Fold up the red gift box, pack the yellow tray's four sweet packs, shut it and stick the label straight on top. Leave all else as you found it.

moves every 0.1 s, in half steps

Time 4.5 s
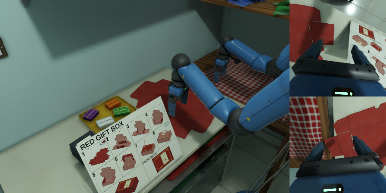C536 R605695556500600500441500419094e646639488 L532674459500600500441500419094e578639399

hold
B498497494
B492491479
B485484461
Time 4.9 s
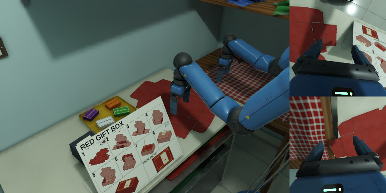C536 R614694558501600500438501422094e651639488 L536674465501600500438501422094e581639401

B480479450
B480478450
B484482459
B491490476
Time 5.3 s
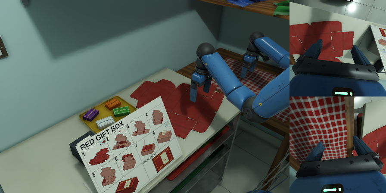C536 R652695565499600499427499431094e676639489 L562673483499600500427499431094e594639413

hold
hold
hold
R497500500
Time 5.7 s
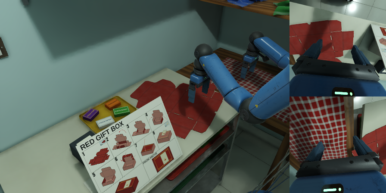C536 R648694563501600500427501431094e677639489 L558674481501600500427501431094e594639414

hold
hold
L507496500
hold
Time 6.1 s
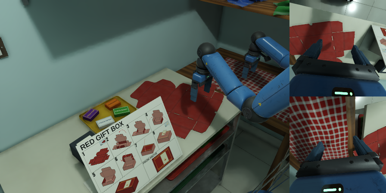C536 R651695564500600500427500431094e678639489 L561673483500600500427500431094e595639414

hold
hold
R462484502505496506460 L478484489498484526460
R424468502511490515460 L459464478494468553460
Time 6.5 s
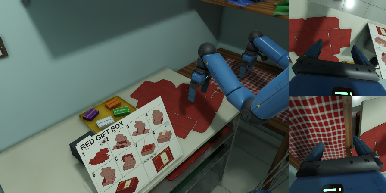C536 R643692564497600503429499430094e677639489 L556671480487599498434490425094e596639413

R400456502516488519460 L447450467490456569460
R383450502516486522500 L439442458488450578500
R371446501518486523460 L434438455485450583460
R371446501518486523466 L434436455481452585464
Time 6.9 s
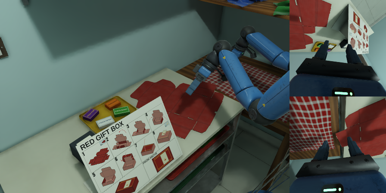C536 R618681564480597515437498422054e671638488 L543659471439575475482455412050e601640414

R370446502518484523500 L437432454476458588500
R374446503516484522500 L443428456473464589500
R380448502516486522500 L451426459471470588500
R388450501516488522500 L459430465467476583500
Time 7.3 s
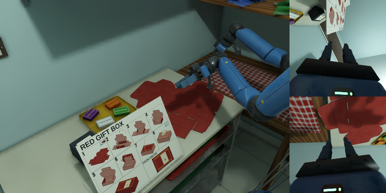C536 R590670565462590523446499416040e662635490 L531643462418516445539445426035e602639417

R411460500512490518500 L470446473472482566500
R437470499508492513500 L478462482480488545500
R468486499505496506500 L490480490490494525500
L498494496
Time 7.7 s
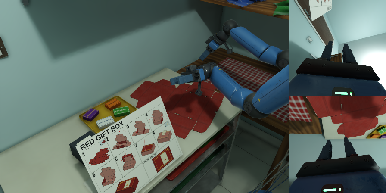C536 R578664565455585526450500413040e657632491 L527637459422485439560451436035e599637419

hold
R503498500
hold
hold
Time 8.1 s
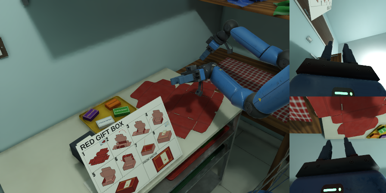C536 R578664565454585526450500413040e657632491 L527636459422485439560451436035e599637419

R500500500
R502500501
hold
hold
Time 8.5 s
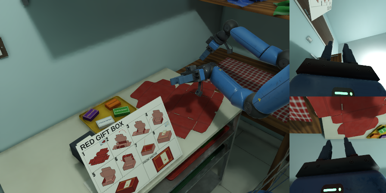C536 R578664565454585526450500413040e657632491 L527636459422485439559451436035e599637419

hold
hold
R500502500 L500502500
R500510500e501512498 L500510500e500510500
R501522498e501524498 L500522500e500524500
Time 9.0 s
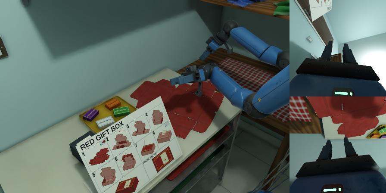C536 R578665565454585526450500413040e657633491 L527638459422485439559451436035e599638419

R501532498e500536500 L500532500e500536500
R500540500e500540500 L500540500e500540500
R500550500e501542498 L500550500e500540500
R500548500e501540498 L500548500e499538502
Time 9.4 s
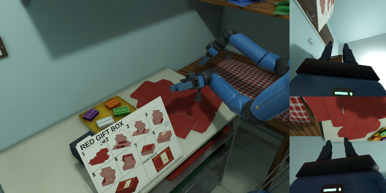C536 R578675565454585526450500413040e657642491 L527647459422485439559451436035e599647419

R500540500e500540500 L501540498e500538500
R500536500e500540500 L501538498e500540500
R500538500e500540500 L501540498e500540500
R500540500e500540500 L500540500e499540502
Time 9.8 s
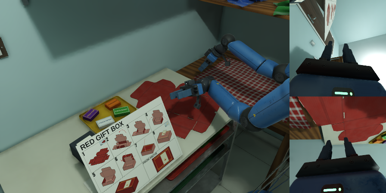C536 R578684565454585526450500413040e657650491 L527656458422485439560451436035e599655419

R500538500e500540500 L500538500e500540500
R500538500e500540500 L500538500e500540500
R501538498e500540500 L500538500e500540500
R501538498e501540498 L500538500e500540500
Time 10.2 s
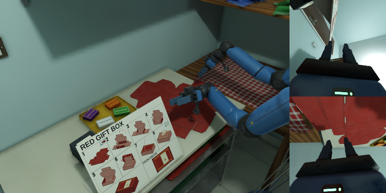C536 R578693565454585526450500413040e657659491 L527665459422485439559451436035e599664419

R500538500e500540500 L500538500e500540500
R500540500e500540500 L501538498e500540500
R500538500e500540500 L501538498e500540500
R500538500e500540500 L500538500e500540500
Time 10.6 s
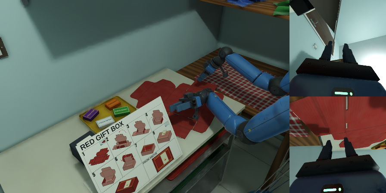C536 R578702565454585526450500413040e657668491 L527674458422485439560451436035e599673419

R500538500e500540500 L500538500e500540500
R501534498e500540500 L500534500e500540500
R501524498e499538502 L500526500e500538500
R500514500e499522502 L501514498e500524500
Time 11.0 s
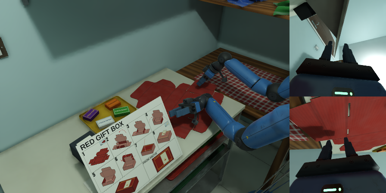C536 R579710565454585526450500413040e657677491 L527682459422485439559451436035e599682419

hold
hold
hold
hold
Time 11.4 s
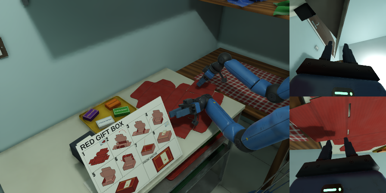C536 R578710565454585526450500413040e657678491 L527682458422485439560451436035e599683419

hold
L476500475
L452498450
L445498446
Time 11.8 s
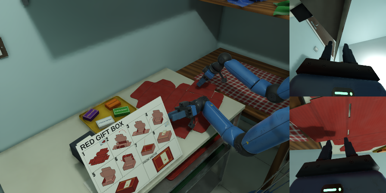C536 R578710565454585526450500413040e657678491 L520682452422485439560451436035e598685415

L452500453
L474500474
L493500493
hold
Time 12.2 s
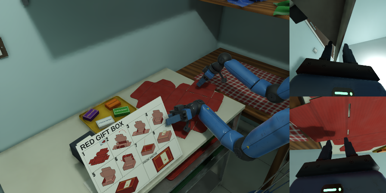C536 R578710565454585526450500413040e657678491 L515682447422485439559451436035e596686411

L502500501500500500496
hold
hold
hold
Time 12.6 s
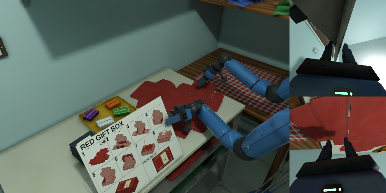C536 R578710565454585526450500413040e657678491 L515682447422485439559451436033e596686411

L500498500500500500496
L500498500500500500496
L500500500500500500496
L500500500500500500496
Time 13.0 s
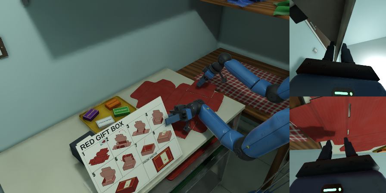C536 R578710565454585526450500413040e657678491 L515682447422485439559451436023e596686411

L500500500500500500496
L500500500500500500496
L501500498500500500496
L501498498500500500496
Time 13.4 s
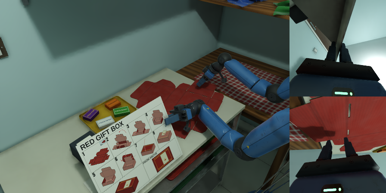C536 R578710565454585526450500413040e657678491 L515682447422485439559451436015e596686411

L500498500500500500496
L500500500500500500496
L500500500500500500497
L500500500500500500497
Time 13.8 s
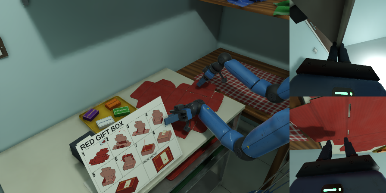C536 R578710565454585526450500413040e657678491 L515682447422485439559451436008e596686411

hold
L500500500500500500497
hold
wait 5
L498500499
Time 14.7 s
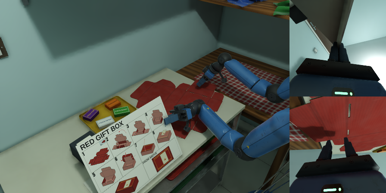C536 R578710565454585526450500413040e657678491 L515682447422485439559450436007e596686411

L491500491
L485500484
L478500479
L480500480
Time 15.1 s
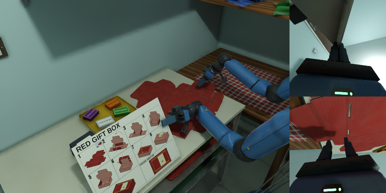C536 R579710565454585526450500413040e657678491 L512682444422485439559451436007e596687410

L488500486
L496500495
hold
hold
L487500488
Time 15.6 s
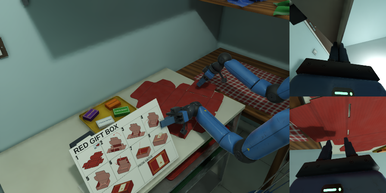C536 R578710565454585526450500413040e657678491 L511682443422485439559450436007e596687409

L473500473
L456500458
L444500447
L431500435
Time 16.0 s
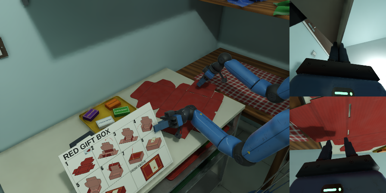C536 R579710565454585526450500413040e657678491 L502682434422485439559450437007e594688405

L424500428
L422500424
L420500423
L420500423
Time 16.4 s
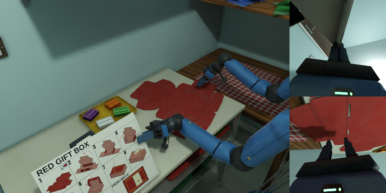C536 R578710565454585526450500413040e657678491 L487682420422485439559450437007e589688400

L419500424
L419500424
L419500424
L421500425
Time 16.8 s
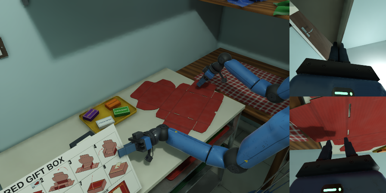C536 R578710565454585526450500413040e657678491 L466682401422485439560450437008e581686397

L424498428
L434498438
L446498449
L460498463
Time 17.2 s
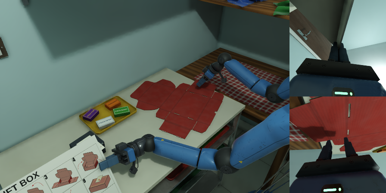C536 R578710565454585526450500413040e657678491 L452682387422485439559451437007e572683394

L473498476
L487498488
L497498498500500500528
hold
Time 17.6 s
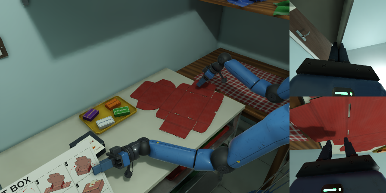C536 R578710565454585526450500413040e657678491 L448682383422485439559450437007e569681394

hold
hold
hold
hold
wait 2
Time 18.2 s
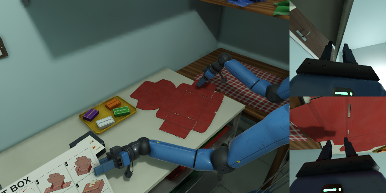C536 R578710565454585526450500413040e657678491 L448682384422485439559451437035e569681394

L506500505
L533500529
L561498559
L585500581507504497500
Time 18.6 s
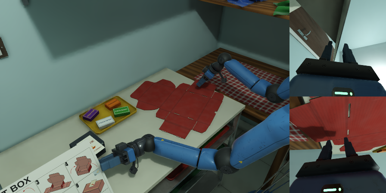C536 R578710565455585526450500413040e657678491 L455682390422485439559450436035e574684395

L595504594515510496500
L598510600526516492500
L595514604534522487500
L594516605537526483500
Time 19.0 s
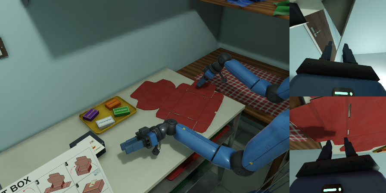C536 R578710565454585526450500413040e657678491 L476684413415501448547460421035e590689395

L593516607537530480505
L593516610534534477500
L595516611530536472500
L597518612527536470500
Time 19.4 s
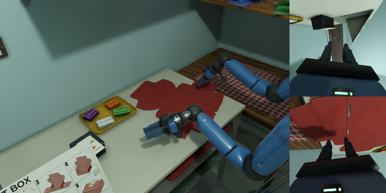C536 R578710565454585526450500413040e657678491 L497688437408528474520477405035e601692392

L596522614525538469500
L590534617517538463500
L584546620508538459500
L578556621503536455500
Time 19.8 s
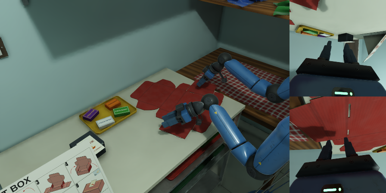C536 R578710565454585526450500413040e657678491 L518695462416554505487488402040e604692395

L576562620498536454500
L573562617496536455500
L569558609497534456500
L558544587499528464500
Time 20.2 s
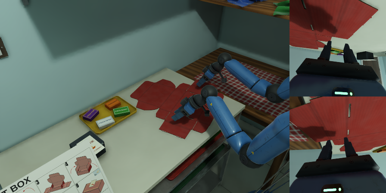C536 R578710565454585526450500413040e657678491 L534708488442578522459495409040e600689406

L543530560499520474500
L521516532499510484500
L506504509
L500500500
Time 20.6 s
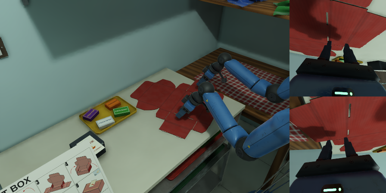C536 R578710565454585526450500413040e657678491 L540713496454585526451500413040e598687411

hold
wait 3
L502500501
hold
hold
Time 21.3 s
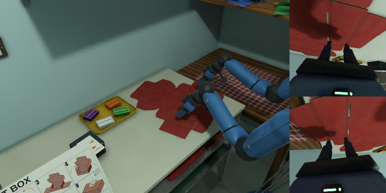C536 R578710565454585526450500413040e657678491 L540713496454585526451500413040e598687411

L500498500
hold
R501510498 L500508500
R503528500 L500522500
R504542498 L500534497
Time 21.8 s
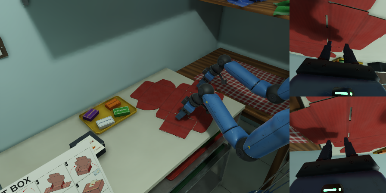C536 R579714565454585526450500413040e657678491 L540716496454585526451500413040e598687411

R503546500 L500538497
R503542500 L500534497
R503532500 L500524500
R505518494 L501514496500502500500
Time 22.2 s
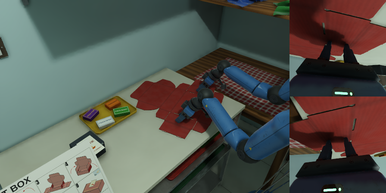C536 R579721565454585527450500413040e658679490 L540721496454585527451500413040e599687409

R510514483500504500500 L500516490498506499500
R519514467498508499500 L498516479498510499500
R528516451497510498500 L498516469498512499500
R535516439498514496500 L498516459497514498500
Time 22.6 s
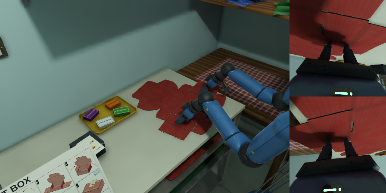C536 R584721558455584531444500417040e663684484 L540721492455584531444500417039e600689405

R540516428498516496500 L498516454497516498500
R540516420497516498500 L499516450497516498500
R540516420497516498500 L501516451497516498500
R539516422496516495500 L501516451497516498500
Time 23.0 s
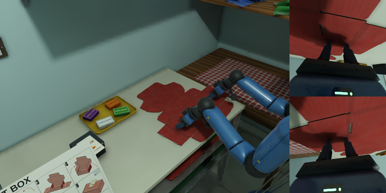C536 R592721541459583536434500425040e673690470 L540721482459584536434500425040e603692396

R538516424496516495500 L504516451497514498500
R535516424497514498500 L506516450497512498500
R533516427497512498500 L506516450497512498500
R530516431495510496500 L508516451497510498500
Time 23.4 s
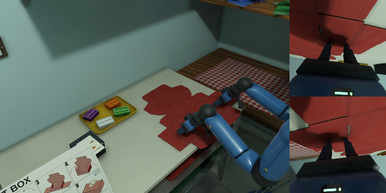C536 R599721526462583540427500432040e683693459 L541721472463584540427500432040e607693387

R528516437495508496500 L510516453497508498500
R523516448 L508516459
R517516460495504496500 L507516466495502496500
R509516474 L505516476
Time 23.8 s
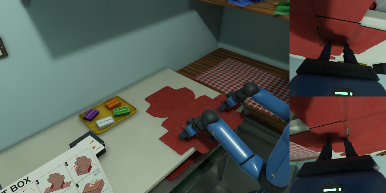C536 R603721517464583542424500435040e690694453 L543721465464584541424500435040e611694381

R505516486
R503508492
R502494494
R520482497488500503500
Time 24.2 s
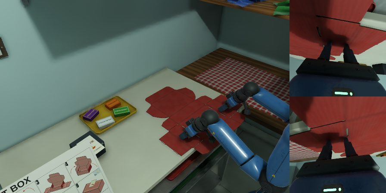C536 R604720516464585540424499435040e690694453 L543721465465584541424500435040e611694380

R550472499472498514500 L502514494497500498500
R573470498461498523500
R580466499457498528500
R583466498458496531500
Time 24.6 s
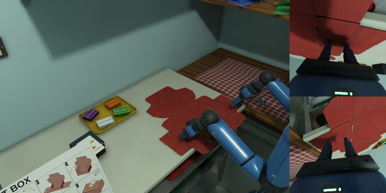C536 R621713516448584514429466439040e695694448 L543721465465584541424500435040e611694380

R575478492456494540500
R564488487454492546500
R551506478448488551500
R530532465440484555500
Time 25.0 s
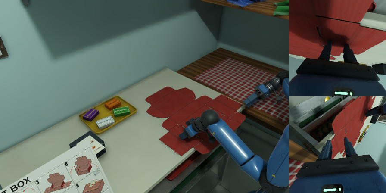C536 R634712511421558481454423456040e692693445 L543721465465584541424500435040e611694380

R514546461437482556500
R510546463441484551500 L501514496
R511540468448488544500
R509530477461496533500
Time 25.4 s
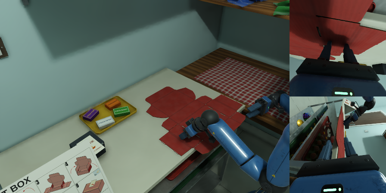C536 R637722504410511457492401491040e691694452 L543721465465584541424500435040e611694380

R505522486475502521500
R500512493
R498504499497502500500
hold
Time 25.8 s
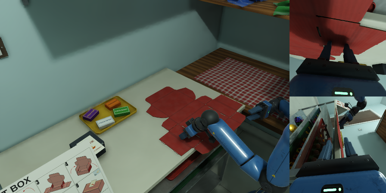C536 R637724503409501458499400499040e691694453 L543721465465584541424500435040e611694380

R498500499
R487500491500498500500 L499502494498498496500
R459500475499492502500 L493472490501492491500
R437500461500490503460 L486444495507482483500
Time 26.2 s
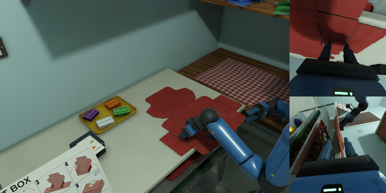C536 R631724499411500455500400500040e691694452 L542717463467585541427505431040e611694381

R432500461 L485442507519462467500
R445500470 L489456515527446456500
R472500484 L492466519529440450500
L493470520526440447500
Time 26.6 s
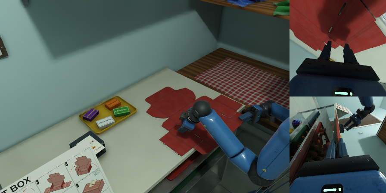C536 R622724494412500453500400499007e692694449 L540707467479586547468539414040e604693388

L492472521523440445500
R499498502489500492500 L492476521521440444500
R498486503464500474500 L490476520518440441500
R496476505445502460500 L489480519512442439500
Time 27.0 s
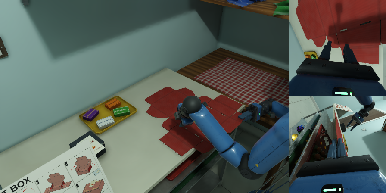C536 R622721494412503453488402516006e692694448 L538702471494585553529552420040e595691394

R494472508435504453500 L482490514506444437500
R489472512432504448500 L479498509499446437500
R485474517428506446500 L477502508495446435500
R483478520426508442500 L475504507491446434500
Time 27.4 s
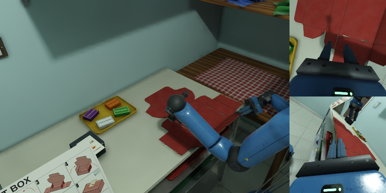C536 R619715496413511452460427555007e692694449 L534701473511584553574529439040e585687399

R479480522423508437500 L475506507488448435500
R474484526420510433500 L478504506484452434500
R472490529422512431500 L480504503475456432500
R472498532426512429500 L482502504470458432500
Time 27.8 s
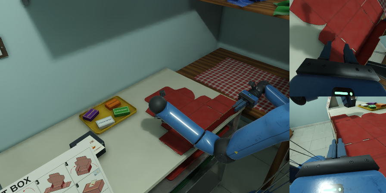C536 R613711503420526447445503584006e689694458 L528702475538578549593471476040e573681404

R473506530427514427500 L481502506471460434500
R474514528432518426500 L481500506471460437500
R478520524440516429500 L482500504473462438500
R483520517449514438500 L485498504475468445500
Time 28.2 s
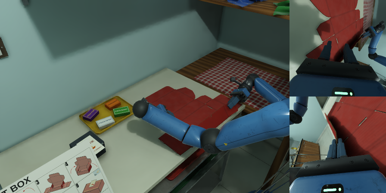C536 R608713509431538438473566570006e683692471 L524702476559565548569428511040e560671408

R489516512466508455500 L489498505480476459500
R496508505489502485500 L493498503487486473500
R507500493515496516500 L497500500494494488500
R516492485537492541500
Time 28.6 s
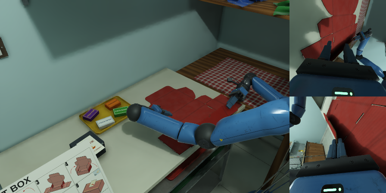C536 R608713509431538438473566570006e681691474 L523702476565558549554419524040e555666410

R524488478554490561500 L500500500500500500500
R527486473564488569500
R531486471565488564500
R534480470556490555500
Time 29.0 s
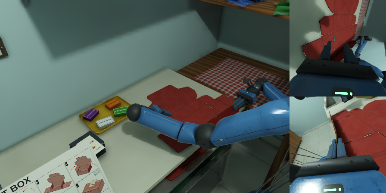C536 R614710503420528447447509585006e688693461 L523702476566558549554419524040e555666410

R534468473541492542500
R535452476527494527500 L501508498
R538432478513496512500 L505526494498502499500
R537424480502496504500 L505538489497504498500
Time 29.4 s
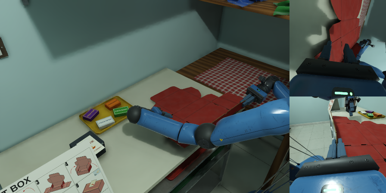C536 R622698498417524449445484582006e691694452 L523706475566558547553419524040e555666410

R530432482499494502500 L505536489500504497500
R522452486 L503528492500502497500
R512476494498498499500
L500502500
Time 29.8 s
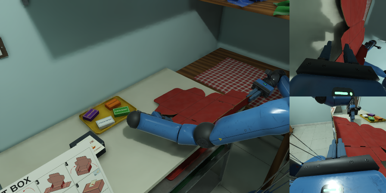C536 R626689496419525447443485581006e691694451 L524711474568557546552418523040e554665410

R500498500
R500498500499500502500
L504502508
R500500500 L512506528
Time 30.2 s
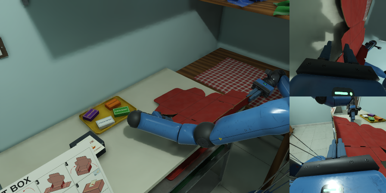C536 R626689496419524447443485581006e691694451 L525711476568557546552418523040e554665410

L526508546
L542506555
L552504555500500500460
R500500500499500502500 L547500544
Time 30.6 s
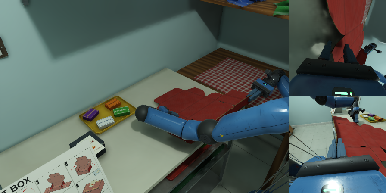C536 R626689496419524447443485581006e691694451 L534713487568557546553418523039e558666415

R499498502496500499500 L533500529
R496498502492502494500 L516500512500500500500
R492498504489502492500
R494496505487502493500 L501500498
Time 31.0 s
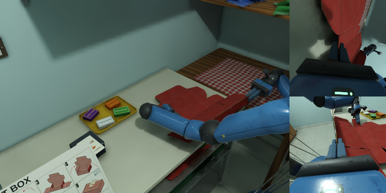C536 R625689496420525446443493582006e691694452 L537712490568557547552418525009e561668416

R498504503492502497500 L502494497510504507500
R504526498505500506500 L507478490532508521500
R509544494514498515500 L513466485551510532500
R509552491517500517500 L517472480562514537500
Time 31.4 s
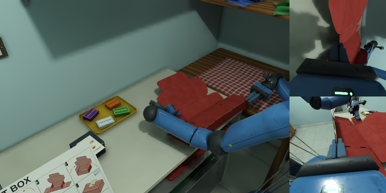C536 R626696496419523446443487581006e691694451 L538707489560553560565424502007e568676410

R506556492519500518500 L519486474569520540500
R504556495517500515500 L521500468575528540500
R502552497513502512500 L521506464574536541500
R500538497510502510500 L522508466572540547500
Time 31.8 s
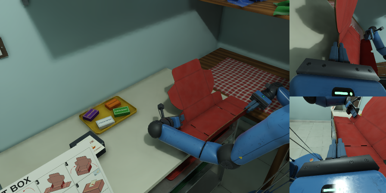C536 R627708494417521448444473578006e692694447 L542707482560533573579460454007e576684400

R498522499 L524510470568540552500
R499510502503502502500 L527510473565540557500
R499504502503502502500 L528510471563538563500
R497502500503502502500 L529514474560534571500
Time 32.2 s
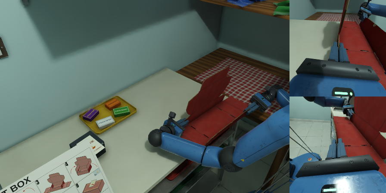C536 R628711494417520449445471578006e692694446 L547709476566524571566525429007e577685397

L530516475558530574500
R496500499 L528520478552524572500
L526522482545518564500
L520516490527512542500
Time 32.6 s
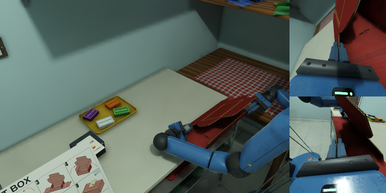C536 R628711495417521449445470578006e692694446 L551712471564530571531575441007e584688393

L511508498507506517500
hold
hold
L509504504
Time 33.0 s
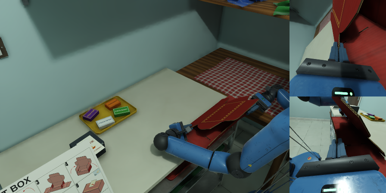C536 R628711495417522450445470578006e692694446 L551712471564531570527576442006e584688393

hold
hold
hold
L510506503504498505500
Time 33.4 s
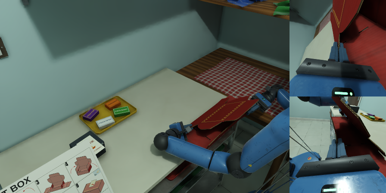C536 R628711495417522449445470578006e692694446 L551712471564531570527577442006e584688393

L510508503505498506500
R494498495 L505502506489494487500
L498492513469490461500
R492500497 L491488523452484440500
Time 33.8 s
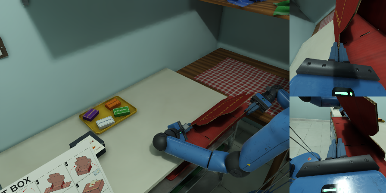C536 R628711495416521449445470578006e692694446 L550711472565528570544562435006e583688394

R492502497502500501536 L484488528440478427500
R492502497 L482492529437476430500
R494502498 L484496525439478438536
L484500523441480445500
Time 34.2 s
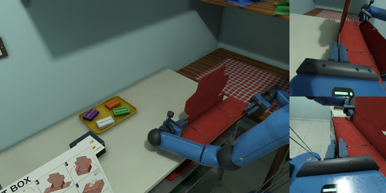C536 R627712494416521449445470578020e692694446 L545710478567526570572499431006e576684398

R498502499 L481502523443480449500
L479506522444482452500
L480510520446484459500
L489506512466490475500
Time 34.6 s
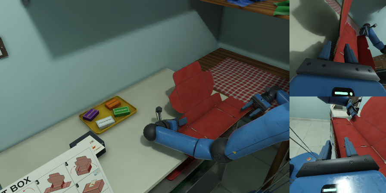C536 R627712494416521449445469578042e692694446 L541712483568531567571450451042e570679403

R506494502502502501500 L491500499
R525464510508504503500 L471486469
R540436524518506506500 L447472444504502508500
R528438543549500514500 L443472442524512532500
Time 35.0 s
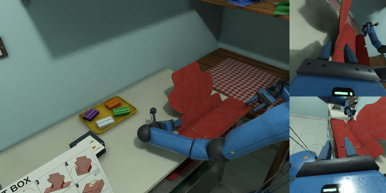C536 R633703498414523455449458575042e692693445 L533708475567533566573454449042e566677402

R507454562581488521500 L455482450542524558500
R494468570595478522500 L472490467552530572500
R486478571596472520500 L486494482555534577500
R477488570591464521500 L493496485554536579500
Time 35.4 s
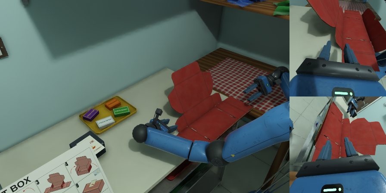C536 R631697514416539462452414518042e690694457 L528706468562543566565520427042e565678399

R466500567589454520500 L493498485553538578500
R452514566584446521500 L491500489553542578500
R441524568580440523500 L492500494551546576500
R434528571577436523500 L492502504549552572500
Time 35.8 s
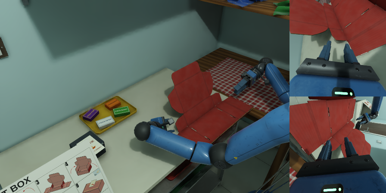C536 R619700529426552456476420446042e685690477 L526706466556551565511573433042e567680397

R433530572571432524500 L492504514550558568500
R435530569561430525500 L493506520548560564500
R438530569550432524500 L495506521544558562500
R448524559538442520500 L494504518545560560500
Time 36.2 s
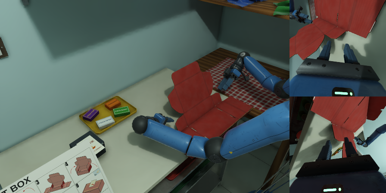C536 R605707544442560445527450418042e672678500 L524707470558557559449581472042e564676401

R460518542528454516500 L494504518548564560500
R478510524517474507500 L494504518549566555500
R494502508506492502500 L494504518547566551500
L497502515540556544500
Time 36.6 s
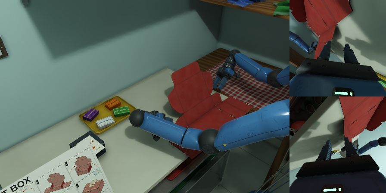C536 R601709549448563441543460419042e664668510 L523708474561561551421553531042e558670407

R502500501 L497502510529542531500
L498502506517524517500
hold
hold
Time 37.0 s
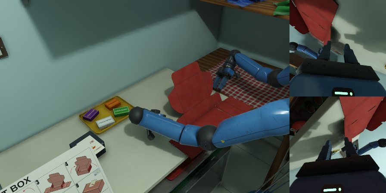C536 R601709549448563442543460419042e665668510 L523709475562562548422540548042e557668409

hold
R506500482510500507500 L522496501507500507500
R510504465517502515500 L545498506514500515500
R501512451514502515500 L561508512513502512500
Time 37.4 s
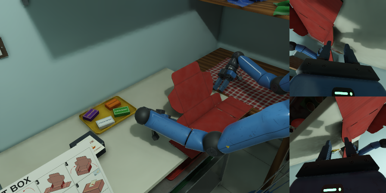C536 R602710544443563447545470416042e668674504 L529709476557564552420531551042e563674407

R488518449509500509460 L563518519510502507460
R480522456503500502460 L552524523505500504460
R482520467500500500460 L539522518502500501460
R496510475500502500500 L526510504500498500460
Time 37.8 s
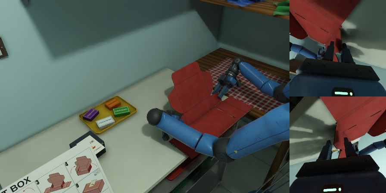C536 R598714535442564449545473415033e669681495 L540713480556563554419527552019e573680405

R511496478500504500460 L520498490500496500500
R518490476501508498500 L521494481499492502500
R518492476502516497500 L520498482498486503500
R512494477507540490500 L515498489495482504500
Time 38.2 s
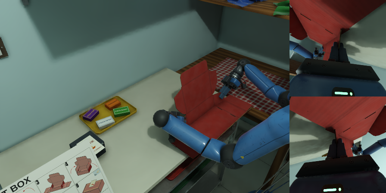C536 R602712530438566457534474410006e673685487 L544712477551565557415527545006e579685401

R506494475512564487500 L509498494495480504500
R502492470515576483500 L511498495495474506500
R499492467516580482500 L512496497494466508500
R493494468517580483500 L514498498493462507500
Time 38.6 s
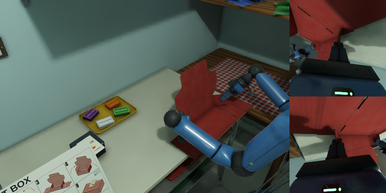C536 R603711524437577505474484405006e683693464 L546711476533570563406524523006e588689395

R488498472517580483500 L516498499493460507500
R483498475516580485500 L514498501493458510500
R480500480515578483500 L513500502493460510500
R478500482515576483500 L515500503491458509500
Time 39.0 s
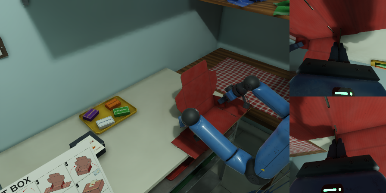C536 R599711519464580547422502437006e687694455 L549710476508576565402518491006e600692389

R478500486513572485500 L516500505490452510500
R481500492511558488500 L518502506489444512500
R494498498504520495500 L522504511485434514500
R508498503495484504500 L524504515484424515500
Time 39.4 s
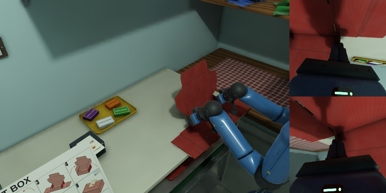C536 R596710517484578560408511462006e675692458 L554709477472580552416505446006e609694384

R516502512487452511500 L522506521484418518500
R523502516482430514500 L518508526482418519500
R522498518484424515500 L515510523485432514500
R515498521487430515500 L507510515491458509500
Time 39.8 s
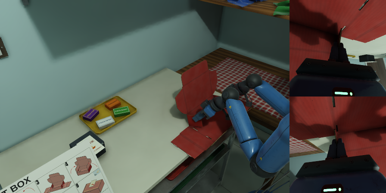C536 R601710520450580534439496421006e688694455 L558709482441579520456490411006e608692396

R508500516488444513500 L499508502496494499500
R506498509493460510500 L490506490501528488500
R501498506496478505539 L483504485505548484539
R499498502499492502500 L481504486507556483500
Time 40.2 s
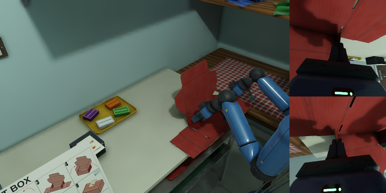C536 R602710523439578515462488408006e687694458 L556709480454582533437496423006e608693393

L482504487508558481500
R500500500500500500500 L484502488508558481500
R496502505492498494500 L480500493506556477500
R492500511477496481500 L475500497502556470500
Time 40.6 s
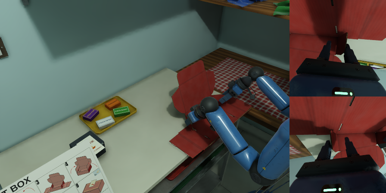C536 R602710523441581510463484408045e685693459 L552710478487585552410512457045e605693389

R502478514475494480500 L475480490500544473500
R527446510484496491500 L483450468500522483500
R547442492488520496500 L504442451497486488500
R554462470483558493500 L528460444492442484500
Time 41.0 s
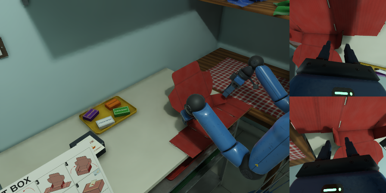C536 R608701524449586504452475416045e679692468 L550701470501586551412525460045e597691393

R552482456477582491500 L540482445489416477500
R544494456476590492500 L540494452489408477500
R540502458476594495500 L539502457492406477500
R539504459478594499500 L539504459498406479500
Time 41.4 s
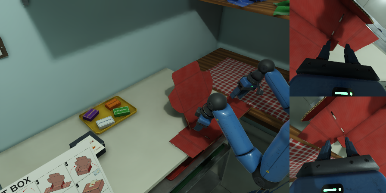C536 R618700514462590520410468472045e686694458 L559700459484590540465532412045e607693386

R540502458482594504500 L540502458500406483500
R543500454484596508500 L544500453503404485500
R544500453487594511500 L542500452509406487500
R541500453491590513500 L540500455513410492500
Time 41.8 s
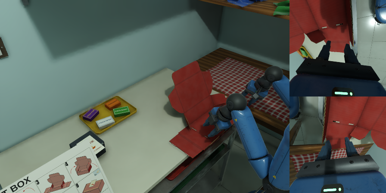C536 R628700503475591534417462541045e695694450 L568700449469591527535537414045e613694377

R537510460493576510500 L537510460509424494500
R531526471492552504500 L526526467503448492500
R520526482494528501500 L515526479500472493500
R507514493 L507514490
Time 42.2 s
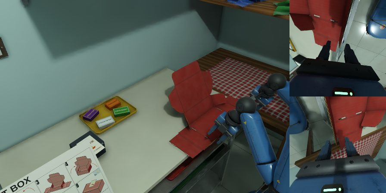C536 R634704498485592537437462568045e703693447 L574704443465592518563537432045e616693369

R501504498
R500500500498500499500
L499498502500500500500
hold
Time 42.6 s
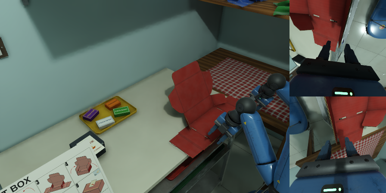C536 R634704498485592537437463568045e703693447 L574704443465592518563537432045e616693369

R500514507497498498500 L499514502497500498500
R499536519491496491500 L498540506491498491500
R497550525488498489460 L493552510488496489460
R495554524488498489460 L486552509487498488460
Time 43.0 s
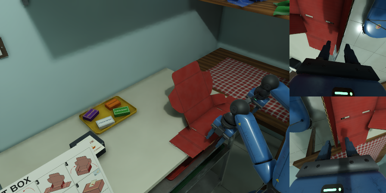C536 R633713502491595530434471569045e700693447 L572713444471595510566528431045e615693371

R495542516490498490460 L488540506490502490460
R497518508493498493500 L493516503495504494500
R498500503496492495461 L496500502495506496466
R495496504501486496500 L496496505496512499500
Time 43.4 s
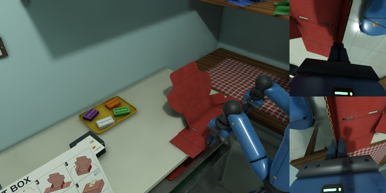C536 R632716504495597525429478567007e696694449 L571716445475597506564521427007e614694375

R487494508505470494500 L492496511492532504500
R476494512508440489500 L486494522489560509500
R467494511512422487500 L486492529489578512500
R464494506514416488500 L491492533488586513500
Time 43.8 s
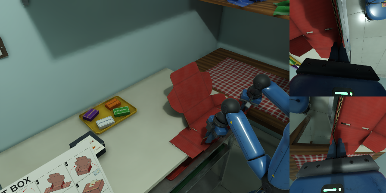C536 R627715506490595528405482527006e694694451 L568715450473596511522518404006e613694377

R461494499514414488500 L497494535488586513500
R461496492512414487500 L503494534488586513500
R461496486512414487500 L510494534488588513500
R462498480512410487500 L515496533488590513500
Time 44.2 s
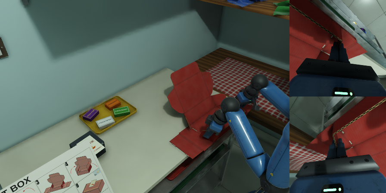C536 R619714505481594528408493461006e692694452 L569714457474594521456507411006e612694379

R464500471515404486500 L524498532487596515500
R465500463516396485500 L533498526484604515500
R470502456516392485500 L538500520484606515500
R478504455515398486500 L541502512485602514500
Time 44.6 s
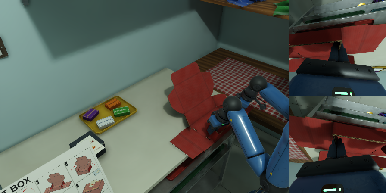C536 R612714496473594520463509407006e691694452 L576714463482594528406491468006e612694379

R488504459511416488500 L535504503486584512500
R495504469509440491500 L524504498490560507500
R497502483505470496500 L511502498495530504500
R500500497499502502500 L498500499500500500500
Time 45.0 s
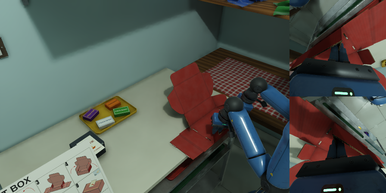C536 R611715491473595515499516401006e692694452 L580714463487595529401485505006e613694378

R501498513495532506500 L485498497504470495500
R504498525490558510500 L474498496507442490500
R509498529489568512539 L470498491508430489539
R514498525492566511500 L472498487509434491500
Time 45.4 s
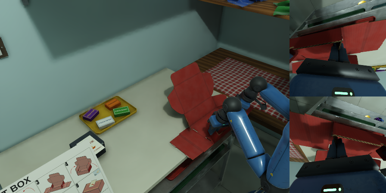C536 R612714495474594520462509408006e692694452 L576714462482594528406492468006e613694379

R515498523492562511500 L476498485509438491500
R516498522492560511500 L476498485507438490500
R518498520490564510500 L477498484508436489500
R523500519490570510500 L479500478510430490500
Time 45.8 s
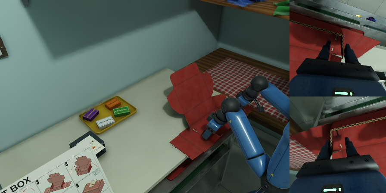C536 R616714501478594526419497442045e692694452 L570714458476594523437503422045e613694379

R527480510490558510500 L488480472509442491500
R530442492493532507500 L505442469506468492500
R543438492490510507490 L506436457508490489490
R560466509484496515500 L487466439515504483500
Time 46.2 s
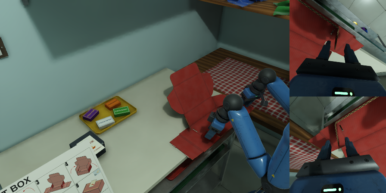C536 R625704501476594523409486461045e693694452 L569704449479595525456514411045e613694378

R572486523480490520500 L474488430518510478500
R572496527480492525500 L470496432524510478500
R566506528481494526500 L467504437525506479500
R562512530483496527500 L466512438527504480500
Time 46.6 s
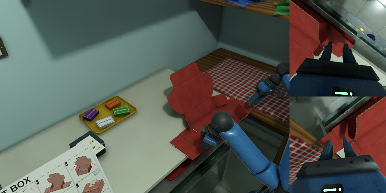C536 R640704507457590506417463459035e696693443 L562704434498590543455538419035e621693373

R559514531482498529500 L465516443528502481500
R549524531479496539500 L468526452538502478500
R539536531475496551500 L468536462549502474500
R535540530475498556500 L469538468553502471500
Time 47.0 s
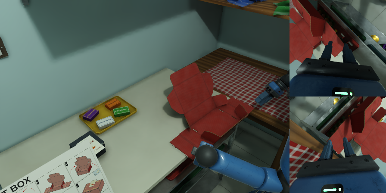C536 R651710514429570490436430467035e691693442 L555710424514570570463570438035e623693377

R529542528478502558500 L470540473557500472500
R522544528479504559500 L470544481559498473500
R514546525479502556500 L473546486556498477500
R501544516482498546500 L486544499545502478500
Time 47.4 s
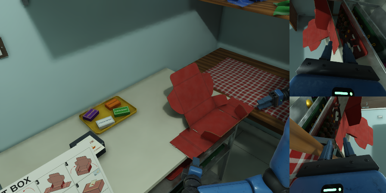C536 R655720519406530483474405481035e691694451 L549720420524529593480595475035e614694379

R490540507485494534500 L495540511530504482500
R490524503491496516500 L499524512514504491500
hold
L501500498500500500500
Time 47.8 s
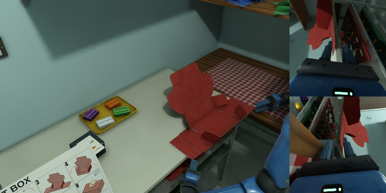C536 R653724520404518479485402486035e692694457 L548724422528518594485598486035e609694378

hold
R500500500500500500500
R500500500
R497500498 L501500506
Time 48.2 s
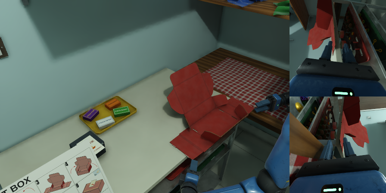C536 R653724520404518479485402486035e692694457 L548724421527518594485598486035e609694378

R490500490500502500500 L505500521500502500500
R480500483500504500500 L509500536500504500500
R467500484 L513500547500504500500
R458498490500500500465 L515500551500502500465
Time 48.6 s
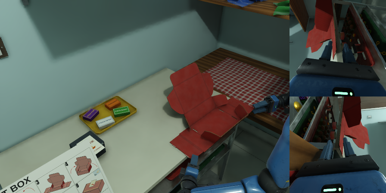C536 R647724517404518481484402486035e691694453 L551724430530518594485598486035e610694379

R461500492 L514500545
R470498493 L510498534
R485494497 L505494516
R497490498 L502490504
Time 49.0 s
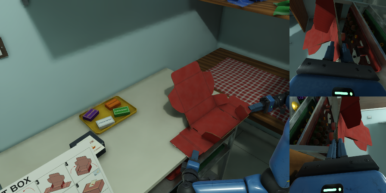C536 R642723516404517480485402486007e691694450 L553723436530518594485598486017e613694379

R501490498 L500486500
R499484502504502495500 L498480503496500505500
R487464508517500480500 L495458514479500522500
R472444512529500467500 L495436524463500540500
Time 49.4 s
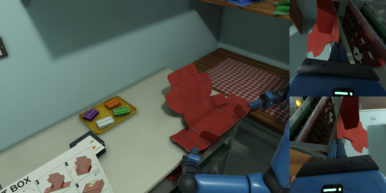C536 R641719517405525482478404481006e691694448 L552718438528527592477595479006e615694379

R456436513538498458500 L497430538454500550500
R443436513544496453500 L497430552450498555500
R430440511549496449500 L499438563450498555500
R422444505550498448500 L501448570451500554500
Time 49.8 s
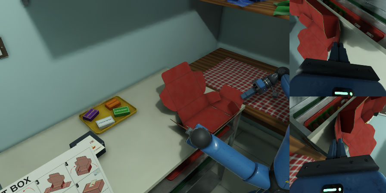C536 R627704520425566498444435448006e692694449 L551702450504571570441558444006e616694377

R426452496548498451500 L511456567454500550500
R438464483543498454500 L523468556458500548500
R449472471540500458500 L535476547459502547500
R454480464539500459500 L537482541462502542500
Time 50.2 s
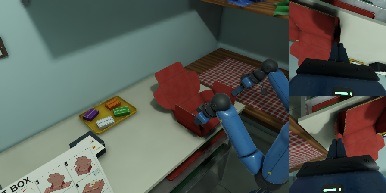C536 R614696515453585524428479433006e688694456 L557695462473586543428512432006e609694384

R452490460540498458500 L529490531471500531500
R449500458540498458500 L522500524478500524500
R448508455539500457500 L513504517483500517500
R448518455539500457500 L494504498491502509500
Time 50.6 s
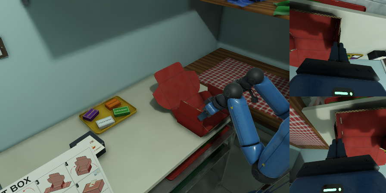C536 R605694507478584549428519433006e677693457 L561694467459586530428490431006e608693390

R457524461534498460500 L477510481
R482520484519498477500 L468516472498500503500
R509512511 L472522474491500509500
R533508533498500499500 L482526484483500517500
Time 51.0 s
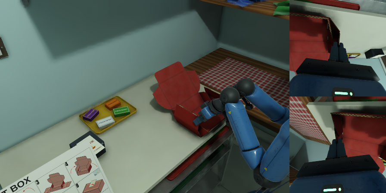C536 R601695503492577563434544439006e671692456 L555697461454585526428482433006e609693387

R548510547 L490530490474500526500
R550520551500500497500 L496530495471500526500
R544526544501500496500 L500526497476500522500
R537532537502500494500 L498516499487500511500
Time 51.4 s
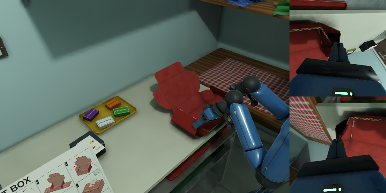C536 R610698513493577564434545439005e679693456 L554702460438578511435457438006e610694386

R531532529 L497508498502500494500
R520522520491500506500 L492506494519500477500
R514510515478500521534 L488502489533500462534
R512498514460500538500 L487500488542500452500
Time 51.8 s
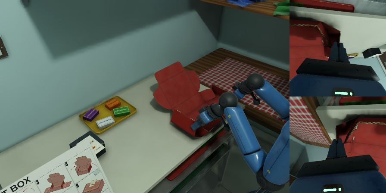C536 R614701517484582555431530435005e685694455 L552702458455585526428483432006e610694383

R513492512448500551500 L485496487549500446500
R509490509461500541500 L490494490538500461500
R503492502 L496494495516500485500
R519496477495498506500 L522496476506502495500
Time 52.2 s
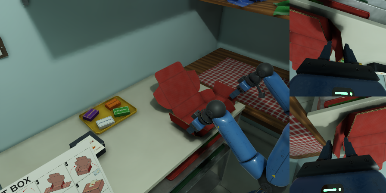C536 R616699518464587535427498431039e688694455 L551701456475586545428515432040e611694381

R546494447494498508497 L552492449506502495496
R522460442498486513500 L562458476510516503500
R464416457507470517500 L555414537513534512500
R423424501500466510500 L519416583506540509500
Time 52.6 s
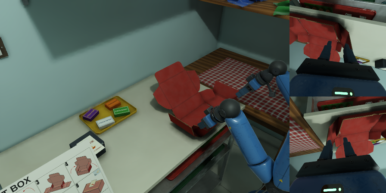C536 R616687507450582529439491421036e692694452 L563689456481581555417517447036e615694376

R406462548488470496500 L476446601494536498500
R406494582481476489500 L439478604487528488500
R417518601475482487500 L410510593481516482500
R431530603473488486500 L398528579481508479500
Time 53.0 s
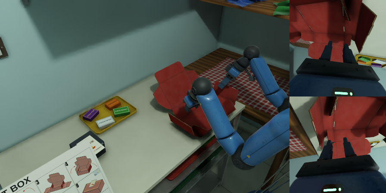C536 R596688526455589507452482414036e668688475 L547687478499588548411521460036e592688402

R442530594476492482500 L403530566478504479500
R447528583478492479500 L412530557476502482500
R455526569481492479500 L426526548476504485500
R467520553484494481500 L444522536479504488500
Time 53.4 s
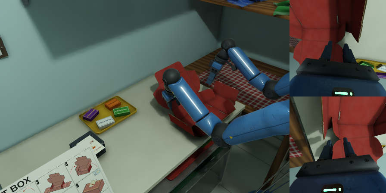C536 R585694543469594488454474415036e653674494 L530693490513594531412526459036e574675419

R483510530491498489500 L470512518489500492500
L490502503
L501498496500500503500
L502498497
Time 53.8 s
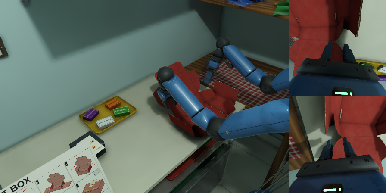C536 R584694545472595486454474415036e650670499 L527693491515595528413526459036e569670422

hold
hold
hold
R500500500 L500500500
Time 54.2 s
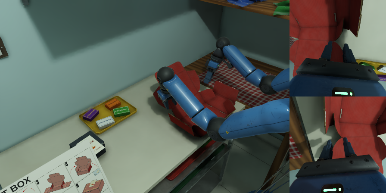C536 R584695545472595486453474415036e650670498 L527694491515595528413526459036e570670422

R500500500 L500500500
hold
hold
R501512498500502497500 L502510497498500499500
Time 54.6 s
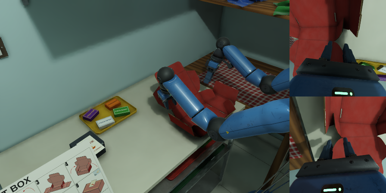C536 R584695545472595486453474416036e650670499 L527694491515595528413526459036e570670422

R503524492499502492500 L505522494494500498500
R503536485496502485500 L510536493489502495500
R501546481492500480500 L515546493486504492500
R500550480490498480500 L520550497483506490500
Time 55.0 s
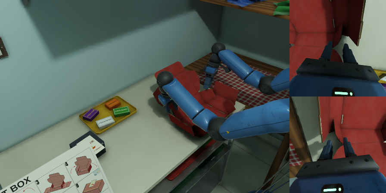C536 R584704542484597482450476417036e648669497 L530703490520596519413526458036e570670423

R497548480489496485464 L522546501482506487464
R496540485491496491500 L518538503487504491500
R495528489 L513528502494502495500
R497514490 L512514501
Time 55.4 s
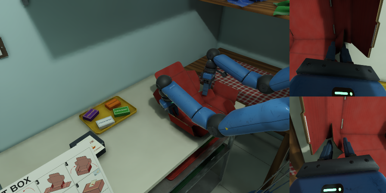C536 R583712539490597477450475417028e646668497 L533711490527596510414528458012e570668426

R497502490 L510500503
R497496493 L509496501
R499498494504504501500 L507498500500500503500
R504502491521512505500 L511500495510496517500
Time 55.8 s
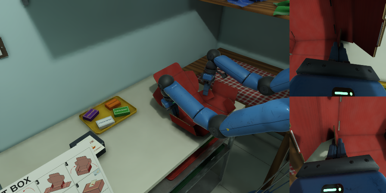C536 R583711537489597481449477417006e646669496 L535711491524596512413527458006e572669425

R507502483538522513500 L517502490519490531500
R510504475544528517500 L523502485525484538500
R510506475545532523500 L529508484525476540500
R510512480551536529500 L528516486528464547500
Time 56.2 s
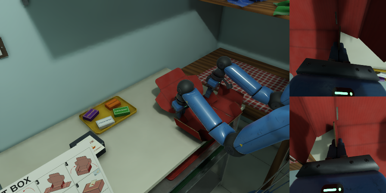C536 R585711532475596514436495424007e656682481 L540710489492595531415510448007e586683413

R511516481553538533500 L528522488530454551500
R510522483545534533500 L527528493530454544500
R505526486536526529500 L522534496525462533523
R499526492524514515500 L512534497515488516500
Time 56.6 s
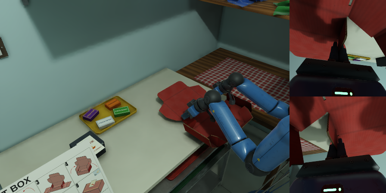C536 R587711528465580548421502439007e671691464 L545710487455579540433499426007e603691398

R495526496513504502500 L502530494505514504500
R494526498 L498528496501516498500
L501520498
R506518499503500502500 L509462494
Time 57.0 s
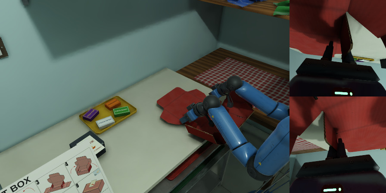C536 R585713528466579551421505439006e672691463 L545713486458579544427500431030e605692393

L518422478506498499500
L517400456517486493500
L510396435529470484540
L498410414541454478540
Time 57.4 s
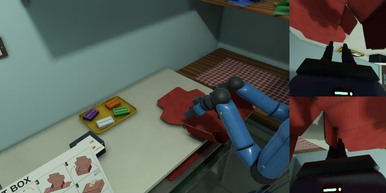C536 R586713528465578552421505439006e673692462 L548691474457575551440518422030e606693390

L485432398548442471540
L467472385544434463540
L454510380536428457540
L451534383530426455527
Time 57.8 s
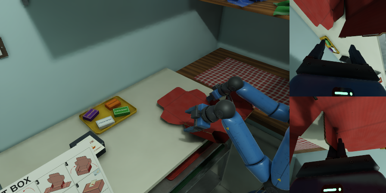C536 R586713528465578552421505439006e673692462 L542686452452571551485551415077e614694377

R504516501500500500500 L459552393526428450500
L491578441523440445500
L524596490517456446500
L536580519510474463500
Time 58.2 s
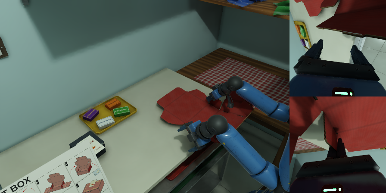C536 R585713528466579551421505439006e673691462 L541704439463582544547557433090e620693373

L533550529503488482500
L519524521
hold
hold
hold
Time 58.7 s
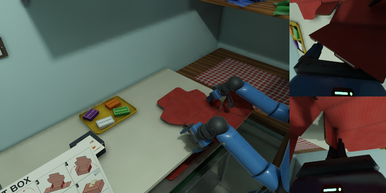C536 R585713528466579551421505439006e673691462 L544709442465583543552555435090e621693372

hold
hold
L502498501
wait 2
L499500502
R504516501
hold
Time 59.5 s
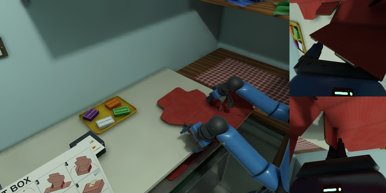C536 R585713528466579551421505439006e673691462 L544708442465583543551556435090e621693372

R504512501 L490486493
R502504501 L472462477
R502500501 L462436475500500500460
R502496501500500500500 L461410486500500500460
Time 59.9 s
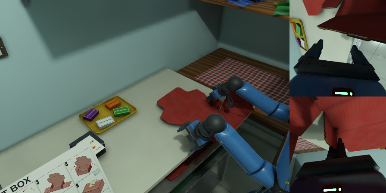C536 R586713528465579551421505439006e673692462 L539700438465583544551556435090e617694376

L467402498500500500460
L475410507
R495498506 L482436524496514505466
R487498515 L488468551491538513500
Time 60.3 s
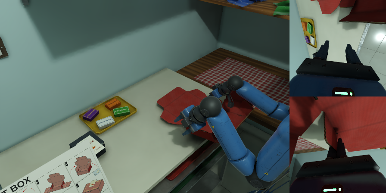C536 R585712529466579551421505439006e672691463 L533681440466583544547556432050e599692387

R477500528500502500500 L488488575485560521487
R469500537500504500500 L486492594481578526500
R462500542500504500500 L484494604480586528500
R460500545500504500500 L485500605478590526500
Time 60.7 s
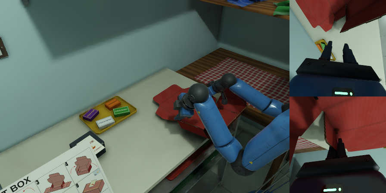C536 R579712536467579552419505441006e665689468 L530679460477584549493549413037e587688398

R463498545500504500500 L487514599479590519500
R464498543502504501500 L492534593483586507500
R467498535 L493548584482582502500
R477498525500502500500 L492552576480576500500
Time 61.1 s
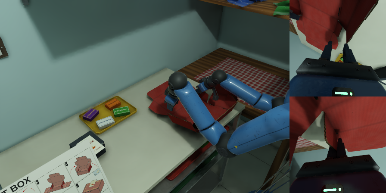C536 R570712546468578553418505443006e656684474 L528686481502590543435533432037e575679412

R487500515500502500532 L493544561481564499500
R495500506 L494534545484548501500
L497520525489530502500
L501508508
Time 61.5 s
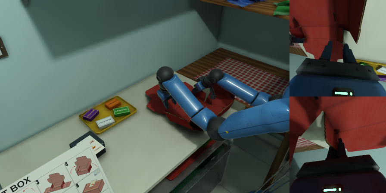C536 R568712548468578553417505444012e654683475 L527694492516595528413527458037e569669423

L500502500500502500500
hold
R502490497
R506476492
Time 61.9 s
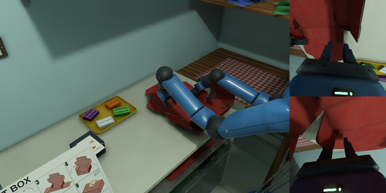C536 R569711547468578553417505444038e654683475 L527694492516595527413527459037e569669423

R510454483498500499500
R516430475495498496500
R526432477478486489497
R537454487449468475500
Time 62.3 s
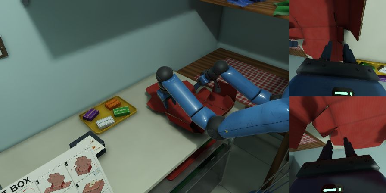C536 R573699543469583546420504440038e653682477 L527694492516595527413527459037e569669423

R541474498434456472500
R540486507436454476500
R535492510452462488500
R525492510472474502500
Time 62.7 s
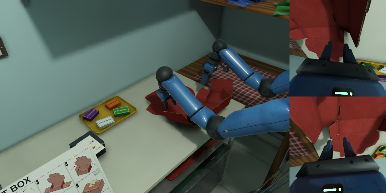C536 R581695544477597497442484420035e647670495 L527694492516595527413527459037e569669423

R514494505488486506500
R506496502
hold
hold
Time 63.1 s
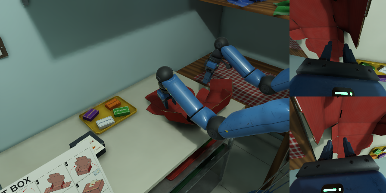C536 R583694544475596490448478418035e648669497 L527694492516595527413527459037e569669423

hold
L524490505500488510493
L550482509500476520500
L571476514500472527500
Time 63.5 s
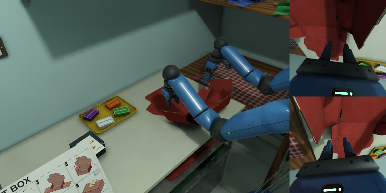C536 R582694545475596490448478418035e648669497 L532692493506596529415520451037e575673423

L580474516501468530500
L586482511501472526500
L588498504500478517500
L586520498498488506500
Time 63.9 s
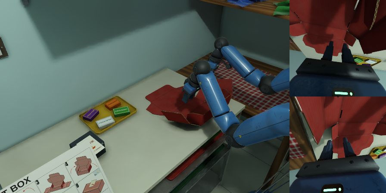C536 R583694545475596490448478418035e648669497 L551689495482594528425505434030e591680421

L580542491496496499500
L560566489486498492500
L538582488478498489500
L519578494483500490500
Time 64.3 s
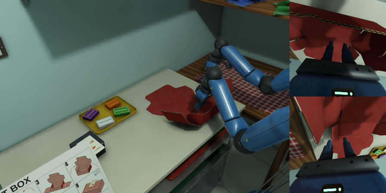C536 R583694544475596490448478418035e648669497 L564702493485597518427501431030e598684417

L507566497492500494500
L502552497497500498500
L505542494
L506534492
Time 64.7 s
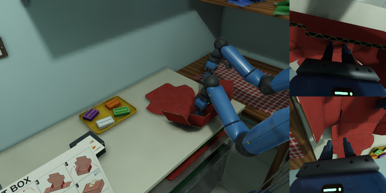C536 R583694545475596490448478418035e648669497 L565715492487598513427500431030e599685414

L505530494
L504528495
L502524497
L503522500
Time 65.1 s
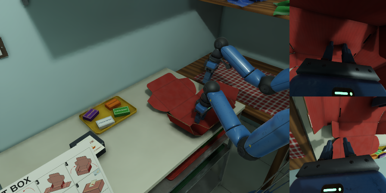C536 R583694545475596490448478418035e648669497 L566721491487598514427500431030e600687412

L503520500
L500514500
hold
hold
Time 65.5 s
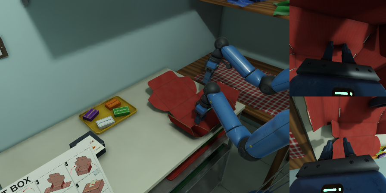C536 R583694544475596490448478418035e648669497 L566722491487598514427500431030e600687411

hold
R500512517480496498511
R503524530459492495500
R504534522456490493500
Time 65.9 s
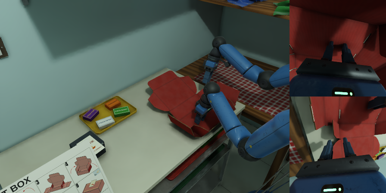C536 R583697547477594475450467420036e646663504 L566722491487598514427500431030e600687411

R500540507464490491500
R494544491479494492500
R489550477492498497460
R489550475500500500460
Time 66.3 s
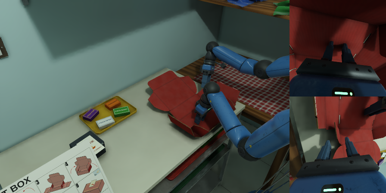C536 R582706546484589457452455425046e643655510 L566722491487598514427500431030e600687411

R491542479500500500460
R494526488500500500500
R498510496500500500460
R499502502500500500472
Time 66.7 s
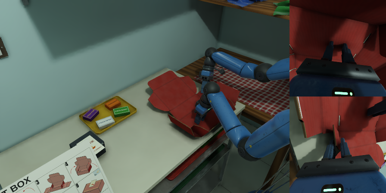C536 R581712542483589457452455425014e643658507 L566722491487598514427500431030e600687411

hold
hold
R500502503503502500500
R500500497512504504500
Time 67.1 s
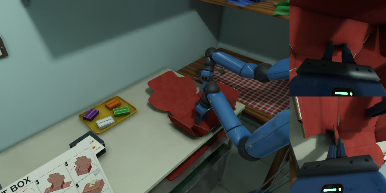C536 R581712542483589457452455425006e643658507 L566722491487598514427500431030e600687411

R501496491524506508500
R503494485531506512500
R506494485534508515500
R507496483535510516500
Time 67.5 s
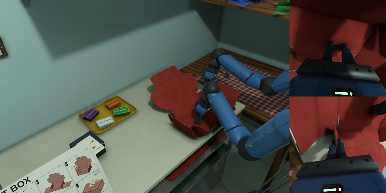C536 R582710539473594478451468419006e651673495 L566722491487598514427500431030e600687411

R508500481537512517500
R510502483534512517500 L501508498
R505504489520506510500 L501486498
L500458500
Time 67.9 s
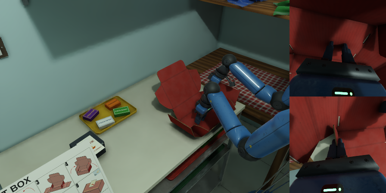C536 R584709536462592503448481417006e660683483 L567721491487598514427500431030e600687412

L498426503
L492406501503502502517
L471394496516510505500
L443394491528518506500
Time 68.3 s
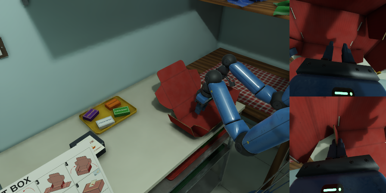C536 R584709536462592502448481417006e660683483 L564701491486597520425503434030e598685415

L411416483529526501500
L389448479521534495500
L385492486510538483500
L393526494499536474500
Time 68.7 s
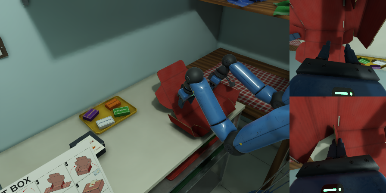C536 R584709536462592503448481417006e660683483 L542690487499593537412517456047e583681415

L418534497493528475500
L445528497493520483500
L474516498496510492500
hold
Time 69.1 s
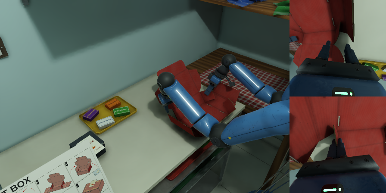C536 R584709536462593502448481417006e660683483 L528695487518593532409528469047e571674418

L500500500500500500500
hold
hold
hold
hold
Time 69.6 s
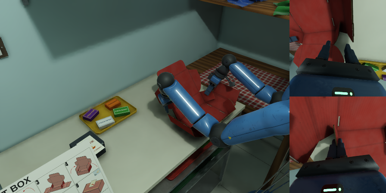C536 R584709536462593503448481417006e660683483 L528695487518593532409528470047e571674418

L500502503
hold
hold
L502504501498500499497
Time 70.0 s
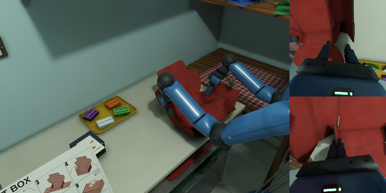C536 R584709536462593503448481417006e660683483 L529696487518593532409528469047e571674418

L509520504492498497500
L519536508485498497500
L523546509483500493500
L522550511484504491500
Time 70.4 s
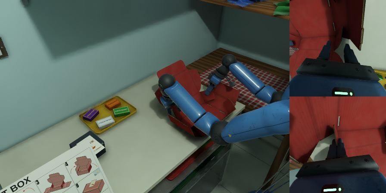C536 R584709536462593503448481417006e660683483 L533704488522595522410529466044e572673420

L517548510492504494460
L513540507498502499460
L505522504500500500470
hold
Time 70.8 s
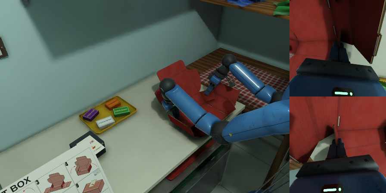C536 R584709536462593503448481417006e660683483 L535711490524595519410529467007e574673421

L499502502
hold
hold
R501506498502502501500 L500502500500496503500
R501508491518512506500 L508502499505486516500
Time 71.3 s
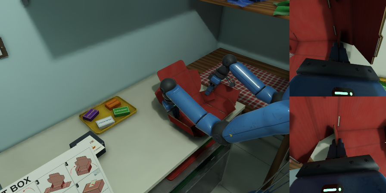C536 R584709536461592505447482417006e660683482 L535711490521596520410527465006e574674421

R505508484533522512500 L518502496512476531500
R506510477538526515500 L526504492515470538500
R509514477535528516500 L529508491516468539500
R511518478527528510500 L529512494519462538500
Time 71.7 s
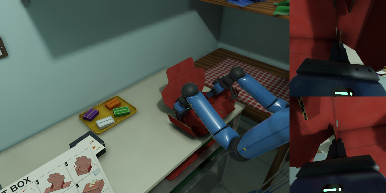C536 R586710531456581538432497427006e671690467 L540711488485593534416507446006e590685410

R511522478520528507500 L530516497522456538500
R510522480509524501500 L526518499523460534500
R507522483500520497500 L520518500520470527524
R503518490499512492500 L508512499512494514500
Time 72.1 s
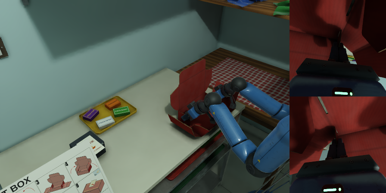C536 R587713527461577551421501438006e676692461 L545713487455580540433499426006e604692396

R498514496500504490500 L500508497503516502500
R496510499500500493500 L498506499500516497500
R498510499499498494500
L499500502500502500500
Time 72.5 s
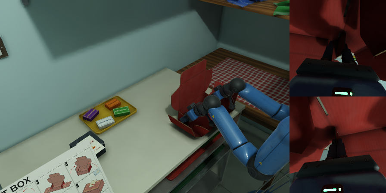C536 R587713527465577553420504440006e675692461 L545714487458579545427500431030e605692393

L500494500
R498510499 L507462490
L516426477502498497500
L514404456516486492500
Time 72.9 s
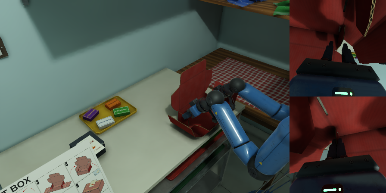C536 R587713527464577553420504440006e675692461 L547705484458579545428501431030e605692393

L508398434531470485540
L499410413542454476540
L485432395547442470540
L466472384543434464540
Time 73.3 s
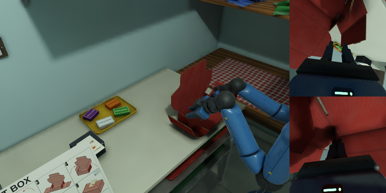C536 R587713527464577553420504440006e675692461 L547685465454571553456534417030e609694383

L452512379535428459540
L448536381531424453540
L457552392529428449531
L490578439523440445500
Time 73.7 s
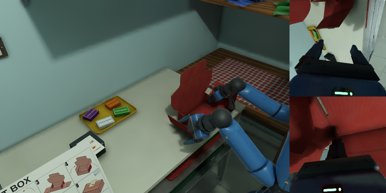C536 R587713527464577553420504440006e675692461 L537693438454576545526560425090e618694375

L523598489517456446500
L535580520510476463500
L533550529503490482500
L518524520
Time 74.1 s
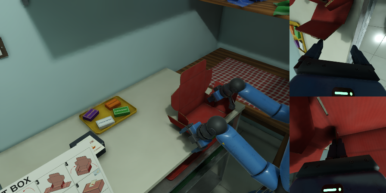C536 R587713527464577553420504440006e675692461 L544708442465583544551556435090e621693372

L505508506
hold
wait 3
L497500500
hold
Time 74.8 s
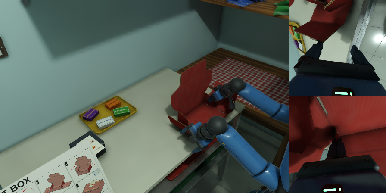C536 R587713527464577553420504440006e675692461 L544708442465583544551556434090e621693372

L497500500
hold
hold
L516500512503494500500
L532500523504492501500
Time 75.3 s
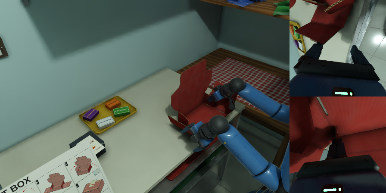C536 R587713527465577553420504440006e675692461 L546708444464583544553557437090e622693371

L538498533505492504500
L540498537504494505500
L542498540505496506500
L546496546508496506500
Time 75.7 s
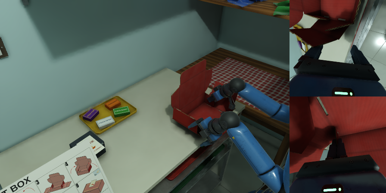C536 R587713527465577553420504440006e675692461 L556708452459579545553561442090e622692366

L554494551510494507500
L561494556510496510500
L545492550512500511500
L520492541513506509500
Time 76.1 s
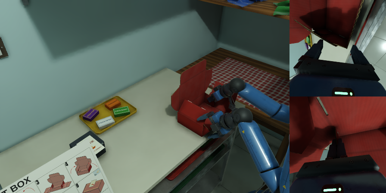C536 R587713527464577553420504440006e675692461 L566706463452571551549570448090e618692362

L494494543510516507500
L479494546505526504495
L482500539492530494500
L491506526476532485492
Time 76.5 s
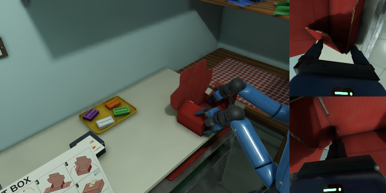C536 R587713527465577553420504440006e675692461 L564705471463573557539568438090e617693369

L499512519464532481500
L501516516457528481500
L503516510457524484500
L504516505458522487511
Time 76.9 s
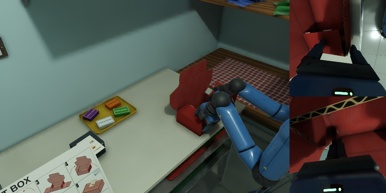C536 R587713527465577553420504440006e675692461 L564708473483591537531541414082e608693388

L505516504459520492500
L504516501464518496500
L500514493474522501500
L492508484485530507500
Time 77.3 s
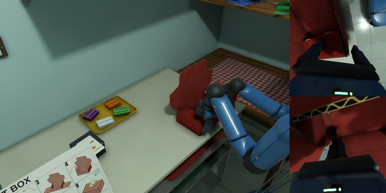C536 R587713527464577553420504440006e675692461 L564710473487597519516520403094e602691399

L481506489495544511500
L468506499498556516497
L463504517500566520500
L465504534502570524478
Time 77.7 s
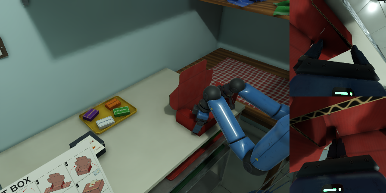C536 R587713527464577553420504440006e675692461 L558711475484595525469520407084e602691398

L469502539508570523500
L474502533511568523478
L480504525510554520500
L485510517509536519495
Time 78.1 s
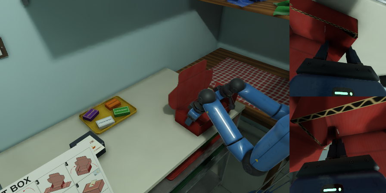C536 R587714527464577552420504440006e675692461 L553711482484590540429517432053e601691397

L487522511502514524500
L491532506494494528500
L495532504495490524500
L496528502498492516500
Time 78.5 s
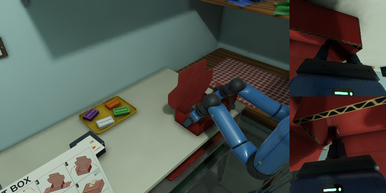C536 R587714527464577552421504439006e675692461 L551717483468587538427504431053e604692394

L497528500499494512500
L497526500501498508460
L495518496502502504490
R502508501498498499523 L493512493499504502460
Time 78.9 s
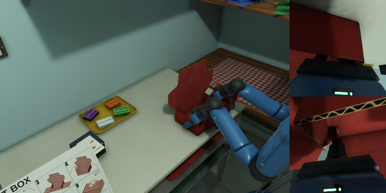C536 R587714527464577552421504439006e675692461 L551720483463585539427500431053e606693392

R499504504496496502500 L490510490498502499490
R499498509494494505500 L488508489501502498490
R502498511496488505500 L490504490503502500460
R505498511499486502500 L491502491502500501460
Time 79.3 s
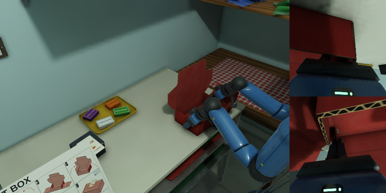C536 R587713527458578547426501432006e677692461 L549720481465585538427500432032e606693392

R503498507499490502500 L497498498503500500490
L498498499502500501490
L500500500499500504490
L500500500499498504490
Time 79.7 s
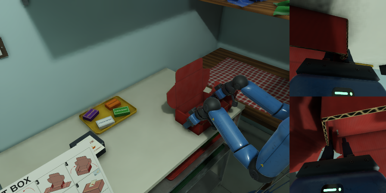C536 R587713528456578545428500430029e677692461 L549719481465585539426501432019e606693391

R500500500 L500500500500498503475
hold
hold
hold
L500500500500500500500
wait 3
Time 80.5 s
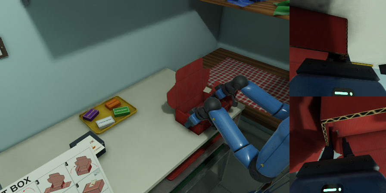C536 R587713528456578545428500430029e677692461 L549719481464585539427500432013e606693391

hold
R511458491
R523414485500498503500
R540390497497496510500
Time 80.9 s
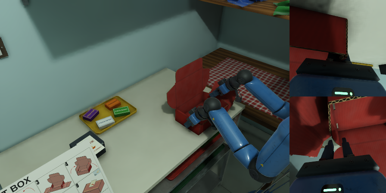C536 R591701526454577545429498430029e677692461 L549719481464585539427500432013e606693391

R556386518495494516500
R572406544488490521500
R584438565482488522515
R593488577475490514500
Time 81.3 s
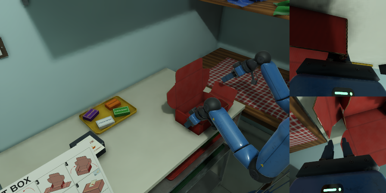C536 R608684537440573532436480426029e679692467 L549719481465585539427500432013e606693391

R591536576465490507500
R567576551453480508500
R539598521440468511500
R507596487438462514500
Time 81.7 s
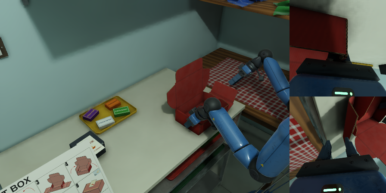C536 R620701546432573490453447430044e682689479 L549719481465585539427500432013e606693391

R481586462442462515539
R458554450457474511500
R439516448475488504522
R434498448487496501500
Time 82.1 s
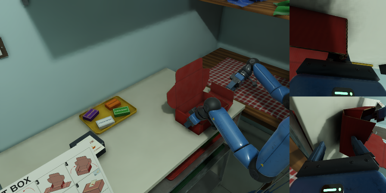C536 R610710535431560459469425441084e679687486 L549719481464585539427500432013e606693391

R438494450493498500492
R439494448498500499500
R440490447502502497489
R446488451505504494500
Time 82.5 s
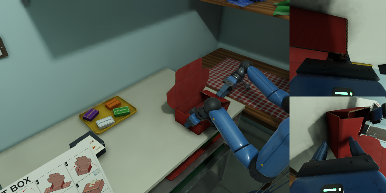C536 R596708524432561458468425442068e675688481 L549719481464585538427500432013e606693391

R454488462507504493491
R470494476515506489500
R486502492524510480495
R494510501533512475500
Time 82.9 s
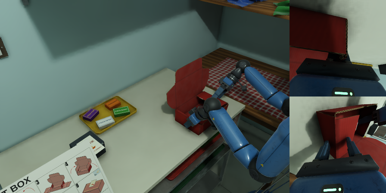C536 R591707520438573471457438435054e673689477 L549719481464585538427500432013e606693391

R496514502541516470494
R496516502544518470500
R499518504543518472500
R501520508543518474500
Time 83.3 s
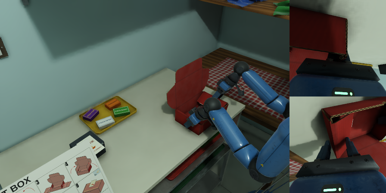C536 R590710520454589505438472427048e672690470 L549719481464585538427500432013e606693391

R501524508542518479500
R500526510538516485500
R500528510530512492500
R501532508524508498500
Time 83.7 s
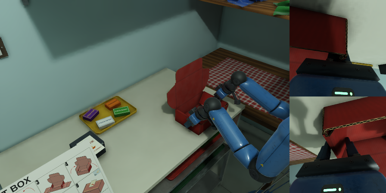C536 R590716522464588532428496430048e674692464 L549719481464585538427500432013e606693391

R501534506518506503460
R501524506510504503460
R505510506504502501460
R507502507
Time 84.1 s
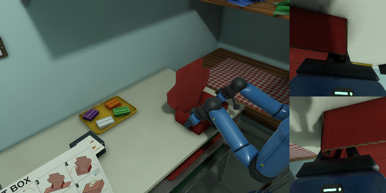C536 R591719523464585539427500432043e677692461 L549719481464585538427500432013e606693391

R509502509
R507500507500498500464
hold
R502500504
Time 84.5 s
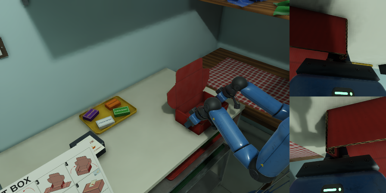C536 R592719524464585538427500432013e678692461 L549719481464585538427500432013e606693391

R502498504
hold
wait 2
R491498513502500501507 L489500509500500500507
R480498525502498501500 L480498518
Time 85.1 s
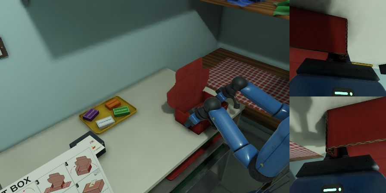C536 R591719525464585539427500432013e677692462 L548719482464585539427500432013e605693392

R476498530 L476500522500498500500
R477500528500498500500 L479500522
R487504518 L486504512
R497508508 L495510504
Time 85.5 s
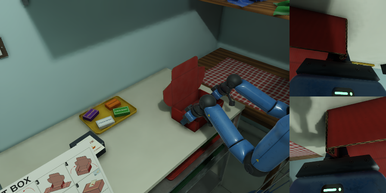C536 R586719530464585538428500431013e672691465 L544719486464585538428500431013e603691397

R500516503 L498516499
R502522501 L498524499
R502530501 L498530499
R502536501500500500513 L498536499500500500513
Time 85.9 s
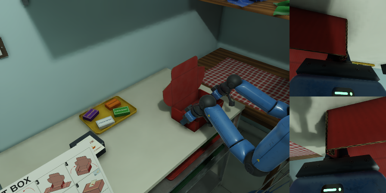C536 R586719530463585538428500431014e672691465 L544719487463585538428500431014e602691397

R502538501 L498538499
R502538501 L500540497
R504538505504500495500 L496540495495502504500
R504534508510500493500 L494536495493500510500
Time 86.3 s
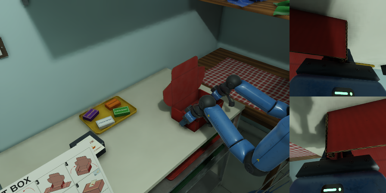C536 R586720530464585538428500431026e671691466 L544720486464586537428500431027e602691398

R504534508512500494500 L491534496495500511500
R503532507510500497500 L492532497497502510500
R501528506 L496528499
R498520503502498504503 L497522500505500504503
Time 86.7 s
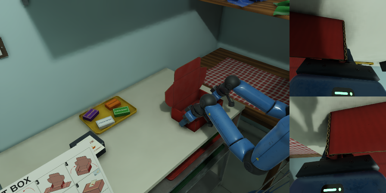C536 R587720530470586541428508431026e670690466 L544720485461586532428493431027e602691399

R494502501497498510500 L499504504511500498500
R493478500495500516500 L501480506514500495500
R494444501 L499446504512500497500
R498418499 L500418503
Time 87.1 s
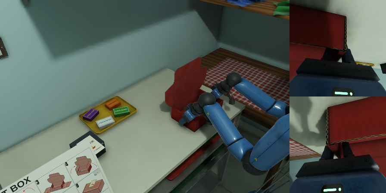C536 R586715530464585538428500431029e671691466 L544715486465586537428500431030e602691398

R501410498 L503410500
R508412499500494503500 L496414495
R542422496500468507500 L465430470
R580432496502440511515 L435448440500500500497
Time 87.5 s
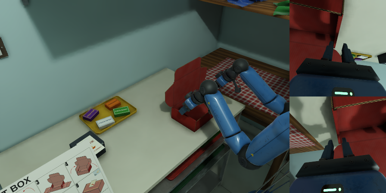C536 R590696529457584534436498423029e669690469 L541697483464585538428501431030e597689403

R595440515505426516500 L416470425
R592446540506422519500 L409492422
R562452557505416524500 L397508438500498503497
R525454568503412527500 L385518461504496505500
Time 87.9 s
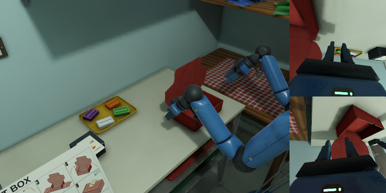C536 R609683536433575504491497400044e677689479 L521693467464585539428501431024e590688400

R482452556498414530500 L381526493504494508497
R447452533495420534500 L385530518504492508500
R441458517497436532500 L385532533507490507497
R453466510497456528500 L383532542510490510500
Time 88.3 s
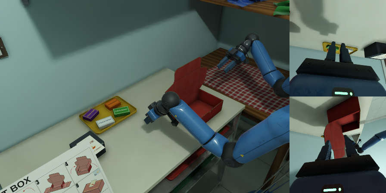C536 R600673545428556459549500413044e670676503 L494700470458581540432500427018e579684403

R473478507499478519500 L388532545509490511497
R490492503500494507500 L396530545507492510500
L414526537506494509497
L436518528505494506500
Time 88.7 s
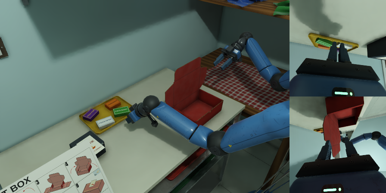C536 R597670546428550452558504418044e668672507 L471707478450576542436500423012e566675410

L464510519504496505497
L489502509
L502500504500500500497
hold
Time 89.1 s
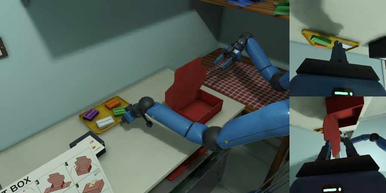C536 R597670546428550452557504418044e668672507 L466708480448574542437500422000e563672411

hold
hold
hold
R500498497 L500500500
R500498497
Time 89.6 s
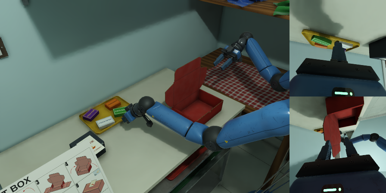C536 R597670546428550452557504418044e668672507 L466708480448575542437500422000e563672412

hold
hold
B501500500
B506500500
B513500500
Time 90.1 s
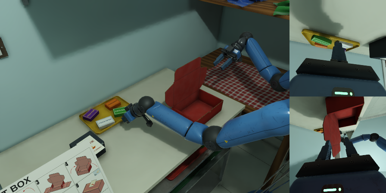C536 R596670546428550452557504418044e667672508 L466707481448574542437500422000e562672412

B519500499
L496506505500500500500 B523500499
B522499499
R499500502500498500500 B517499500
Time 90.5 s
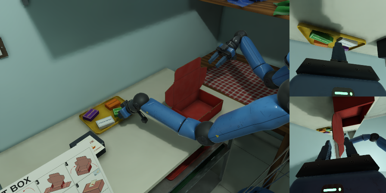C536 R590670554428550452557504418044e661672514 L459708489448574542437500422000e556672419

R502498497 B509500500
hold
hold
hold
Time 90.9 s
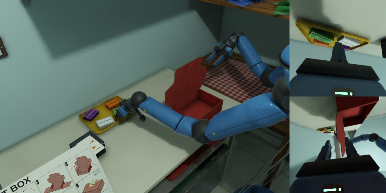C536 R588670555428550452558504419044e659672516 L458708490448574542437500422000e555672421

hold
hold
L499502502
hold
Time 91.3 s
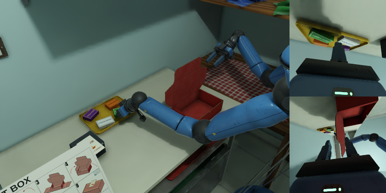C536 R588670556428550452558504419044e659672516 L458708490448574542437500422000e555672421

hold
hold
hold
L489510519502500504500
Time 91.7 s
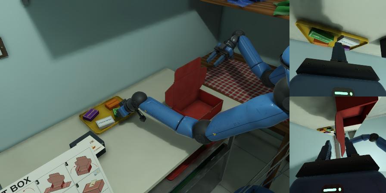C536 R589670555428550452558504419044e659672516 L458708490448574542437500422000e555672421

L477522535505500506500
L476532537507500507500
L482538529505500506500
L492538514
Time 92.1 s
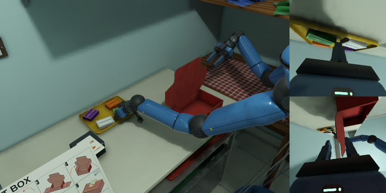C536 R588670555428550452558504419044e659672516 L453715498445570545437500422000e551667425

L500534500
L507520493
L511504488
L514500483
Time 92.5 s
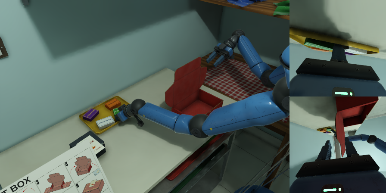C536 R588670555428550452558504419044e659672516 L455720497444570545437500422000e552668424

L520500480
L528502471498500499500
L534502463497502498500
L541502453498502496500
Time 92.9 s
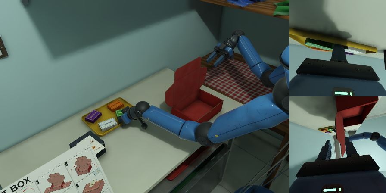C536 R588670555428550452558504419044e659672516 L460719491445570545437500423000e559675419

L547502448498502496500
L553504444497502498500
L553504444495502496500
L554504443496502495500
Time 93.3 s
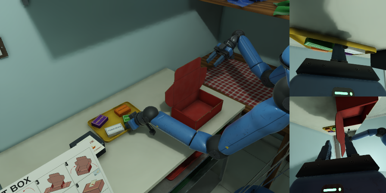C536 R588670555428550452558504419044e659672516 L471719479447572544436500424000e569684410

L554504443498502496500
L554504443496502495500
L554504443496502495500
L554504443496502495500
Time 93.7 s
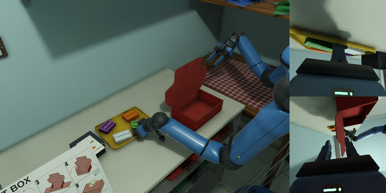C536 R588670555428550452558504419044e659672516 L483719467450574544434500425000e581690401

L554504443
L552504441495502496500
L554504443
L550504447498502496500
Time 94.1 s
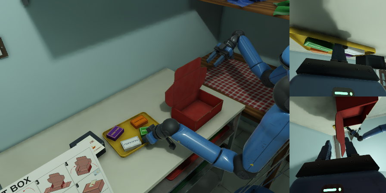C536 R588670555428550452558504419044e659672516 L494719454452576543433500425000e592693394

L545504451496502495500
L538504458
L532504466497502498500
L524504473
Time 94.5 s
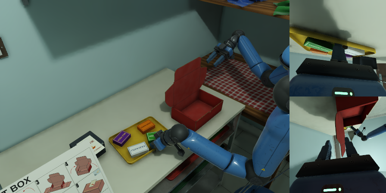C536 R588670555428550452558504419044e659672516 L503719445454578542432500426000e601694389

L516502482500500497500
L505494494500500497500
L498480503
L495454506500502500500
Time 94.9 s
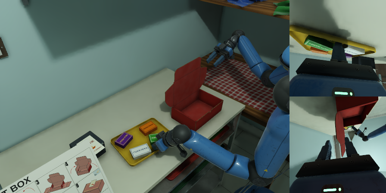C536 R588670555428550452558504419044e659672516 L505718443455579542432500427000e602694389

L496436509497510500540
L491442526493536500540
L484458546491564499540
L480476555490578500540
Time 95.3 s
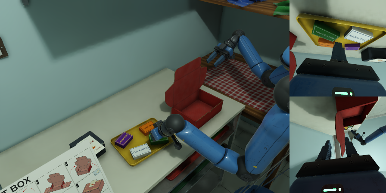C536 R589670555428550452558504419044e659672516 L503706449467581549415497448005e589692394

L480486555488582499540
L483490554488582499540
L484488553489582502537
L484488550489582502500
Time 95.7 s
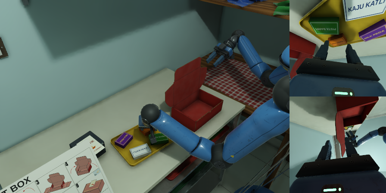C536 R588670555428550452558504419044e659672516 L499703462501585552400495509063e566684403

L483488547487582501500
L483490544490576503500
L482492539494566505500
L487508528493550503500
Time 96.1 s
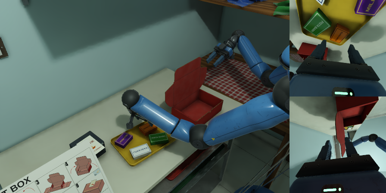C536 R588670555428550452558504419044e659672516 L495701472526589538422496563071e549670415

L494520515492534497500
L498516506495518496500
hold
hold
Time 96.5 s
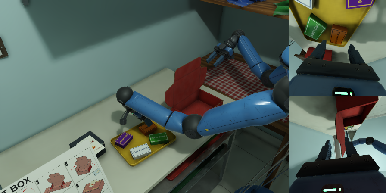C536 R588670555428550452558504419044e659672516 L494704474533590529434500575071e544663420

hold
hold
hold
L500498497
hold
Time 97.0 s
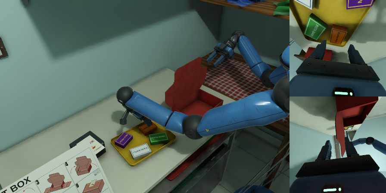C536 R588670555428550452558504419044e659672516 L494704474533590529433500575071e544664419

hold
hold
L519530508500504500500
L533560516500508500500
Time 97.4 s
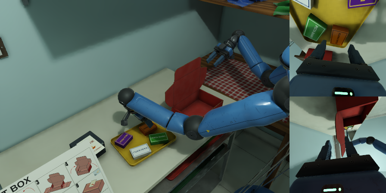C536 R588670555428550452558504419044e659672516 L496709475534590529435500576071e545665420

L529568514500508500500
L517556507499504502497
L509536501
L502516501
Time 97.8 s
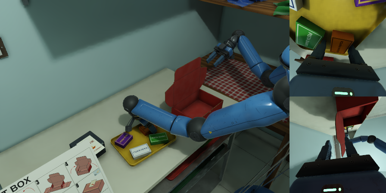C536 R588670555428550452558504419044e659672516 L500719476534590527437500578071e549668420

hold
L500500500500500500497
hold
L500498500500500500497
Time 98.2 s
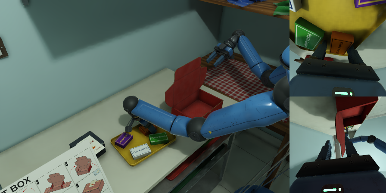C536 R588670555428550452558504419044e659672516 L499720476534590527437500578063e549667420

hold
L501498498500500500497
hold
L500500500500500500497
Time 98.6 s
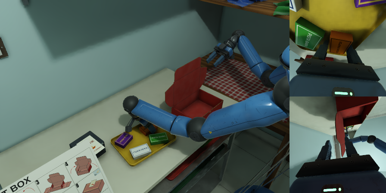C536 R588670555428550452558504419044e659672516 L500719476534590527437500578057e549668420

hold
L500500500500500500497
hold
L501500498500500500497
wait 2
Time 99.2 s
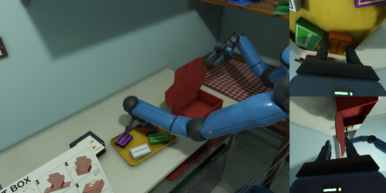C536 R588670555428550452558504419044e659672516 L500719476534590527437500578054e549668420

L500498500
L500496500
L500490500
L500474500
L500460500
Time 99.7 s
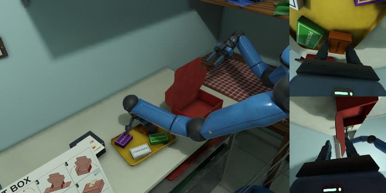C536 R588670555428550452558504419044e659672516 L499717476534590527437500578054e549667420

L500452500
L500454500
L500472500
hold
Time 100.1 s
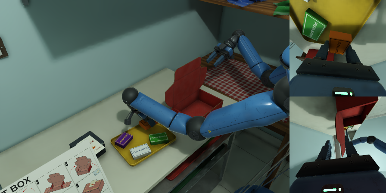C536 R588670555428550452558504419044e659672516 L499708476534590527437500578054e548667421

hold
L507470500506482505500
L519444501510460510500
L538450495505440504500
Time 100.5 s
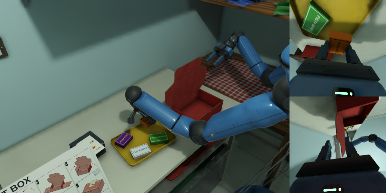C536 R588670556429550452558504419044e659672516 L501702477526590535426495567054e552672418

L552468493499424492500
L556480494497416490500
L555486493497412493500
L553488491498410496500
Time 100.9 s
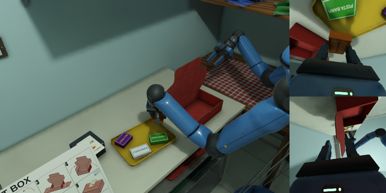C536 R588670555428550452558504419044e659672516 L513697475504590544401499511054e569683411

L556486491500408497500
L566484501501408498500
L579486517500414500500
L592490547500436500500
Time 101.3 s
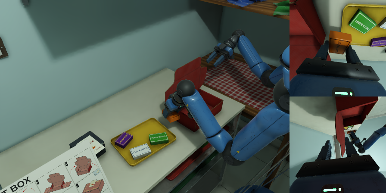C536 R588670555428550452558504419044e659672516 L525694475479590538412500452054e585690408

L602494574501460498500
L602498591501482498500
L599500598
L600500601
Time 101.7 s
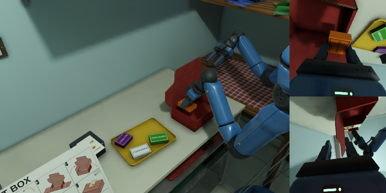C536 R588670555428550452558504419044e659672516 L550693494469590532428500430054e592688417

L598504600
L589526591
L574552578
L543582546
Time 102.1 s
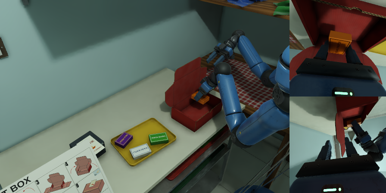C536 R589670555428550452558504419044e659672516 L570699515469590531428499431054e598685427

L514600515501500498500
L500588500
L497562498501500498515
L498536499
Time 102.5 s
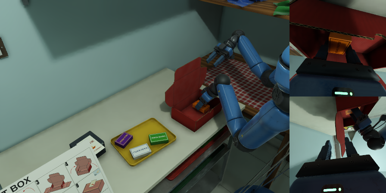C536 R588670555428550452558504419044e659672516 L572717517469590532428500430054e600687422

L498516499
L498504499
hold
L500500500
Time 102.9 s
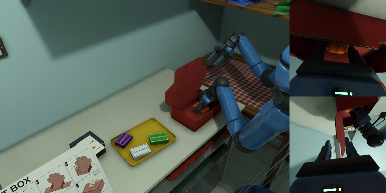C536 R589670555428550452558504419044e659672516 L572719517470590532428500430069e600687421

L500494500
L500464500
L500430497
L491400491
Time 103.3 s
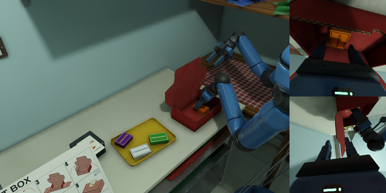C536 R588670555428550452558504419044e659672516 L571711516470590532428501430069e599687423

L478388476
L446422444
L416466415
L400492399
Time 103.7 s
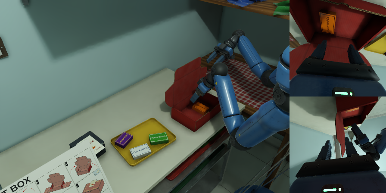C536 R589670556428550452558504419044e659672516 L560695505470590532428501430069e595687422

L398502395
L400504396499498502500
L399504398499492502500
L398506399499472502500
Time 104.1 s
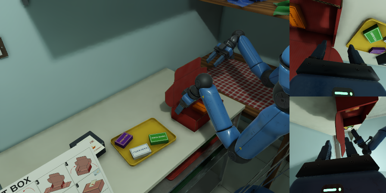C536 R588670555428550452558504419044e659672516 L538695482469590531430501429069e590690410

L402508403497448500500
L418508422498428499500
L438508443500416500500
L453508456499414502500
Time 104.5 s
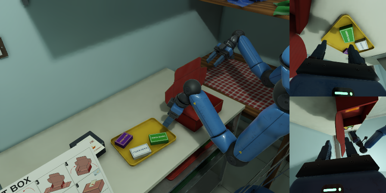C536 R588670555428550452558504419044e659672516 L521696466460590516465501406069e587690408

L462512463499420502500
L476528475499442502500
L487542483499466502500
L494530491500486500500
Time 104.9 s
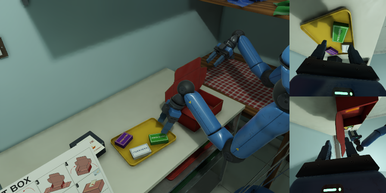C536 R588670555428550452558504419044e659672516 L514703459457590492518500402069e585689410

hold
L502500501500500500500
L502498501
L497504500500500500504
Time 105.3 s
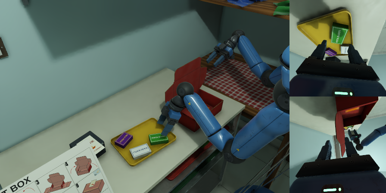C536 R588670555428550452558504419044e659672516 L514704459457590492519500402069e585689410

L484530498
L474558496
L476564495
L487556498500500500497
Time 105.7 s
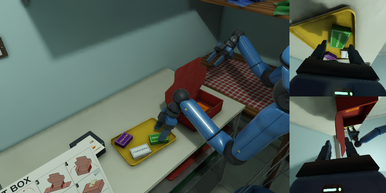C536 R588670555428550452558504419044e659672516 L510714458457590491520500402069e585690408

L496534499
L500514500
L500504500
L500502500500500500497
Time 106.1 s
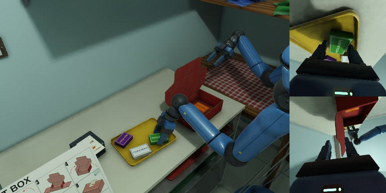C536 R588670555428550452558504419044e659672516 L509719458457590491520500402066e586690407

hold
L500498500500502500497
hold
L501500498500500500497
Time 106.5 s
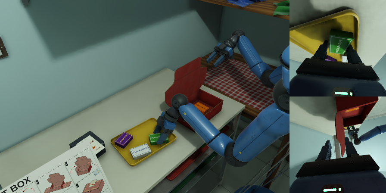C536 R588670555428550452558504419044e659672516 L509719458457590492519500402060e586690407

hold
L500500500502500501497
hold
L500498500500500500497
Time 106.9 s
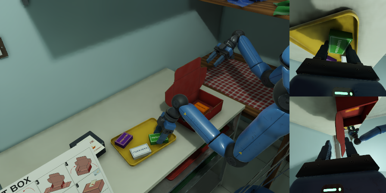C536 R588670555428550452558504419044e659672516 L509720458457590492519500402055e586690407

hold
hold
L500494500
L500488500
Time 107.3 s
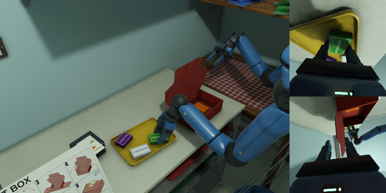C536 R588670555428550452558504419044e659672516 L509719458457590492519500402054e586690407

L500474500
L501460498
L503454500
L500456500
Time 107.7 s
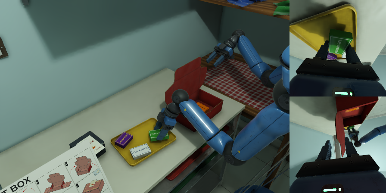C536 R588670555428550452558504419044e659672516 L509712458457590492519500402054e585689409

L500472500
L500490500
hold
hold
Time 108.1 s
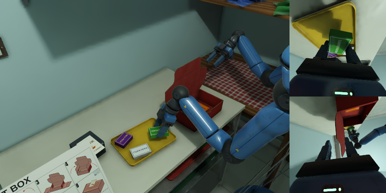C536 R588670555428550452558504419044e659672516 L509708458457590492519500402054e584689410

L508468506500514500500
L521440515500532500500
L536446526500556500500
L550462536500576500500
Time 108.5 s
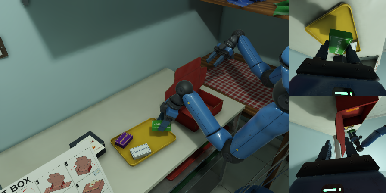C536 R588670555428550452558504419044e659672516 L513699461456590503494500400054e584689410

L564472548500586500500
L574476558500586500500
L587482575500570500500
L598488593500550500500
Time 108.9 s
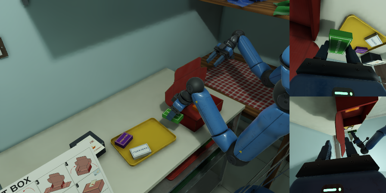C536 R588670555428550452558504419044e659672516 L530694474466590527438500422054e588690408

L601492600500528500500
L598502600
L587528592501502498500
L571558573
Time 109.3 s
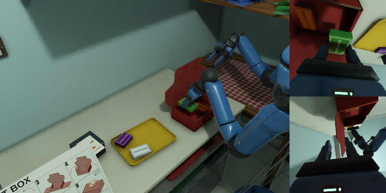C536 R589670556428550452558504419044e659672516 L551696496469590531428500431054e593689416

L541584542
L512598514
L500584500
L498562499500498500515
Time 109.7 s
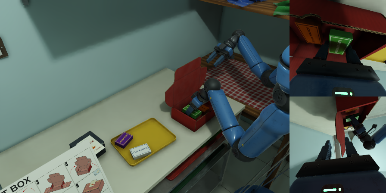C536 R588670555428550452558504419044e659672516 L556714502470590532428500431054e596690412

L498536499
L498514499
L500504497
hold
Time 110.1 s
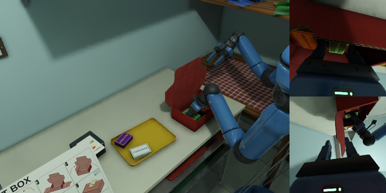C536 R589670555428550452558504419044e659672516 L556719502469590531428500430069e597691411

hold
L500494500
L500468500
L498434499
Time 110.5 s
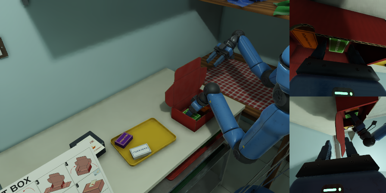C536 R588670555428550452558504419044e659672516 L556716502469590531428500430069e597690411

L495404494
L483390483
L453420452
L425462419500500500500
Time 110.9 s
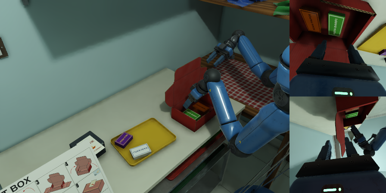C536 R589670556428550452558504419044e659672516 L551696496469590531428500430069e593689416

L410490403500496500500
L404500401500490500500
L400504403500476500500
L397506404500460500500
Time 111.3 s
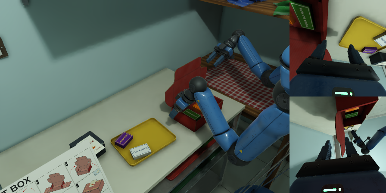C536 R588670555428550452558504419044e659672516 L533695477468590530432501426069e589690407

L396506408499440502500
L397506411497424500500
L400506416500416500500
L404508421499414502500
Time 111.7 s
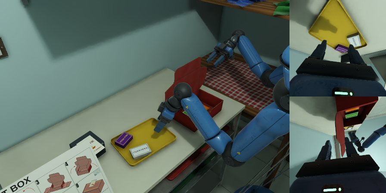C536 R589670555428550452558504419044e659672516 L507697455458590508482501402069e582689407

L411508426499418502500
L422512434499426502500
L447528454499446502500
L471538475499470502500
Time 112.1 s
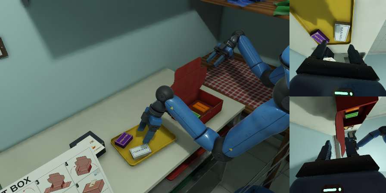C536 R588670555428550452558504419044e659672516 L491700441459590485535500406069e573685410

L490526490500488500500
L500508497500496500500
L500500500
hold
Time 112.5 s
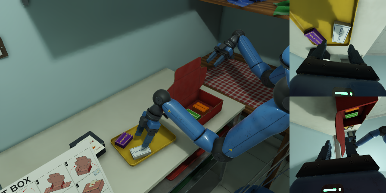C536 R589670555428550452558504419044e659672516 L490704440460590483540500408069e573686409

hold
hold
L492532497
L486562492
L489566492
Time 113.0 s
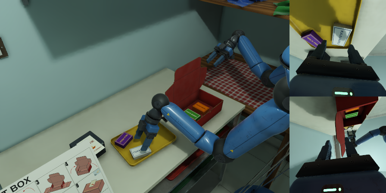C536 R589670555428550452558504419044e659672516 L488711439460590482540500408069e574686408

L494556495500498500497
L498534499
L500514500
L502504501
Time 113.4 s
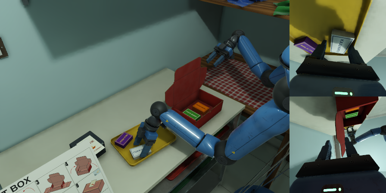C536 R588670555428550452558504419044e659672516 L487719438460590482541500409069e575687407

L503502500500500500497
L501500498
L500500500500500500497
hold
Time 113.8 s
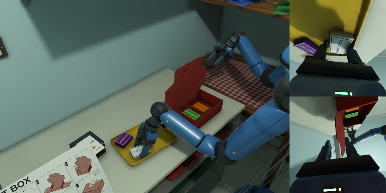C536 R588670555428550452558504419044e659672516 L487720438460590482541500409061e575687407

L500498500500500500497
hold
L500500500500500500497
hold
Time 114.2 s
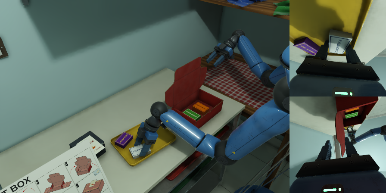C536 R588670555428550452558504419044e659672516 L487719439460590482541500409055e575687407

L501500498500500500497
hold
L500498500
L500498500
L500494500
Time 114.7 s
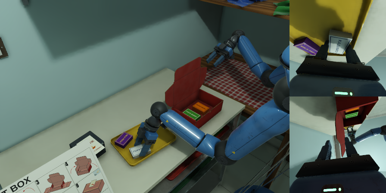C536 R588670555428550452558504419044e659672516 L487719439460590482541500409054e575687407

L500488500
L500474500
L500460500
L500452500
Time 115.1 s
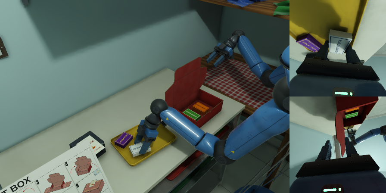C536 R588670555428550452558504419044e659672516 L487714439460590482541500409054e574686408

L500454500
L501472498
hold
hold
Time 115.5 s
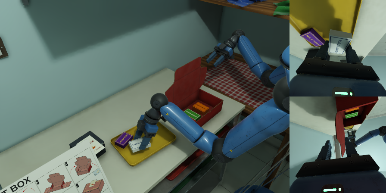C536 R588670555428550452558504419044e659672516 L487708438460590482541500409054e572686409

hold
L513470512500514500500
L533444529500530500500
L561448552502554501500
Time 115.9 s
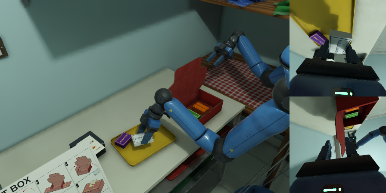C536 R588670555428550452558504419044e659672516 L492701443458590489525500403054e573686409

L586464572500576500500
L599474581500588500500
L606480586500590500500
L608484590500582500500
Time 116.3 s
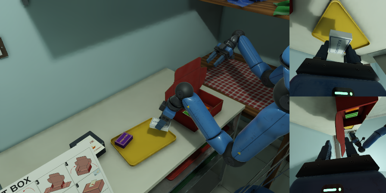C536 R589670555428550452558504419044e659672516 L514695461459590517461500408054e584690407

L610484594500574500500
L610488597501558498500
L608492597501538498500
L604496599501520498500
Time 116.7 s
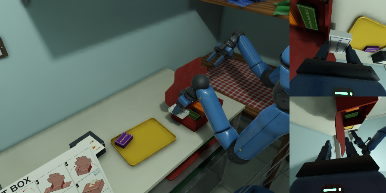C536 R588670555428550452558504419044e659672516 L538693482468590531429500429054e589690410

L600498601501508498500
L598498603
L598500600
L596508599
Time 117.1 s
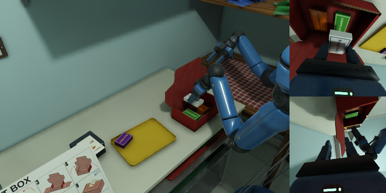C536 R588670555428550452558504419044e659672516 L560693505469590532428500430054e594687421

L591522593500500500500
L562556564
L531584532
L510582510
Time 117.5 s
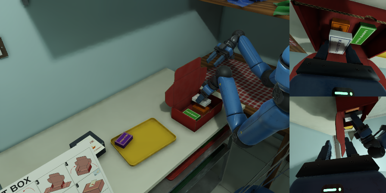C536 R589670556428550452558504419044e659672516 L572707517469590531428499430054e599685426

L502560501501500498515
L498534499
L498514499
L500504500
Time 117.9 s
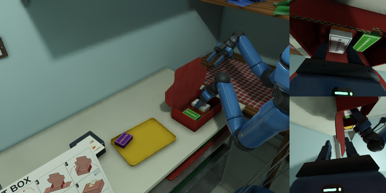C536 R588670555428550452558504419044e659672516 L572713517469590531428500430068e599687423

hold
hold
L498494499
L501468498
L498436496
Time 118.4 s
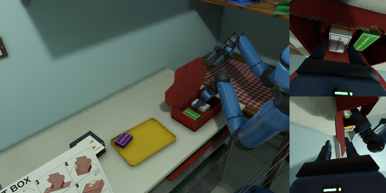C536 R588670555428550452558504419044e659672516 L572710516470590531428500430069e599686424

L480416480
L459416458
L433446432
L412484410
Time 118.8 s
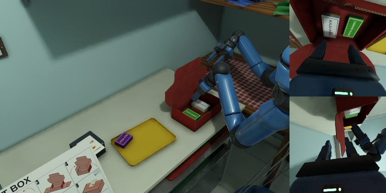C536 R589670556428550452558504419044e659672516 L563694508470590532428500431069e596686424

L404502401
L404504401
L404504404500502500500
L403502408499506502500
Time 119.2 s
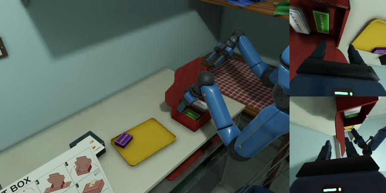C536 R588670555428550452558504419044e659672516 L541695486470590532427501431069e591690411

L398502416496518502500
L389504425493532500500
L381506439491546499500
L379506452490558500500
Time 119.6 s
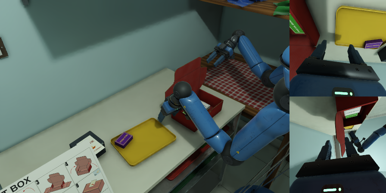C536 R589670555428550452558504419044e659672516 L517696469479591535413499450069e580688408

L379504460487568501500
L378504464487574501500
L381502466487572501500
L386502467487570501500
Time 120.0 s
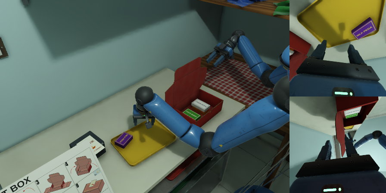C536 R588670555428550452558504418044e659672516 L490697461498595533400497503069e556677411

L399504469487562501500
L413506474490554500500
L424512479492546501500
L446526486493532503500
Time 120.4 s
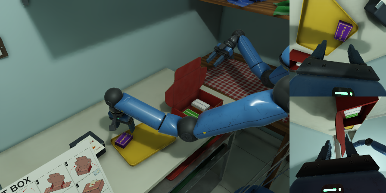C536 R588670555428550452558504419044e659672516 L469699455512596524410500544069e536658413

L471536492496520502500
L490526497
hold
hold
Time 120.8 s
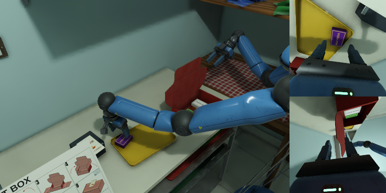C536 R588670555428550452558504419044e659672516 L465704453513597521415500552069e533653414

L502500501
L502508501
L507534500
L512558501500502500500
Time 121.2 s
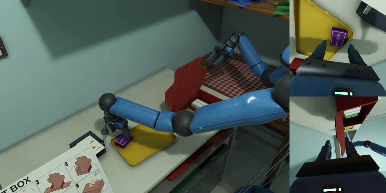C536 R588670555428550452558504419044e659672516 L466707454513597521415500552069e533654414

L510562503
L507550500
L504530498
L502512497500500500497
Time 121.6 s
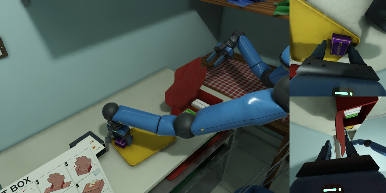C536 R588670555428550452558504419044e659672516 L468718454513597521415500553069e535656414

L501506498
L503510500
hold
L500502500500500500497
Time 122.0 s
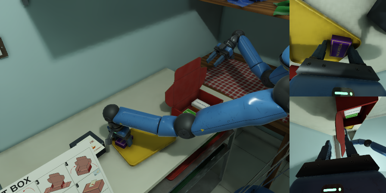C536 R588670555428550452558504419044e659672516 L468720454513597521415500553066e535656414

hold
L500498500500500500497
hold
L500498500500500500497
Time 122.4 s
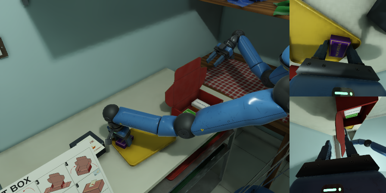C536 R588670555428550452558504419044e659672516 L468720454513597521415500553060e535656414

hold
L501500498500500500497
hold
L501500498500500500497
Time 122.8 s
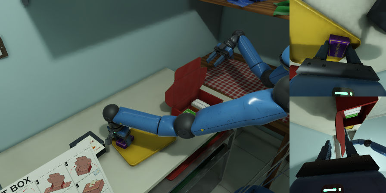C536 R588670555428550452558504419044e659672516 L468720454513597521415500553055e535656414

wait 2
L500498500
L500496500
L500488500
L500472500
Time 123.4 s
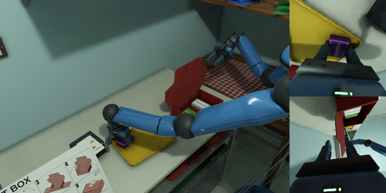C536 R588670555428550452558504419044e659672516 L468719454513597521415500553054e535657413

L500458500
L500452500
L501456498
L501474498
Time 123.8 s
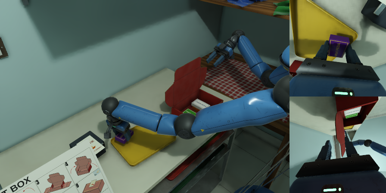C536 R588670555428550452558504419044e659672516 L468710453513597521415500553054e535657413

L500492500
hold
hold
L516472504500490500500
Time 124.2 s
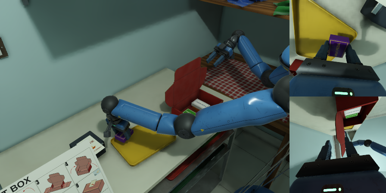C536 R588670555428550452558504419044e659672516 L468709454513597521415500553054e535656413

L537448510500478500500
L563454516500464503500
L582470522503450502500
L597480526505440504500
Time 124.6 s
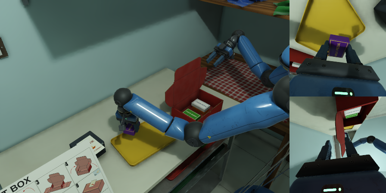C536 R588670555428550452558504419044e659672516 L480700457505597524404498528054e547669413

L608484531506432505500
L617486533512426504500
L623486532513424502500
L623486534513428499500
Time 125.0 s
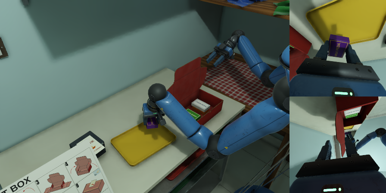C536 R588670555428550452558504419044e659672516 L505696464486595529404494474054e570684410

L623486542512434497500
L619488551511446495500
L612492563509460494500
L608494575506472495500
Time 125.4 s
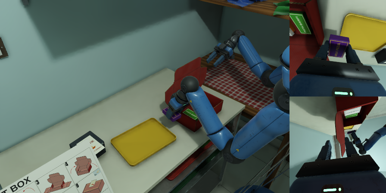C536 R588670555428550452558504419044e659672516 L531693475476593529423500436054e585689410

L603498586504486495500
L595506591502496494500
L589520589494500491500
L573542573488500489500
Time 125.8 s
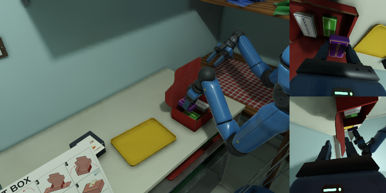C536 R588670555428550452558504419044e659672516 L553695494478594526428503431054e591687419

L542572538484500491500
L516582512486500492500
L504568501
L501544498498500499515
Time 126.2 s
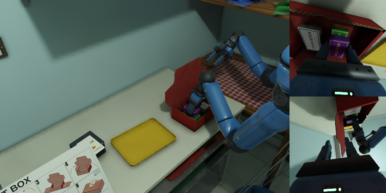C536 R588670555428550452558504419044e659672516 L558711499483597517428500431054e593687421

L500524497500500500500
L500510500
hold
hold
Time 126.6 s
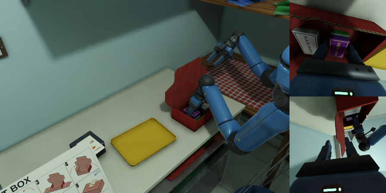C536 R589670555428550452558504419044e659672516 L558714499483597517428500431069e593688419

hold
L498484499
L500454500
L491428491505500504500
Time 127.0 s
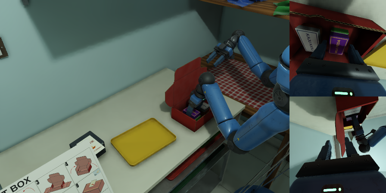C536 R588670555428550452558504419044e659672516 L558710499483597518428500431069e592687421

L469414475514502508500
L442428451515502511500
L416468425507502507500
L401502409504502508500
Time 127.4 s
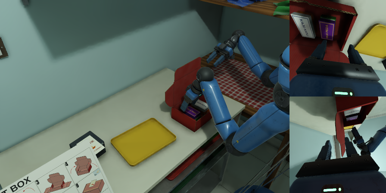C536 R589670555428550452558504419044e659672516 L546696489478594526427501432069e589688417

L395512407507502510500
L402514403511502513500
L418518392514502515500
L435524382514502515500
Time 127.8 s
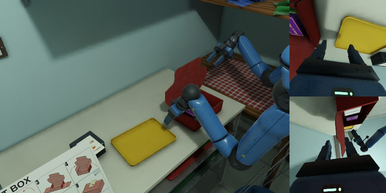C536 R588670555428550452558504419044e659672516 L525699467470589534425501433069e590692401

L448528374513502512500
L456534380513502512500
L461544393511502513500
L468552418506500509500
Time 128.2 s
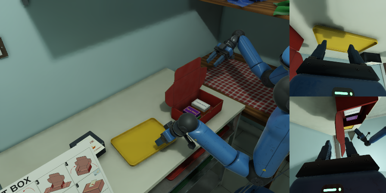C536 R588670555428550452558504419044e659672516 L514707440463582544424501435069e603694389

L478554452502500504500
L486542478502500501500
L496520492
hold
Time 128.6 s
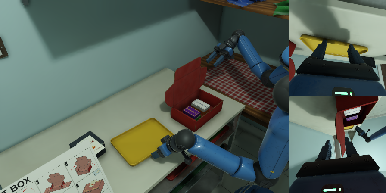C536 R588670555428550452558504419044e659672516 L511715434462581545424501435069e606694387

L500500500
hold
L499506502
L495522506
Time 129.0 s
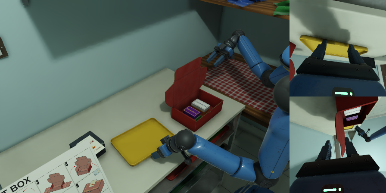C536 R588670555428550452558504419044e659672516 L511716434462581545424500435069e606694387

L489528512
L483520517500498500500
L479508522500496500500
L478500524
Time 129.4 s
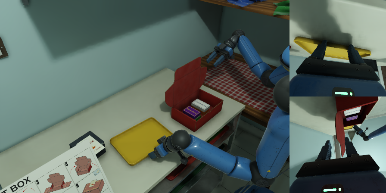C536 R589670555428550452558504419044e659672516 L507720438461581544425500434069e604694388

L472500529502498501500
L463500538502498504500
L457500546502498504500
L451500554505498504500
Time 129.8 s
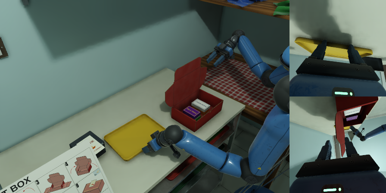C536 R589670555428550452558504419044e659672516 L498720447459579545426500433069e596693391

L445500559505496504500
L443498562504496505500
L443498562504496505500
L444500561505498504500
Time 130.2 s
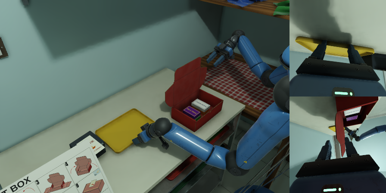C536 R589670555428550452558504419044e659672516 L486720461455576547428500431069e584691398

L442502560505498504500
L444502561505496504500
L443502562505498504500
L443502562505498504500
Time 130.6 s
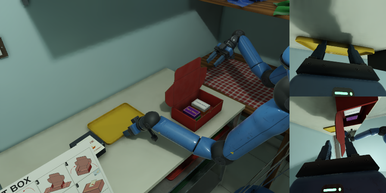C536 R589670555428550452558504419044e659672516 L473720475452573549429500429069e572686406

L445500559503498502500
L447500556502498504500
L454500551504498505500
L461500541
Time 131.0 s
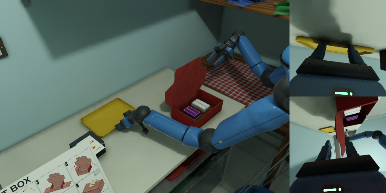C536 R589670555428550452558504419044e659672516 L463720486449571549430500428069e561678415

L469500532503498502500
L478500524
L489496512
L502490497
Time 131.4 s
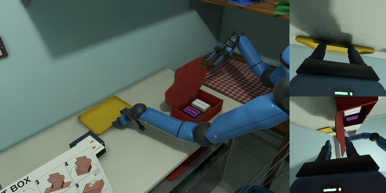C536 R588670555428550452558504419044e659672516 L458720491448570549431500428069e556673419

L516472482
L528450471
L542428466
L557410465498502499500
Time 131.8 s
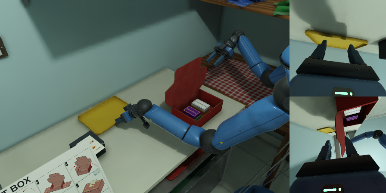C536 R588670555428550452558504419044e659672516 L465707484448570550431500428069e562679414

L571400470497502498497
L578398480496502495500
L583398488495504494500
L583398491495504494500
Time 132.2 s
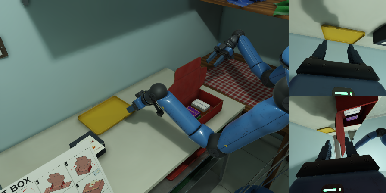C536 R588670555428550452558504419044e659672516 L483684480451573548429500429066e568683412

L585398495495502494497
L587398496495502494500
L590406501495504494497
L594416513
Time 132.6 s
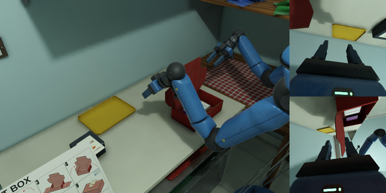C536 R588670555428550452558504419044e659672516 L503663480455576547428500430060e567680418

L586432520500500500497
L566450521504500505500
L543468516507502507497
L519486508
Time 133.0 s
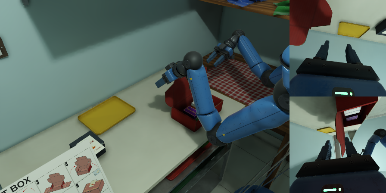C536 R589670555428550452558504419044e659672516 L515653484452573549428500431054e570679424

L503498500503500500497
L498500499
L500500500500500500497
hold
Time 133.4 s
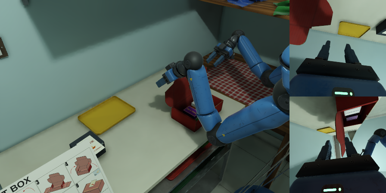C536 R588670555428550452558504419044e659672516 L515653484453573550428500431048e571679424

L500500500500500500497
R495504494500500497500 L503496512498500499500
R480514483497498493500 L509490539497500498500
R467524474494496491500 L516482571495500496500
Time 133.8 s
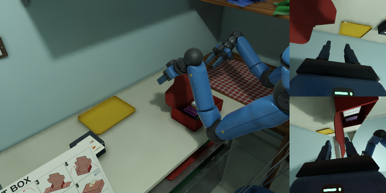C536 R585672553431552450559501419044e658672516 L517652489453574548428500431045e570678428

R459532468496496492500 L521476594496500495500
R459534468498498496460 L531476608495502494500
R467528471498498499460 L542478609491502491500
R478518479500500500460 L558484604493500493500
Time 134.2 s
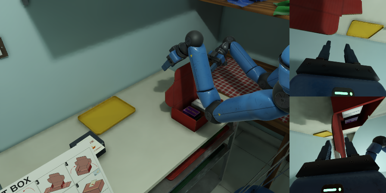C536 R577679546433553448560497420044e654673512 L524647513458579544428500431045e571667444

L575496594495500496500
R500500497500500500462 L587504585497500498500
L588508580
L576520565
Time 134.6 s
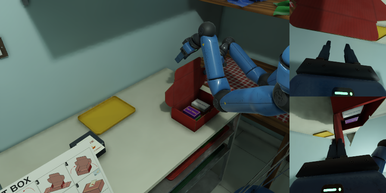C536 R577680546433553448560497420006e654674511 L543649532459581542428500431045e582660455

R501500498502500501500 L555538537
R501500498503500502500 L542538503
R501500498503500502500 L544514470
R501500498 L548498451503500502500
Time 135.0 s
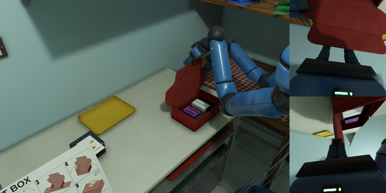C536 R577680545433553448561500421006e654674510 L553654531459580543428500431045e589664453

R501500498 L550504447503500502500
L547518452505500504500
L538528461507500507500
L531538468509502509500
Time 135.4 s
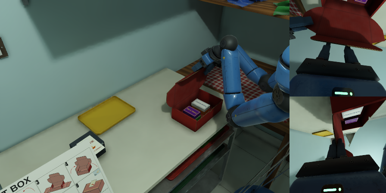C536 R577680545433553448561501421007e655675510 L563658521455576547428501430045e595674444

L522552476511502513500
L511562488514500515500
L496568502514500515500
L485564514514500515500
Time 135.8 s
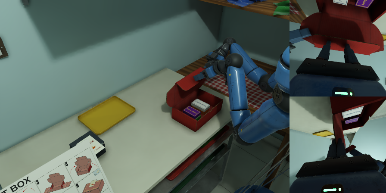C536 R577680545432553449561501421006e655675510 L564670520447564555428500431045e600684429

L479552522516500516500
L480536520513500512500
L487520515
L501504496
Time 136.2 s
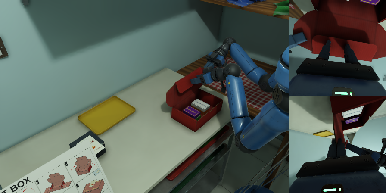C536 R577680545432553449560500420006e654675510 L561676523442556560428500431045e601687422

L523482465
L525468434497506498500
L505466407492518497500
L474476395485528497500
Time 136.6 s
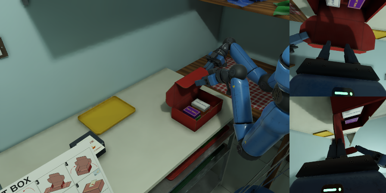C536 R577680545433553449560500420006e654675510 L564669506449559562422498438045e601690414

L443490397480538498500
L422500402480544500500
L416504408483546503500
L417508420486548505500
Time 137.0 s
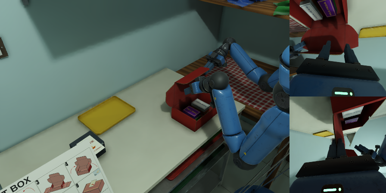C536 R577680545433553449560500420006e655675510 L547669485470568567406490468045e594692405

L416516442490550503500
L412524461494554498500
L410526477497562493500
L411522487501568491500
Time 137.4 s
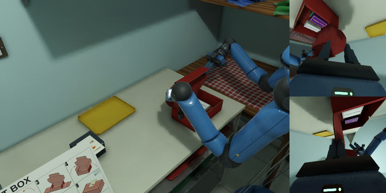C536 R577680545433553449560500420006e655675510 L528675478504570571401493513045e579689405

L430506511511570488500
L459486537519566484500
L476476547523556482500
L482478542523542485500
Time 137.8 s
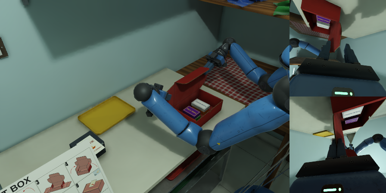C536 R577680545433553449560500420006e654675510 L518672485546556569418498557045e557677412

L488486531519526491500
L494494515510512497500
hold
hold
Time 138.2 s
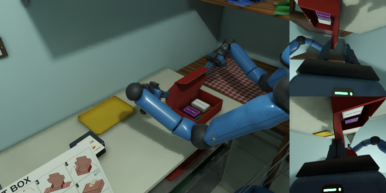C536 R577680545433553449560500420006e654675510 L517671488553550568423496564045e551672415

L517510507496498499500
L533520516493498500500
L539528528
L539530535497500500460
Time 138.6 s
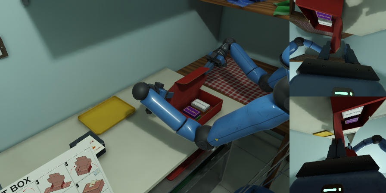C536 R577680545433553449560500420006e654675510 L524675493553553567422498563045e556675416

L533528533498500499460
L523522526500500500460
L512512514500500500460
hold
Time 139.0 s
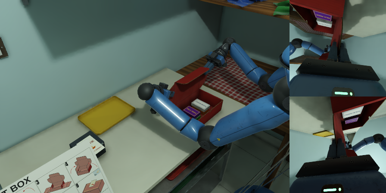C536 R577680545433553449561500420006e654675510 L528679497553553566422499563007e559677417

L500500500
R501500498502506501500 L503500500502496501500
R506502492504530505500 L509502494505470504500
R512502484505556506500 L517502490506444505500
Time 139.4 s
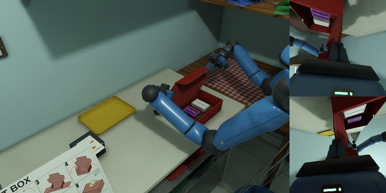C536 R578680544424552461548503412006e657678506 L529679497541552575414496550006e563680414

R516504474506572509500 L525504486509430504500
R514506471505578511500 L527506487510424503500
R510506473503578512500 L526506491512422501500
R507508473502576514500 L524508495513424499500
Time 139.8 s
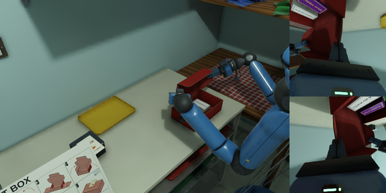C536 R581680539412545513489508401006e672692478 L534680494491545589400493494006e590692399

R505506476501568513500 L521506498513432499500
R501506481499558509500 L517506500510442500500
R499506484497552508500 L513506502508448496500
R499506484497550508500 L513506502508450496500
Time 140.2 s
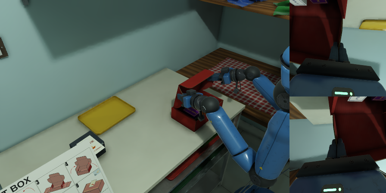C536 R581681534423538551446504416006e683694462 L538680493453538580413496451006e604694387

R499508484497550510500 L512508501510452497500
R497508483499550512500 L514508501511452498500
R502508484501540513500 L514508498513458499500
R506510485507524515500 L512510494516474504500
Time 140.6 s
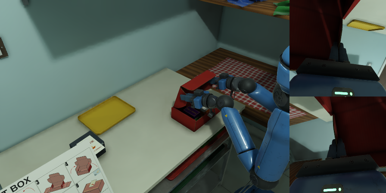C536 R581682531440529575422498438006e686694461 L541682493429529564433502425006e605694385

R513514482514512518500 L512514487521488512500
R520520480522506524500 L515520479526496521500
R522524479527502527500 L519524477529498525522
R518526481526500526500 L517526480527500524500
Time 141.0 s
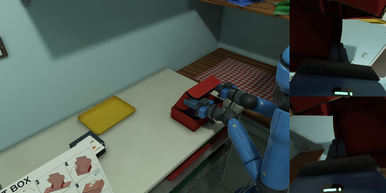C536 R585686527440503580420495440006e696693458 L545686489424503565435505424006e607693374

R514526483522498524500 L514526483525502523500
R513526485524498522500 L513524485524502522500
R510520490517498514500 L511518488518502516500
R504510495505498506500
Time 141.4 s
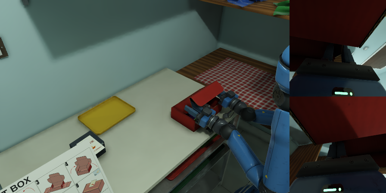C536 R588690524439482578422494438006e700692457 L548690486427483566433507426028e608692370

L515504486
L532504466
L551504443
L565504426499500502500
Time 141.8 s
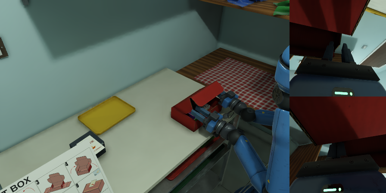C536 R588690524439482577422493438006e700692457 L557691477426483566433507426028e607690362

L562486438486494505500
L546460467468486507500
R500502500 L537446487455484507500
L536446501450486508529
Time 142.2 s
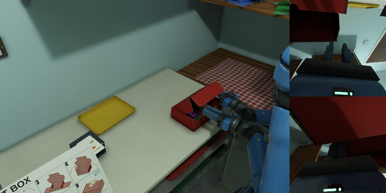C536 R588690524439482578422493438006e700692457 L567682470421496561440484422028e598687354

L538454522443496504500
L541462542437504499500
L543466550435510498500
L546470555433522501500
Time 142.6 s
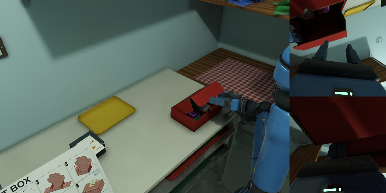C536 R588690524439482578422493438006e700692457 L576674479424525560437450441057e599692371

L547472558430532501500
L533480561428538505500
L513496564423544508500
L498508565421552510500
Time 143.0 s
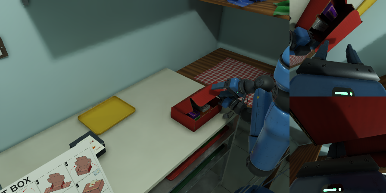C536 R588690524439482578422493438006e700692457 L582671491439553558429430489057e606693398

L489514563424558509500
L487514552434556509500
L490510537451546507500
L494506523469530505500
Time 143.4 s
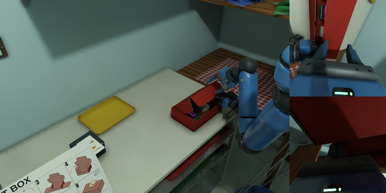C536 R588690524439482578422493438006e700692457 L580674503457578546444437554057e605688420

L497502510488514503500
L499500502
L500500500500500500500
L500500500
hold
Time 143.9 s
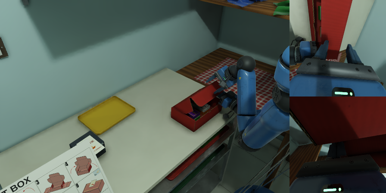C536 R588690524439482578422493438006e700692457 L579674504458579545446438558057e604687423

L495508504498500499500
L486522512495500494500
R500502500498500499522 L484528516491500491500
L489522512493500493500
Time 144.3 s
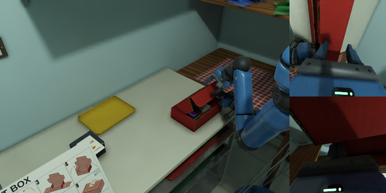C536 R588690524439483578422493438006e700692457 L577678506461582542444443560058e602686424

R509502491 L495514504496500495487
R528506471 L501508498497500498500
R552506459498504496500 L504506495
R576506463494514488500 L505504496
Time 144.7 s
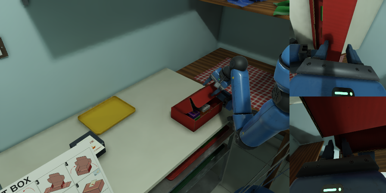C536 R594692519440484578421494439028e707690457 L577680506463584540443446562052e602686425

R582506495487524473500 L502504497
R572506540478532459500
R560506568472536450472
R535510572469524448500 L500502500
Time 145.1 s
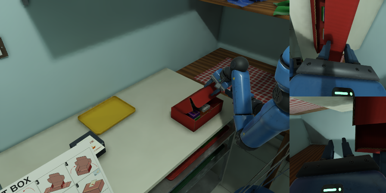C536 R611693525459512590410510457028e713688456 L577681505463584540443446561045e602686424

R504512570466506451500
R488512568467494454500
R478512565468484455500 L500502500
R463514562470468459500
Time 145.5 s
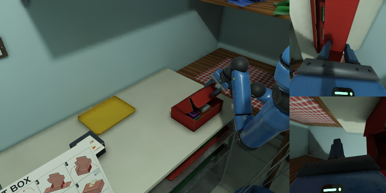C536 R609696540467547582419531450000e695693455 L578681505463584540443445561045e602687424

R451514561474454461500 L500502500
R445514559476444465500 L501504498
R440514556478430469500
R439518547480416473500 L501504498
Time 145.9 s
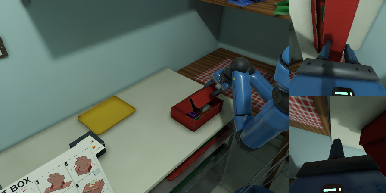C536 R597700553454571553458535416000e674693470 L578681505463584540443445561045e602687423

R437526529483408483500 L501504498
R440532511481408496500 L501504498
R448532500476418505500 L501504498
R454528496470428511500 L501506498502500501500
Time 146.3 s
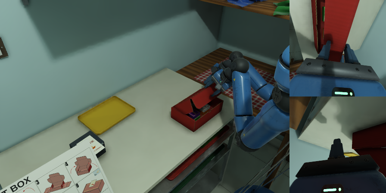C536 R584706557438578504522522405000e662686492 L578682505463584540443445561045e602687423

R460522494471442513500
R469514492473456513500 L501504498
R475514490476466510500 L501504498
R477512491477468511500
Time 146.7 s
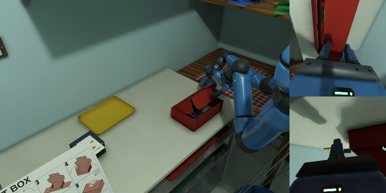C536 R578710556437570467552508415000e655676508 L578682504462583541443444561045e603687421

R475512487477470511500 L500504500
R456514456483478507500 L501506498
R436518422490488503500
R438516421 L502506497
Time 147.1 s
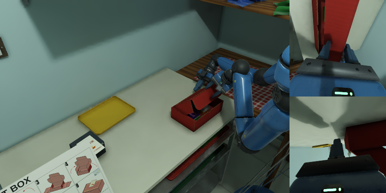C536 R567713546441559445568500427000e647669513 L578683504462583541443444561045e603688421

R456510438 L502508497
R484504461 L501510498502498501500
R505502479 L500512500
R509500491 L499520502503500502500
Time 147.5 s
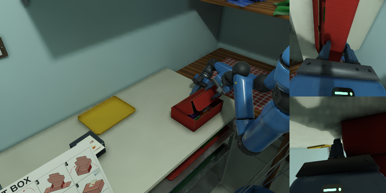C536 R562714537441559445568500427000e647673507 L579685504461582541443443560045e603688419

L495530506505500504500
L494536505505500506500
L495538504505500506500
L499534502
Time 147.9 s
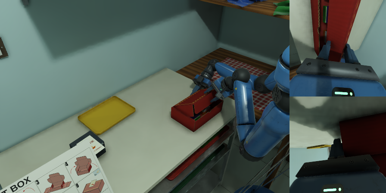C536 R563714536441559445568500427000e647674506 L578692505458579545446439558045e604690413

L502530497
L505530494
L507530493500500500515
L510522490496500495500
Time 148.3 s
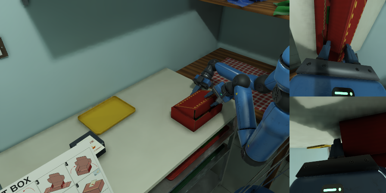C536 R563714536441559445568500427000e647674506 L579697504458579545446438557045e604692408

L515512486491500491500
L514506488491500491500
L510508490493500493500
L508520489495500494500
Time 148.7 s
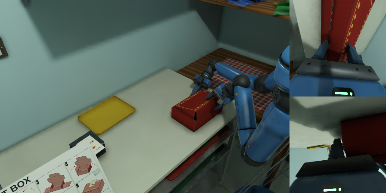C536 R563715536441559445568500427000e647674506 L582700501462583541443444561061e604692408

L507530490495500496500
L506532492
L505530496
L502528497
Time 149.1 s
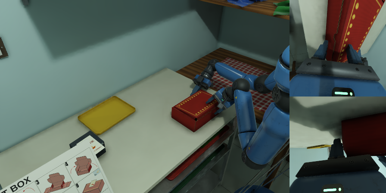C536 R563714536441559445568500427000e647674506 L583706499463584539442446562060e604692405

L501524498
L500514500
hold
L500502500
hold
L500502500498500499500
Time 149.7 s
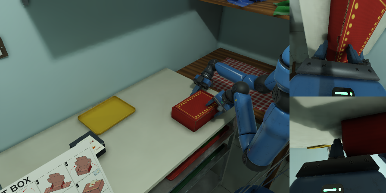C536 R563714536441559445568500427000e647674506 L583709499463584539442446562060e604693403

hold
hold
R516488522 L502476497
R536474543 L503450492
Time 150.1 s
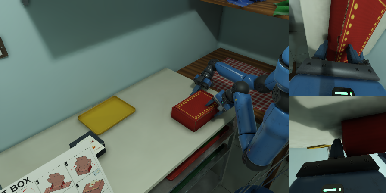C536 R564714538441559445568500427000e647673507 L583708499464585539442447562060e604692404

R553460556499502502500 L490432483503498502500
R568450559498502503540 L469426468506496505500
R581444551496500505540 L431446448510494507500
R589438537495500506540 L396470435515492511500
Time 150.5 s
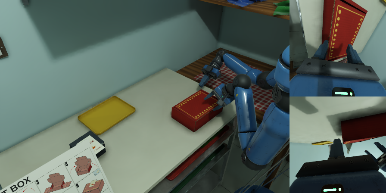C536 R579703551439557445567501426000e654672513 L576694492460582542442442558060e603693403

R586440525494504508540 L378482427516492512500
R579444517496508509539 L376486426517492514500
R562456513499510512500 L379486425517490514500
R543470509500512510500 L379486425517490514500
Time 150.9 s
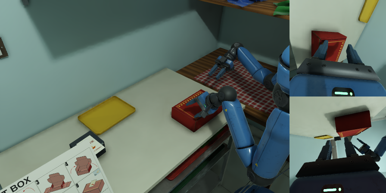C536 R596691555432551447563504422045e664676513 L549690476450572549445431546060e604694387

R522484504 L378486427517490514500
R506494502500502503500 L376488426517490514475
L376490426516488516500
L374494424513486517500
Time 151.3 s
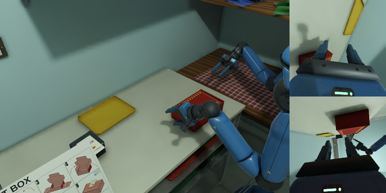C536 R599689556429549450560506420045e666677511 L522687459440560553450420533060e609694384

L376498423510486517500
L374502422508484520500
L374504422508482520500
L375504420506482519500
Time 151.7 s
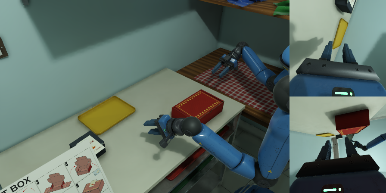C536 R599689556429549450560506420045e666677511 L494687442427547549458412522035e605694388

L375504420506482519500
L377504421506482519500
L377506421506484519500
L381512426506484519500
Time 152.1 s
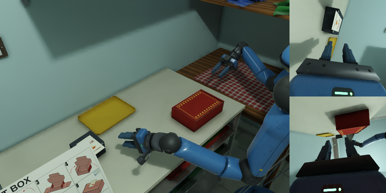C536 R599689556429549450560506420045e666677511 L467688425416534542469406514035e592693390

L401542449504486515500
L428572477503490510500
L456574496
L479558505
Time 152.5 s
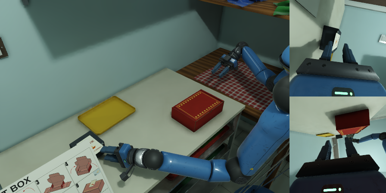C536 R599689556429549450560506420045e666677511 L450701418410526536476403509035e582691390

L493532507
hold
L500502500
hold
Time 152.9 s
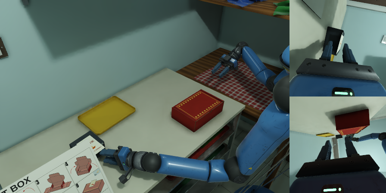C536 R599689556429549450560506420045e666677511 L449705419410526536476403509035e581691390

L496500502
L478500516
L462502529
L458502534
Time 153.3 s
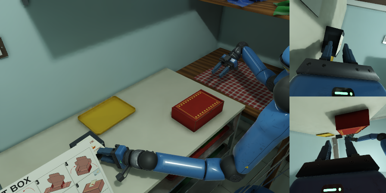C536 R599689556429549450560506420045e666677511 L445705422410526536476403509035e577689391

L465502531500502500465
L483500517
L496498505500500500500
hold
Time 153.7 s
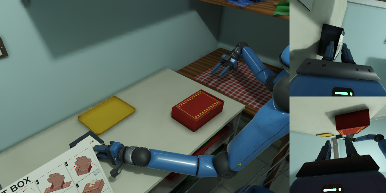C536 R599689556429549450560506420045e666677511 L440705427411526536476403510020e571688393

hold
hold
hold
L501506498
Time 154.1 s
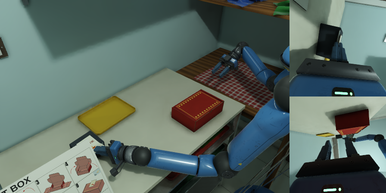C536 R599689556429549450560506420045e666677511 L440704427410524536479403511001e571688393

R498500499 L501496498
L504476495
L509454491
L517430483
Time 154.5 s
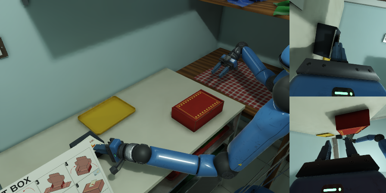C536 R599689556429549450560506420045e666677511 L440698426410525536477403510000e572688393

L530416479
L558422478501500498500
L586440483
L603464515501502498500
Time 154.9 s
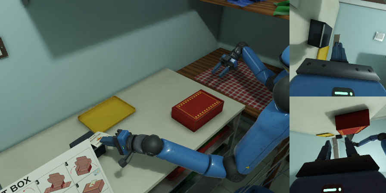C536 R599689556429549450560506420045e666677511 L453682422411526536476404510000e581691391

L607482550500504497500
L607494567
L605500573498502499500
L604500575498504499500
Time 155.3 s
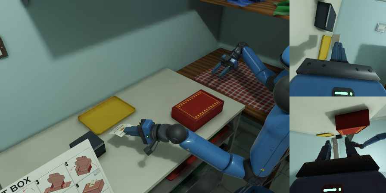C536 R599689556429549450560506420045e666677511 L477680434412528537474404511000e599694390

L602500574
L602502574501504498500
L603502576500506497500
L604500578
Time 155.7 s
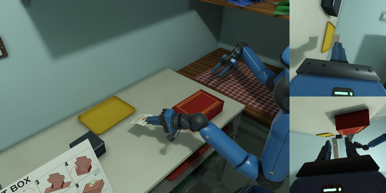C536 R599689556429549450560506420045e666677511 L500680450413530539473404512000e610694383

L604500575498504499500
L604502575500504497500
L604502578500504497500
L604502578498506499500
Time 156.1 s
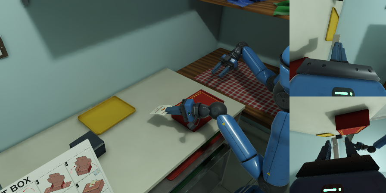C536 R599689556429549450560506420045e666677511 L523680466414531540472405512000e609693379

L606502576498506499500
L606502576
L606502579497504498500
L606502579498506496500
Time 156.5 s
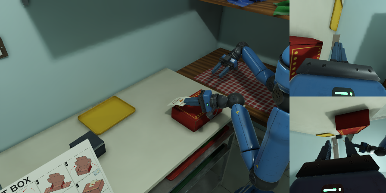C536 R599689556429549450560506420045e666677511 L546679482415532542471405514000e604694386

L604502575
L597504570498504499500
L586508562497504498500
L560520543
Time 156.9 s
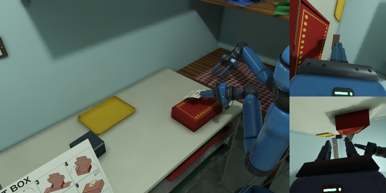C536 R599689556429549450560506420045e666677511 L564680496416533543471406515000e606693399

L533530526
L515524511
L505508504
L502500501500502500500
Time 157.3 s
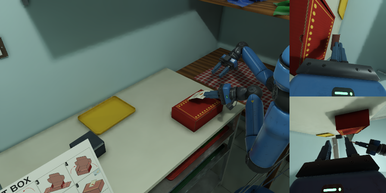C536 R599689556429549450560506420045e666677511 L571685500417534543470406516000e607693401

hold
L500502500497502500500
L499514502490504507500
L499526502482504514500
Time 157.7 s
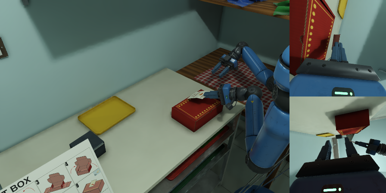C536 R599689556429549450560506420045e666677511 L571686501417533544473406520000e606693401

L503530500487502511500
L504530498
L505530494
L507530490
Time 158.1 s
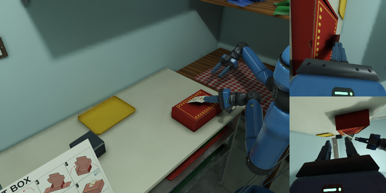C536 R599689556429549450560506420045e666677511 L572693500415532543477406525000e606693399

L507530490
L507528493
L505526496
L502520497498500499513
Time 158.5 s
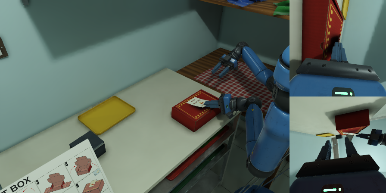C536 R599689556429549450560506420045e666677511 L573699499415532543477406525000e606693396

L502510497
L501500498500500500500
L500494500
L501494498
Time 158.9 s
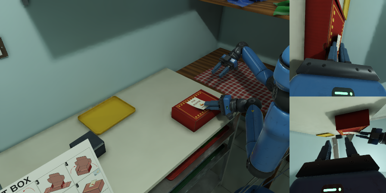C536 R599689556429549450560506420045e666677511 L573700498415532543477406525013e606693396

L512494487
L523492475
L525490471
L518494478
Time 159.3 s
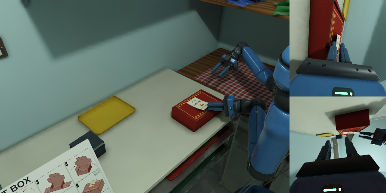C536 R599689556429549450560506420045e666677511 L577698494416532543477406525013e605694393

L507498490
hold
hold
hold
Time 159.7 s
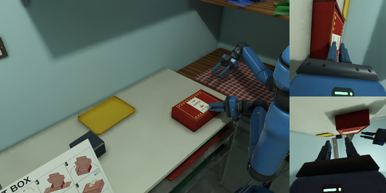C536 R599689556429549450560506420045e666677511 L578698493415532543477406525013e605694392

L489488512497516488500
L479476526493532473500
L464474540491538464500
L453478555488540462500
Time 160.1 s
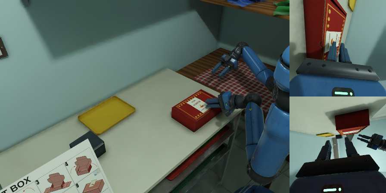C536 R599689556429549450560506420045e666677511 L573695498432548556467412535013e604694391

L443492570485526469500
L435510576485510479500
L448528561488502486500
L468540538491500491500
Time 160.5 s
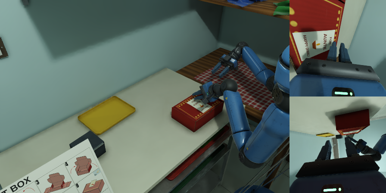C536 R599689556429549450560506420045e666677511 L560696513449565557457424548013e601692408

L486538517495500496500
L496528502
L501516498
L501508498
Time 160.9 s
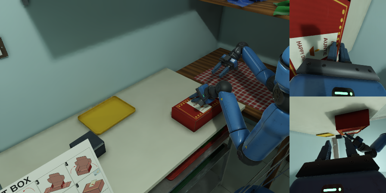C536 R599689556429549450560506420045e666677511 L558702516450566556456425549013e600691409

L506492492
L516476482
L527480470
L535500461
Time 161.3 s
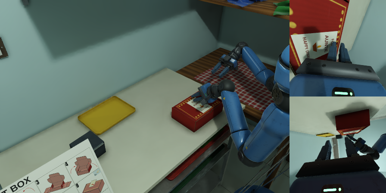C536 R599689556429549450560506420045e666677511 L562699512450567556456425550013e601692407

L524516473
L509526491
L500522500
L500506500
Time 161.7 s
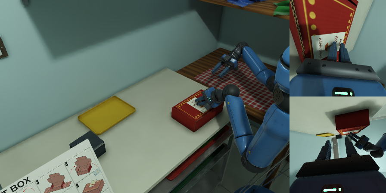C536 R599689556429549450560506420045e666677511 L565702508450566556456425549013e602693402

L505490494
L514472483
L525478471
L534500463
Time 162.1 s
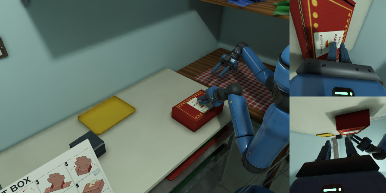C536 R599689556429549450560506420045e666677511 L568699505450567556456425550013e603693400

L524518473
L509526491
L500522500
L498504499
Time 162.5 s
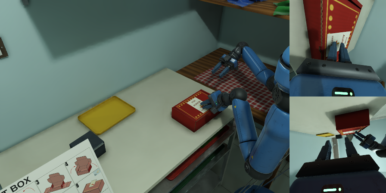C536 R599689556429549450560506420045e666677511 L571702501450566556456425549013e604694395

L492464487503494500500
L478418469507484500500
L440412442520464502500
L401436419531444505522
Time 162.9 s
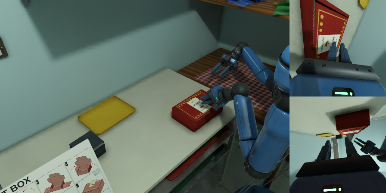C536 R599689556429549450560506420045e666677511 L565689494442562553450421536013e604694394

L379456408535434506500
L371464405540432506500
L371468402540430509500
L373472399537432510500
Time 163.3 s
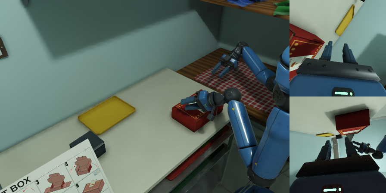C536 R599689556429549450560506420045e666677511 L541682476420548536446416492035e604694388

L377476397537434514500
L379478394534436522500
L382478390530440527500
L383482389529442528500
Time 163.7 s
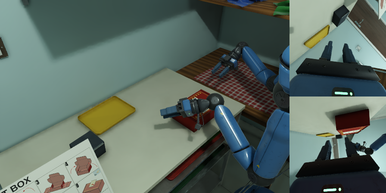C536 R599689556429549450560506420045e666677511 L511676450404529499476420445035e604694389

L386484388529442528500
L387484389527442527500
L386486391523446529500
L387488394519450531500
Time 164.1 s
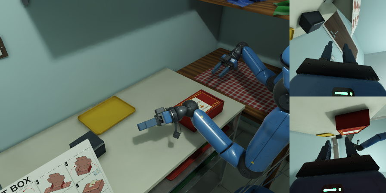C536 R599689556429549450560506420045e666677511 L485673426408512463520433429035e594693397

L388490395515456531500
L389490401511464530500
L406494418507472527500
L430496437505478521500
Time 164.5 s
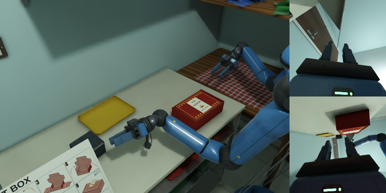C536 R599689556429549450560506420045e666677511 L462671405421497439554448434035e577688403

L461496465502488511500
L487498488
hold
hold
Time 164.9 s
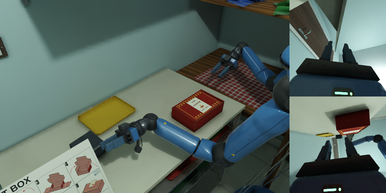C536 R599689556429549450560506420045e666677511 L457671401425494435560451436035e572687404

L473500476
L446500451
L439500444
L449500451
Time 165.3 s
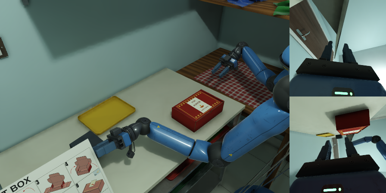C536 R599689556429549450560506420045e666677511 L448670392425494434560451436035e566684402

L472500470
hold
hold
L502500501500500500496
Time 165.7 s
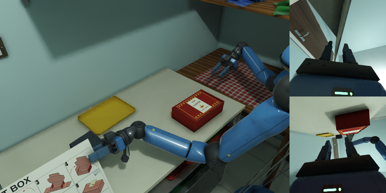C536 R599689556429549450560506420045e666677511 L444670389425494435559451436035e564683402

L500500500
hold
hold
L500498500500500500496
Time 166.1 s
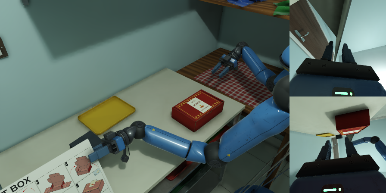C536 R599689556429549450560506420045e666677511 L444671389425494435559451436031e564683402

hold
L500500500500500500496
hold
L500500500500500500496
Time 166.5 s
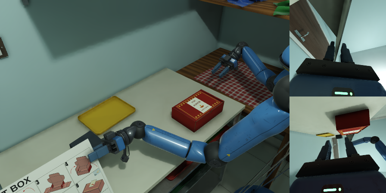C536 R599689556429549450560506420045e666677511 L444671389425494435559451436023e564683402

hold
L500498500500500500496
hold
L501500498500500500496
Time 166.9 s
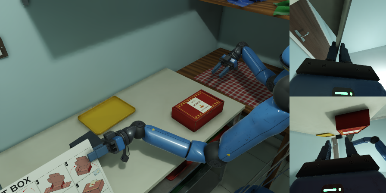C536 R599689556429549450560506420045e666677511 L444670389425494435559451436015e564683402

hold
L500500500500500500497
hold
L500498500502500501497
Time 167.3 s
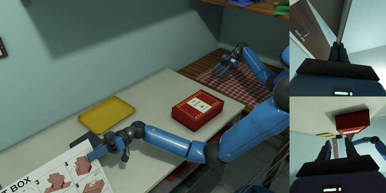C536 R599689556429549450560506420045e666677511 L444671389425494435559451436008e564683402

hold
hold
hold
L502500501
L506500505
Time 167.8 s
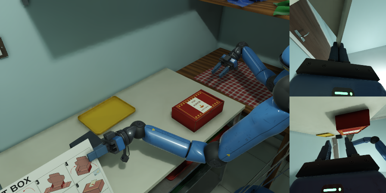C536 R599689556429549450560506420045e666677511 L444671389425494435559451436007e564683402

L511500508
L513498512
L513498512
hold
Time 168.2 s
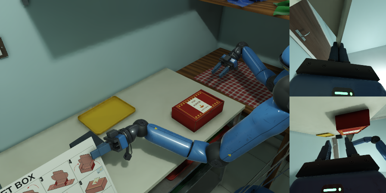C536 R599689556429549450560506420045e666677511 L447671391425494435559451436007e565684402

L503500502
hold
hold
L513500509
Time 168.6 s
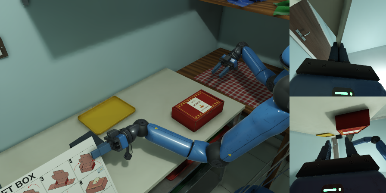C536 R599689556429549450560506420045e666677511 L447671392425494435559451436007e566684402

L525500523
L539498535
L549498545
L561498556
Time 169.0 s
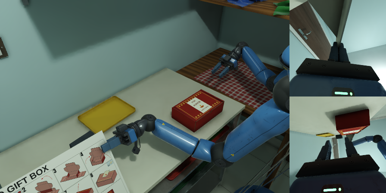C536 R599689556429549450560506420045e666677511 L457671401425494435559451436007e571686404

L569498562
L573498567
L574498568
L574498568
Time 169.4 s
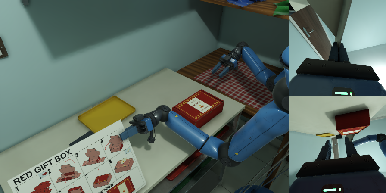C536 R599689556429549450560506420045e666677511 L473671416425494435559451436007e579688406

L573498570
L573498570499498502506
L574498568
L574498568
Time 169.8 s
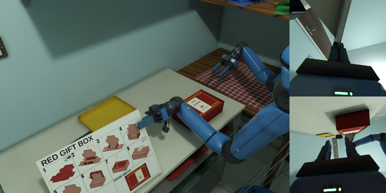C536 R599689556429549450560506420045e666677511 L489671431425494434560451436008e584689410

L574498568
L570498567
L568498563502500501500
L557498554
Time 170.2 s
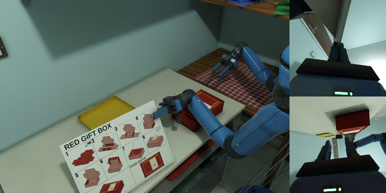C536 R599689556429549450560506420045e666677511 L505671446425494435559451436008e588688415

L547498544
L534498532
L522498521
L512498511
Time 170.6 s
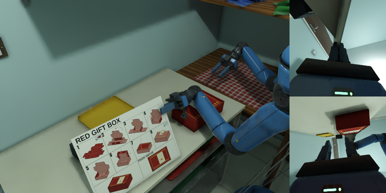C536 R599689556429549450560506420045e666677511 L512671452425494435559451436008e589687419

L505498504499500502527
hold
hold
hold
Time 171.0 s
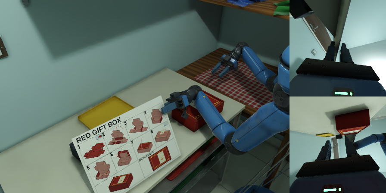C536 R599689556429549450560506420045e666677511 L512670452425494435559451436029e590687419

hold
hold
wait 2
L503498502
L515486523
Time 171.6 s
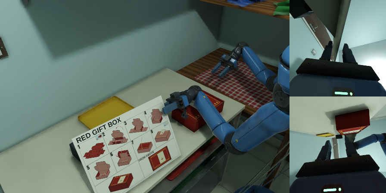C536 R599689556429549450560506420045e666677511 L512670452425493435560451436035e590687419

L530472544500502500500
L548460539501516498500
L561452522500532500500
L564454490500546500500
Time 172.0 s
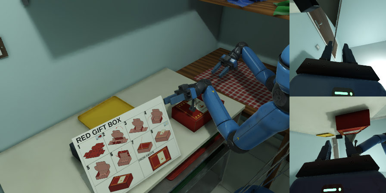C536 R599689556429549450560506420045e666677511 L522662460417494445551451429035e594688419

L563458464500554500500
L552464459500550503500
L539472469500538503500
L521486485499522502500
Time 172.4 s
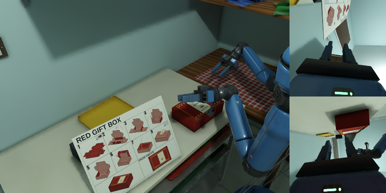C536 R599689556429549450560506420045e666677511 L534654453403494478522451415035e603693396

L505496496
hold
hold
hold
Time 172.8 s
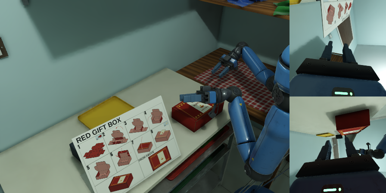C536 R599689556429549450560506420045e666677511 L534654453402493481520451415035e603694393

hold
hold
hold
hold
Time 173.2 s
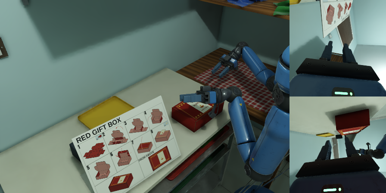C536 R599689556429549450560506420045e666677511 L534654452402493481520451415035e603694393

hold
hold
hold
hold
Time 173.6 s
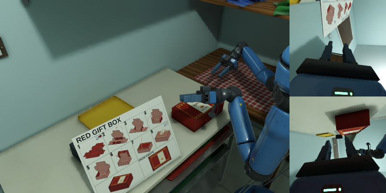C536 R599689556429549450560506420045e666677511 L534654452402493481520451415035e603694393

hold
hold
hold
hold
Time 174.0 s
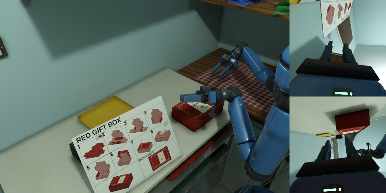C536 R599689556429549450560506420045e666677511 L534654452402493481520451415035e603694393

done
